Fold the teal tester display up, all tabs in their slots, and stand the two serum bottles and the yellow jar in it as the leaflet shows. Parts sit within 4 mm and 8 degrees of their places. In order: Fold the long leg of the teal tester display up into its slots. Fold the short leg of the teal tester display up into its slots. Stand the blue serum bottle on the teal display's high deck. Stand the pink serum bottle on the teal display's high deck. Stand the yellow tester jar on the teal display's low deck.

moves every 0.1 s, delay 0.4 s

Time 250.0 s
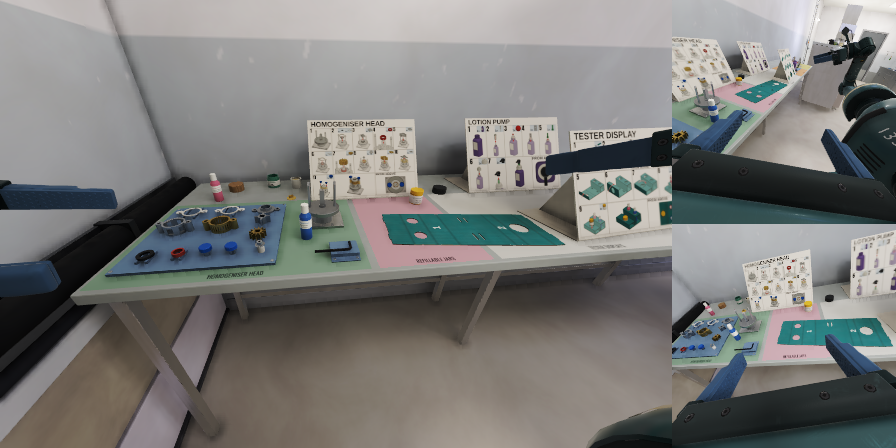C531 R571514314477540589596498526110e630552259 L446525292590519540540506408110e389587257

hold
B500499500
B500497500
B499494499
B499491499
B499488499
B498485498
B498482498
B498480498
B497477497
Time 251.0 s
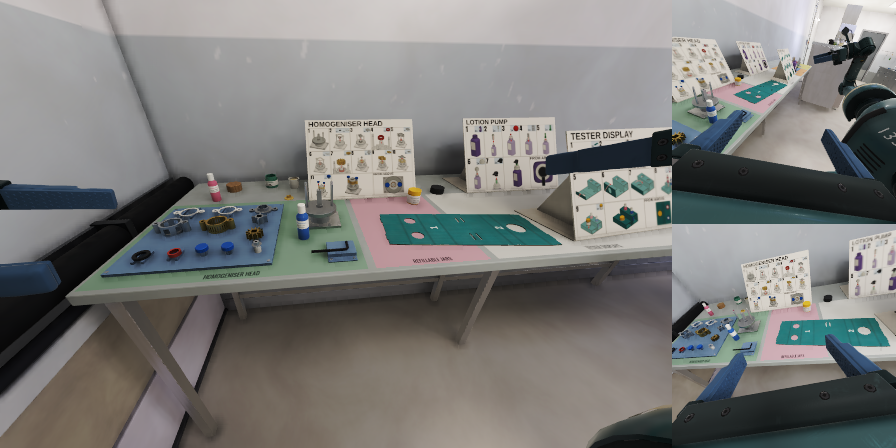C531 R571514314477540589596498526110e630552259 L446525292590519540540506408110e389587257

B497475497
B497473497
B497471496
B496469496
B496467496
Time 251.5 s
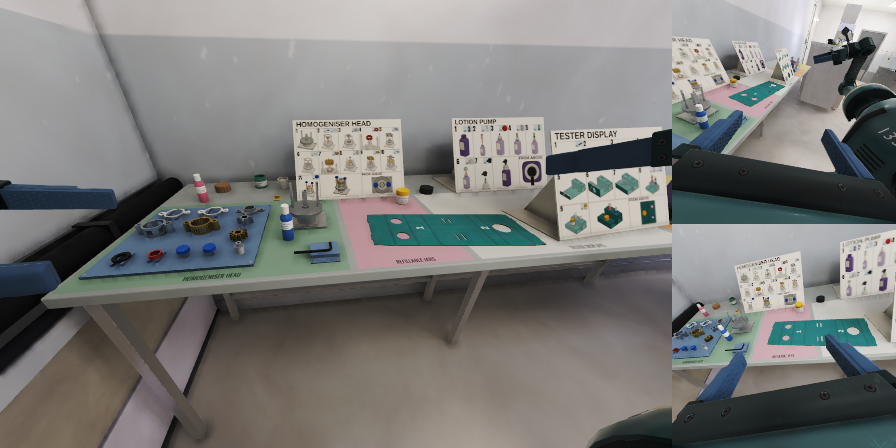C531 R571514314477540589596498526110e630552259 L446525292590519540540506408110e389587256

B496465496
B496464496
B496463496
B496463496
B496462496
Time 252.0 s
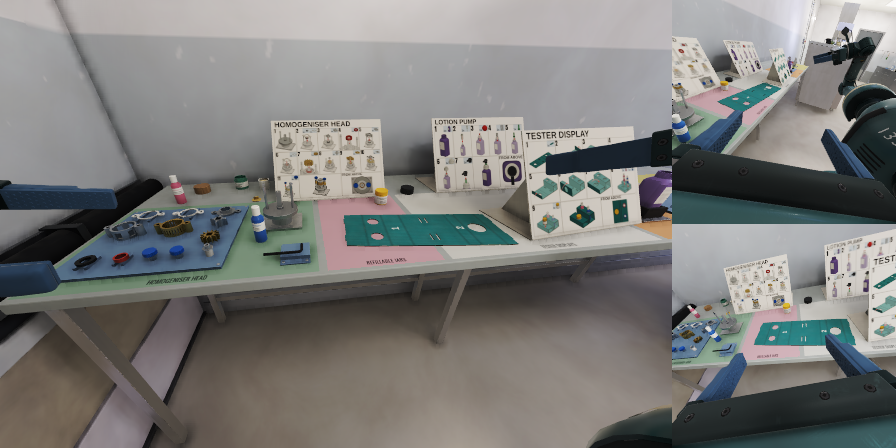C531 R571514314477540589596498526110e630552259 L446525292590519540540506408110e389587257

B496462495
B496461495
B495461495
B495462496
B496463496
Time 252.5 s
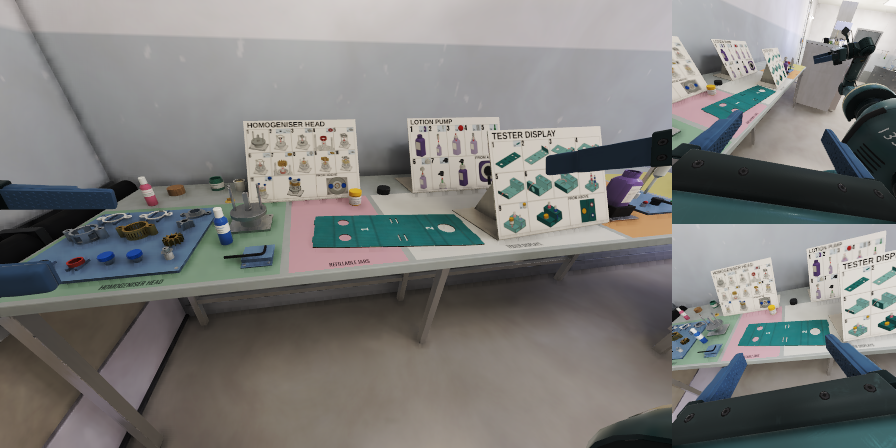C531 R571514314477540589596498526110e630552259 L446525292590519540540506408110e389587257

B496463496
B496464496
B496466496
B496467496
B496468496
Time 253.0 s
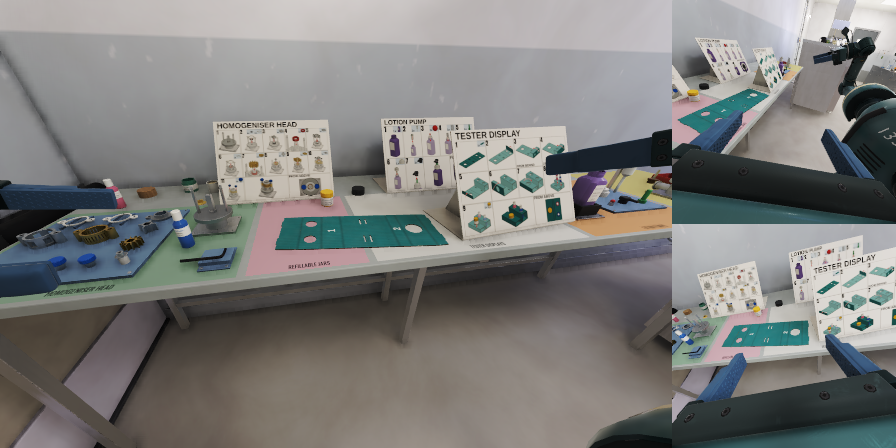C531 R571514314477540589596498526110e630552259 L446525292590519540540506408110e389587257

B497470496
B497473497
B497475497
B497477497
B498479498
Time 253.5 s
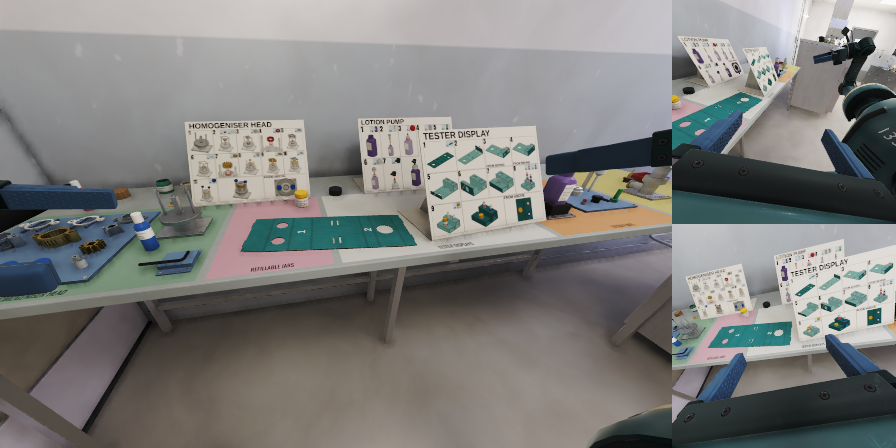C531 R571514314477540589596498526110e630552259 L446525292590519540540506408110e389587257

B498482498
B499485498
B499488498
B499491499
B499494500
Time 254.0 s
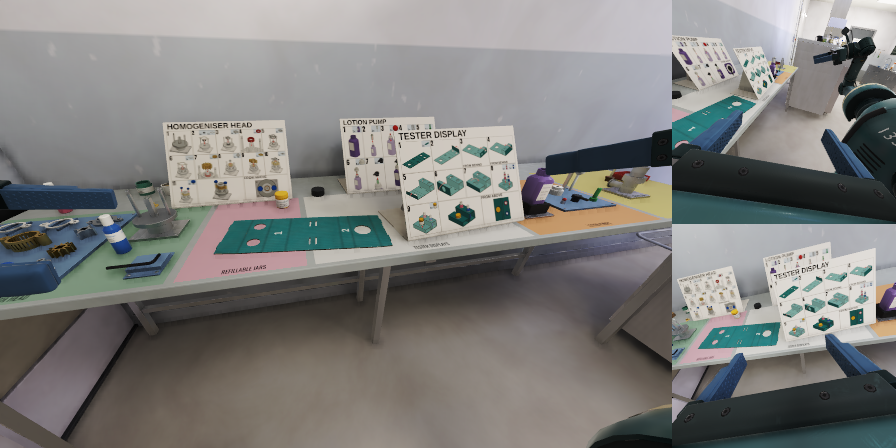C531 R571514314477540589596498526110e630552259 L446525292590520540540506408110e389587257

B499496500
hold
hold
hold
hold
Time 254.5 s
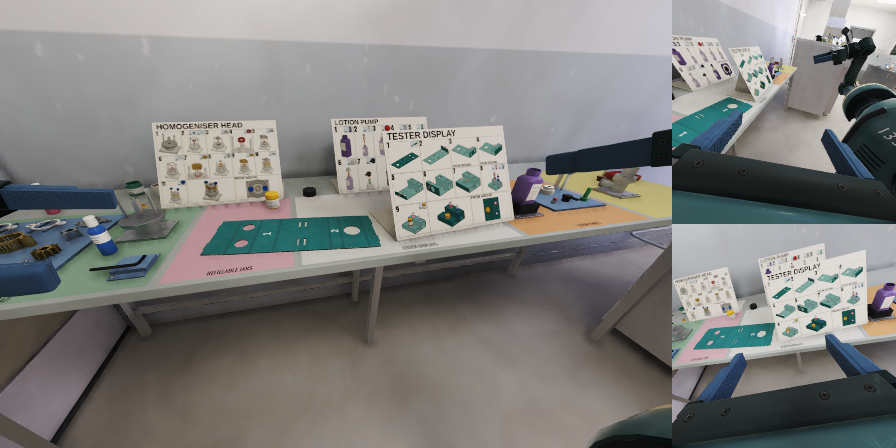C531 R571514314476540589596498526110e630552259 L446525292590520540540506408110e389587257

hold
R500498500 L500498500
R500492500e500493500 L500493500e500493500
R500485500e500485500 L500485500e500485500
R500478500e500478500 L500478500e499478501
R500476500e500475500 L500475500e498475502
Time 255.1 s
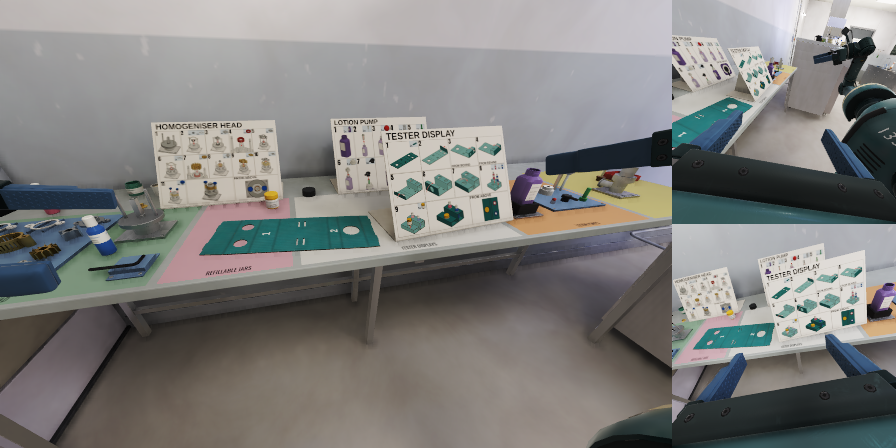C531 R571514314477540589596498526110e630552259 L446525292590519540540506408110e389587257

R500476500e500476500 L500476500e499476501
R500479500e500479500 L500479500e500479500
R500480500e500481500 L500481500e500481499
R500483500e500484500 L500483500e501483498
R500489500e499490499 L500489500e503489497
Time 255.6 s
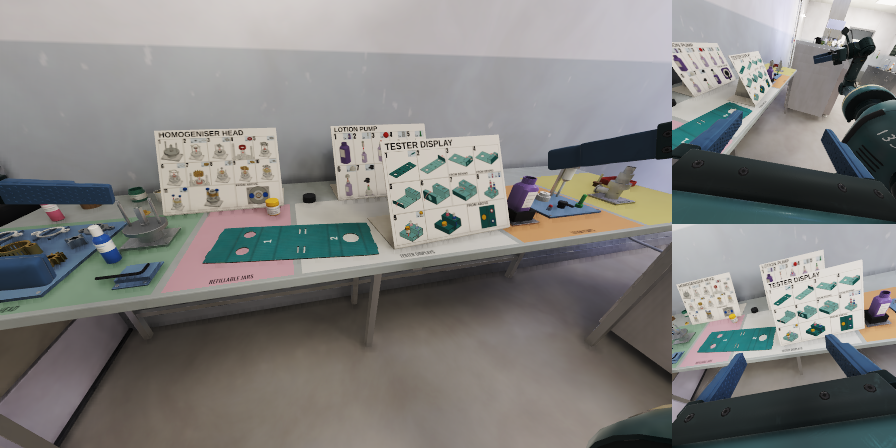C531 R571512314477540589596498526110e630550259 L446523292590519540540506408110e388585257

hold
hold
hold
hold
hold
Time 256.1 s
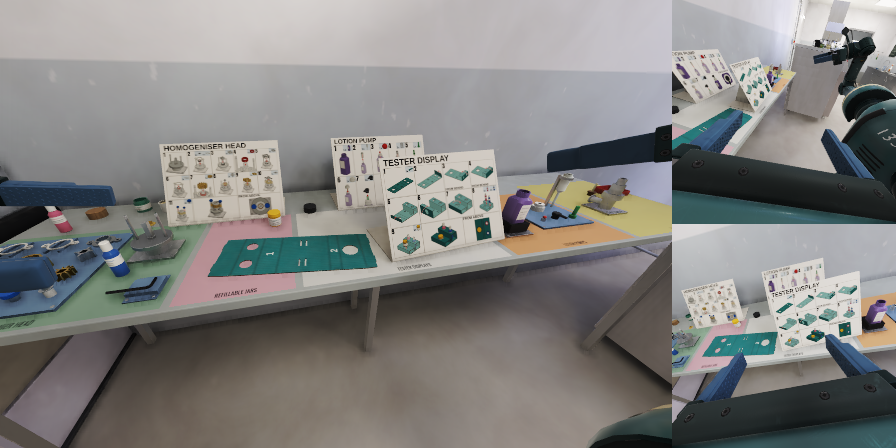C531 R571514314477540589596498526110e630552259 L446524292590520540540506408110e389587257

R503511509496491503460 L497509513497495502489
R506523519493482506460 L493520527493490504500
R505532530493476510460 L490529539490486505500
R499537536495473514460 L487535545488482506500
R489538538497475516460 L486537548487481506500e497501495
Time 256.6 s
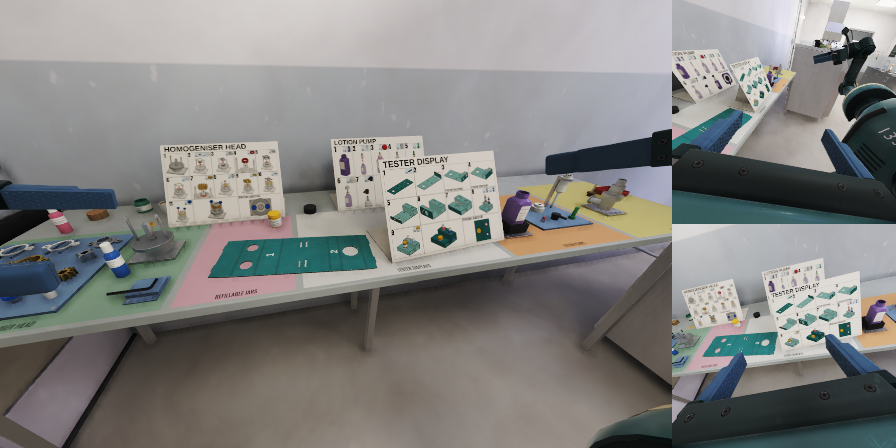C531 R571514314475540588596498528110e630552259 L446525292589520541540506409110e389587257

R481537539498479515460 L485538549487480506500e499499500
R472534538499483514460 L485538548488480507500e499496503
R465530535499485512465 L484537546488481507500e500495507
R463525529499488508500 L485533542489482506500e502495511
R463521523499490506500e502482519 L487530538490484505500e504495513
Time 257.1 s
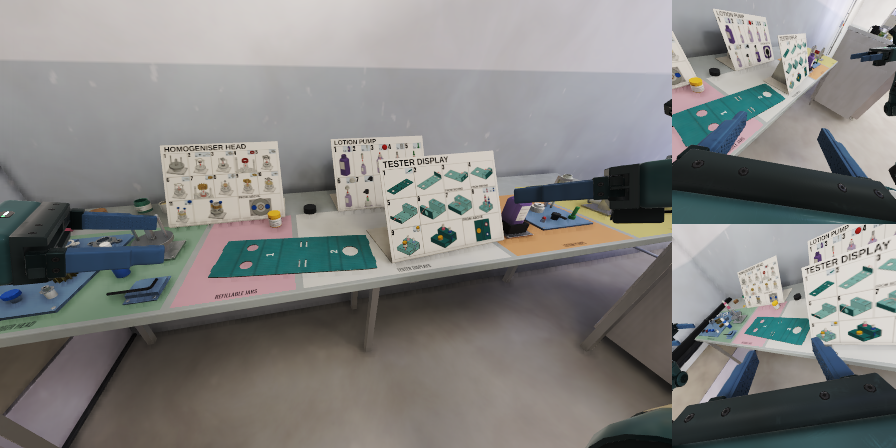C531 R570533332430537562571523567070e625572256 L440543316571539559566493425099e387588252

R462518519498492504500e500482522 L488528535490485505500e506495515
R462516517498493502500e493493528 L488528535490485505500
R461514515499493501500e482511534 L488528534491485505500
R454515514499492500500e474520538 L487530537490484505500
R446517512498491498500e468518542 L485533542489482506500
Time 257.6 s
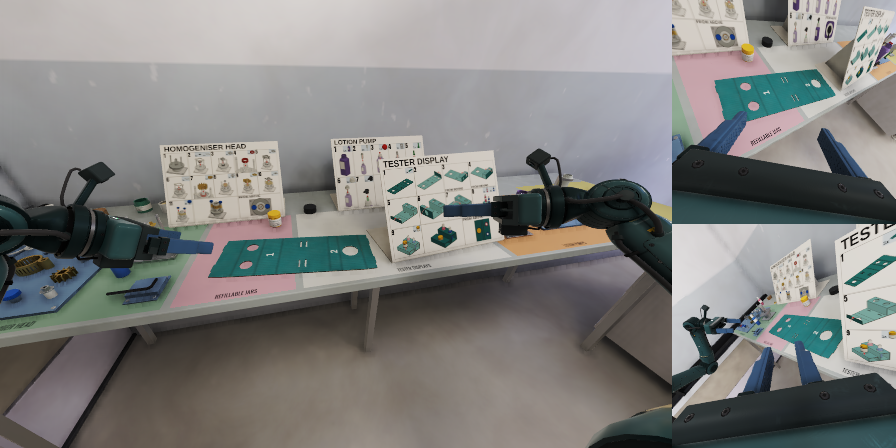C531 R551548349412524541547535581030e625569263 L433562339544560567587489452099e388586256

R442517510498491495500e465514541 L484536544488481507500
R442518507499492493500 L485536544487481506500
R442519504499493491500 L487531538489483505500
R443521502500493489500 L489525530492486505500
R444523501501494486500 L493515518495491504500
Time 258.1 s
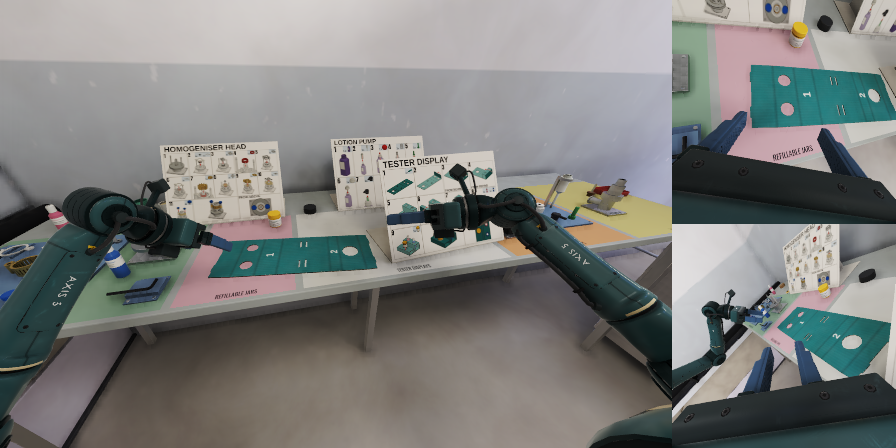C531 R525558358407526526534538586030e614574283 L426579360517577562598492483099e394582268

R447527501503496482500 L498504507
R453533503506498478500
R459539507509500473500
R474536512511502473500
R489528516511504477500
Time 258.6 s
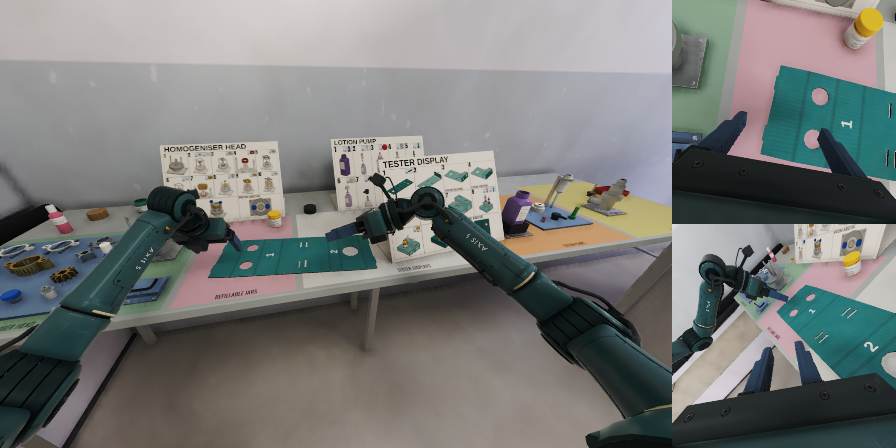C531 R493571360412545513529533590030e592576302 L421593376496587549600501508099e405575281

R499516513508504486500
R501505505504502494500
R501500501
hold
L500501500
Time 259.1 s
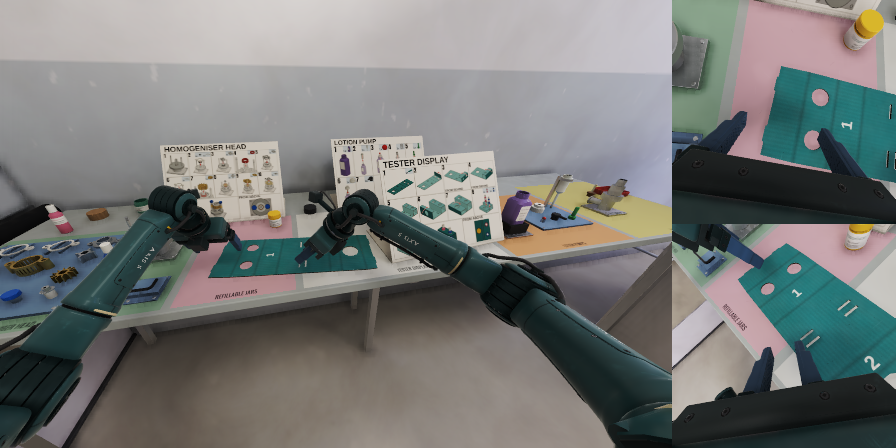C531 R478589365439576524539503592030e573569314 L421592376495587550600501508099e405575281

L501507500
L503516499
L504524498
L504527497
L503522498
L501514499
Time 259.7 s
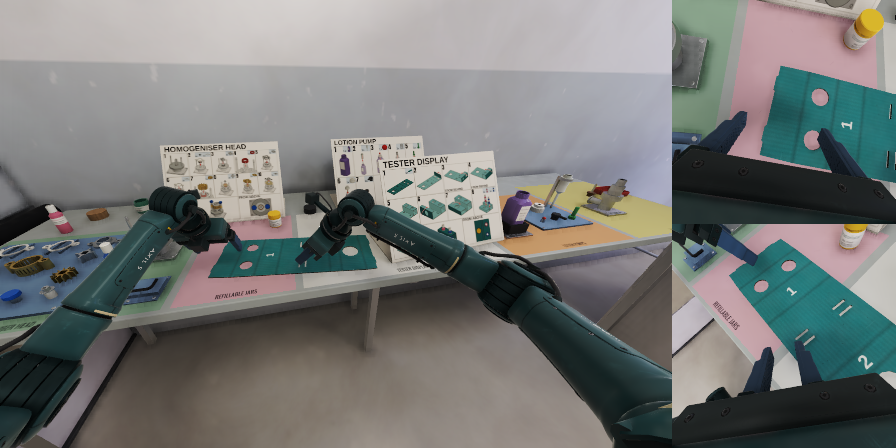C531 R478590366441577526540500592030e572568315 L421593376496587550600500508099e405576281

L500507500
hold
hold
L499502500500500500468
hold
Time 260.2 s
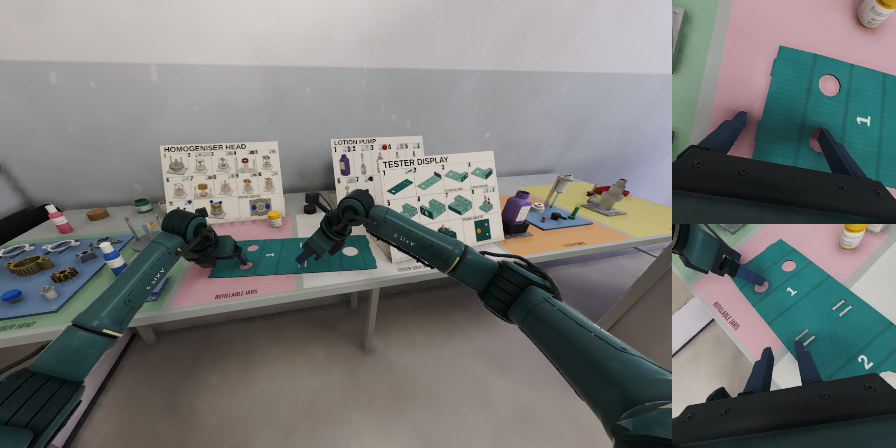C531 R478590366441577526540500592030e572568315 L423605375496587550600500508099e406581278

hold
hold
hold
hold
hold
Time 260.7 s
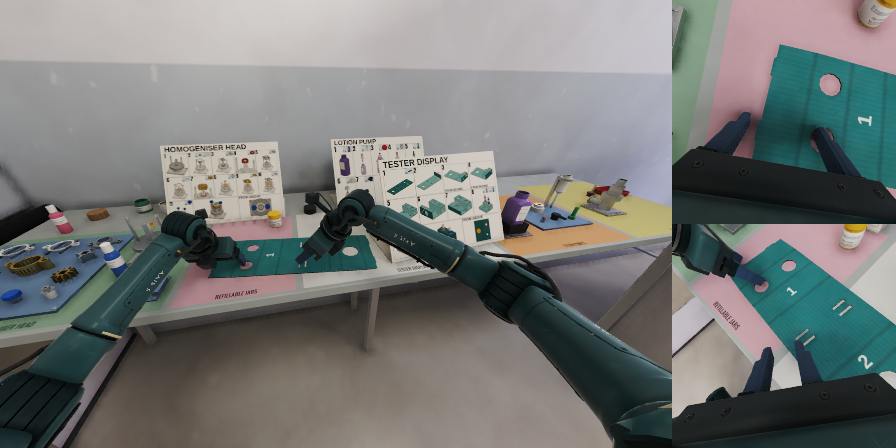C531 R478590366441577526540500592030e572568315 L423605375496586550600500508085e406581278

L500502500499500500492
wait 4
L499500492
L499499482500499500500
L498499474500497500500e490513483
L497499469500497500500e489514480
L497499467500497500500
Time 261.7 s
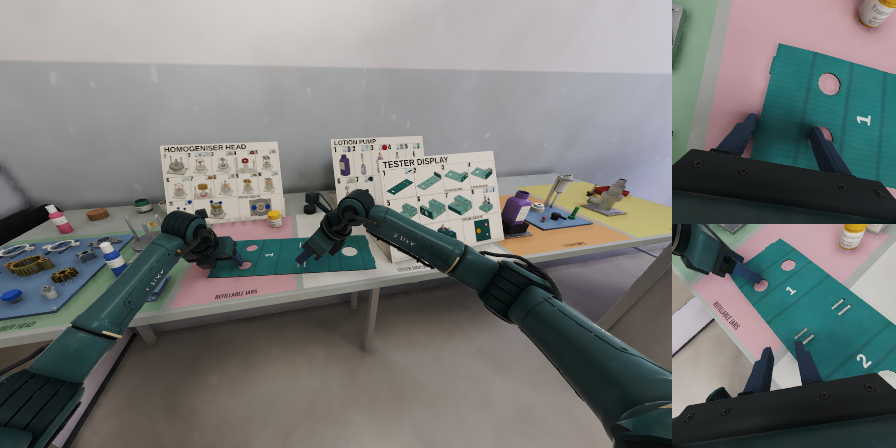C531 R478590366441577526540500592030e572568315 L423605374496587550600500508074e406581278

L497499466499497500500
L498500466499497500500
L498500467500496500500e480500478
L498499472500497500500e481497481
L498499479499498500500e488499486
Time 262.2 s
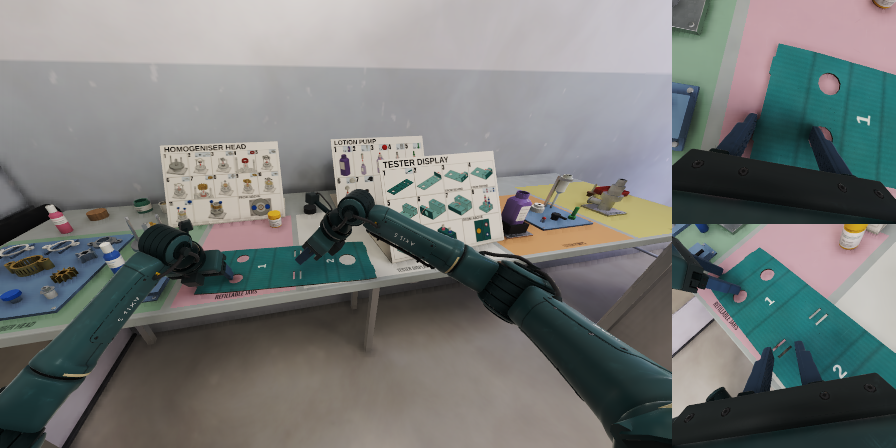C531 R478590366441577526540500592030e572568315 L421605359493586550599500514074e399588268

L500500487
L500500493500500500516
hold
hold
hold
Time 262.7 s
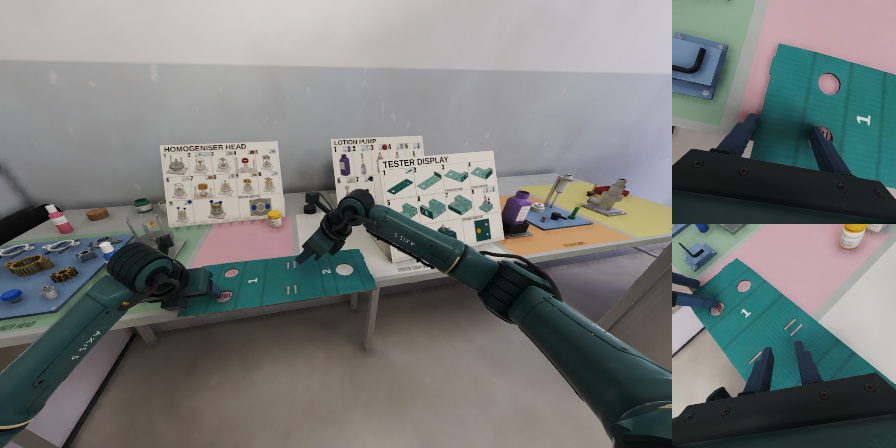C531 R478590366441577526540500592030e572568315 L420605344490587549598500519074e391589257

R500503500
R503518497
R506531495500501500500 L500498500
R505522496 L501489500
R502507499 L498480503502499498460e496490506
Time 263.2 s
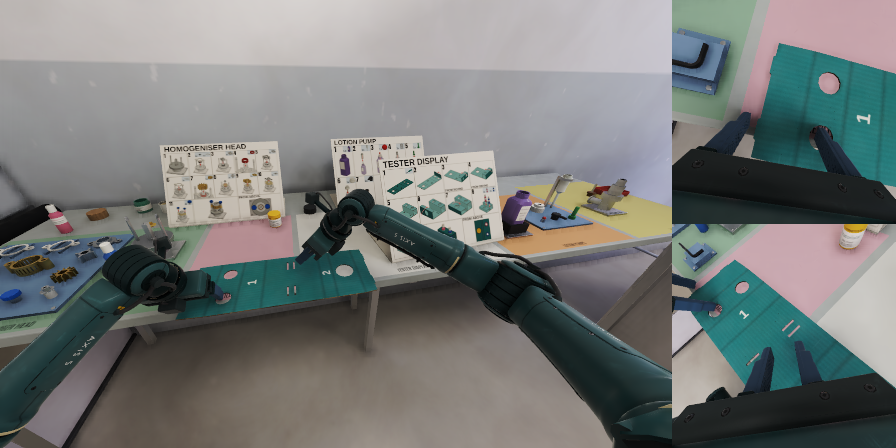C531 R478590366441577526540500592030e572568315 L420605342490586549598500519090e390589256

L487481518511495490460e492495494
L474486532522491482460e494507481
L468485533527489478460
L465479529528489478463
L464474523528489477500
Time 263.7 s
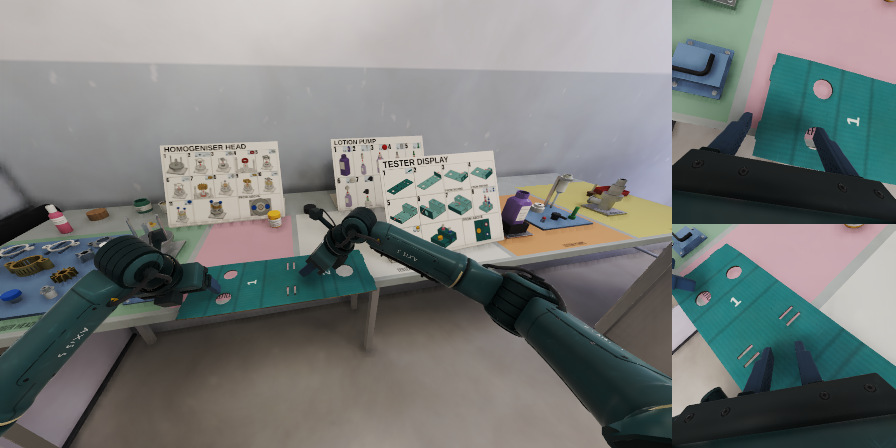C531 R480599364441577526541500591030e575573312 L419599344492585552598496520081e389587257

L464470516528489476500
L465466508528490476500
L466465502527491475500
L468465496526493473500
L471467491525494472500
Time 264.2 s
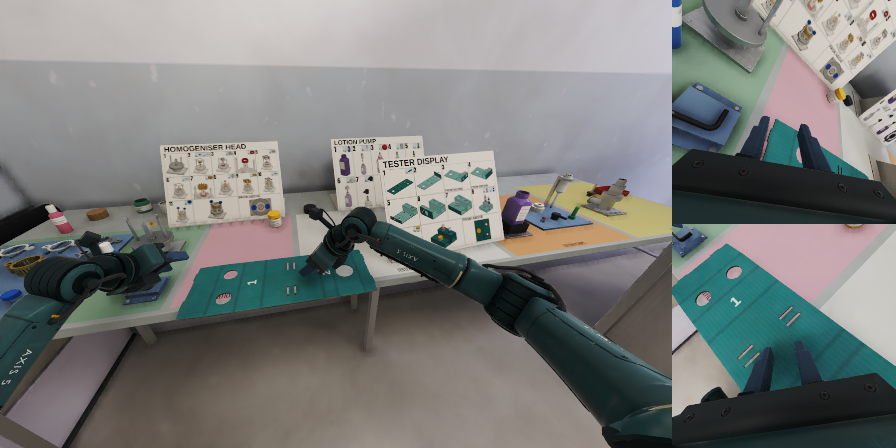C531 R480599364441577526541500591030e575573312 L401588360508550586580445525036e388592246

L474469486524496471500
L477473483522498470500
L480479481520499469500
L484484479519501468500
L487489479517503467500
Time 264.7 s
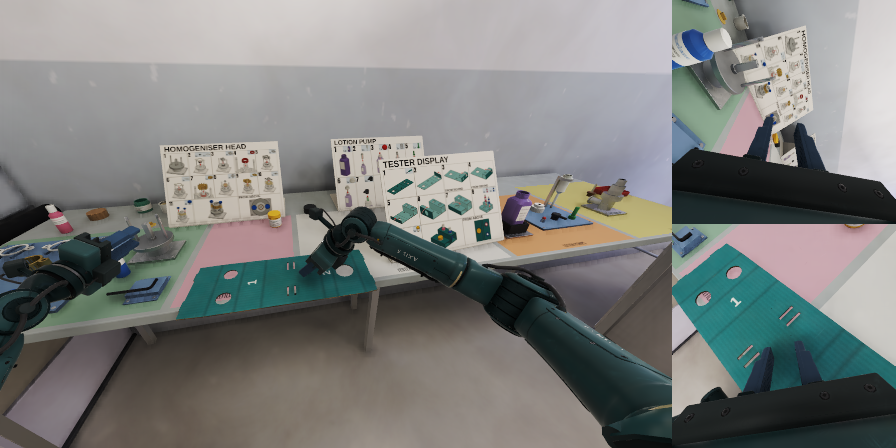C531 R480599364442577526541500591030e575573312 L383569358506499600538407497030e393601238

L490495479515505466500
L493502481514506466500
L496507482512507466500e534515501
L498511484510508465500
L501516486509509465500
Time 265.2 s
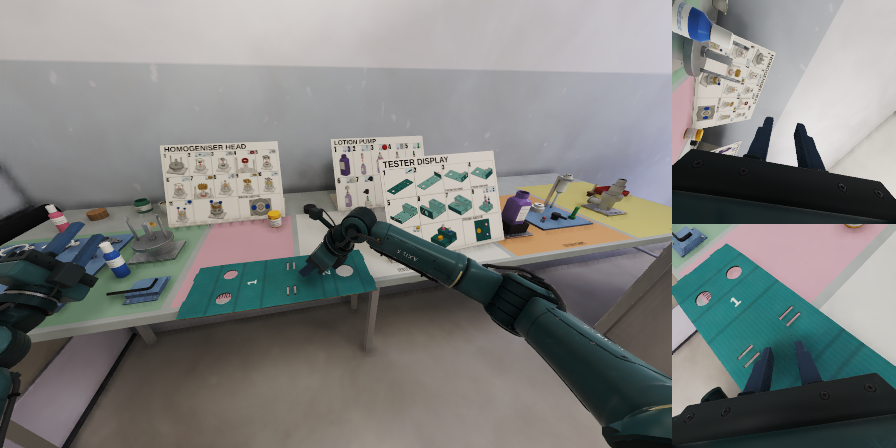C531 R480599364442577526541500591030e575573312 L373560347495464593478410463030e404609234

L504520487509509465500
L507523489507509465500
L511526491506510465500
L513528492505510465500
L517530493504510465500
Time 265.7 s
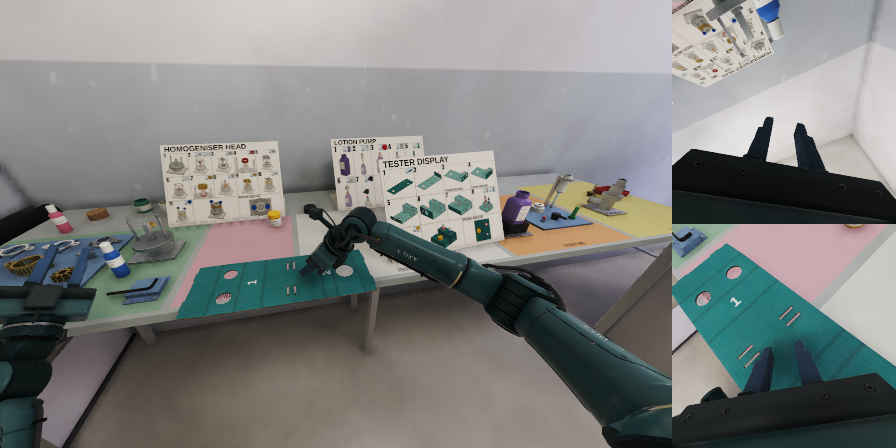C531 R480599364442577526541500591030e575573312 L372566338479454586423453457030e419616232

L520530493504511465500
L524530494504511465500
L528531494503510465500
L531529494502510465500
L534527495502510465500
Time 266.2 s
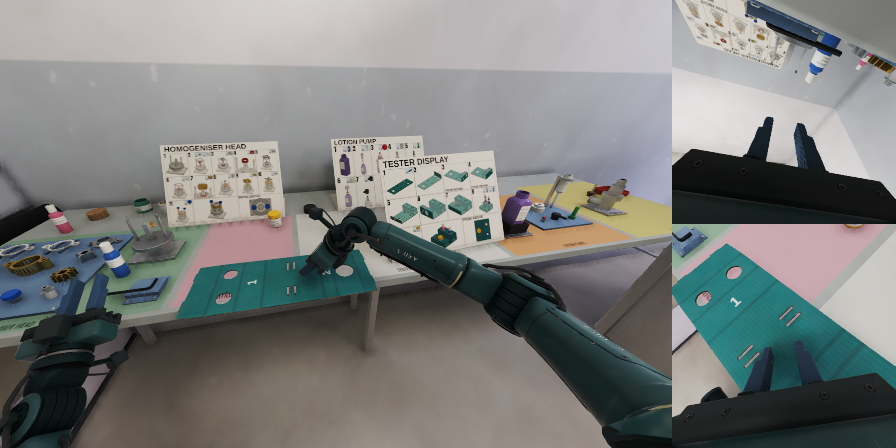C531 R480599364442577526541500591030e575573312 L379581333467465587406519472030e427619220

L537526495502510465500
L540524494501511465500e504496480
L542520493501511465500e502495480
L543517493501510465500e506496483
L539512494501508470500e507497487
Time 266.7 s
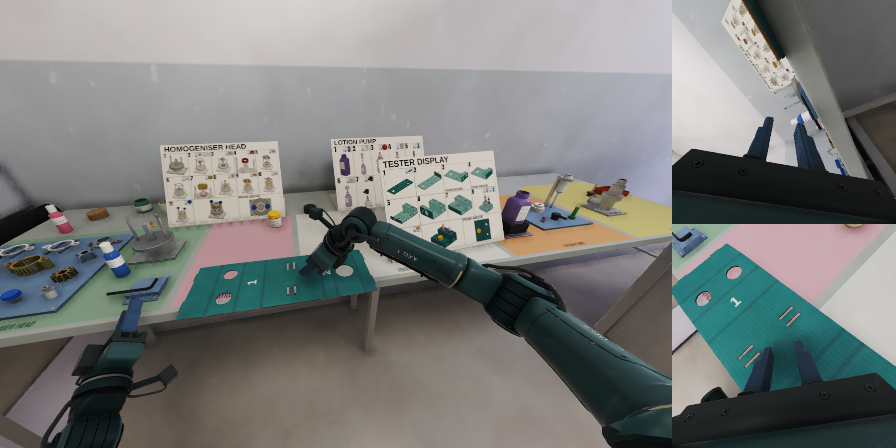C531 R480599364442577526541500591030e575573312 L396596329466483593437577491030e433619208

L530508496500507478500e505498491
L516505498500504488500e501498495
L505501499e499499498
Le499500499
hold
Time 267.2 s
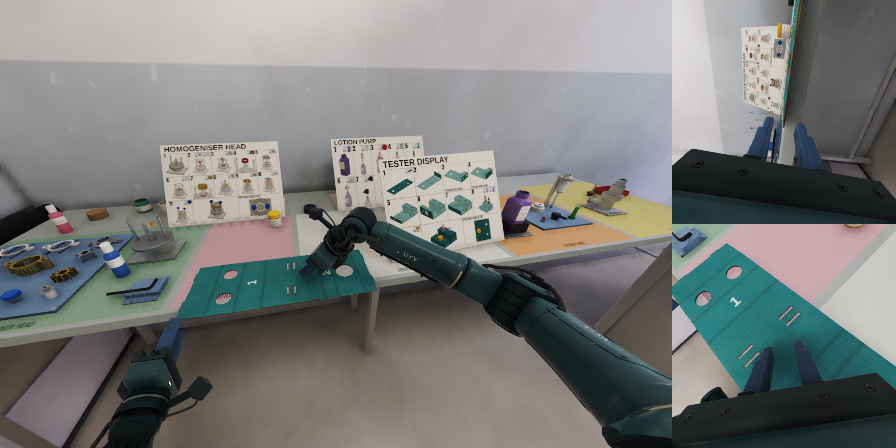C531 R480599364442577526541500591030e574573312 L418605326479499598494600500030e437617199

R499501500 L499500502500500500490
R496506502 L495497509
R494512503500501500500 L491495517
R495512502 L492497521
R498509501 L494499521
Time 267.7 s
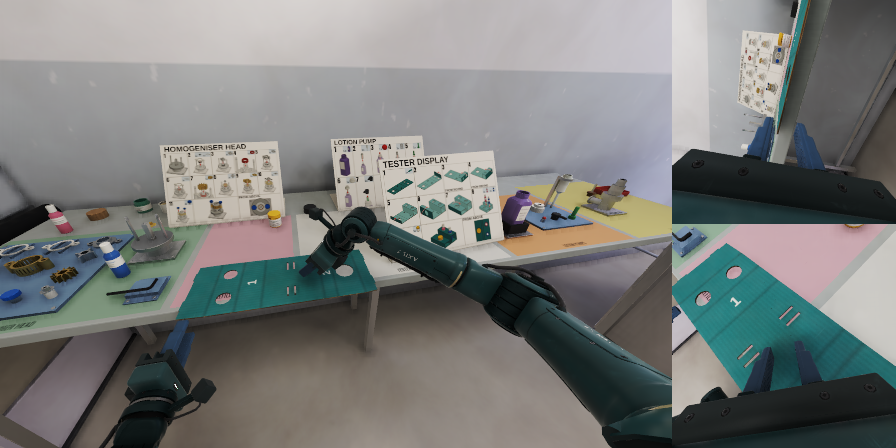C531 R480599364442577526541500591030e575573312 L420606325481500598500600500030e438616197

R500505500 L497499513
L499500504
R501503500
L500500500500500500480
L500500500
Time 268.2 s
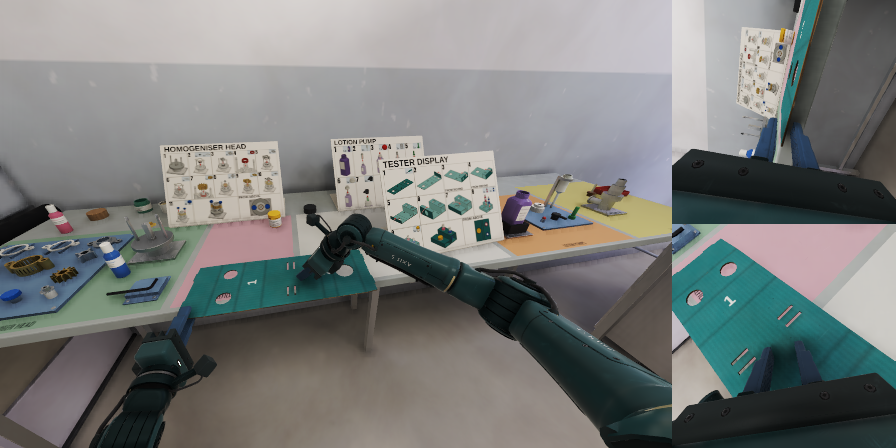C531 R478603365442577527541500591031e572575312 L417604335481500598500600500020e433618206

hold
hold
hold
hold
L500495500498501510500
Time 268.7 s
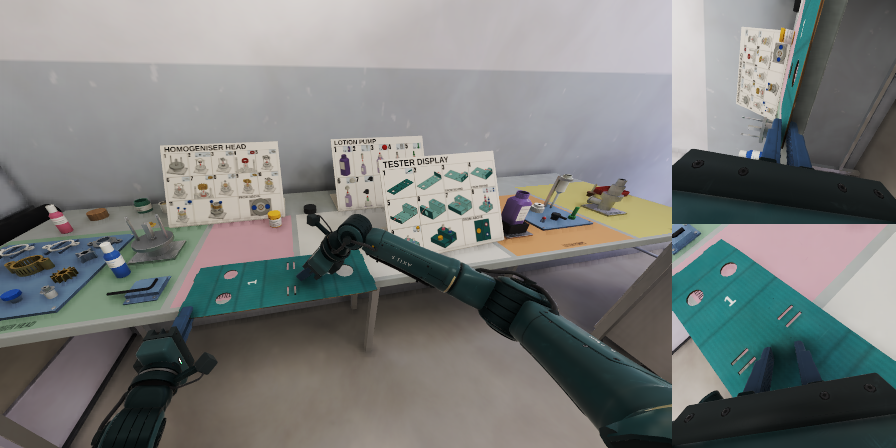C531 R478603365441576527541500591030e573575312 L417604335481500598500600500005e433619208

L501489500496501520500
L503483501494501528500
L505478501493501533500
L508475502492501536500e464492509
L510475502492501537500e460490513
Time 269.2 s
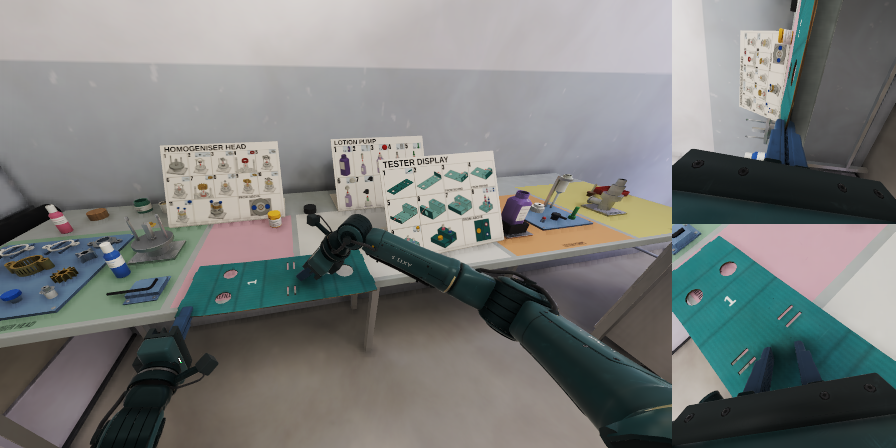C531 R478603365441576527541500591030e573575312 L417602335481499598490599499002e432619208

L512476503492501536500e461489517
L514478503492501536500e464488521
L516479504492500537500e468487524
L518481504492500537500
L519483505492500536500
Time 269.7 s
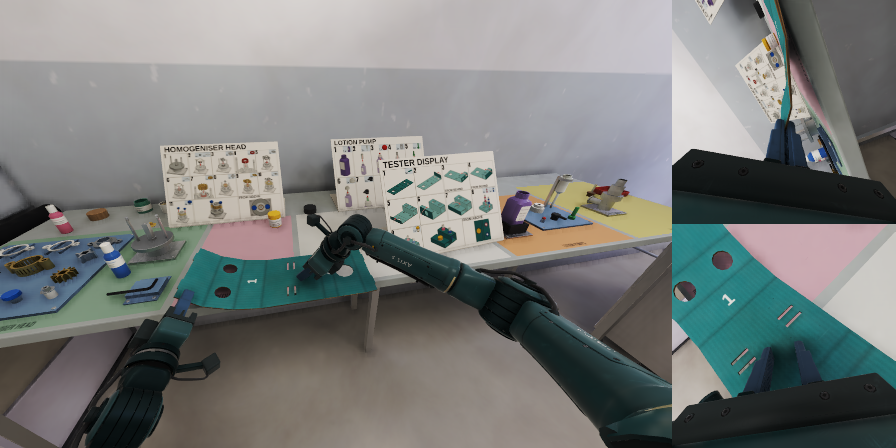C531 R478603366441576527542500591030e573575312 L421590336481499598432573487002e418616212

L521486505492500536500
L522488505492500536500e488489531
L522491506492500536500e491489532
L522494506492500536500
L523496506491500536500
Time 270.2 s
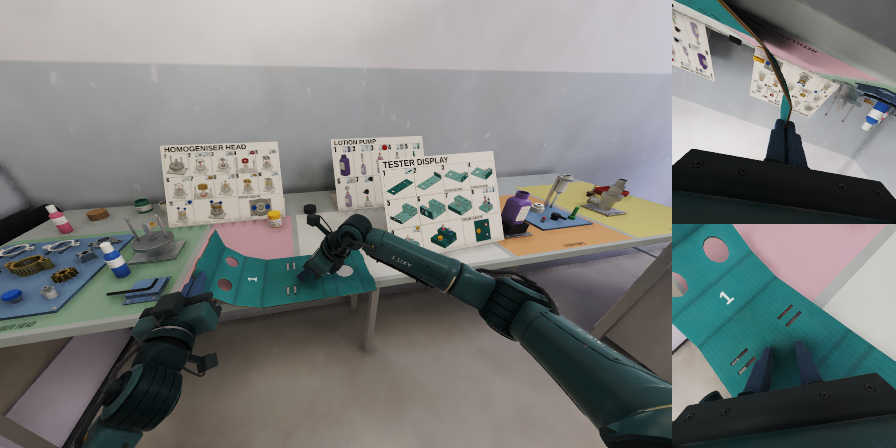C531 R478603366441576527542500591030e573575312 L431579338481499598402511481002e403610225

L523498506491500536500
L522501506492500536500
L522504506492500536500e503491526
L521505506492500536500
L520507506492500536500
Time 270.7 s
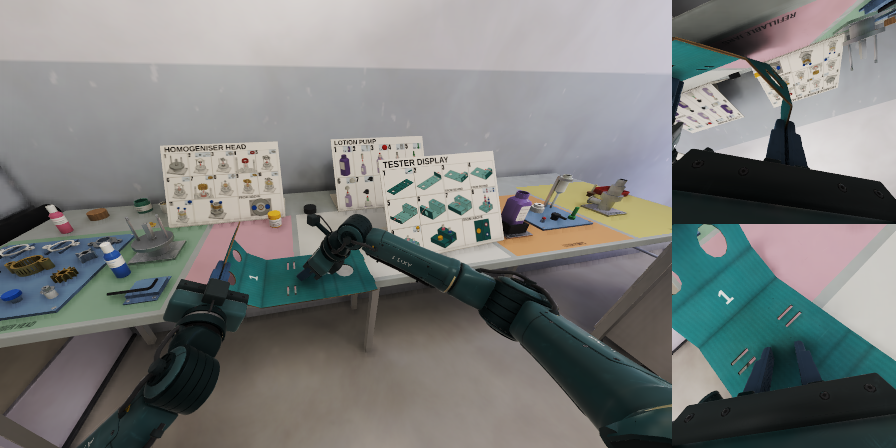C531 R478603366441576527542499591030e573575312 L444574340481499598419443484002e400605241

L518509506491500537500
L517511505491500536500
L515512505492500536500e503490518
L513513505492500536500e502489518
L511513504492500536500
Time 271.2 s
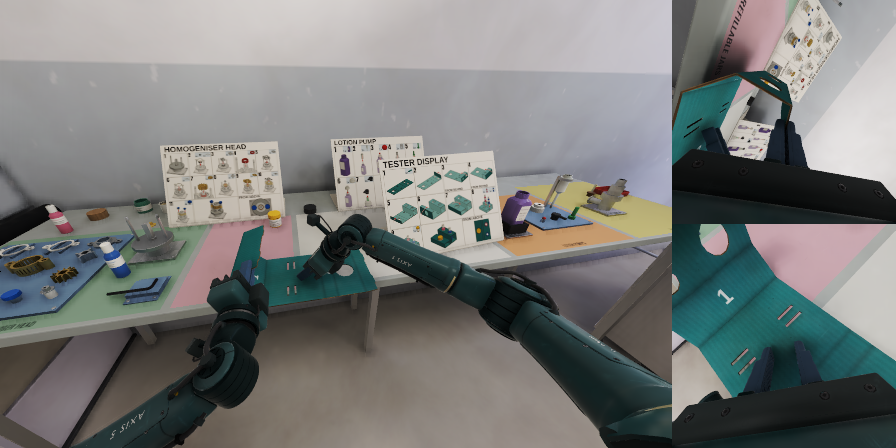C531 R478603366441576527542499591030e573575312 L456576342482499598475403495002e402601254

L510514504491500536500
L508515504491500536500
L506516503491500536500
L506516503491499536500e502490513
L506518503491499536500e503490513
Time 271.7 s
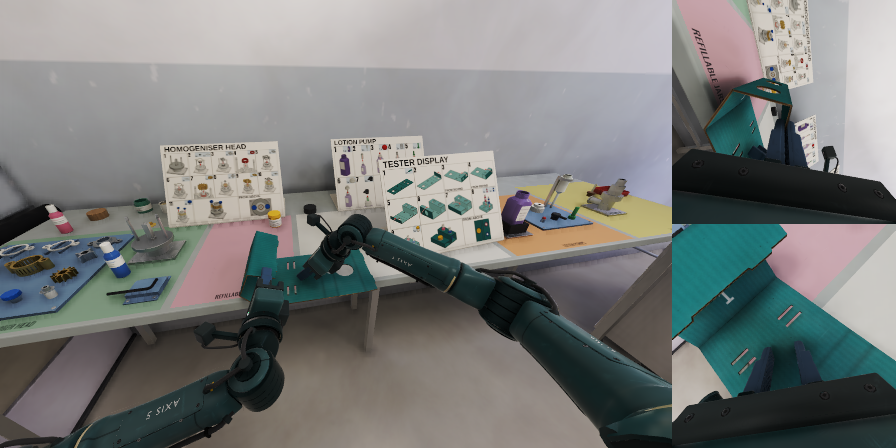C531 R478603366441576527542499591030e573575312 L464583344482499598543410507002e403596263

L506519503491500535500e504492511
L506516503492500530500e505494510
L506513503493499522500e506496509
L504508503495499512500
hold
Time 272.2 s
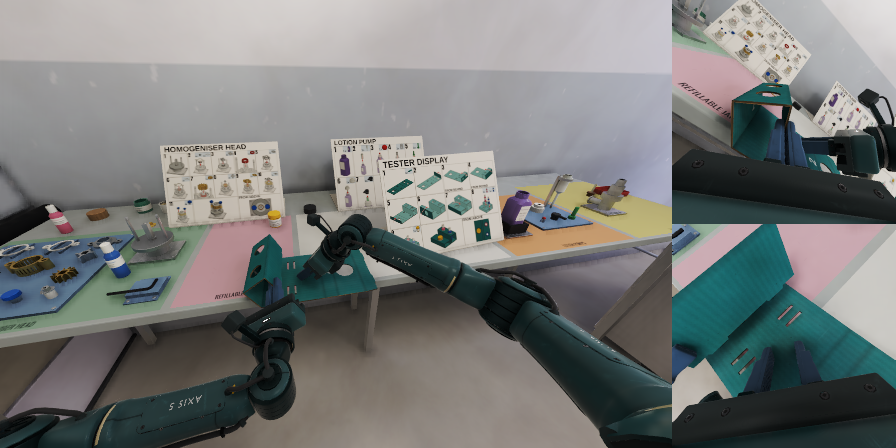C531 R478603366441576527542499591030e573575312 L468592344482499598590460516002e404591269

hold
L506504503497500506500
L511507505496499512500
L509507504496499508500
L504505503
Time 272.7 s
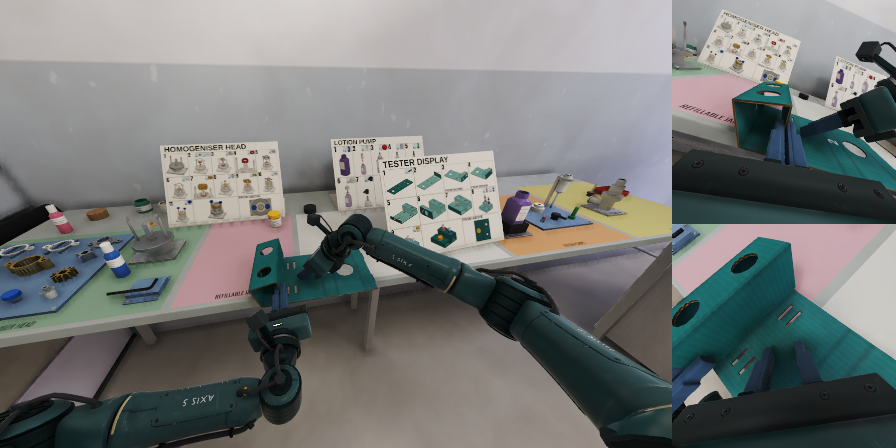C531 R478603366441576527542499591030e573575312 L470596345482498598598488518002e406589272

L501504502
L501503502
L502503502
hold
L502503502
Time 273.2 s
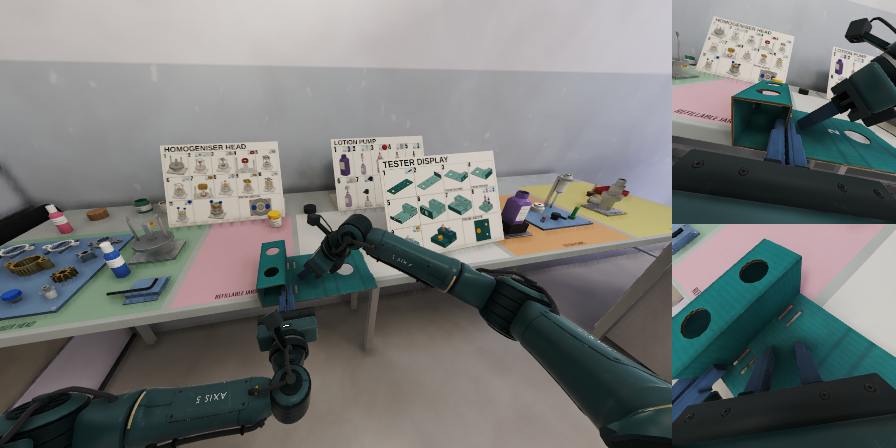C531 R478603366442576527542499591030e573575312 L473598345482499598598500518002e409589274

L502504502
L501506502
L500508501
L500509501
hold
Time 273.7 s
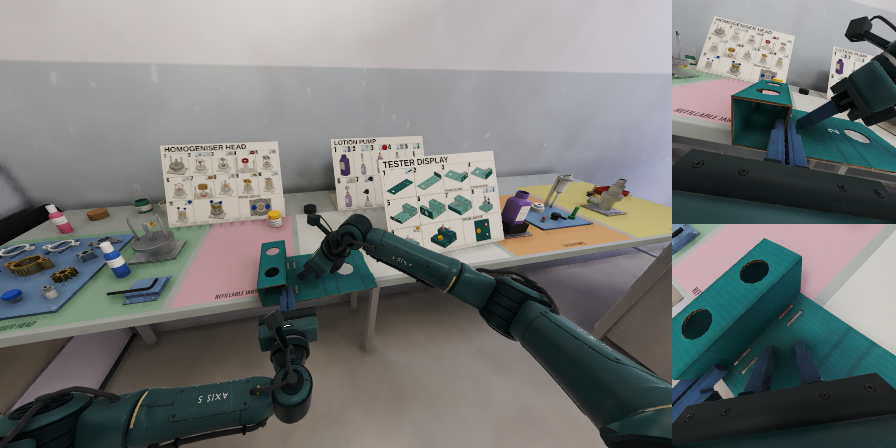C531 R478603366442576527542499591030e573575312 L474598346481499598598500519002e410589275

L500507501
L500505502
L500504501
R500503500499500500500
hold
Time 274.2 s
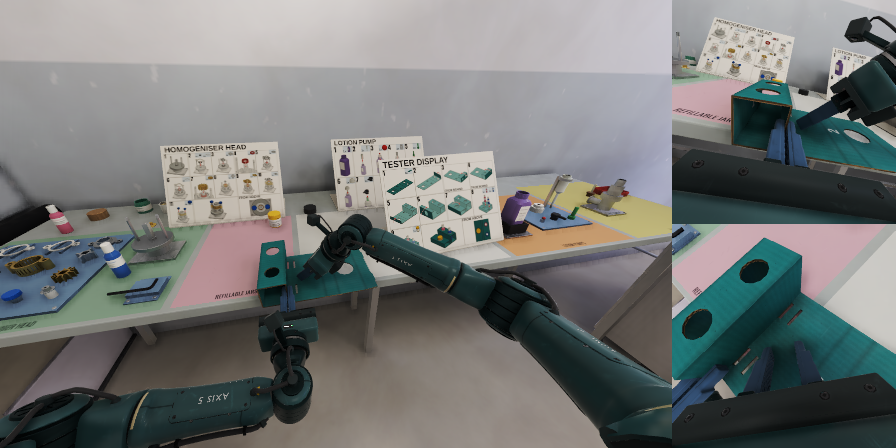C531 R478603366442576528542499591030e573575312 L474599346481498598598500519002e410590275

hold
L501502502499500499500
L502501503500500499500
hold
L502502502
L502502502
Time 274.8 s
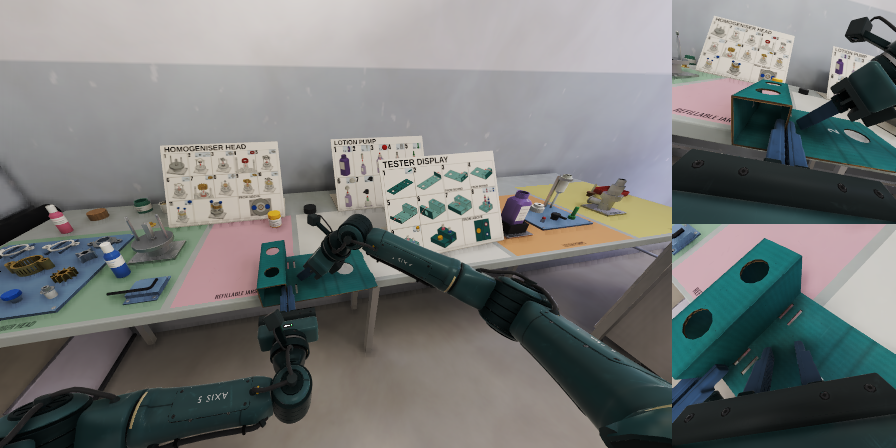C531 R478603366441576527542500591030e573575312 L474598346481499598598500519002e410589275

L503502502
L503503502
L502504502
L501506502
L500508502
hold
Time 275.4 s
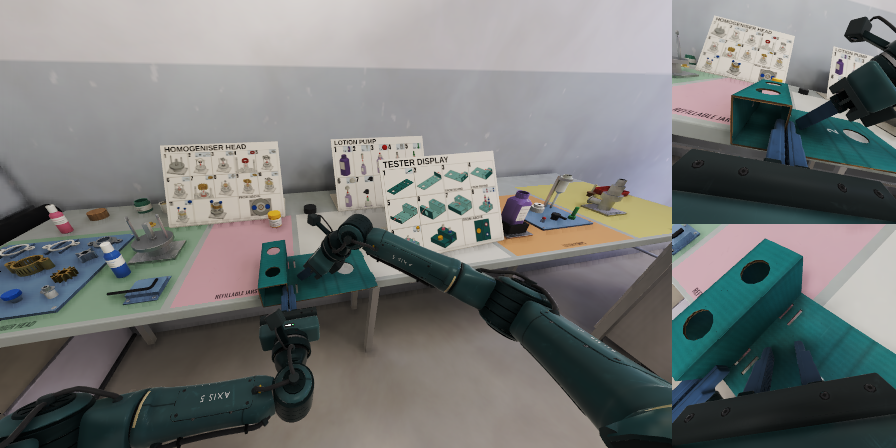C531 R478603366441576527542500591030e573575312 L474598346481499598598500519002e411590275

hold
L500506502
L500504502
hold
hold
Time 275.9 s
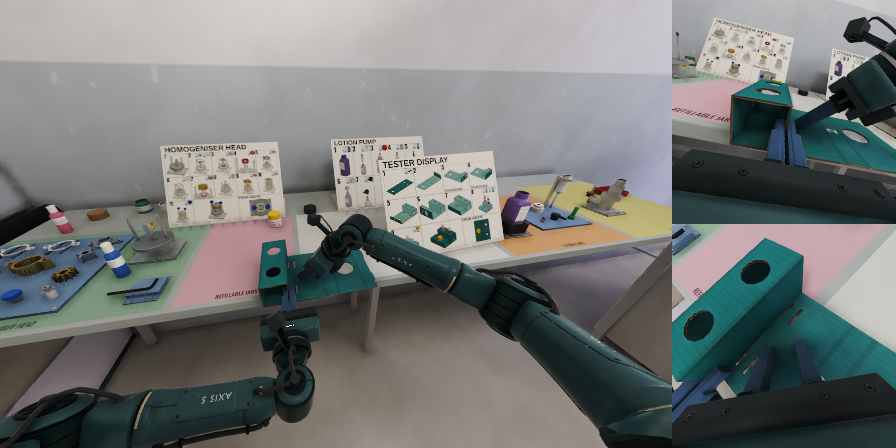C531 R478603366441576528542499591031e573575312 L474599346481497598598499519002e411590275

L501502502
L501500502
L502500502500500499500
hold
R500503499
L501500501
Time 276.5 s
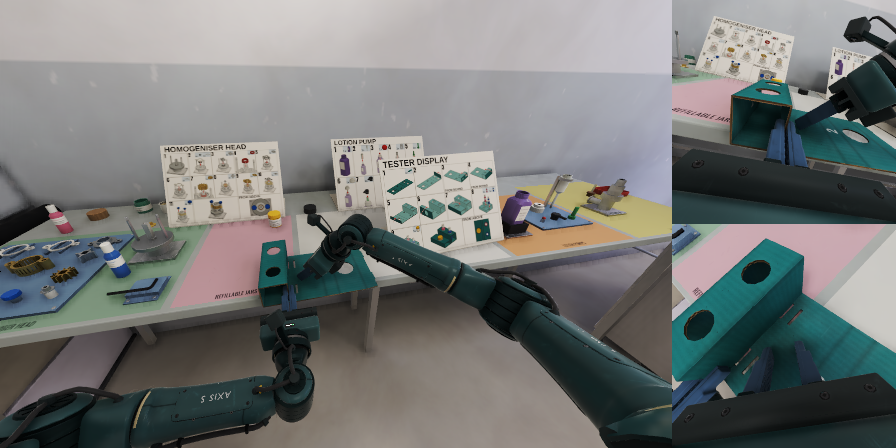C531 R478603366441576527542500591030e573575312 L474598346481498598598500519002e411590275

hold
hold
L500501501
L500502501
L500504501
L500507501
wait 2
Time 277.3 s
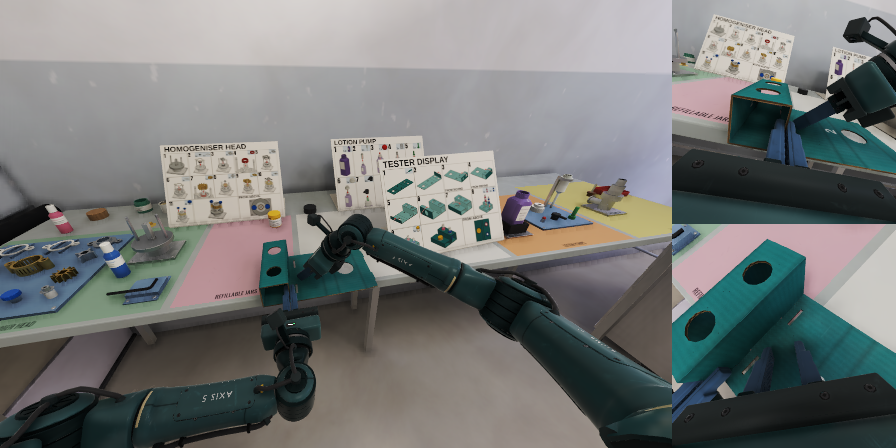C531 R478603366441576527542500591030e573575312 L475598346481499598598498519002e411590275

L500505501
L500503501
hold
hold
L500501501
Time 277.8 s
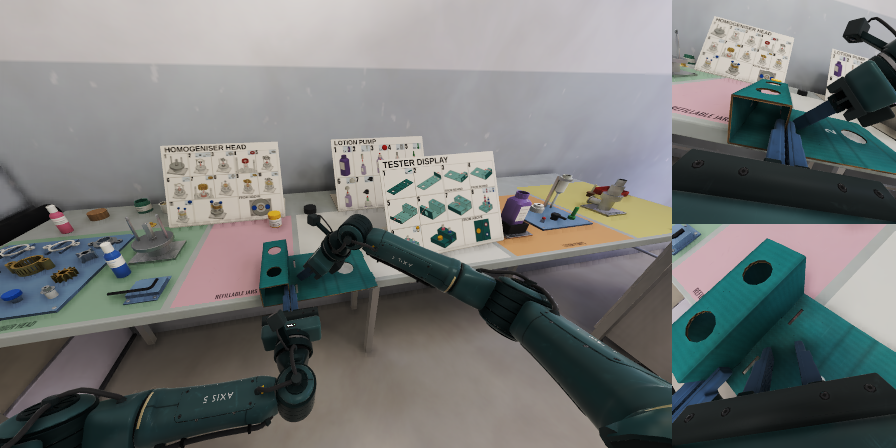C531 R478603366441576527542499591031e573575312 L475598346481497598598498519002e411590275

L500499501
hold
hold
hold
L499500501
L498500500
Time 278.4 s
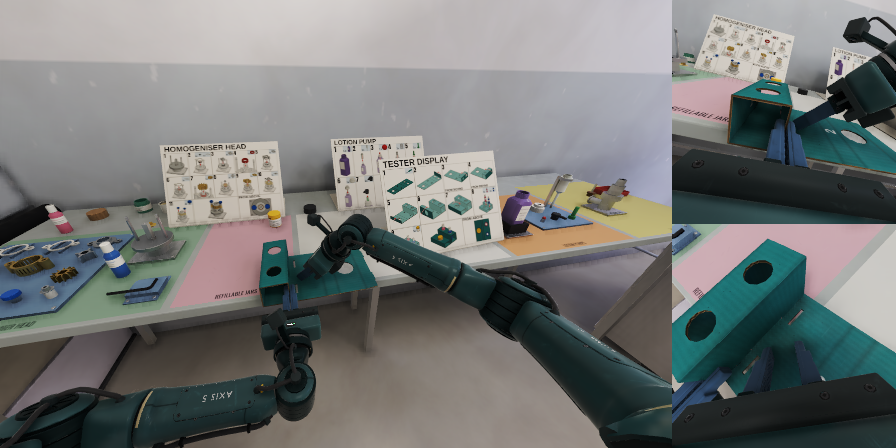C531 R478603366441576527542500591030e573575312 L475598346481499598598498519002e411590275

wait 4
L499501501
hold
hold
L499502501
L500502501
L500502501
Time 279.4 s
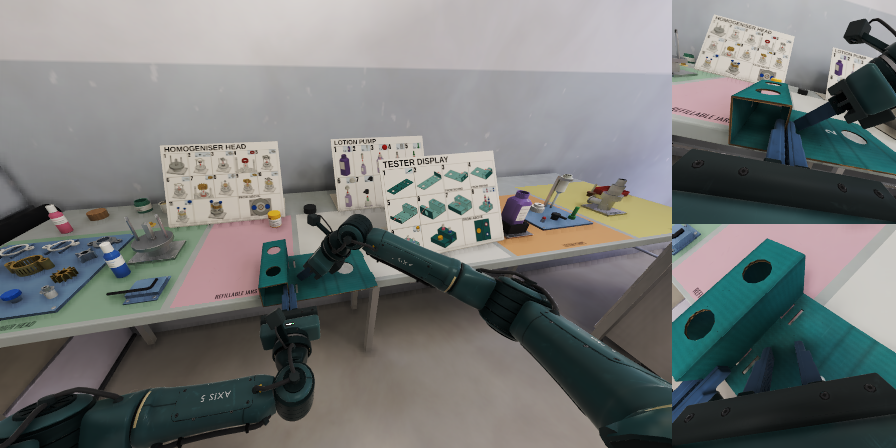C531 R478603366441576527542500591030e573575312 L474598346481499598598498519002e411590274

L500502501
hold
L500502501
L500504501
L500506501
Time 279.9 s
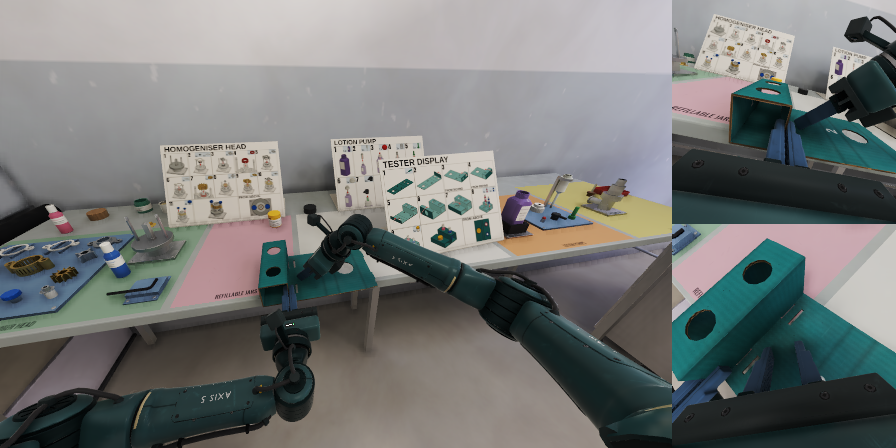C531 R478603366441576527542500591030e573575312 L474599346481499598598498519002e411590274

L500507501
L500506501
L500504501
L500502501
L500501501
hold
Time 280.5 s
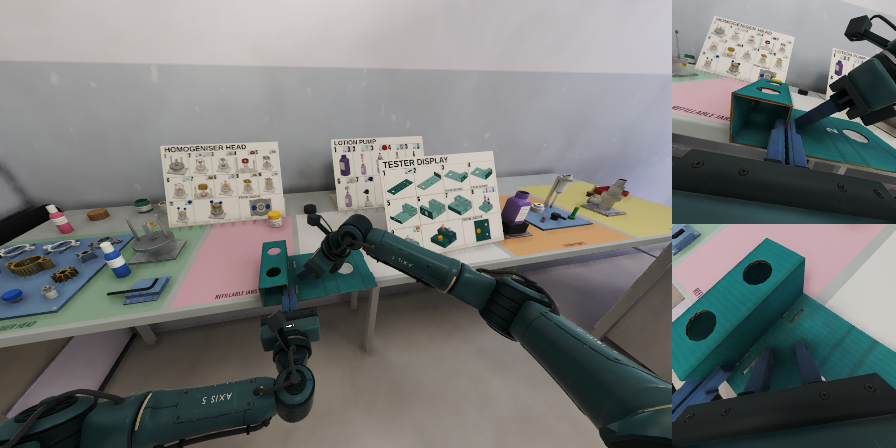C531 R478603366441576527542500591031e573575312 L474599346481498598598499519002e411590274

hold
R500494500 L500501501500500500512
R501487499498501501500
R504487494494507512500
R509492489489514524500 L501500498
R513493487485517529500 L503500492
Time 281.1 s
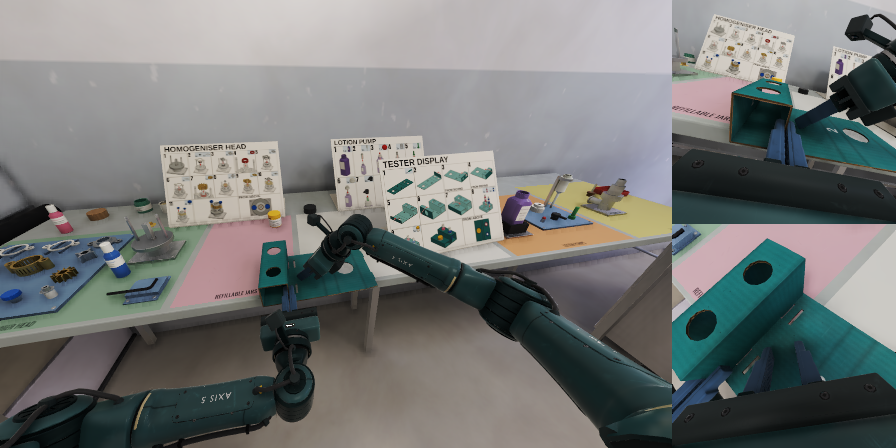C531 R478603366441576527542500591030e573575312 L474599346481499598598499519002e411590274

R512491486485516528500 L503500487
R507494491491510518500e520510483 L501500490
Re511495497 L500500497
R500501500499500501500e506488504 L500500500500500500506
R503496495494504508500e509500494 L500496495497501500500
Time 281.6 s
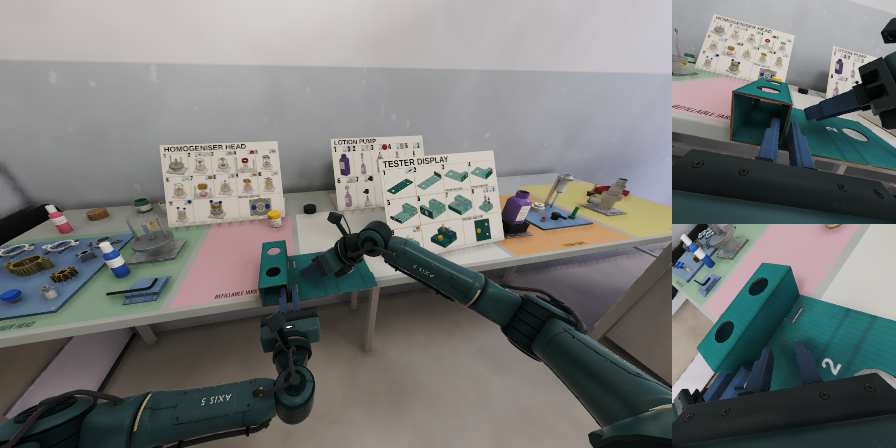C531 R482598362426561528553527580030e583581305 L475599345481499598598499519014e411591274

R509489489486510520500 L499488486493503500500e488491501
R512484484480513527500 L494476487487506501500
R512482484478513528500 L488466495481509501500
R510482485478512528500 L485465504476511501500
R510482487478510527500 L487472512474513501500e473465502
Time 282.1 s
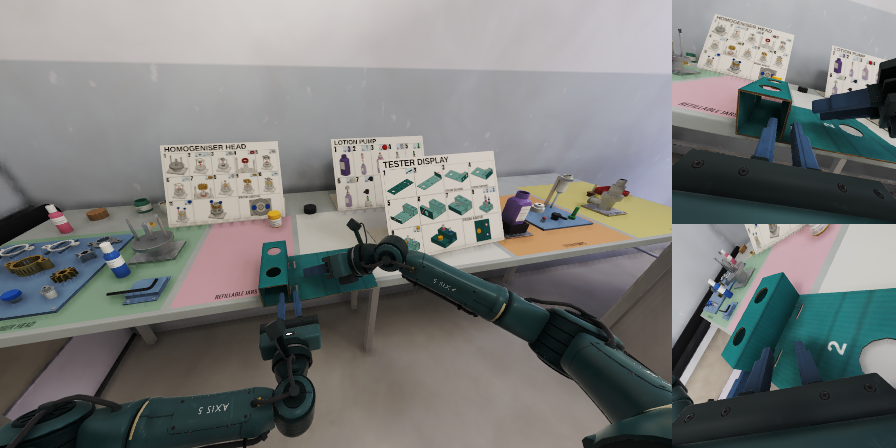C531 R484595358418548531554547570030e590582300 L475599341482501598598499518020e410591273

R511482488477508526500 L490481521473513501500e480466504
R510482489475508527500 L492493530472513501500
R510483491474507528500 L493501537471514501500
R511485493474506528500 L494505540470515501500
R512486495474505528500 L496509535474513500500
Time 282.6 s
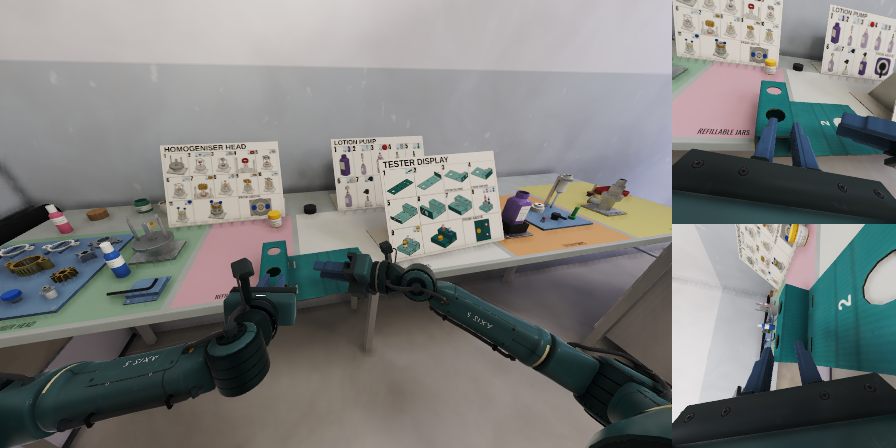C531 R491586350409515539528591530030e600590285 L469583341499536593600506499020e396576274

R513488496474504528500 L499516522484508499500
R513490498474503527500 L499520511492504500500
R513493500474503527500 L499516504
R513495501474503528500 L500509501499500500500
R514498503474503528500
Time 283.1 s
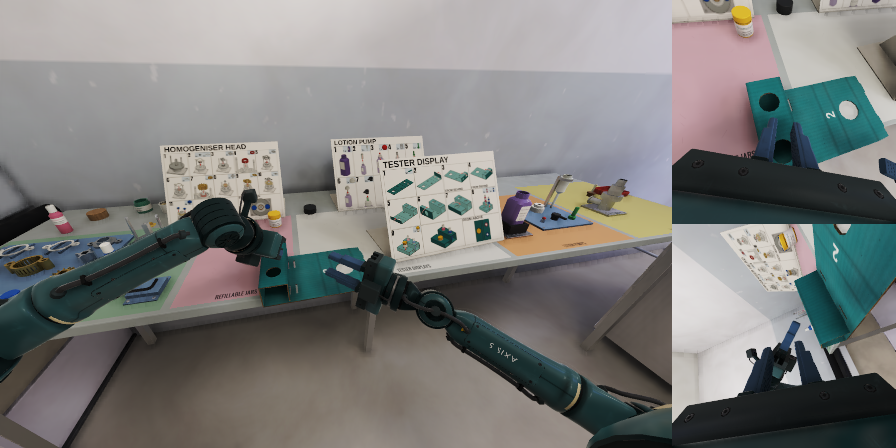C531 R497577346414489549477596481030e602597272 L465583360517577561596502471020e397560282

R515501504475502529500 L500503499
R516504505475502529500
R516507505475502529500
R515509506476502529500e484512479
R515512506476502530500e483512479
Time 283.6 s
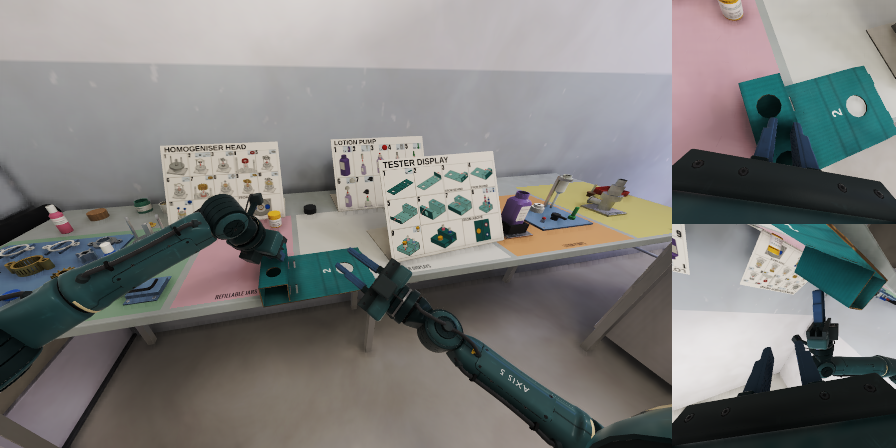C531 R505574346428474564433550445030e599604261 L465589363519582555594500467020e399561283

R515515505476502530500e480512478
R514518505477503530500e478511477
R513520504478503530500e476509477
R512523503478503531500e474508477
R511525502478504532500
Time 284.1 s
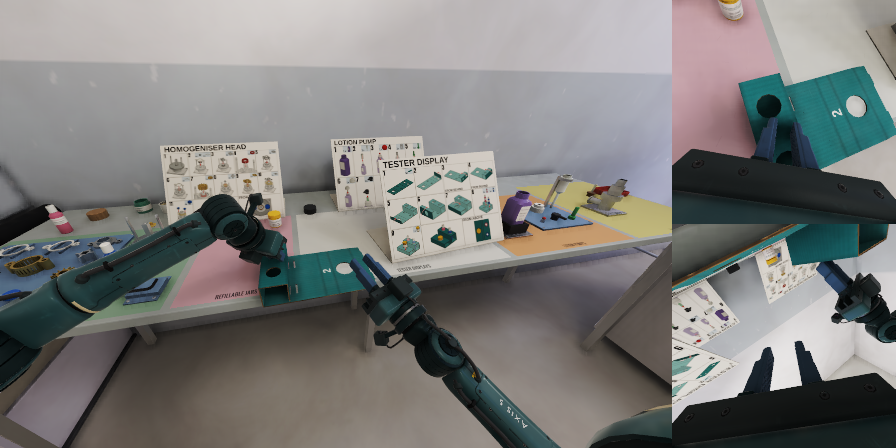C531 R514579348447472580423478441030e589612248 L465589363519581555594500467020e399561283

R510527501479504531500
R508529500479504531500
R506528499481505530500
R503523498485505525500
R502516498489503516500
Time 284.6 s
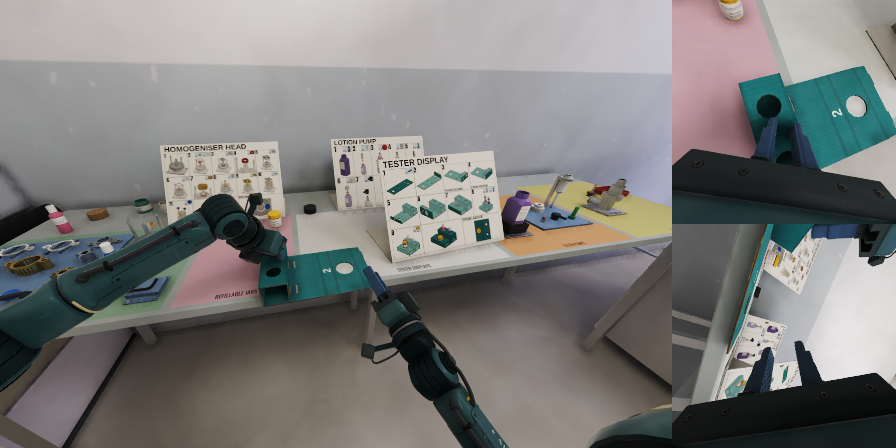C531 R522591350466483593453418468030e575617235 L465589363519581555595500467020e399561283

R501507499495501507500
R500502500
hold
hold
R501503507500500500490
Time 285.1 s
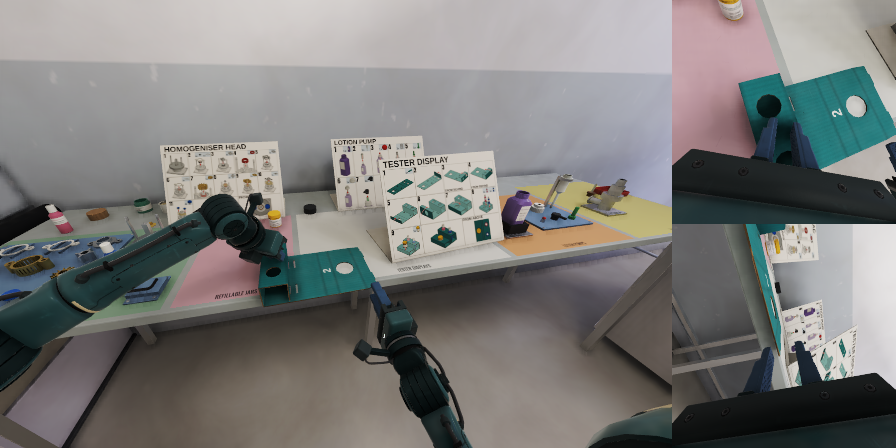C531 R525604349478500598499400499030e562618226 L465589363519581555595500467020e399561283

R501506515e504503516
R499505521
R497502521
R497500513
hold
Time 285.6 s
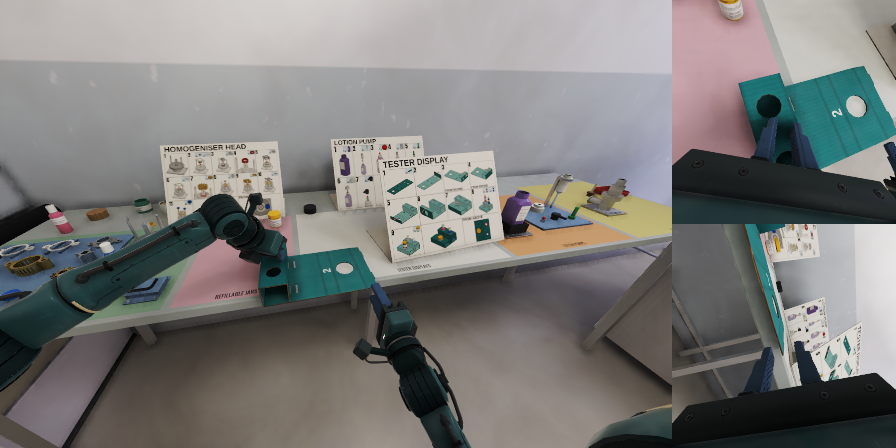C531 R525605350479500598500400500025e561618227 L465589363519581555595500467020e399561283

hold
R500500499500500500480
hold
hold
hold
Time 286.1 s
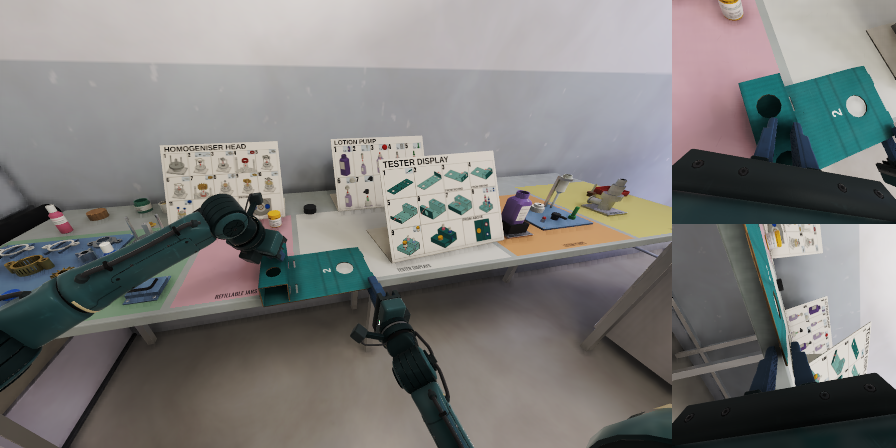C531 R524607358479500598500400500020e561620235 L465589363519581555595500467020e399560283

hold
hold
hold
hold
hold
hold
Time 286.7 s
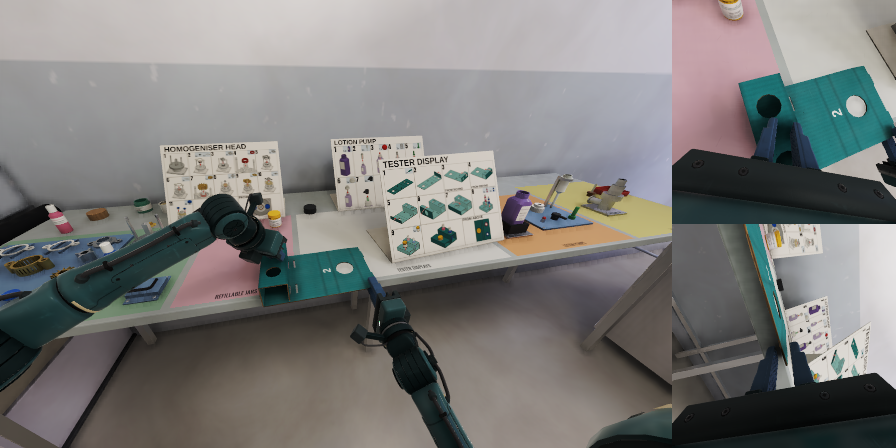C531 R524606358479500598500400500014e561620235 L465589363519581555595500467020e399560283

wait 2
R500496500502500491500
R499492500505500480500
R498487500507500472500
R497483499508500467500
R495481499508500465500e531494523
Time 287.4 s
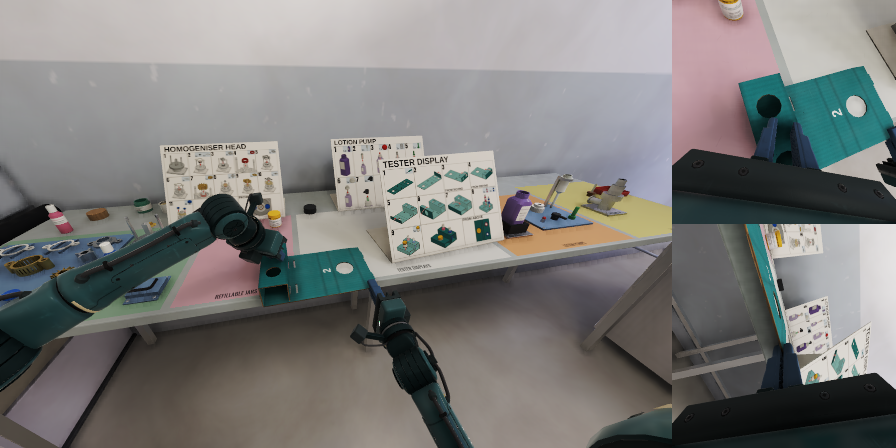C531 R524607358479500598500400500002e561620235 L465589363519581555595500467020e399560283

R493481498508499464500e532492527
R491482498509499463500e528491529
R489483497509499463500e524490530
R487484497509499464500e519489530
R485485497508499464500e513489530
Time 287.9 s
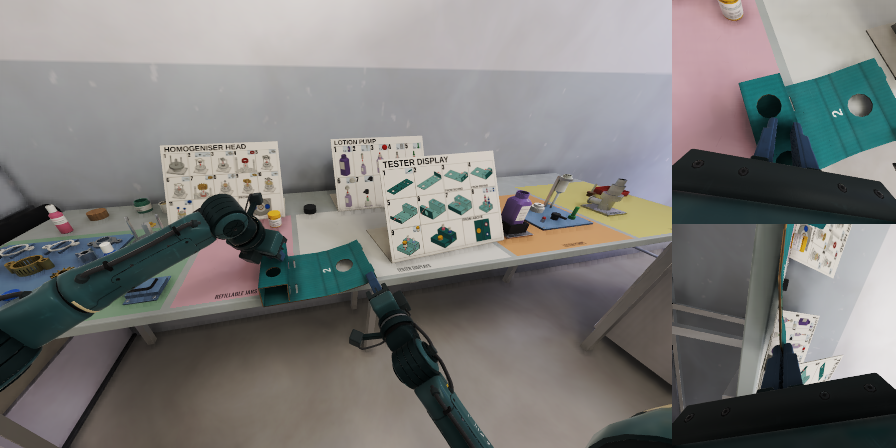C531 R523599358479500598450414490002e573618243 L465589363519581555595500467020e399561283

R484486497508499464500e509489530
R483488496509499464500e506490529
R483490496509499464500e502490527
R482491496509499463500e499490526
R481492496509499463500e497490525
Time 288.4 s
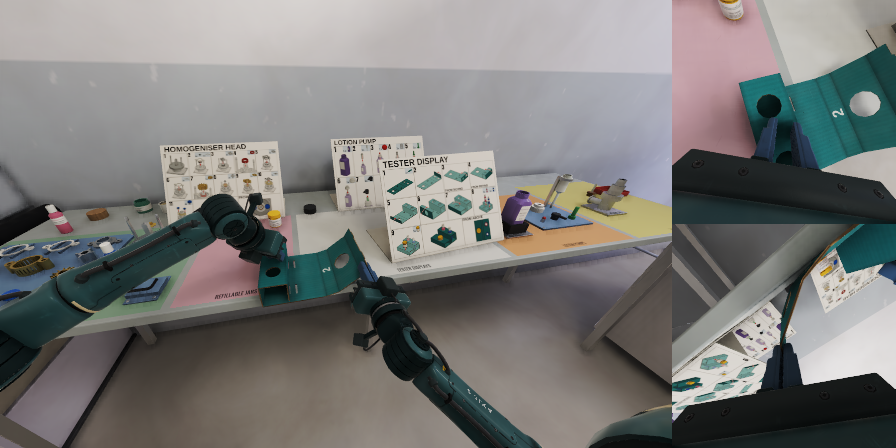C531 R516589356479500598407469480002e584613259 L465589363519582555595500467020e399560283

R481494496509499464500e495491524 L500503500
R481496496509498464500
R481497496509498464500
R481499495509499464500
R482502495509499464500
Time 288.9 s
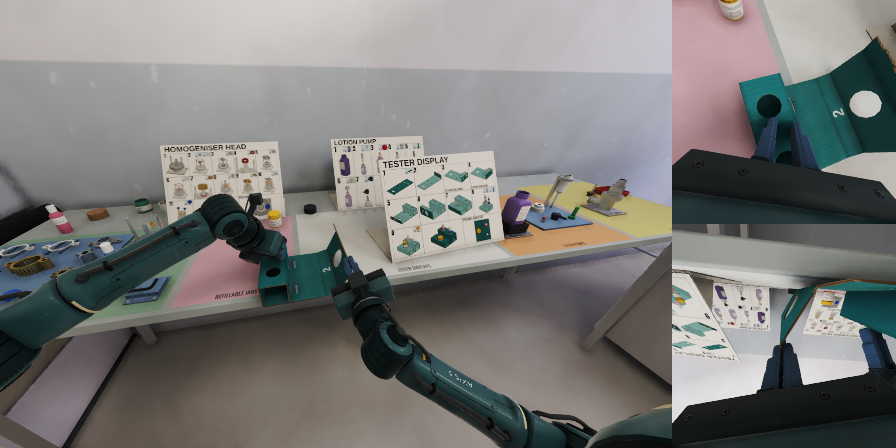C531 R507583354480501598410538481002e583608274 L465589363519582555595500467020e399561283

R482504496509498463500e494489519
R483505496509498463500e494488519
R484506496509498463500e493490517
R485507496508499464500e493491515 L500505500499500501500
R486509496508499464500e492491514
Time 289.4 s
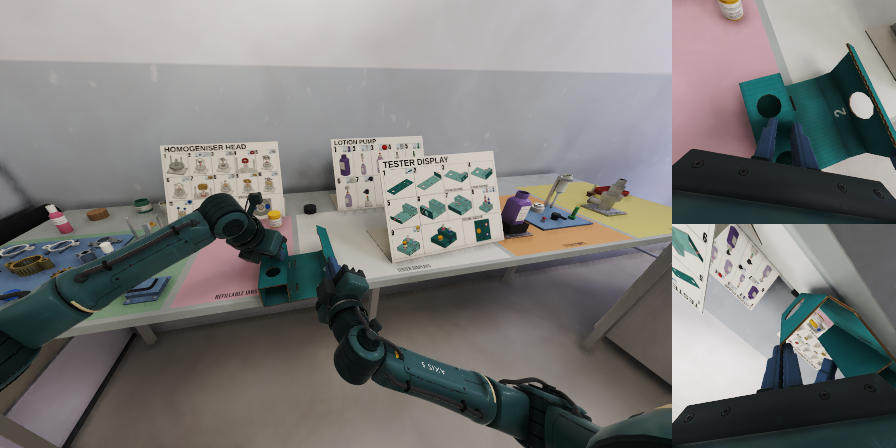C531 R496582352480501598455589490002e578604285 L465588363519581555594500467020e399560283

R487510496508498464500e493490513
R488511497508498463500
R489512497508498463500
R490513497508499464500
R490514497508499464500
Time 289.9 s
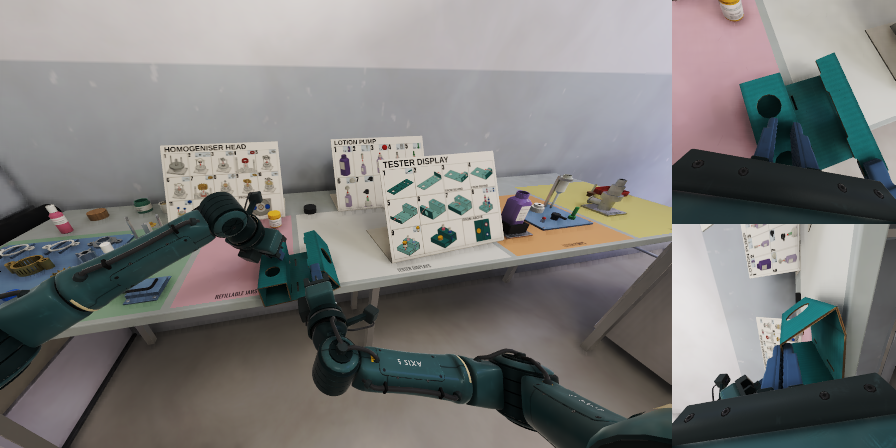C531 R488586350480500598523597505002e572599294 L465588363519582554594500467020e399560284

R491516498508498464500e493490511
R491519498508498464500e492490510
R492517498507499469500e492494507
R493513498505499477500e493496505
R496507499503499487500
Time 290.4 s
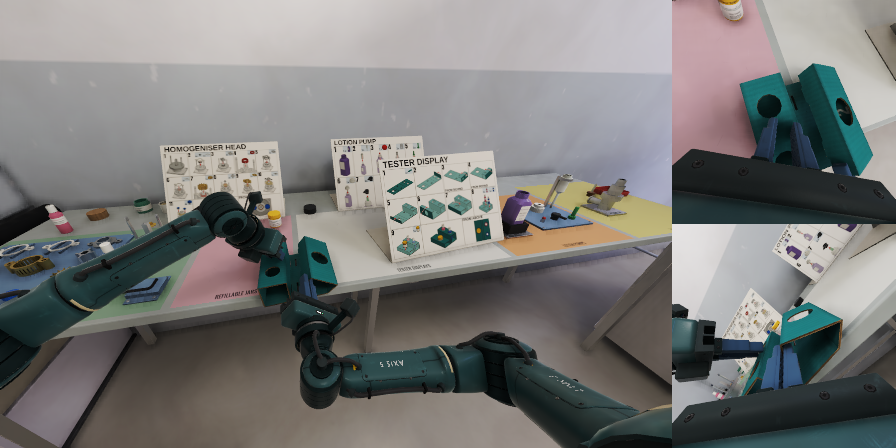C531 R482593349480500598579559516002e568595300 L465588363519582554594500467020e399560284

R498503499
hold
hold
R498499499501499496500
R496499499502499493500
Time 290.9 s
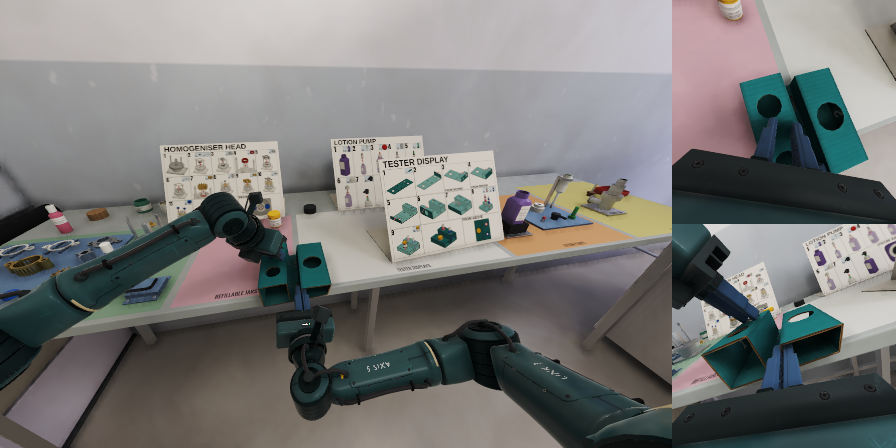C531 R478600348479500598597513520002e564592303 L465588363519582554594500467020e399560283

R495499498502499492500
R495498499502499492500
R496499499502499494500
hold
hold
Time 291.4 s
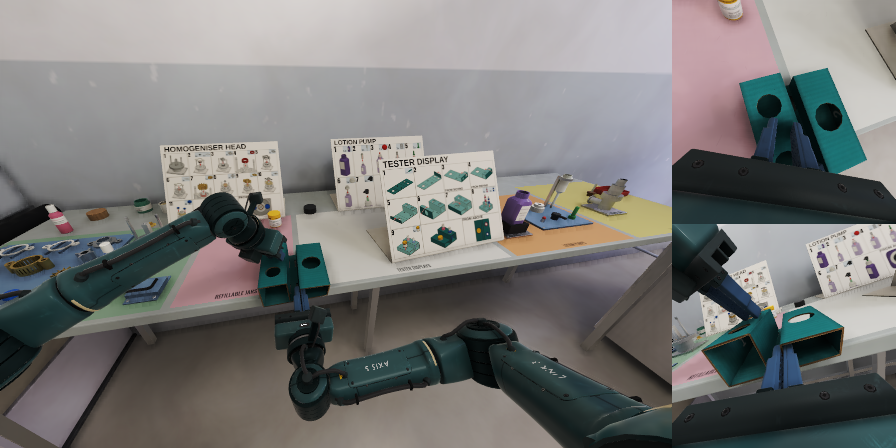C531 R478600348480501598598507520002e563591304 L465588363519582554594500467020e399560284

hold
R498499499
R497499499
R497499499
hold
hold
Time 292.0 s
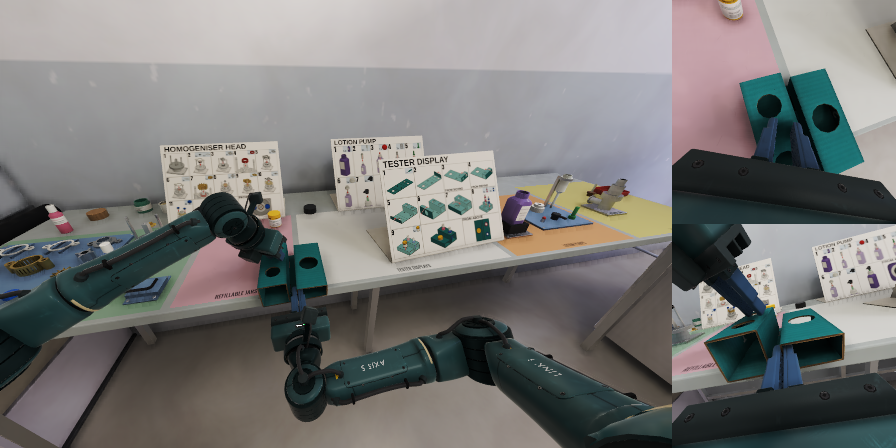C531 R477600348480501598598498520002e561591304 L465588363519582554594500467020e399560284

R499500499
R499501499
R499502499
hold
R500501499
R500502499
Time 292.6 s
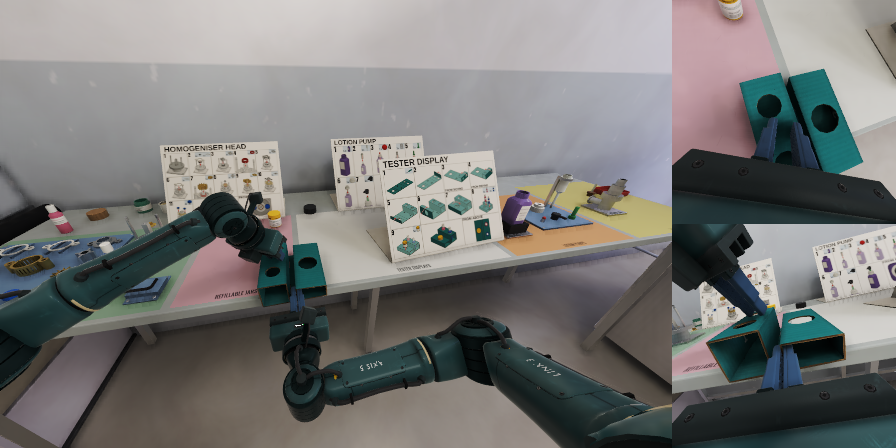C531 R476600348480501598598498520002e561591304 L465588363519582554594500467020e399560284

R500503499
R499504499
R499503499
R499502499500499500500
R499500499
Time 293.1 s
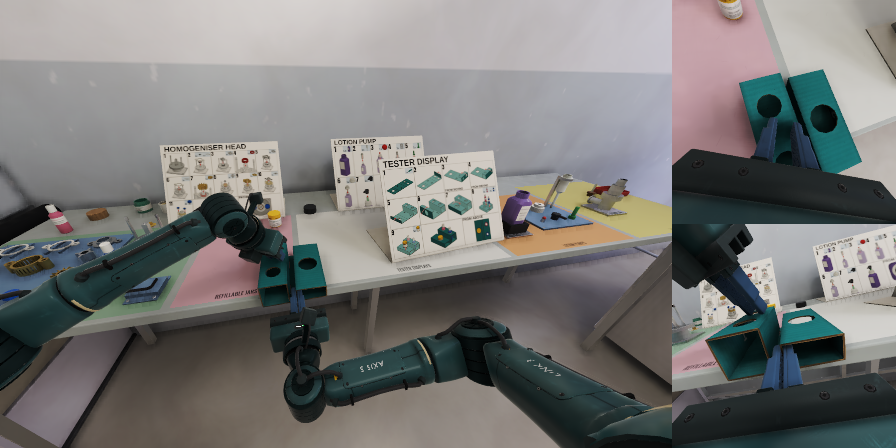C531 R476601348480501598598498520002e561591304 L465588363519582554594500467020e399560283

R500498499
hold
hold
hold
R499501500 L500496501
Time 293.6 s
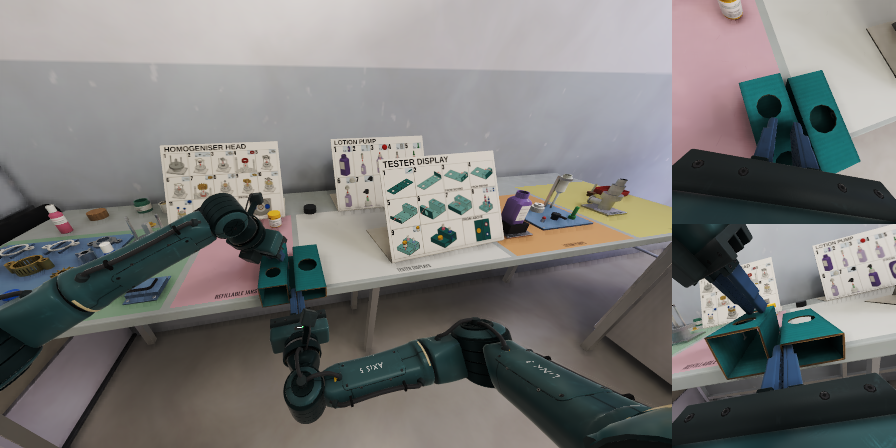C531 R476601347480501598598499520002e561591304 L465588363519582554594500467020e399560283

R499502501 L500487499
R499501506 L499474493
R498500513 L498467487
R497500519 L498469484
R496500523 L498475485
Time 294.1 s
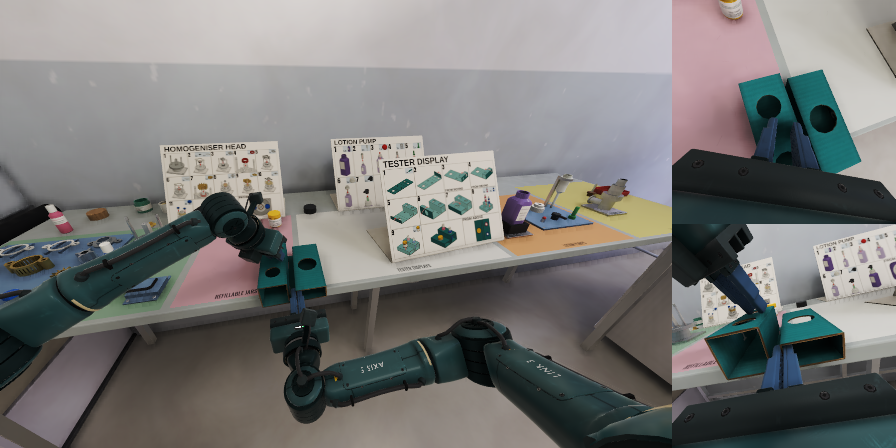C531 R476601347479500598598498521002e561591304 L465588363519582554594500467020e399560284

R496500525 L499486490
R496500524
R496500520
R497500515
R498500508e497495503
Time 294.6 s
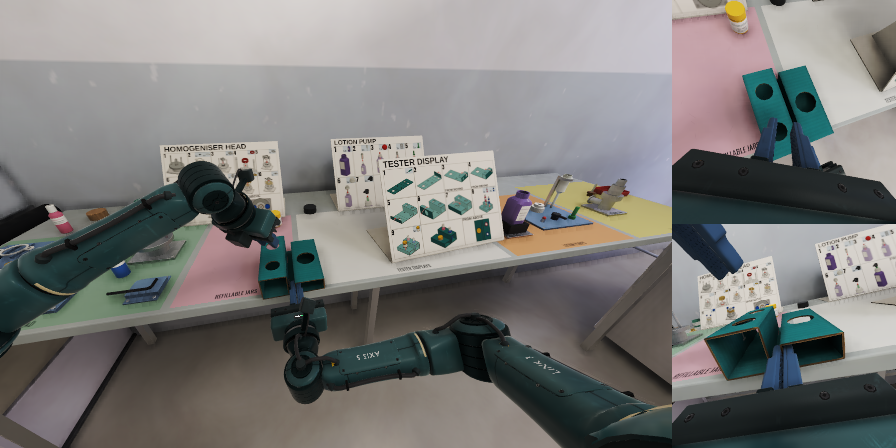C531 R474601355479500598598499521002e560590305 L464573357518582554594500467020e396553283

R499500502500500500510
R500501500500500500508
R501501500
R501500500
hold
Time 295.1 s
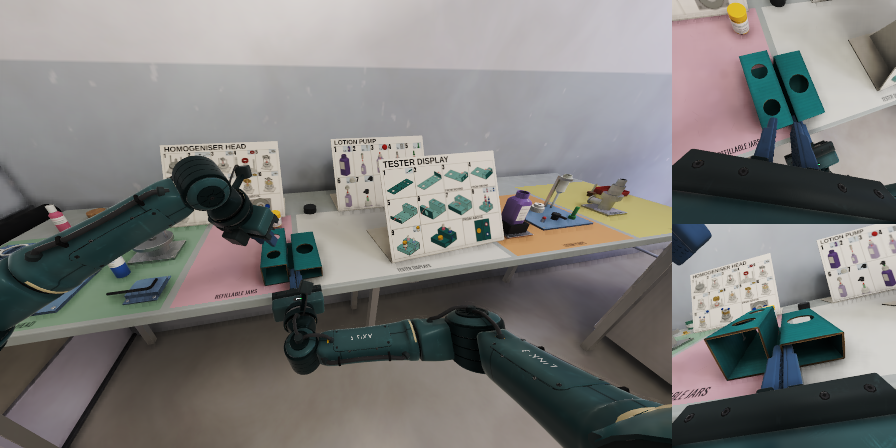C531 R473601365479500598598499521002e558587307 L464572356518582554594500467020e396553283

hold
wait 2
R502500492 L487499493499496500522
R504500484 L472498485498491499500
R507499476 L460497477498487499500
R512496473497500499500 L453498473497485500500
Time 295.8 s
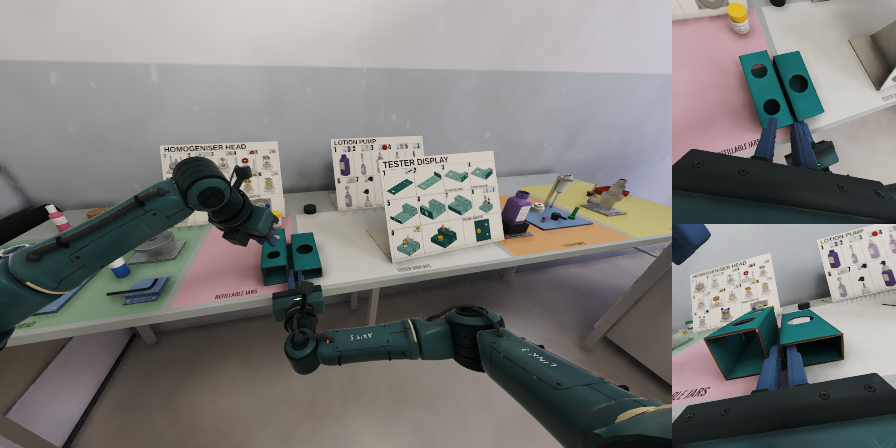C531 R473601365479500598598499521010e558587307 L464572356519582554594500467020e396553283

R525489480490500497500 L450497471496484500500
R537480488483500495500 L450497471495483500500
R543475492479499495500e543474506 L450497471496483500500
R544475492479499495500e542470505 L450497470496483499500
R544475492479499494500 L449497470496483499500
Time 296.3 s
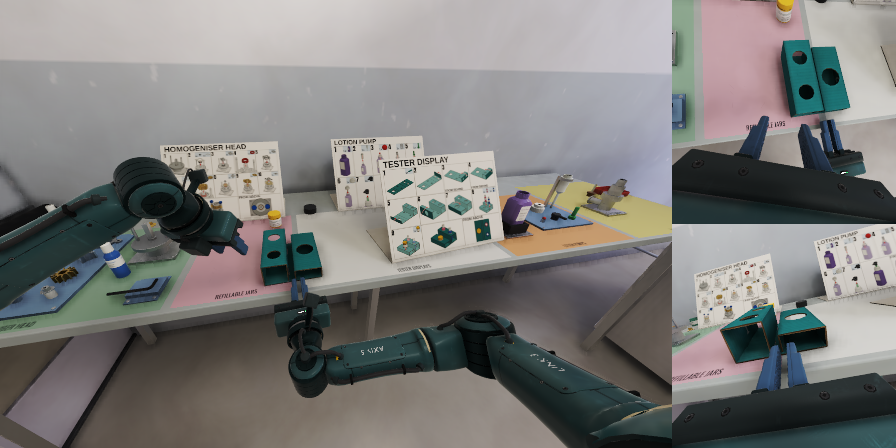C531 R478600354478505597598499522010e562589306 L445571345508584553599498488042e386552274

R545474492478500494500 L449497470495483500500
R545474491478500494500 L450497470495483500500
R544474490479499494500 L450497470496484500500
R544473490479499495500 L451497470496484500500
R545473490478500495500 L452497471496484499500
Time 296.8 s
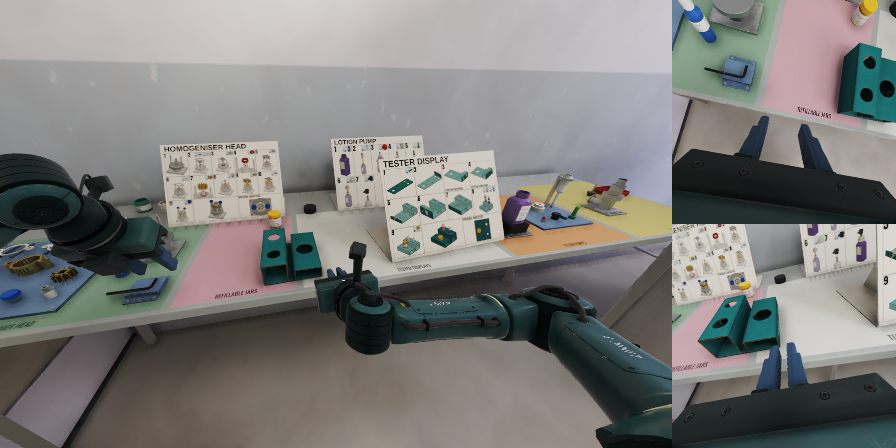C531 R501586349479543588597498524010e585575307 L416569329493588547598497521042e372550255

R545473490478500494500 L459498475496486499500
R543473489479500495500 L469498481497489500500
R537476490482500496500 L483499490
R528481493486499497500 L495500497499498501500
R515489496492499498500
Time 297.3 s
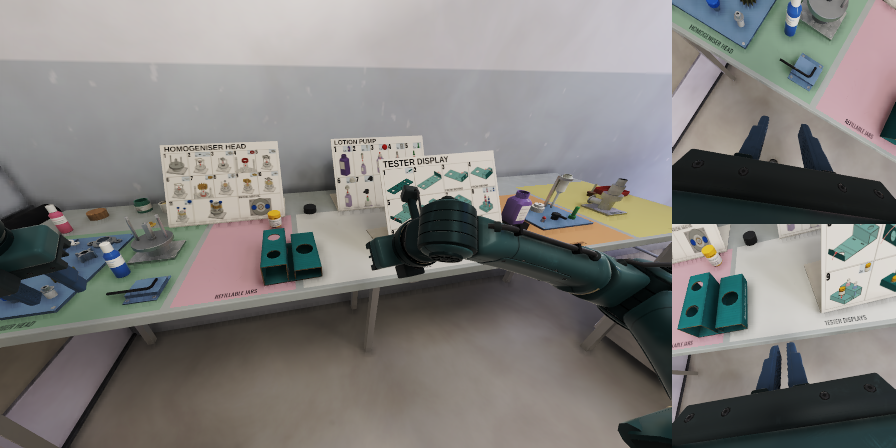C531 R526572343484576563596499527010e603557302 L389568314481591536587499550042e365546234

R505496499 L500500501500500500500
R501499500 L500500500
hold
hold
hold
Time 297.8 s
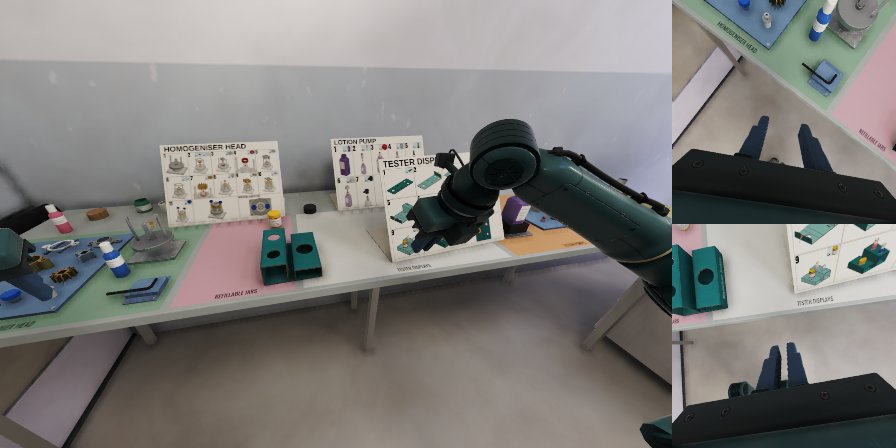C531 R540562338487590542596500529010e611548297 L382567310478592532583500556042e365545228

B502502499
B508506496
B516513492
B524520488
B531525485
B537528482
B540531480
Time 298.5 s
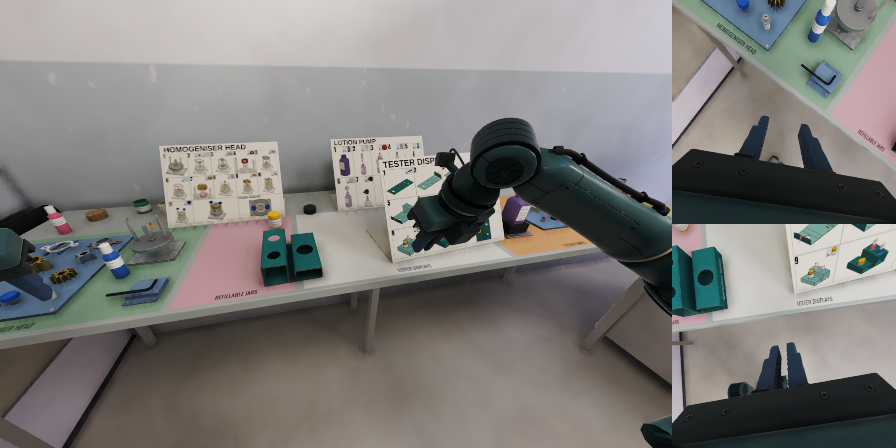C531 R540562338487590542596500528010e610548297 L382567310478592532583500556042e364545228

B542532480
B541532480
B538530481
B534527483
B529522486
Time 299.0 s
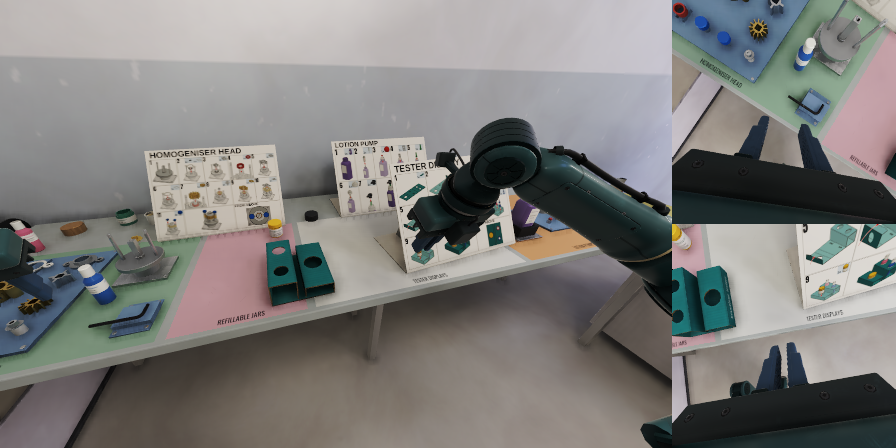C531 R540562338487590542596500528010e611548297 L382567310478592532583500556042e365545228

B521517490
B513511493
hold
hold
hold
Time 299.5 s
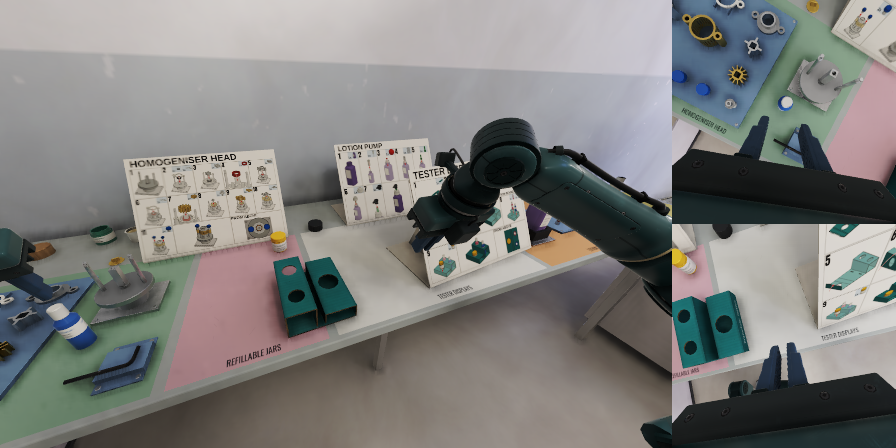C531 R540562338488590542596500528010e611548297 L383567310478592532583500556042e365545228

hold
hold
hold
hold
L498508502
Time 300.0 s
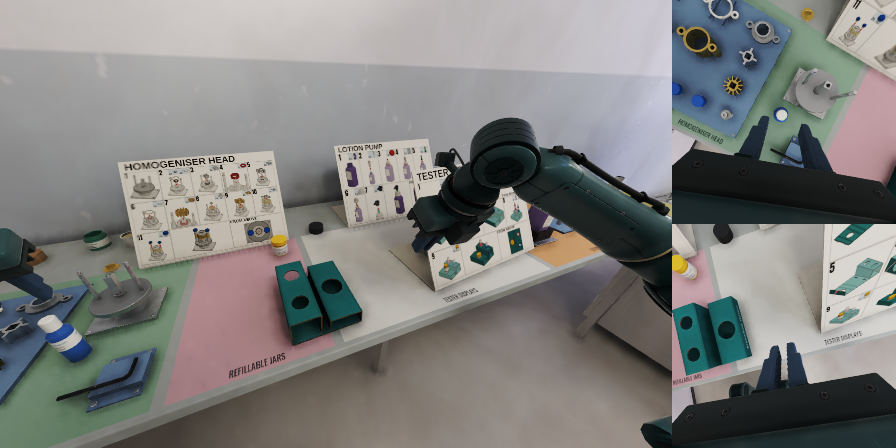C531 R540562338488590542596500528010e610548297 L382567310478592532583500556042e365545228

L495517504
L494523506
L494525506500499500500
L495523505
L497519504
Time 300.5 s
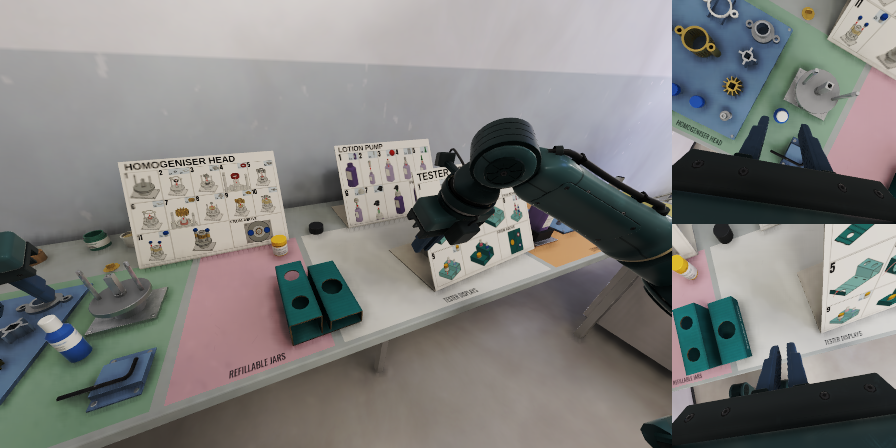C531 R540562338488590542596500528010e611548297 L382570311478592532583500556042e365545228

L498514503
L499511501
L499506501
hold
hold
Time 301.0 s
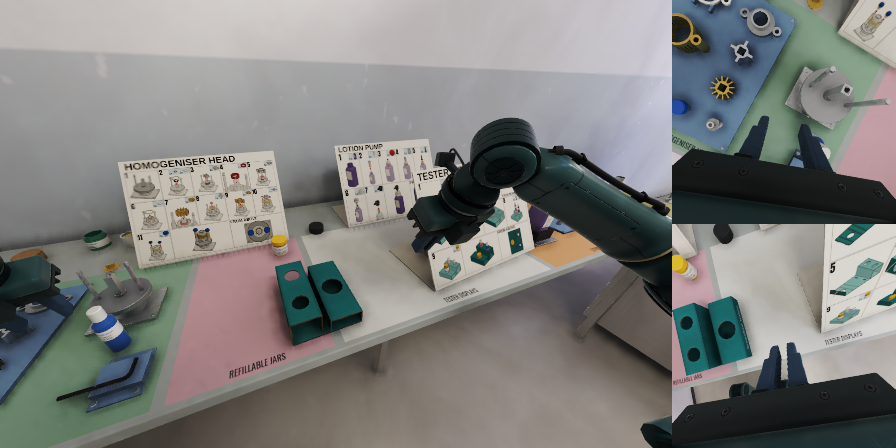C531 R540562338488590542596500528010e611548297 L379582313478592532582500557042e365548226

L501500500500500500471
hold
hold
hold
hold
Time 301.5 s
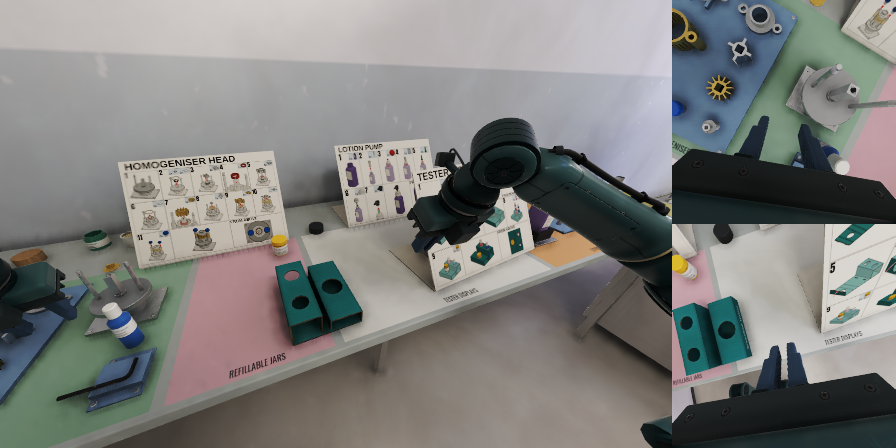C531 R540562338488590542596500528010e611548297 L379584314478592532582500557042e365548226

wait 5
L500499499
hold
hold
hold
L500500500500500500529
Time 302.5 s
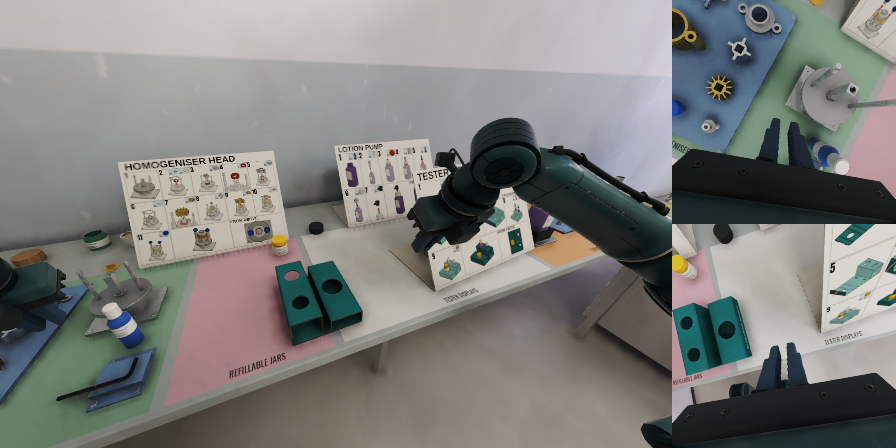C531 R540562338488590542596500528010e611548297 L379584314478592532582500557013e365548226

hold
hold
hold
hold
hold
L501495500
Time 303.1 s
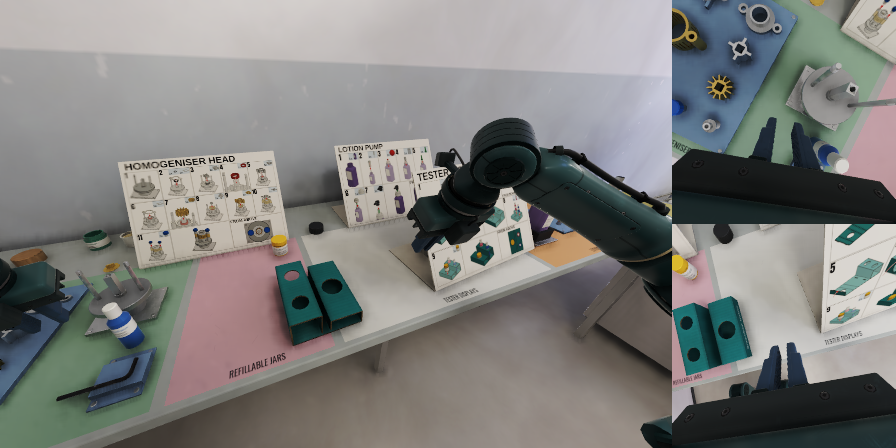C531 R540562338488590542596500528010e611548297 L379584313478592532582500557027e365548226

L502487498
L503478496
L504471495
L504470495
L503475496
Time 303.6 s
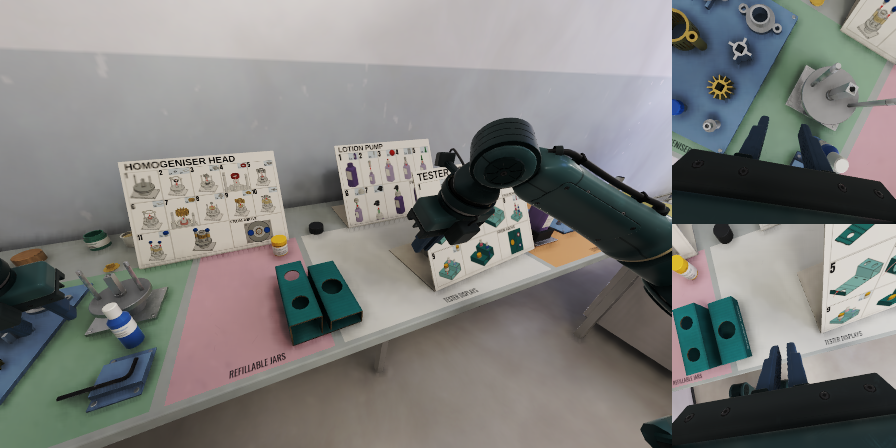C531 R540562338488590542596500528010e611548297 L379583313478592532582500557042e365548226

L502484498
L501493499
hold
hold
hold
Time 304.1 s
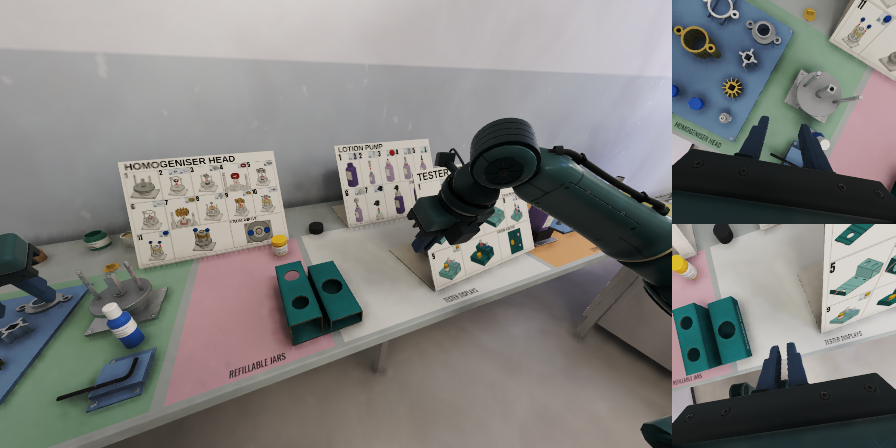C531 R540562338488590542596500528010e611548297 L381569311478592532582500557042e365546228

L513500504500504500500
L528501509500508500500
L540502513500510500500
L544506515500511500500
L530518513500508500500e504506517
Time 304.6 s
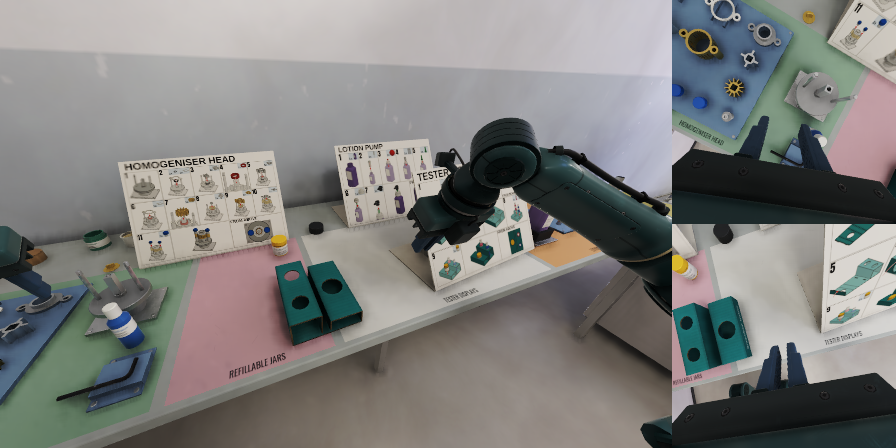C531 R540562338488590542596500528010e611548297 L382567311478592532583500556042e365546229

L512530510e501505503
L502530507500501500500e499507496
L499525505e500508497
L498518503
L498513502
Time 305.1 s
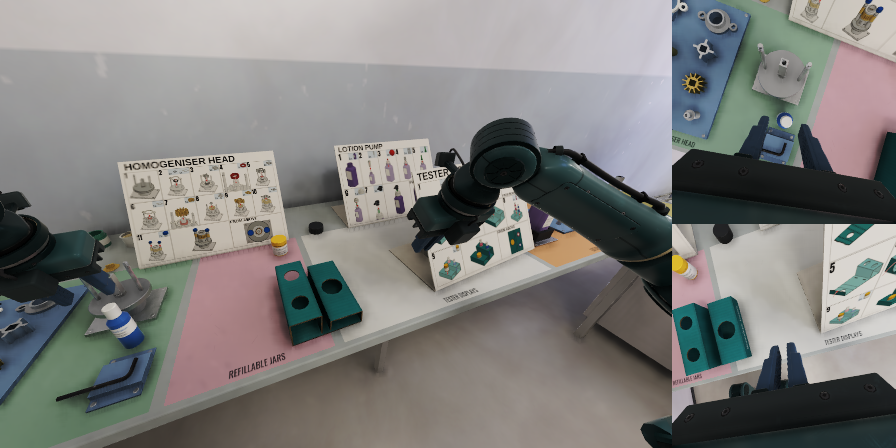C531 R540562338488590542596500528010e610548297 L400572317483592535591500542042e367549240

L499507501
hold
hold
L500500500500500500471
hold
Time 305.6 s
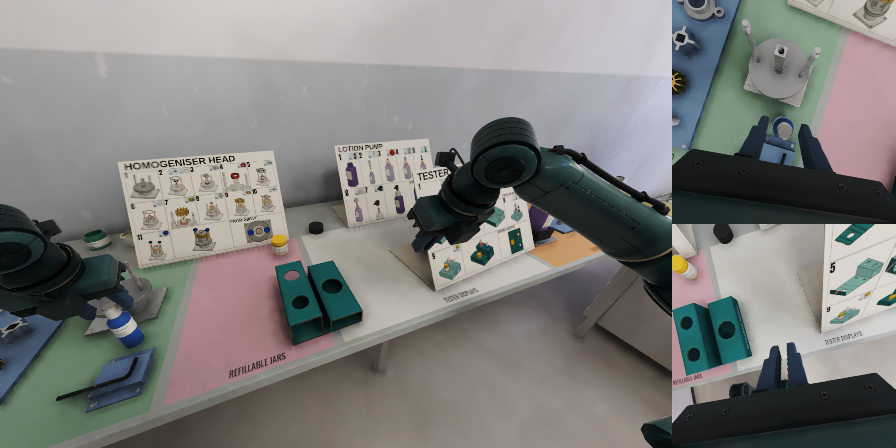C531 R540562338488590542596500528010e611548297 L400584319484592535591500542042e367552239

hold
hold
hold
hold
hold
L500500500500500500492
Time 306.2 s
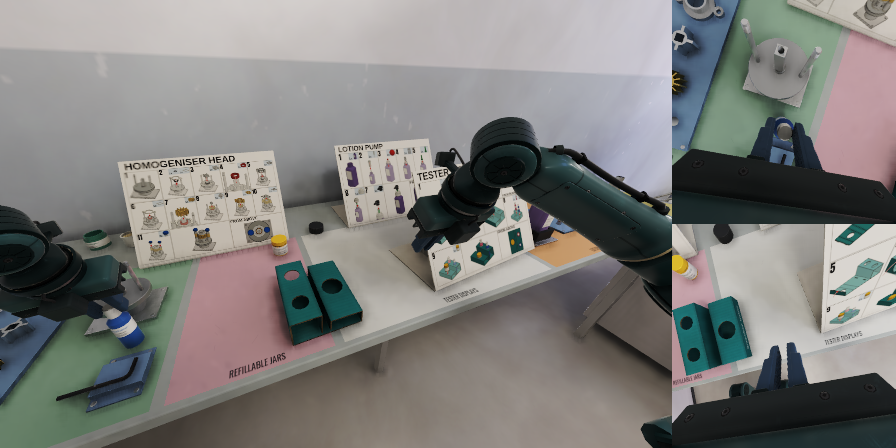C531 R540562338488590542596500528010e611548297 L400584319484592535591500542021e367552239

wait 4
L500490500
L503480501500501500500
L519477508500506500500
L536479516500511500500
L546483521500514500500
L551487523500515499500
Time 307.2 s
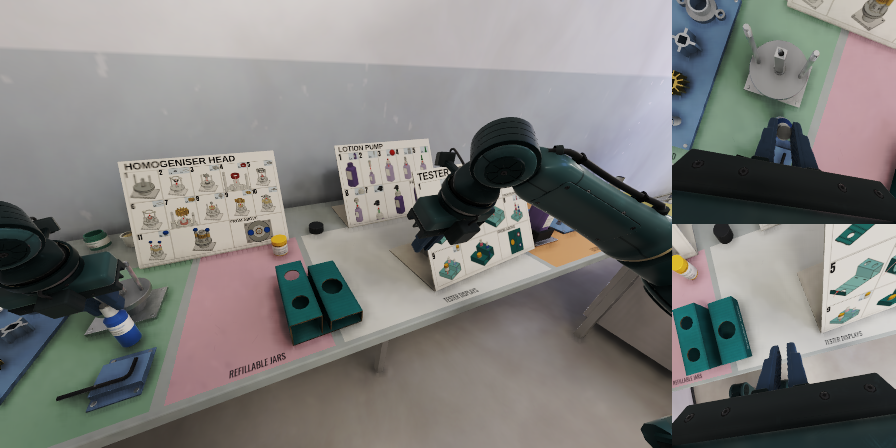C531 R540562338488590542596500528010e611548297 L400581320484592535591500541019e367552240

L552488523500515499500
L553488522500516500500
L553488521501516500500e527488537
L552488522501516499500e526481532
L552488522500516499500e529483531
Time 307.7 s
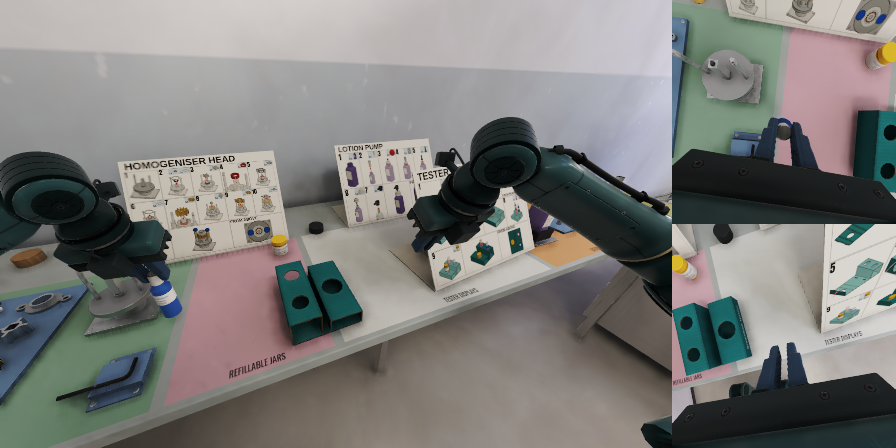C531 R540562338488590542596500528010e611548297 L423571329493592538598500520019e374551258

L553489522500516499500
L553491522501515499500
L551494521501515500500
L544497518501513500500
L533499514500510499500
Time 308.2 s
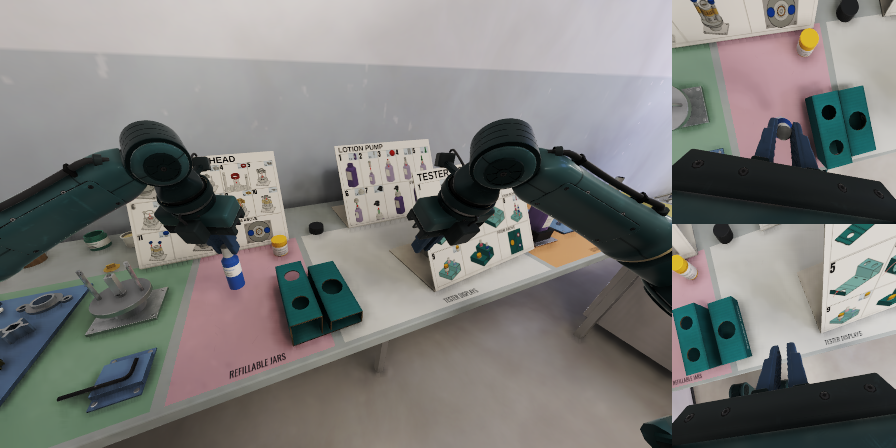C531 R540563338488590542596500528010e611549297 L452565340504592538599500489019e390545278

L517500508500506499500
L505500502
L500500500501500500500
hold
hold
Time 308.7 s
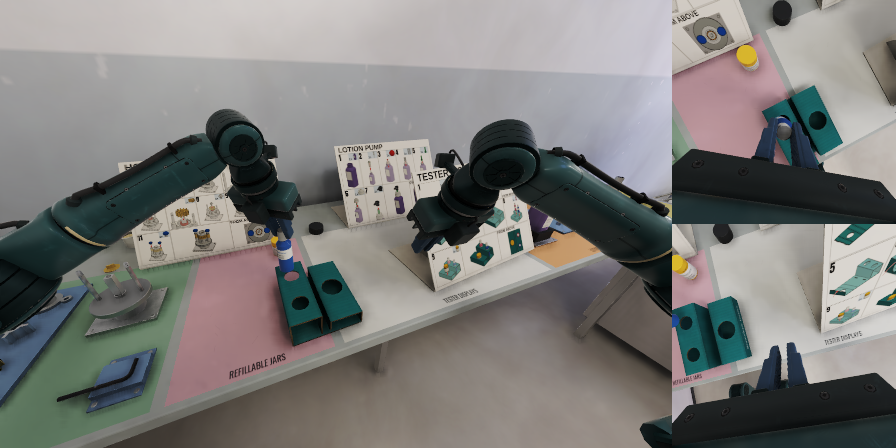C531 R540563338488590542596500528010e611548297 L476563350513592536594500465019e408542291

L500505498
L501510497
L501512498
L500514499
L500518500
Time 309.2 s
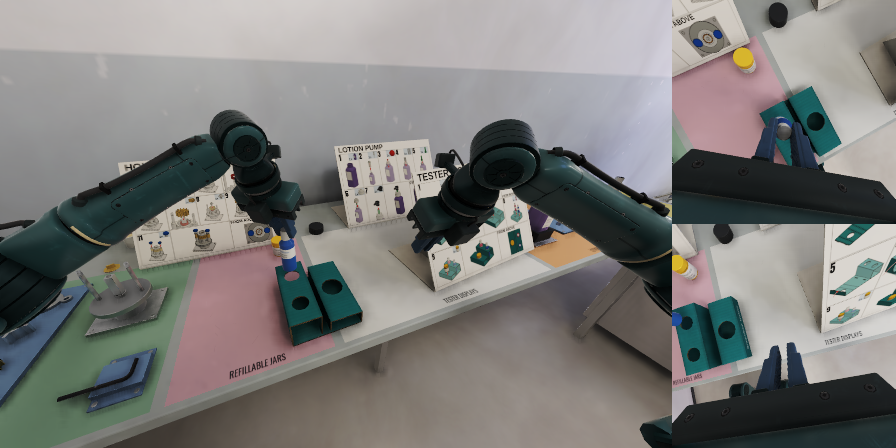C531 R540563338488590542596500528010e611548297 L476563350514592537594500465019e409542292

L500523500
L500527500
L499528500
L499521500
L500514500
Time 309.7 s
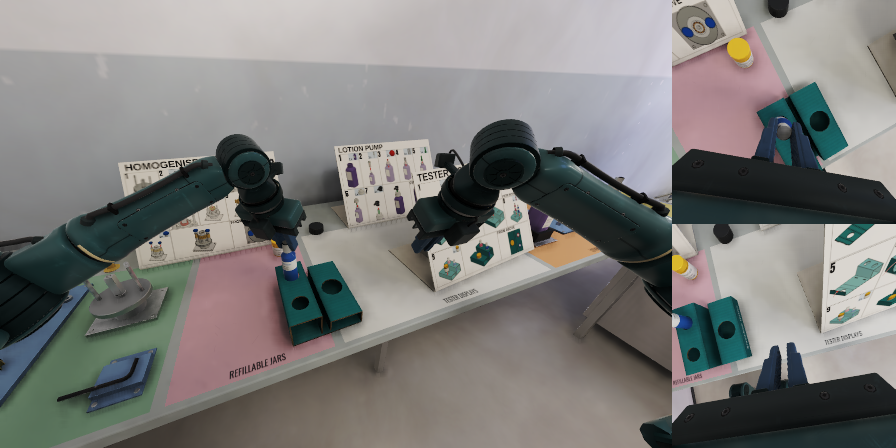C531 R540563338488590542596500528010e611548297 L477572349514592537594500465019e408546291

hold
L500502500
hold
hold
L500500500500500501517
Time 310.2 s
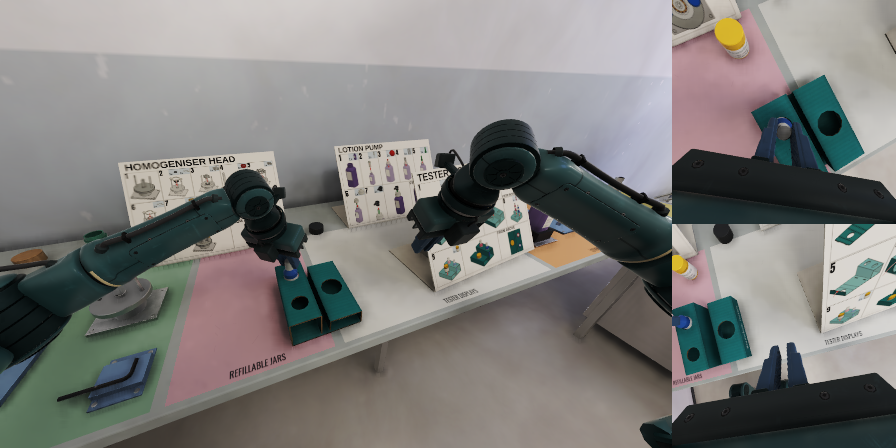C531 R540563338488590542596500528010e611548297 L477583349514592537594500465019e406553289

hold
hold
hold
hold
hold
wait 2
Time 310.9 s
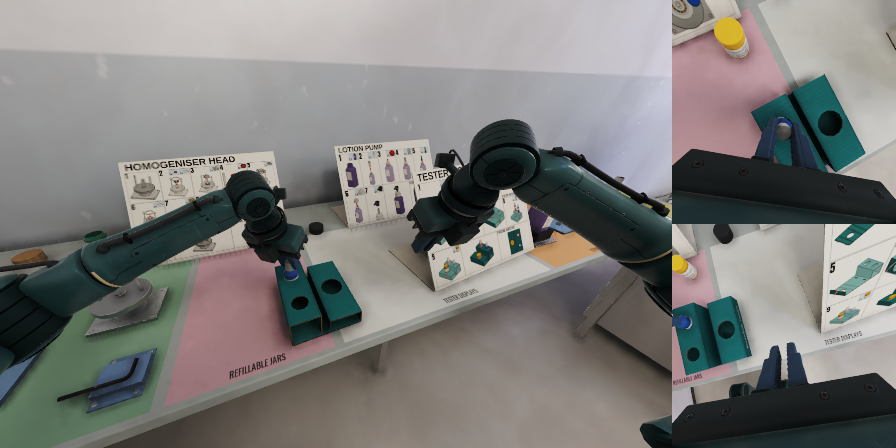C531 R540563338488590542596500528010e611548297 L477583349514592537594500465019e407553290

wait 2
R487504508500499500540 L499489498
R473508518501498500540 L497478497500499500506
R462511526501497500540 L486474495500497500500
R455513531501496501540 L473475492500495500500
R452514532502495501539 L458482490501491500500
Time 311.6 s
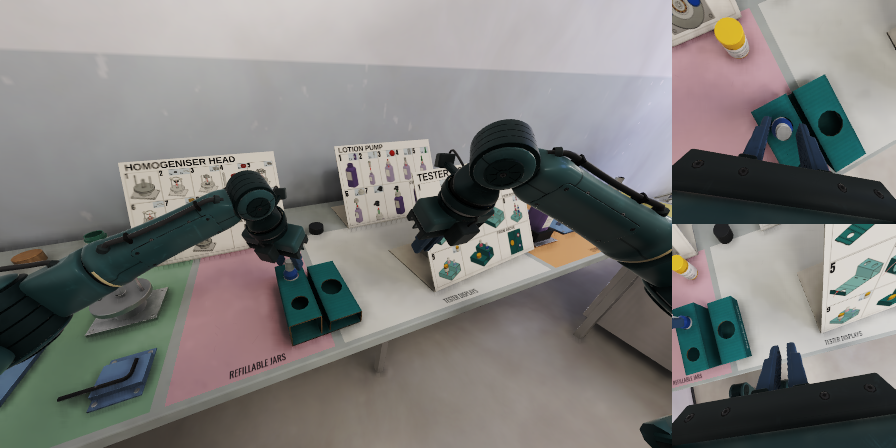C531 R540563339488590542596500529010e611548297 L476583349513592537594500465036e407553290

R451514533502495500500 L449491490502489500500
R451513533502496500500 L445495490501488500500
R451513533502496501500 L444495489501487501500
R452513533502496501500 L444495489501488501500
R453513532502496501500 L445495489501488501500e471496468
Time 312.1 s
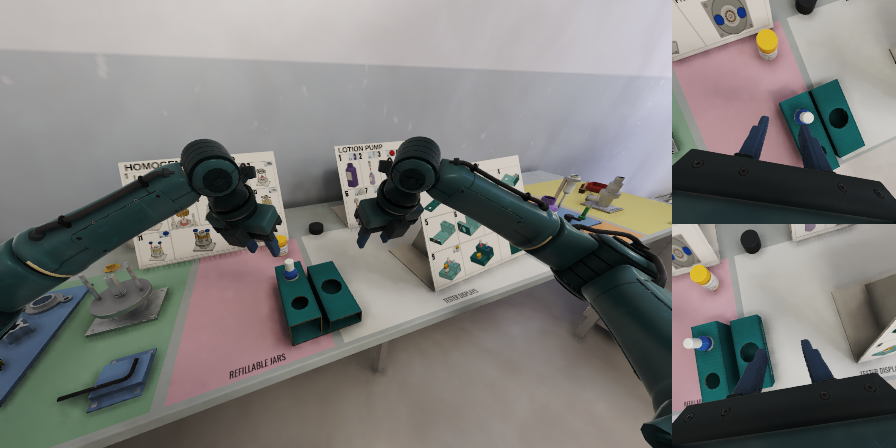C531 R517570354484589542594500535052e593552310 L462571345509592539597501475042e399548286

R459511528502496501500 L445496489501488501500
R470508521502497501500 L444495489502488501500
R484504512 L444495489502487500500
L445496489501487500500
L445497489501488501500
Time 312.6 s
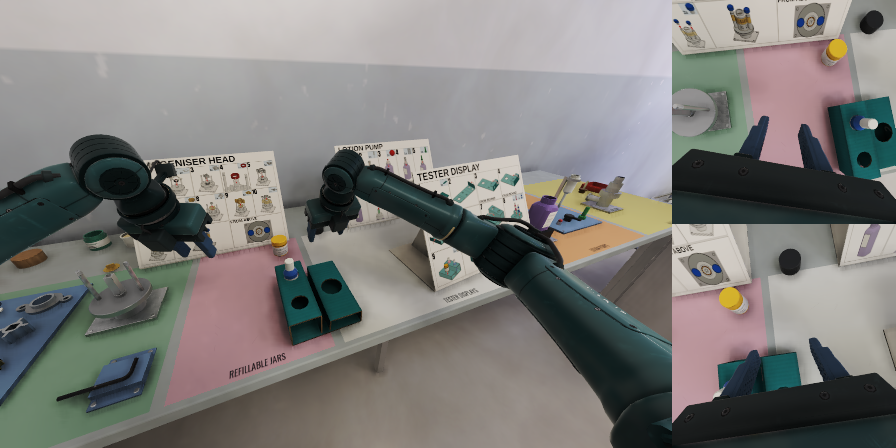C531 R491577372480588542591500542068e568553319 L431568340499590543600502499042e381547269

L444497489501488501500
L444497489502488501500
L444498489502488501500
R500500500 L444499489501487501500
L444499490501487501500
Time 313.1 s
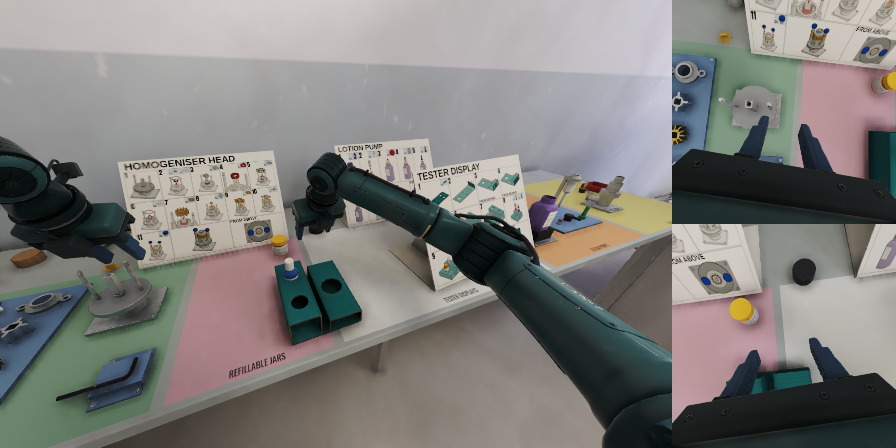C531 R484579377479588543590500544068e560553320 L399565334488589544597502522042e370546251

L445500490502488501500
L445501489502488501500
L444502489502488501500
L444502489502488500500e498496490
L444502489502487500500e499496493
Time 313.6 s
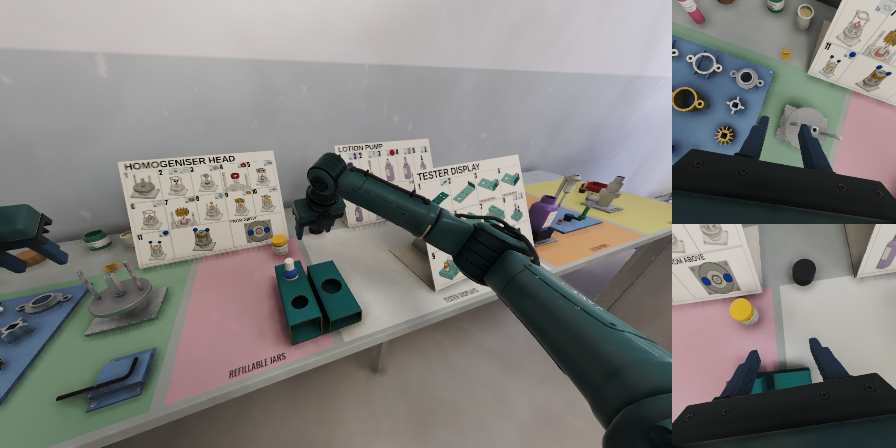C531 R484579377479588543590500544068e560553320 L368565329477588542589502545042e366545238

L445503489502487501500
L445504489501488501500
L447503490501488501500
L455502492502490501500
L465502494502492501500
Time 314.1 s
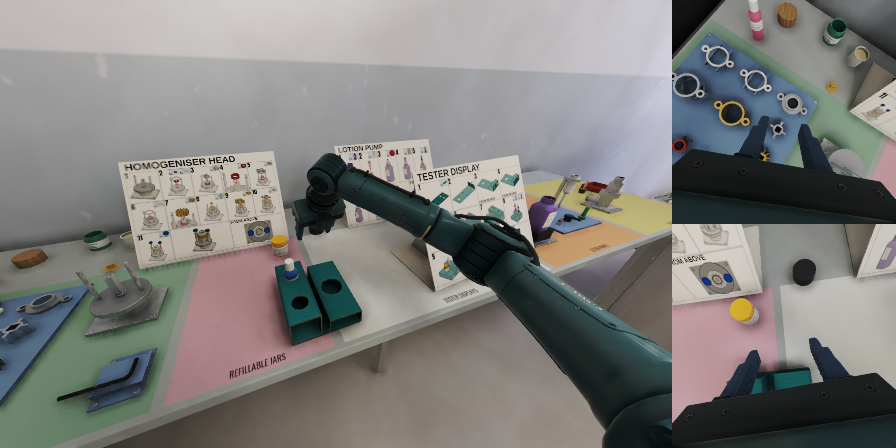C531 R484579377479587543590500544068e560554320 L336566323467586538576501565042e365545231

L481501497
L495500500500499501500
hold
hold
hold
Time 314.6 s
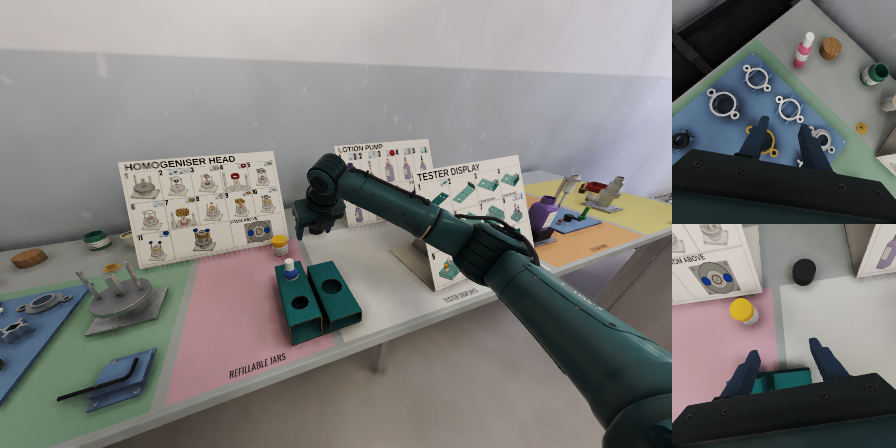C531 R484579377479588543590500544068e560554320 L312568319459585533563499578042e366545235

hold
B500501499
B502505498
B504512495
B507519492
B509524490
B510527488
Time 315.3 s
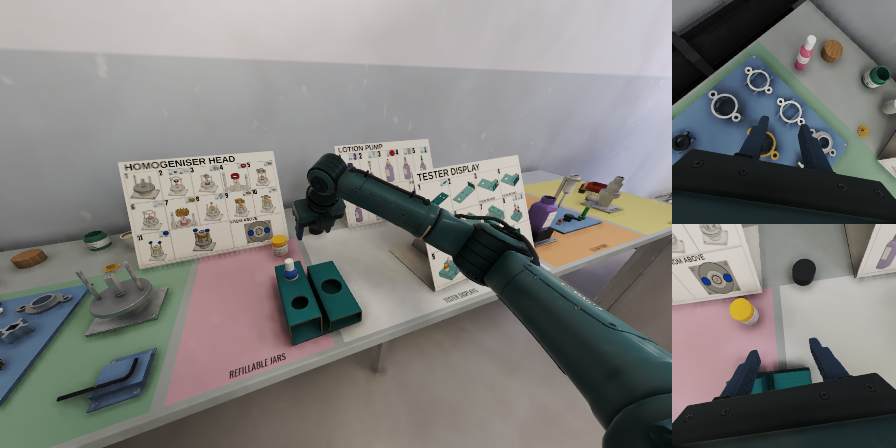C531 R484579377479588543590500544068e560554320 L311568319459585533563500578042e366545235

B512530486
B513533486
B513534486
B512534485
B512532485
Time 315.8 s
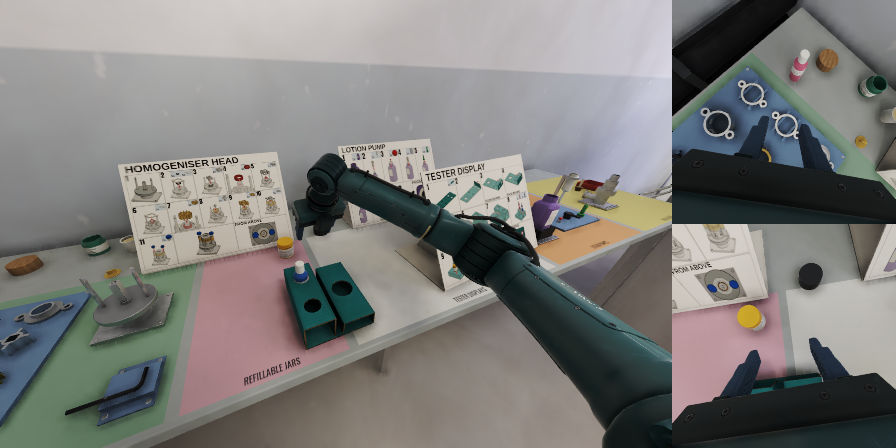C531 R484579377479588543590500544068e560554320 L311568319459585533563500578042e366545235

B511529487
B510526489
B508521491
B506516493
B504510496
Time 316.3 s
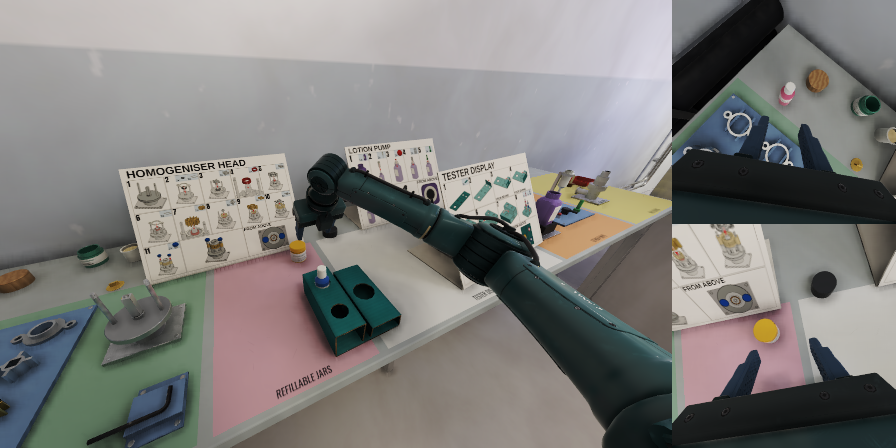C531 R484579377479588543590500544068e560554320 L311568319459585533563500578042e366545236

hold
hold
hold
hold
hold
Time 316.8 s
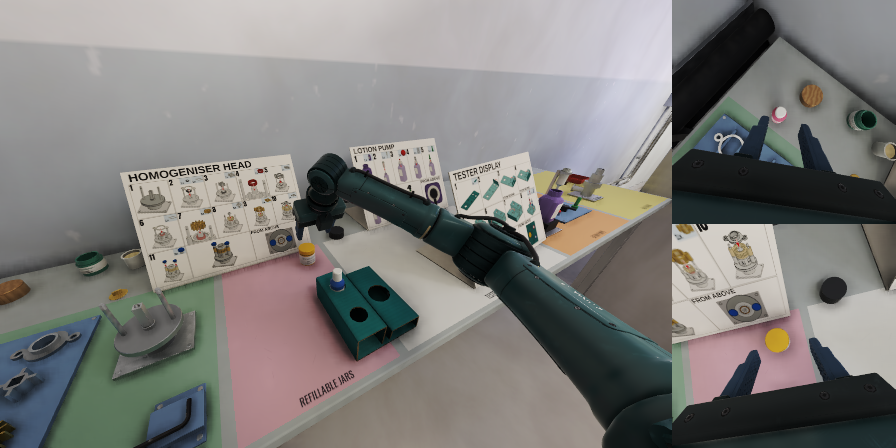C531 R485579377479588543590500544068e560554320 L311568319459585533563500578042e366545236

hold
hold
L492505503
L484512506
L485521507
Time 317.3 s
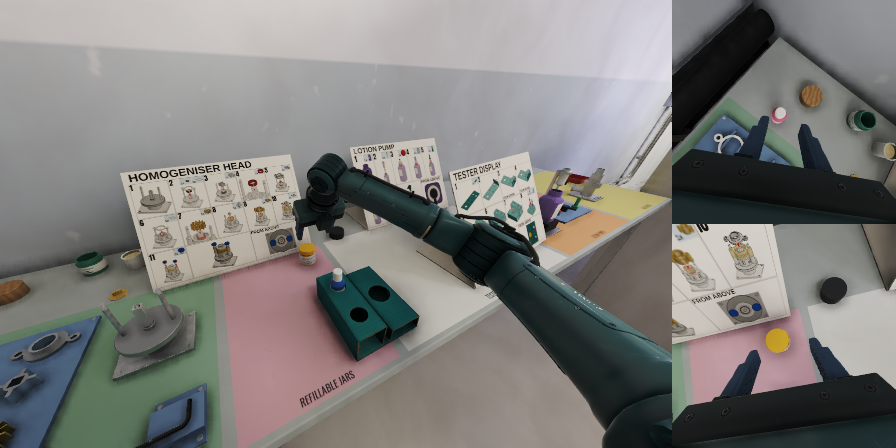C531 R484579377479588543590500544068e560554320 L311568319459585533563500578042e366545236

L490527506
L494526505
L495521503
L496516502
L498511502
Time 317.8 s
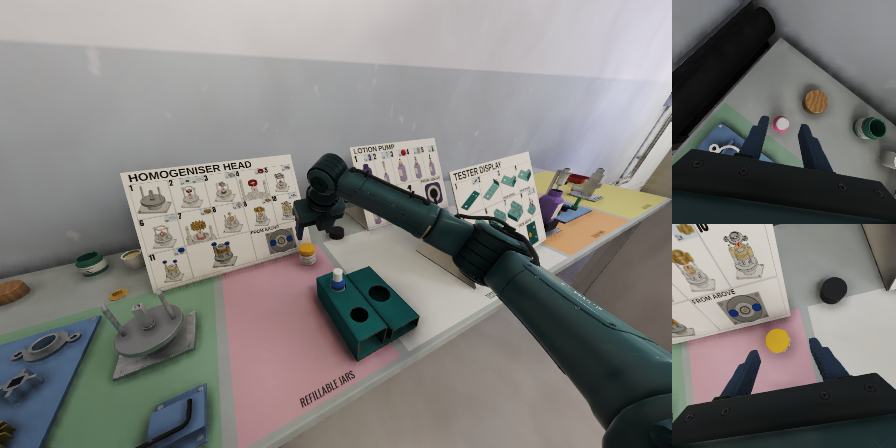C531 R484579377479588543590500544068e560554320 L306575321459585533563500578042e367546240

L499506501
hold
hold
L500500500500499500471
hold
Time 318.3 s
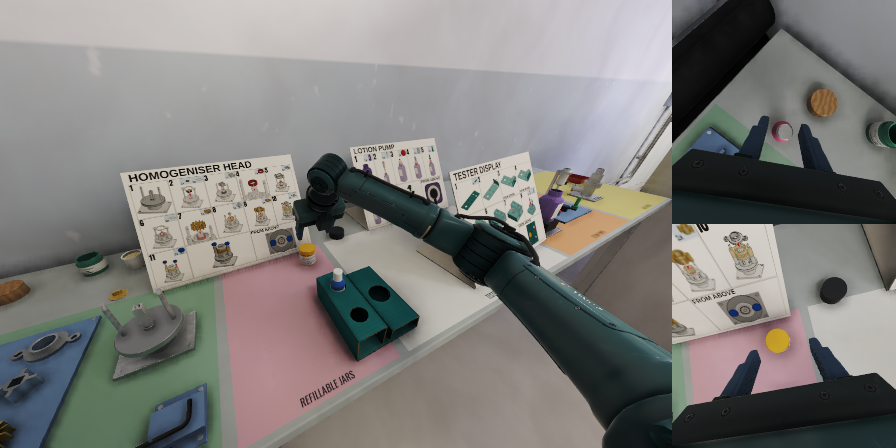C531 R484579377479588543590500544068e560554320 L304584323459585533563500578042e367549242

L500500501500500500500
hold
L500499500
hold
hold
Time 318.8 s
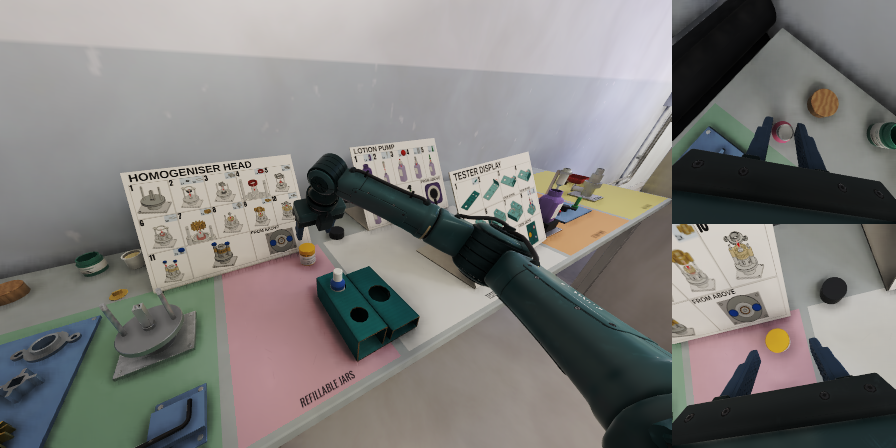C531 R484579377479588543590500544068e560554320 L304585323459585533562500578027e367549242

L500500500500500500492
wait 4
R492504501 L500485500
R484510503 L500473500
R486519505 L501480500
R493527506
R497527506 L500500500
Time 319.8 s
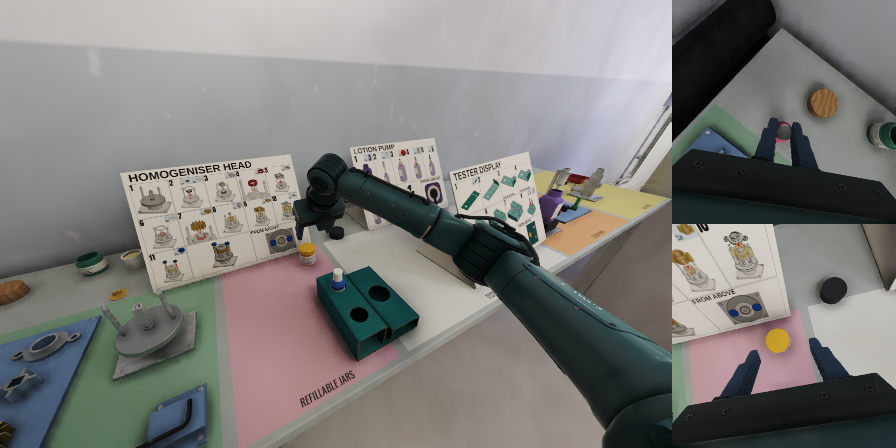C531 R484579377479588543590500544068e560554320 L304584323459585533562500578019e368549242

R498521505501499500500
R498516503
R499511502
R499506502
R500502501
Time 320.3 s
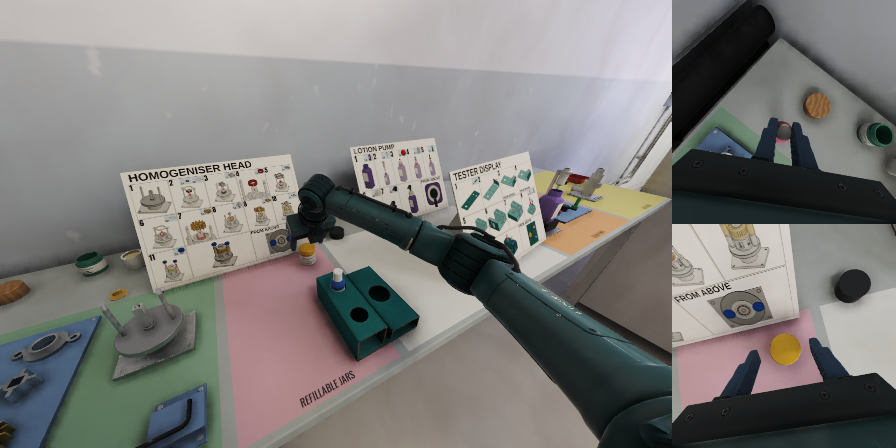C531 R479591380479588543590500544068e554558320 L304577323459585533562500578019e368547243

hold
R501500500500500500471
R500500500
hold
hold
hold
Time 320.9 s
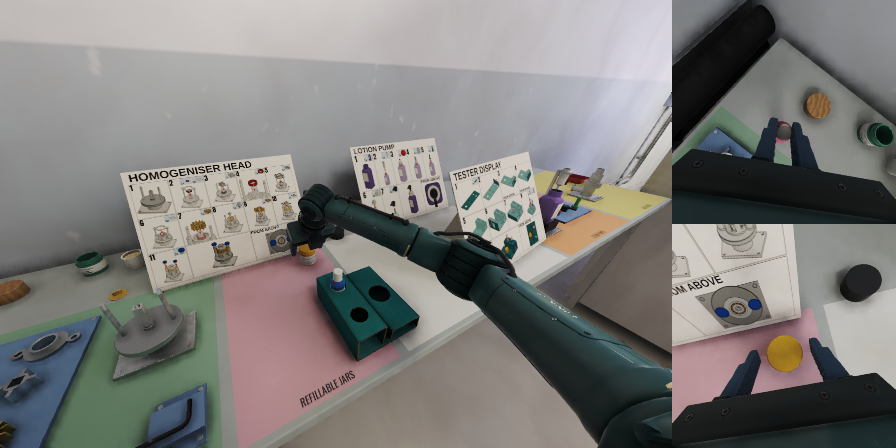C531 R478595381479587544590500545068e554560319 L304577323459585533562500578019e368547243

hold
hold
R500500500500500500493
R500500500500500500504
hold
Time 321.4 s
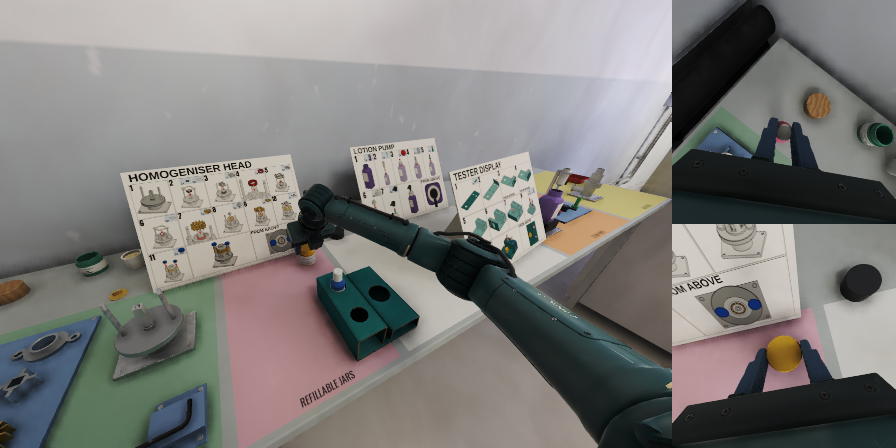C531 R478595381479587544590500545045e554560319 L304577323459585533562500578019e368547243

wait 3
R500490500 L514494505500504500500
R503481501 L528487510500507500500
R518477503 L541482513501509501500
R534478506 L550481515501512500500
R544481509 L554482515500513500500
R548486510 L555483514500513500500
R550488510 L556485513500513500500e499495498
R550488510499501500500 L557486512500513500500
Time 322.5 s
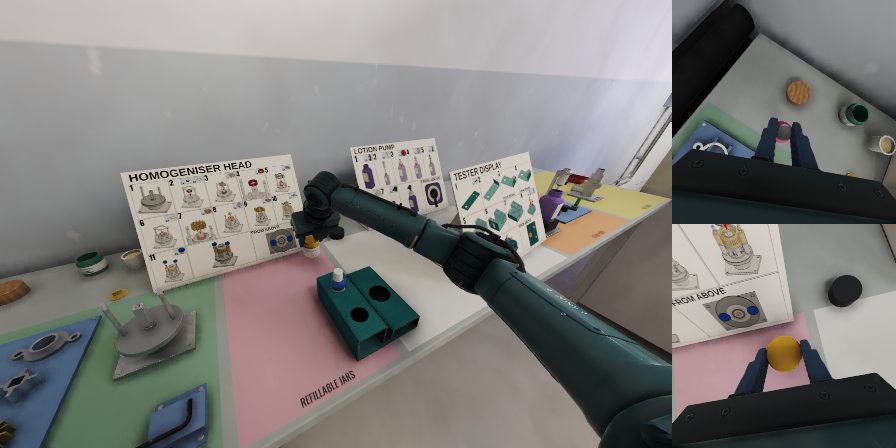C531 R484588381479587544589500545045e556557320 L318571327462584538571500571019e367547239

R550487510 L558488511500513499500
R548487510 L559490511500513499500
R541489508 L559492509500513500500
R532492506 L559494507500513500500
R517495504 L559495506500513499500
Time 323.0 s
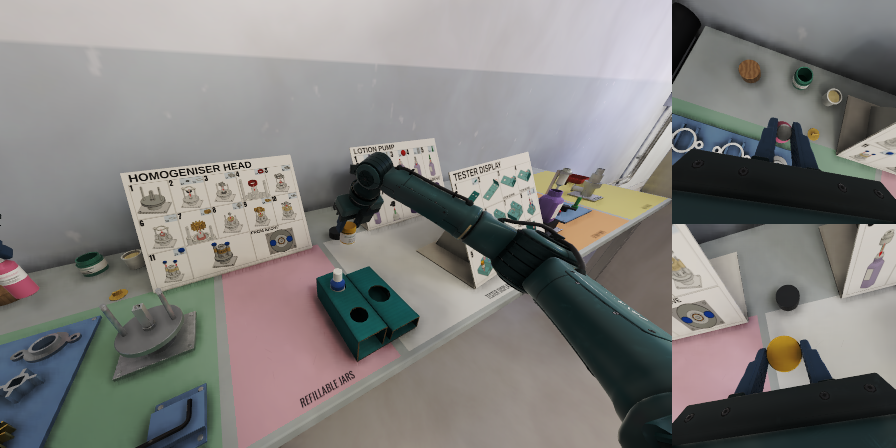C531 R511580387479588543590500544045e575555317 L349563334472584547586500551019e366545237

L559497505499513499500
R500500500 L559498504500513500500
L560499503500512500500e506499518
L559500502500512500500
L559501501500513500500
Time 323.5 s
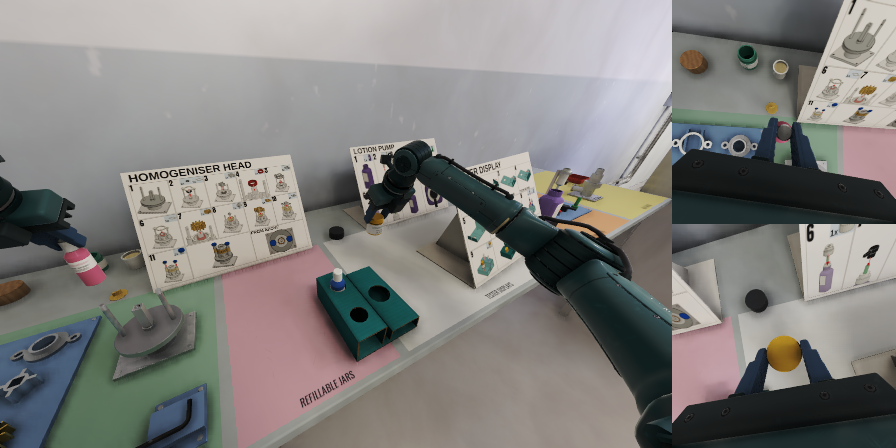C531 R527575390478587543590500544045e586553314 L382559337485584552596500529019e368546243

L559502499500513499500
L559502498499512500500
L559502497499512500500
L560502496500513500500
L559502494500513500500
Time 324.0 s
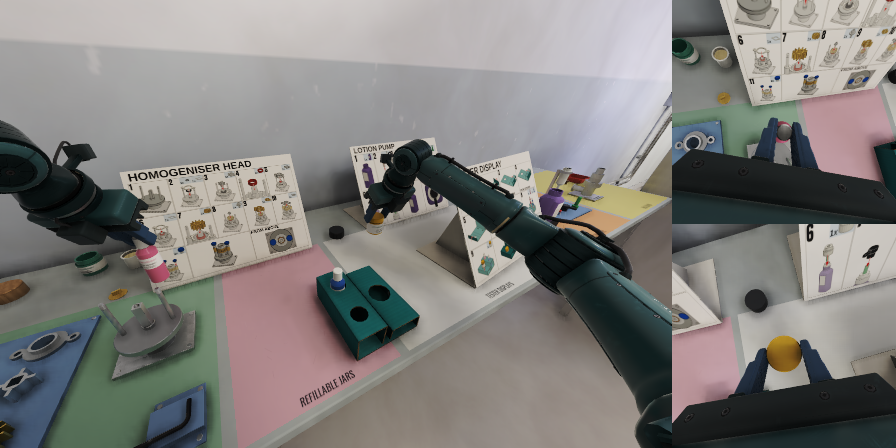C531 R527575390479588543590500544045e586553314 L415559338497584554600500505019e372546254

L559501493500512499500
L559501493500512499500
L559501492500513500500
L559501491500513500500
L558501490500513500500
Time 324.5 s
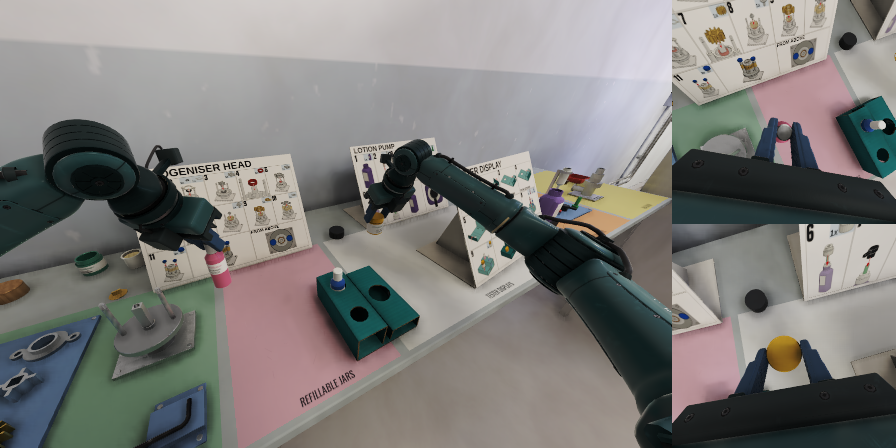C531 R527575390479588543590500544045e586553314 L448560335510585552598500481019e382546270

L558500490500512500500
L558501490499512500500
L558501490499513499500
L557501490500512499500
L548501491501510500500
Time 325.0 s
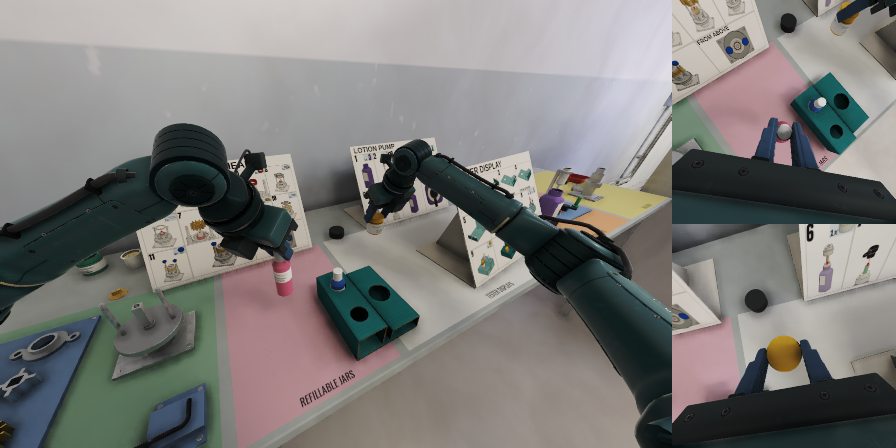C531 R527575390479588543590500544045e586553314 L481561329522585548591501458019e399545286

L537501493500508500500
L520501496500505499500
hold
hold
hold
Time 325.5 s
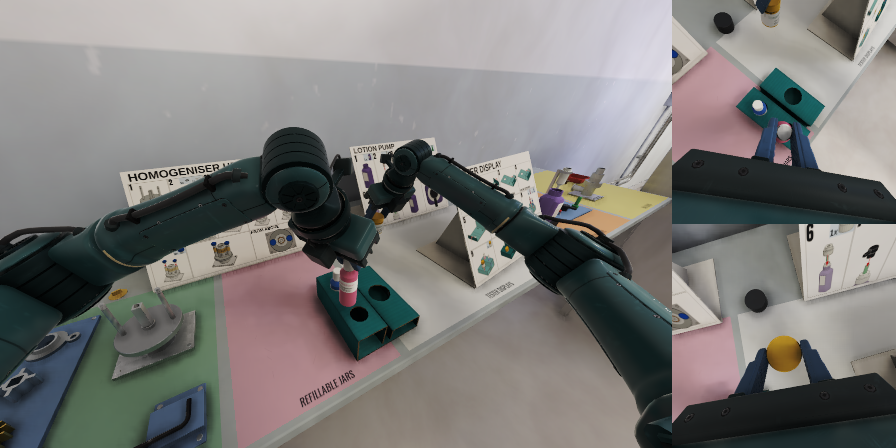C531 R527575390479588543590500544045e586553314 L511561323531585542580501440019e421543296

L500506497
L500513495
L500515497
L500514499
L500518499
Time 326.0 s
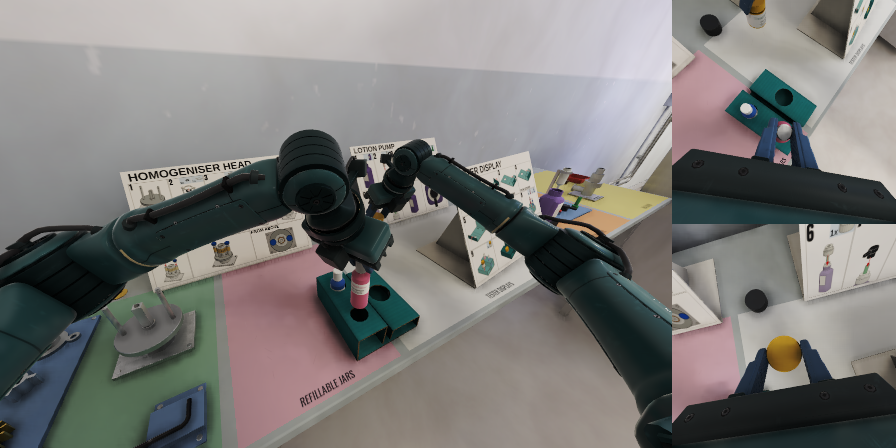C531 R527575390479587543590500544045e586553314 L514562322533585541578500437019e424543297

L499523500
L499527501
L500528500500500501500
L500522499
L500514499
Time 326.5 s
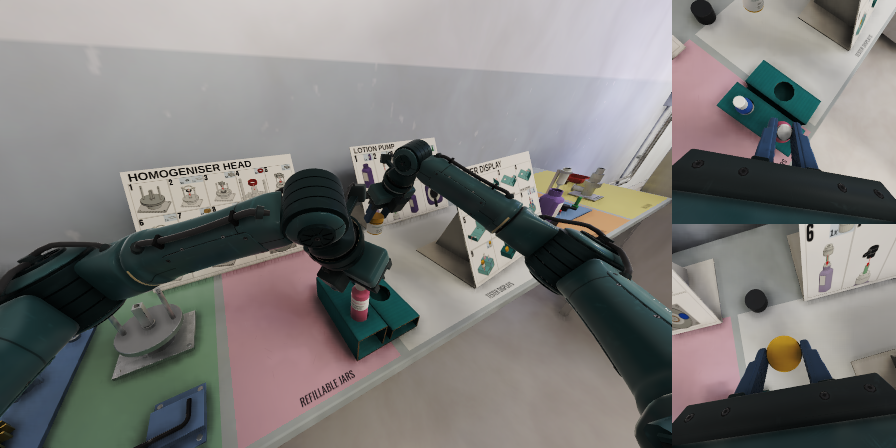C531 R527575390479587543590500544045e586553314 L514571321534585541578500437019e423547296

L499507500
hold
hold
hold
hold
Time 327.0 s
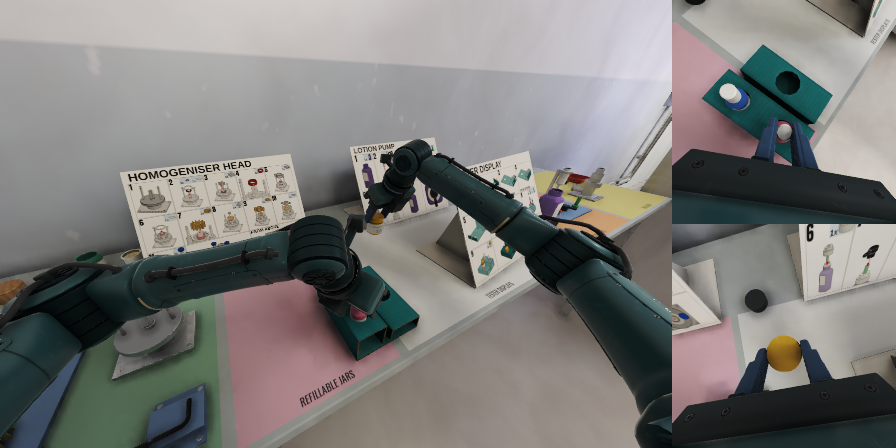C531 R527575390479588543590500544045e586553314 L514583321533585541578500437019e422554295

L500500500500500500517
hold
hold
hold
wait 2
R500501486500499500500 L499489499
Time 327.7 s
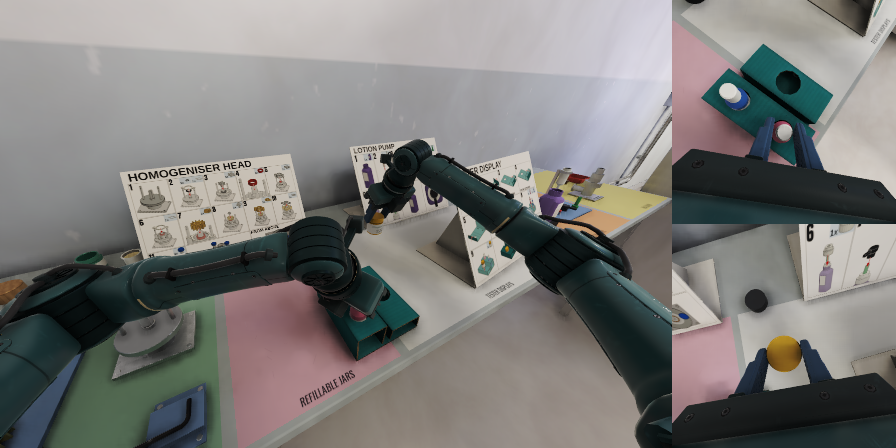C531 R527575390479588543590500544045e586553314 L514583321533585541578500437032e421555295

R499503470500498500500 L497479495
R500504457500498500500 L491475486
R499505450499497500500e527504483 L484477477
R498506446499497501500e528502481 L477486467
R499506445499497500500 L473496460
R499506445499497500500 L475501464
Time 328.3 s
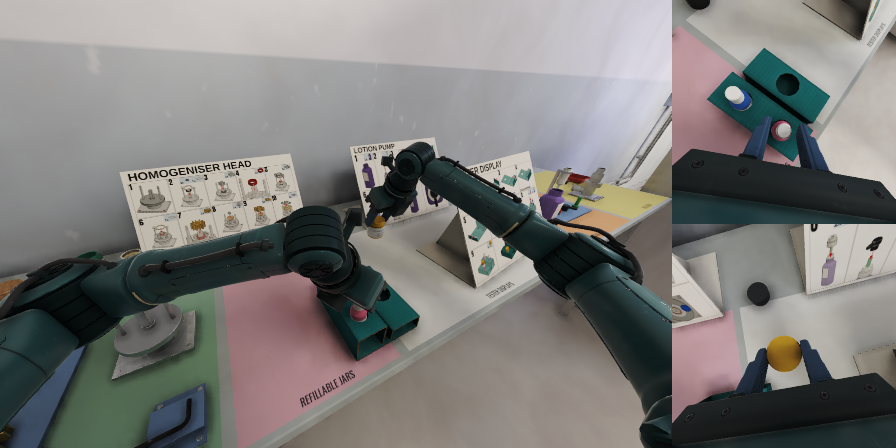C531 R527575384478587544589500545045e590554311 L513578320533585541578500437036e421552295

R499505446499497500500 L481501473
R499504454 L490501484
R499504465499498500500
R500503481 L499501500
hold
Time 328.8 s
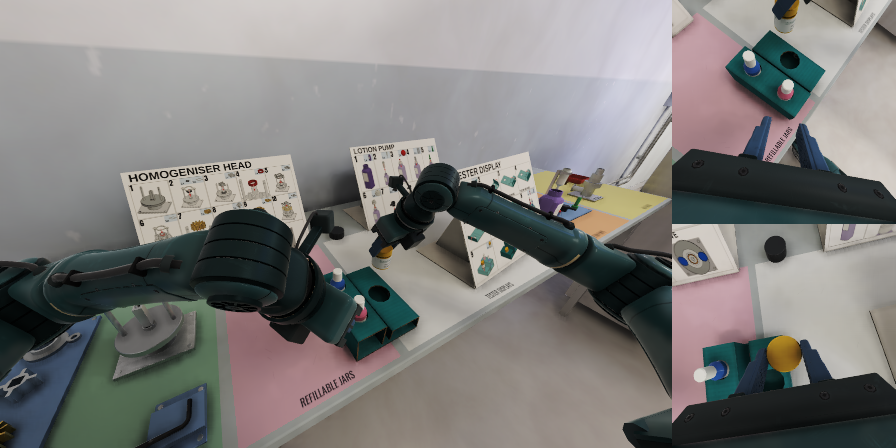C531 R527579355476587543587500550045e604556302 L501572303533585541578500437036e411550292

hold
hold
R495505504
R491511507
R493514505
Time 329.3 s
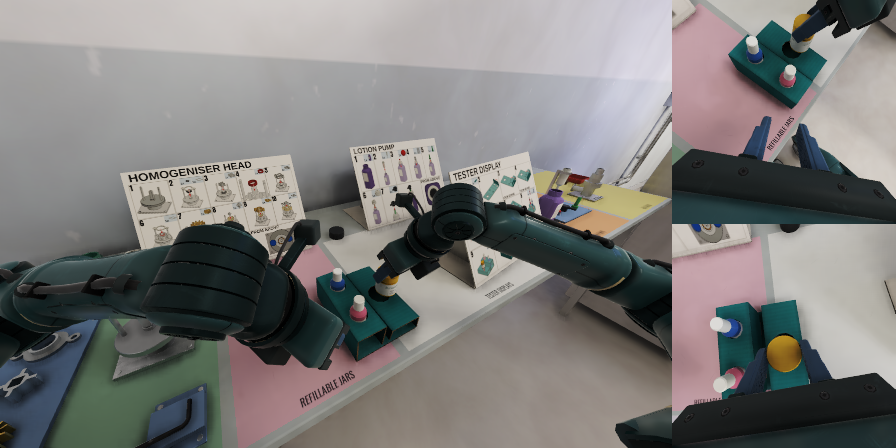C531 R526580340475587541585500552045e609556297 L498573299533585541578500437036e409550291

R498514502
R500517500
R500521500
R500518500
R500513499
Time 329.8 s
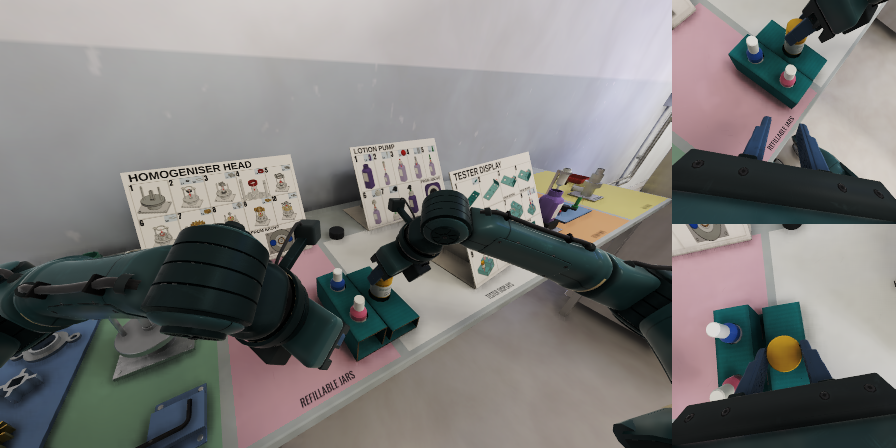C531 R524584342475588541585500552045e607558299 L498573299533585541578500437036e409550291

R500507499
hold
hold
R500500500500500500517
hold
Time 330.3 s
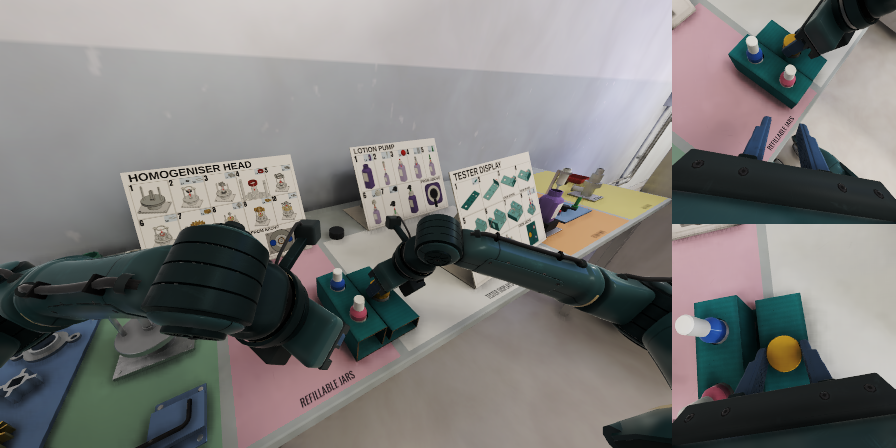C531 R524594342475587541585500552045e607562297 L498573299533585541578500437036e409550291

hold
hold
hold
hold
R501490499
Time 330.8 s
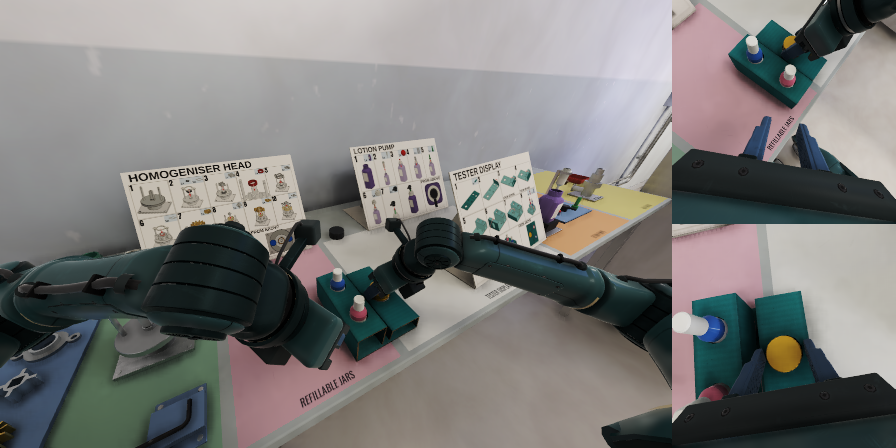C531 R524594342475587542585500552059e607562297 L498573299533585541578500437036e409550291

R502478497500500500523
R505467493
R507460489
R508457482
R507457477
R506464478
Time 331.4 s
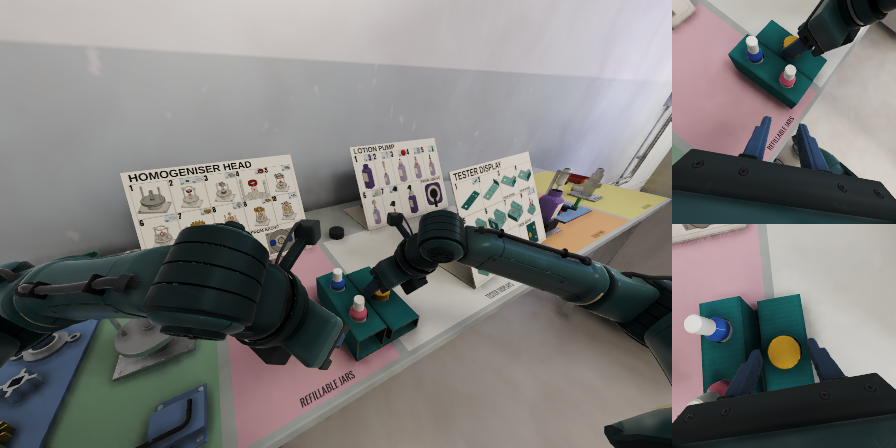C531 R524590341475587542585500552067e608560297 L498573299533585541578500437036e409550291

R504474482
R502486489
hold
hold
hold
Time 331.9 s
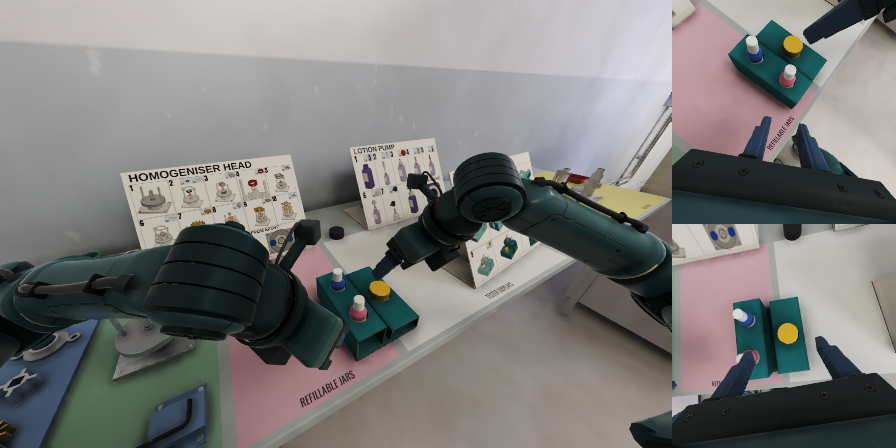C531 R528567331474587542585500552085e609551298 L498573299533585541578500437036e409550291

hold
hold
hold
hold
hold
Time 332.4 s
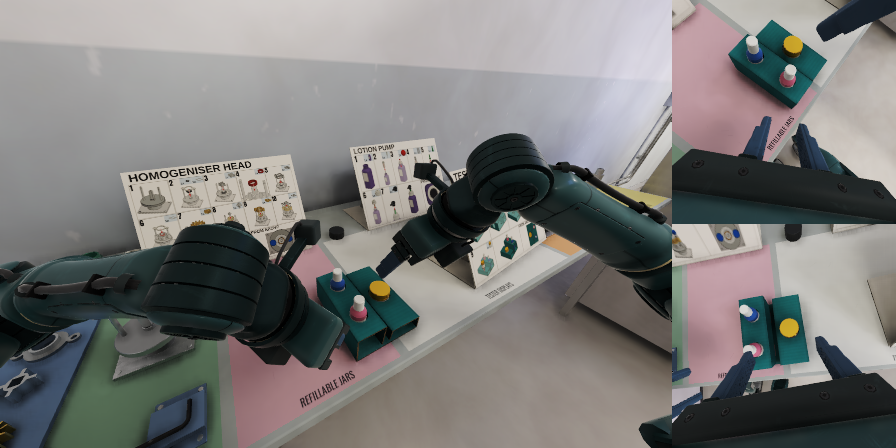C531 R528564328475587542585500552085e609549298 L498573299533585541578500437036e409550291

hold
hold
hold
hold
hold
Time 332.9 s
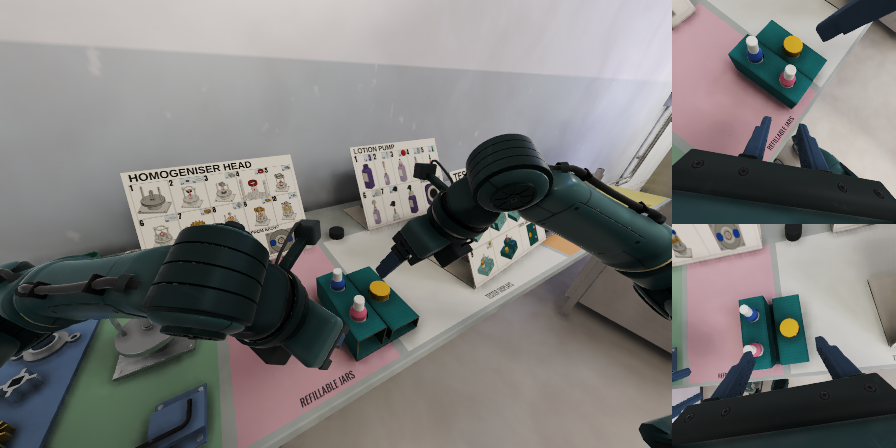C531 R528564328475587542585500552085e609549298 L498573299533585541578500437036e409550291

done
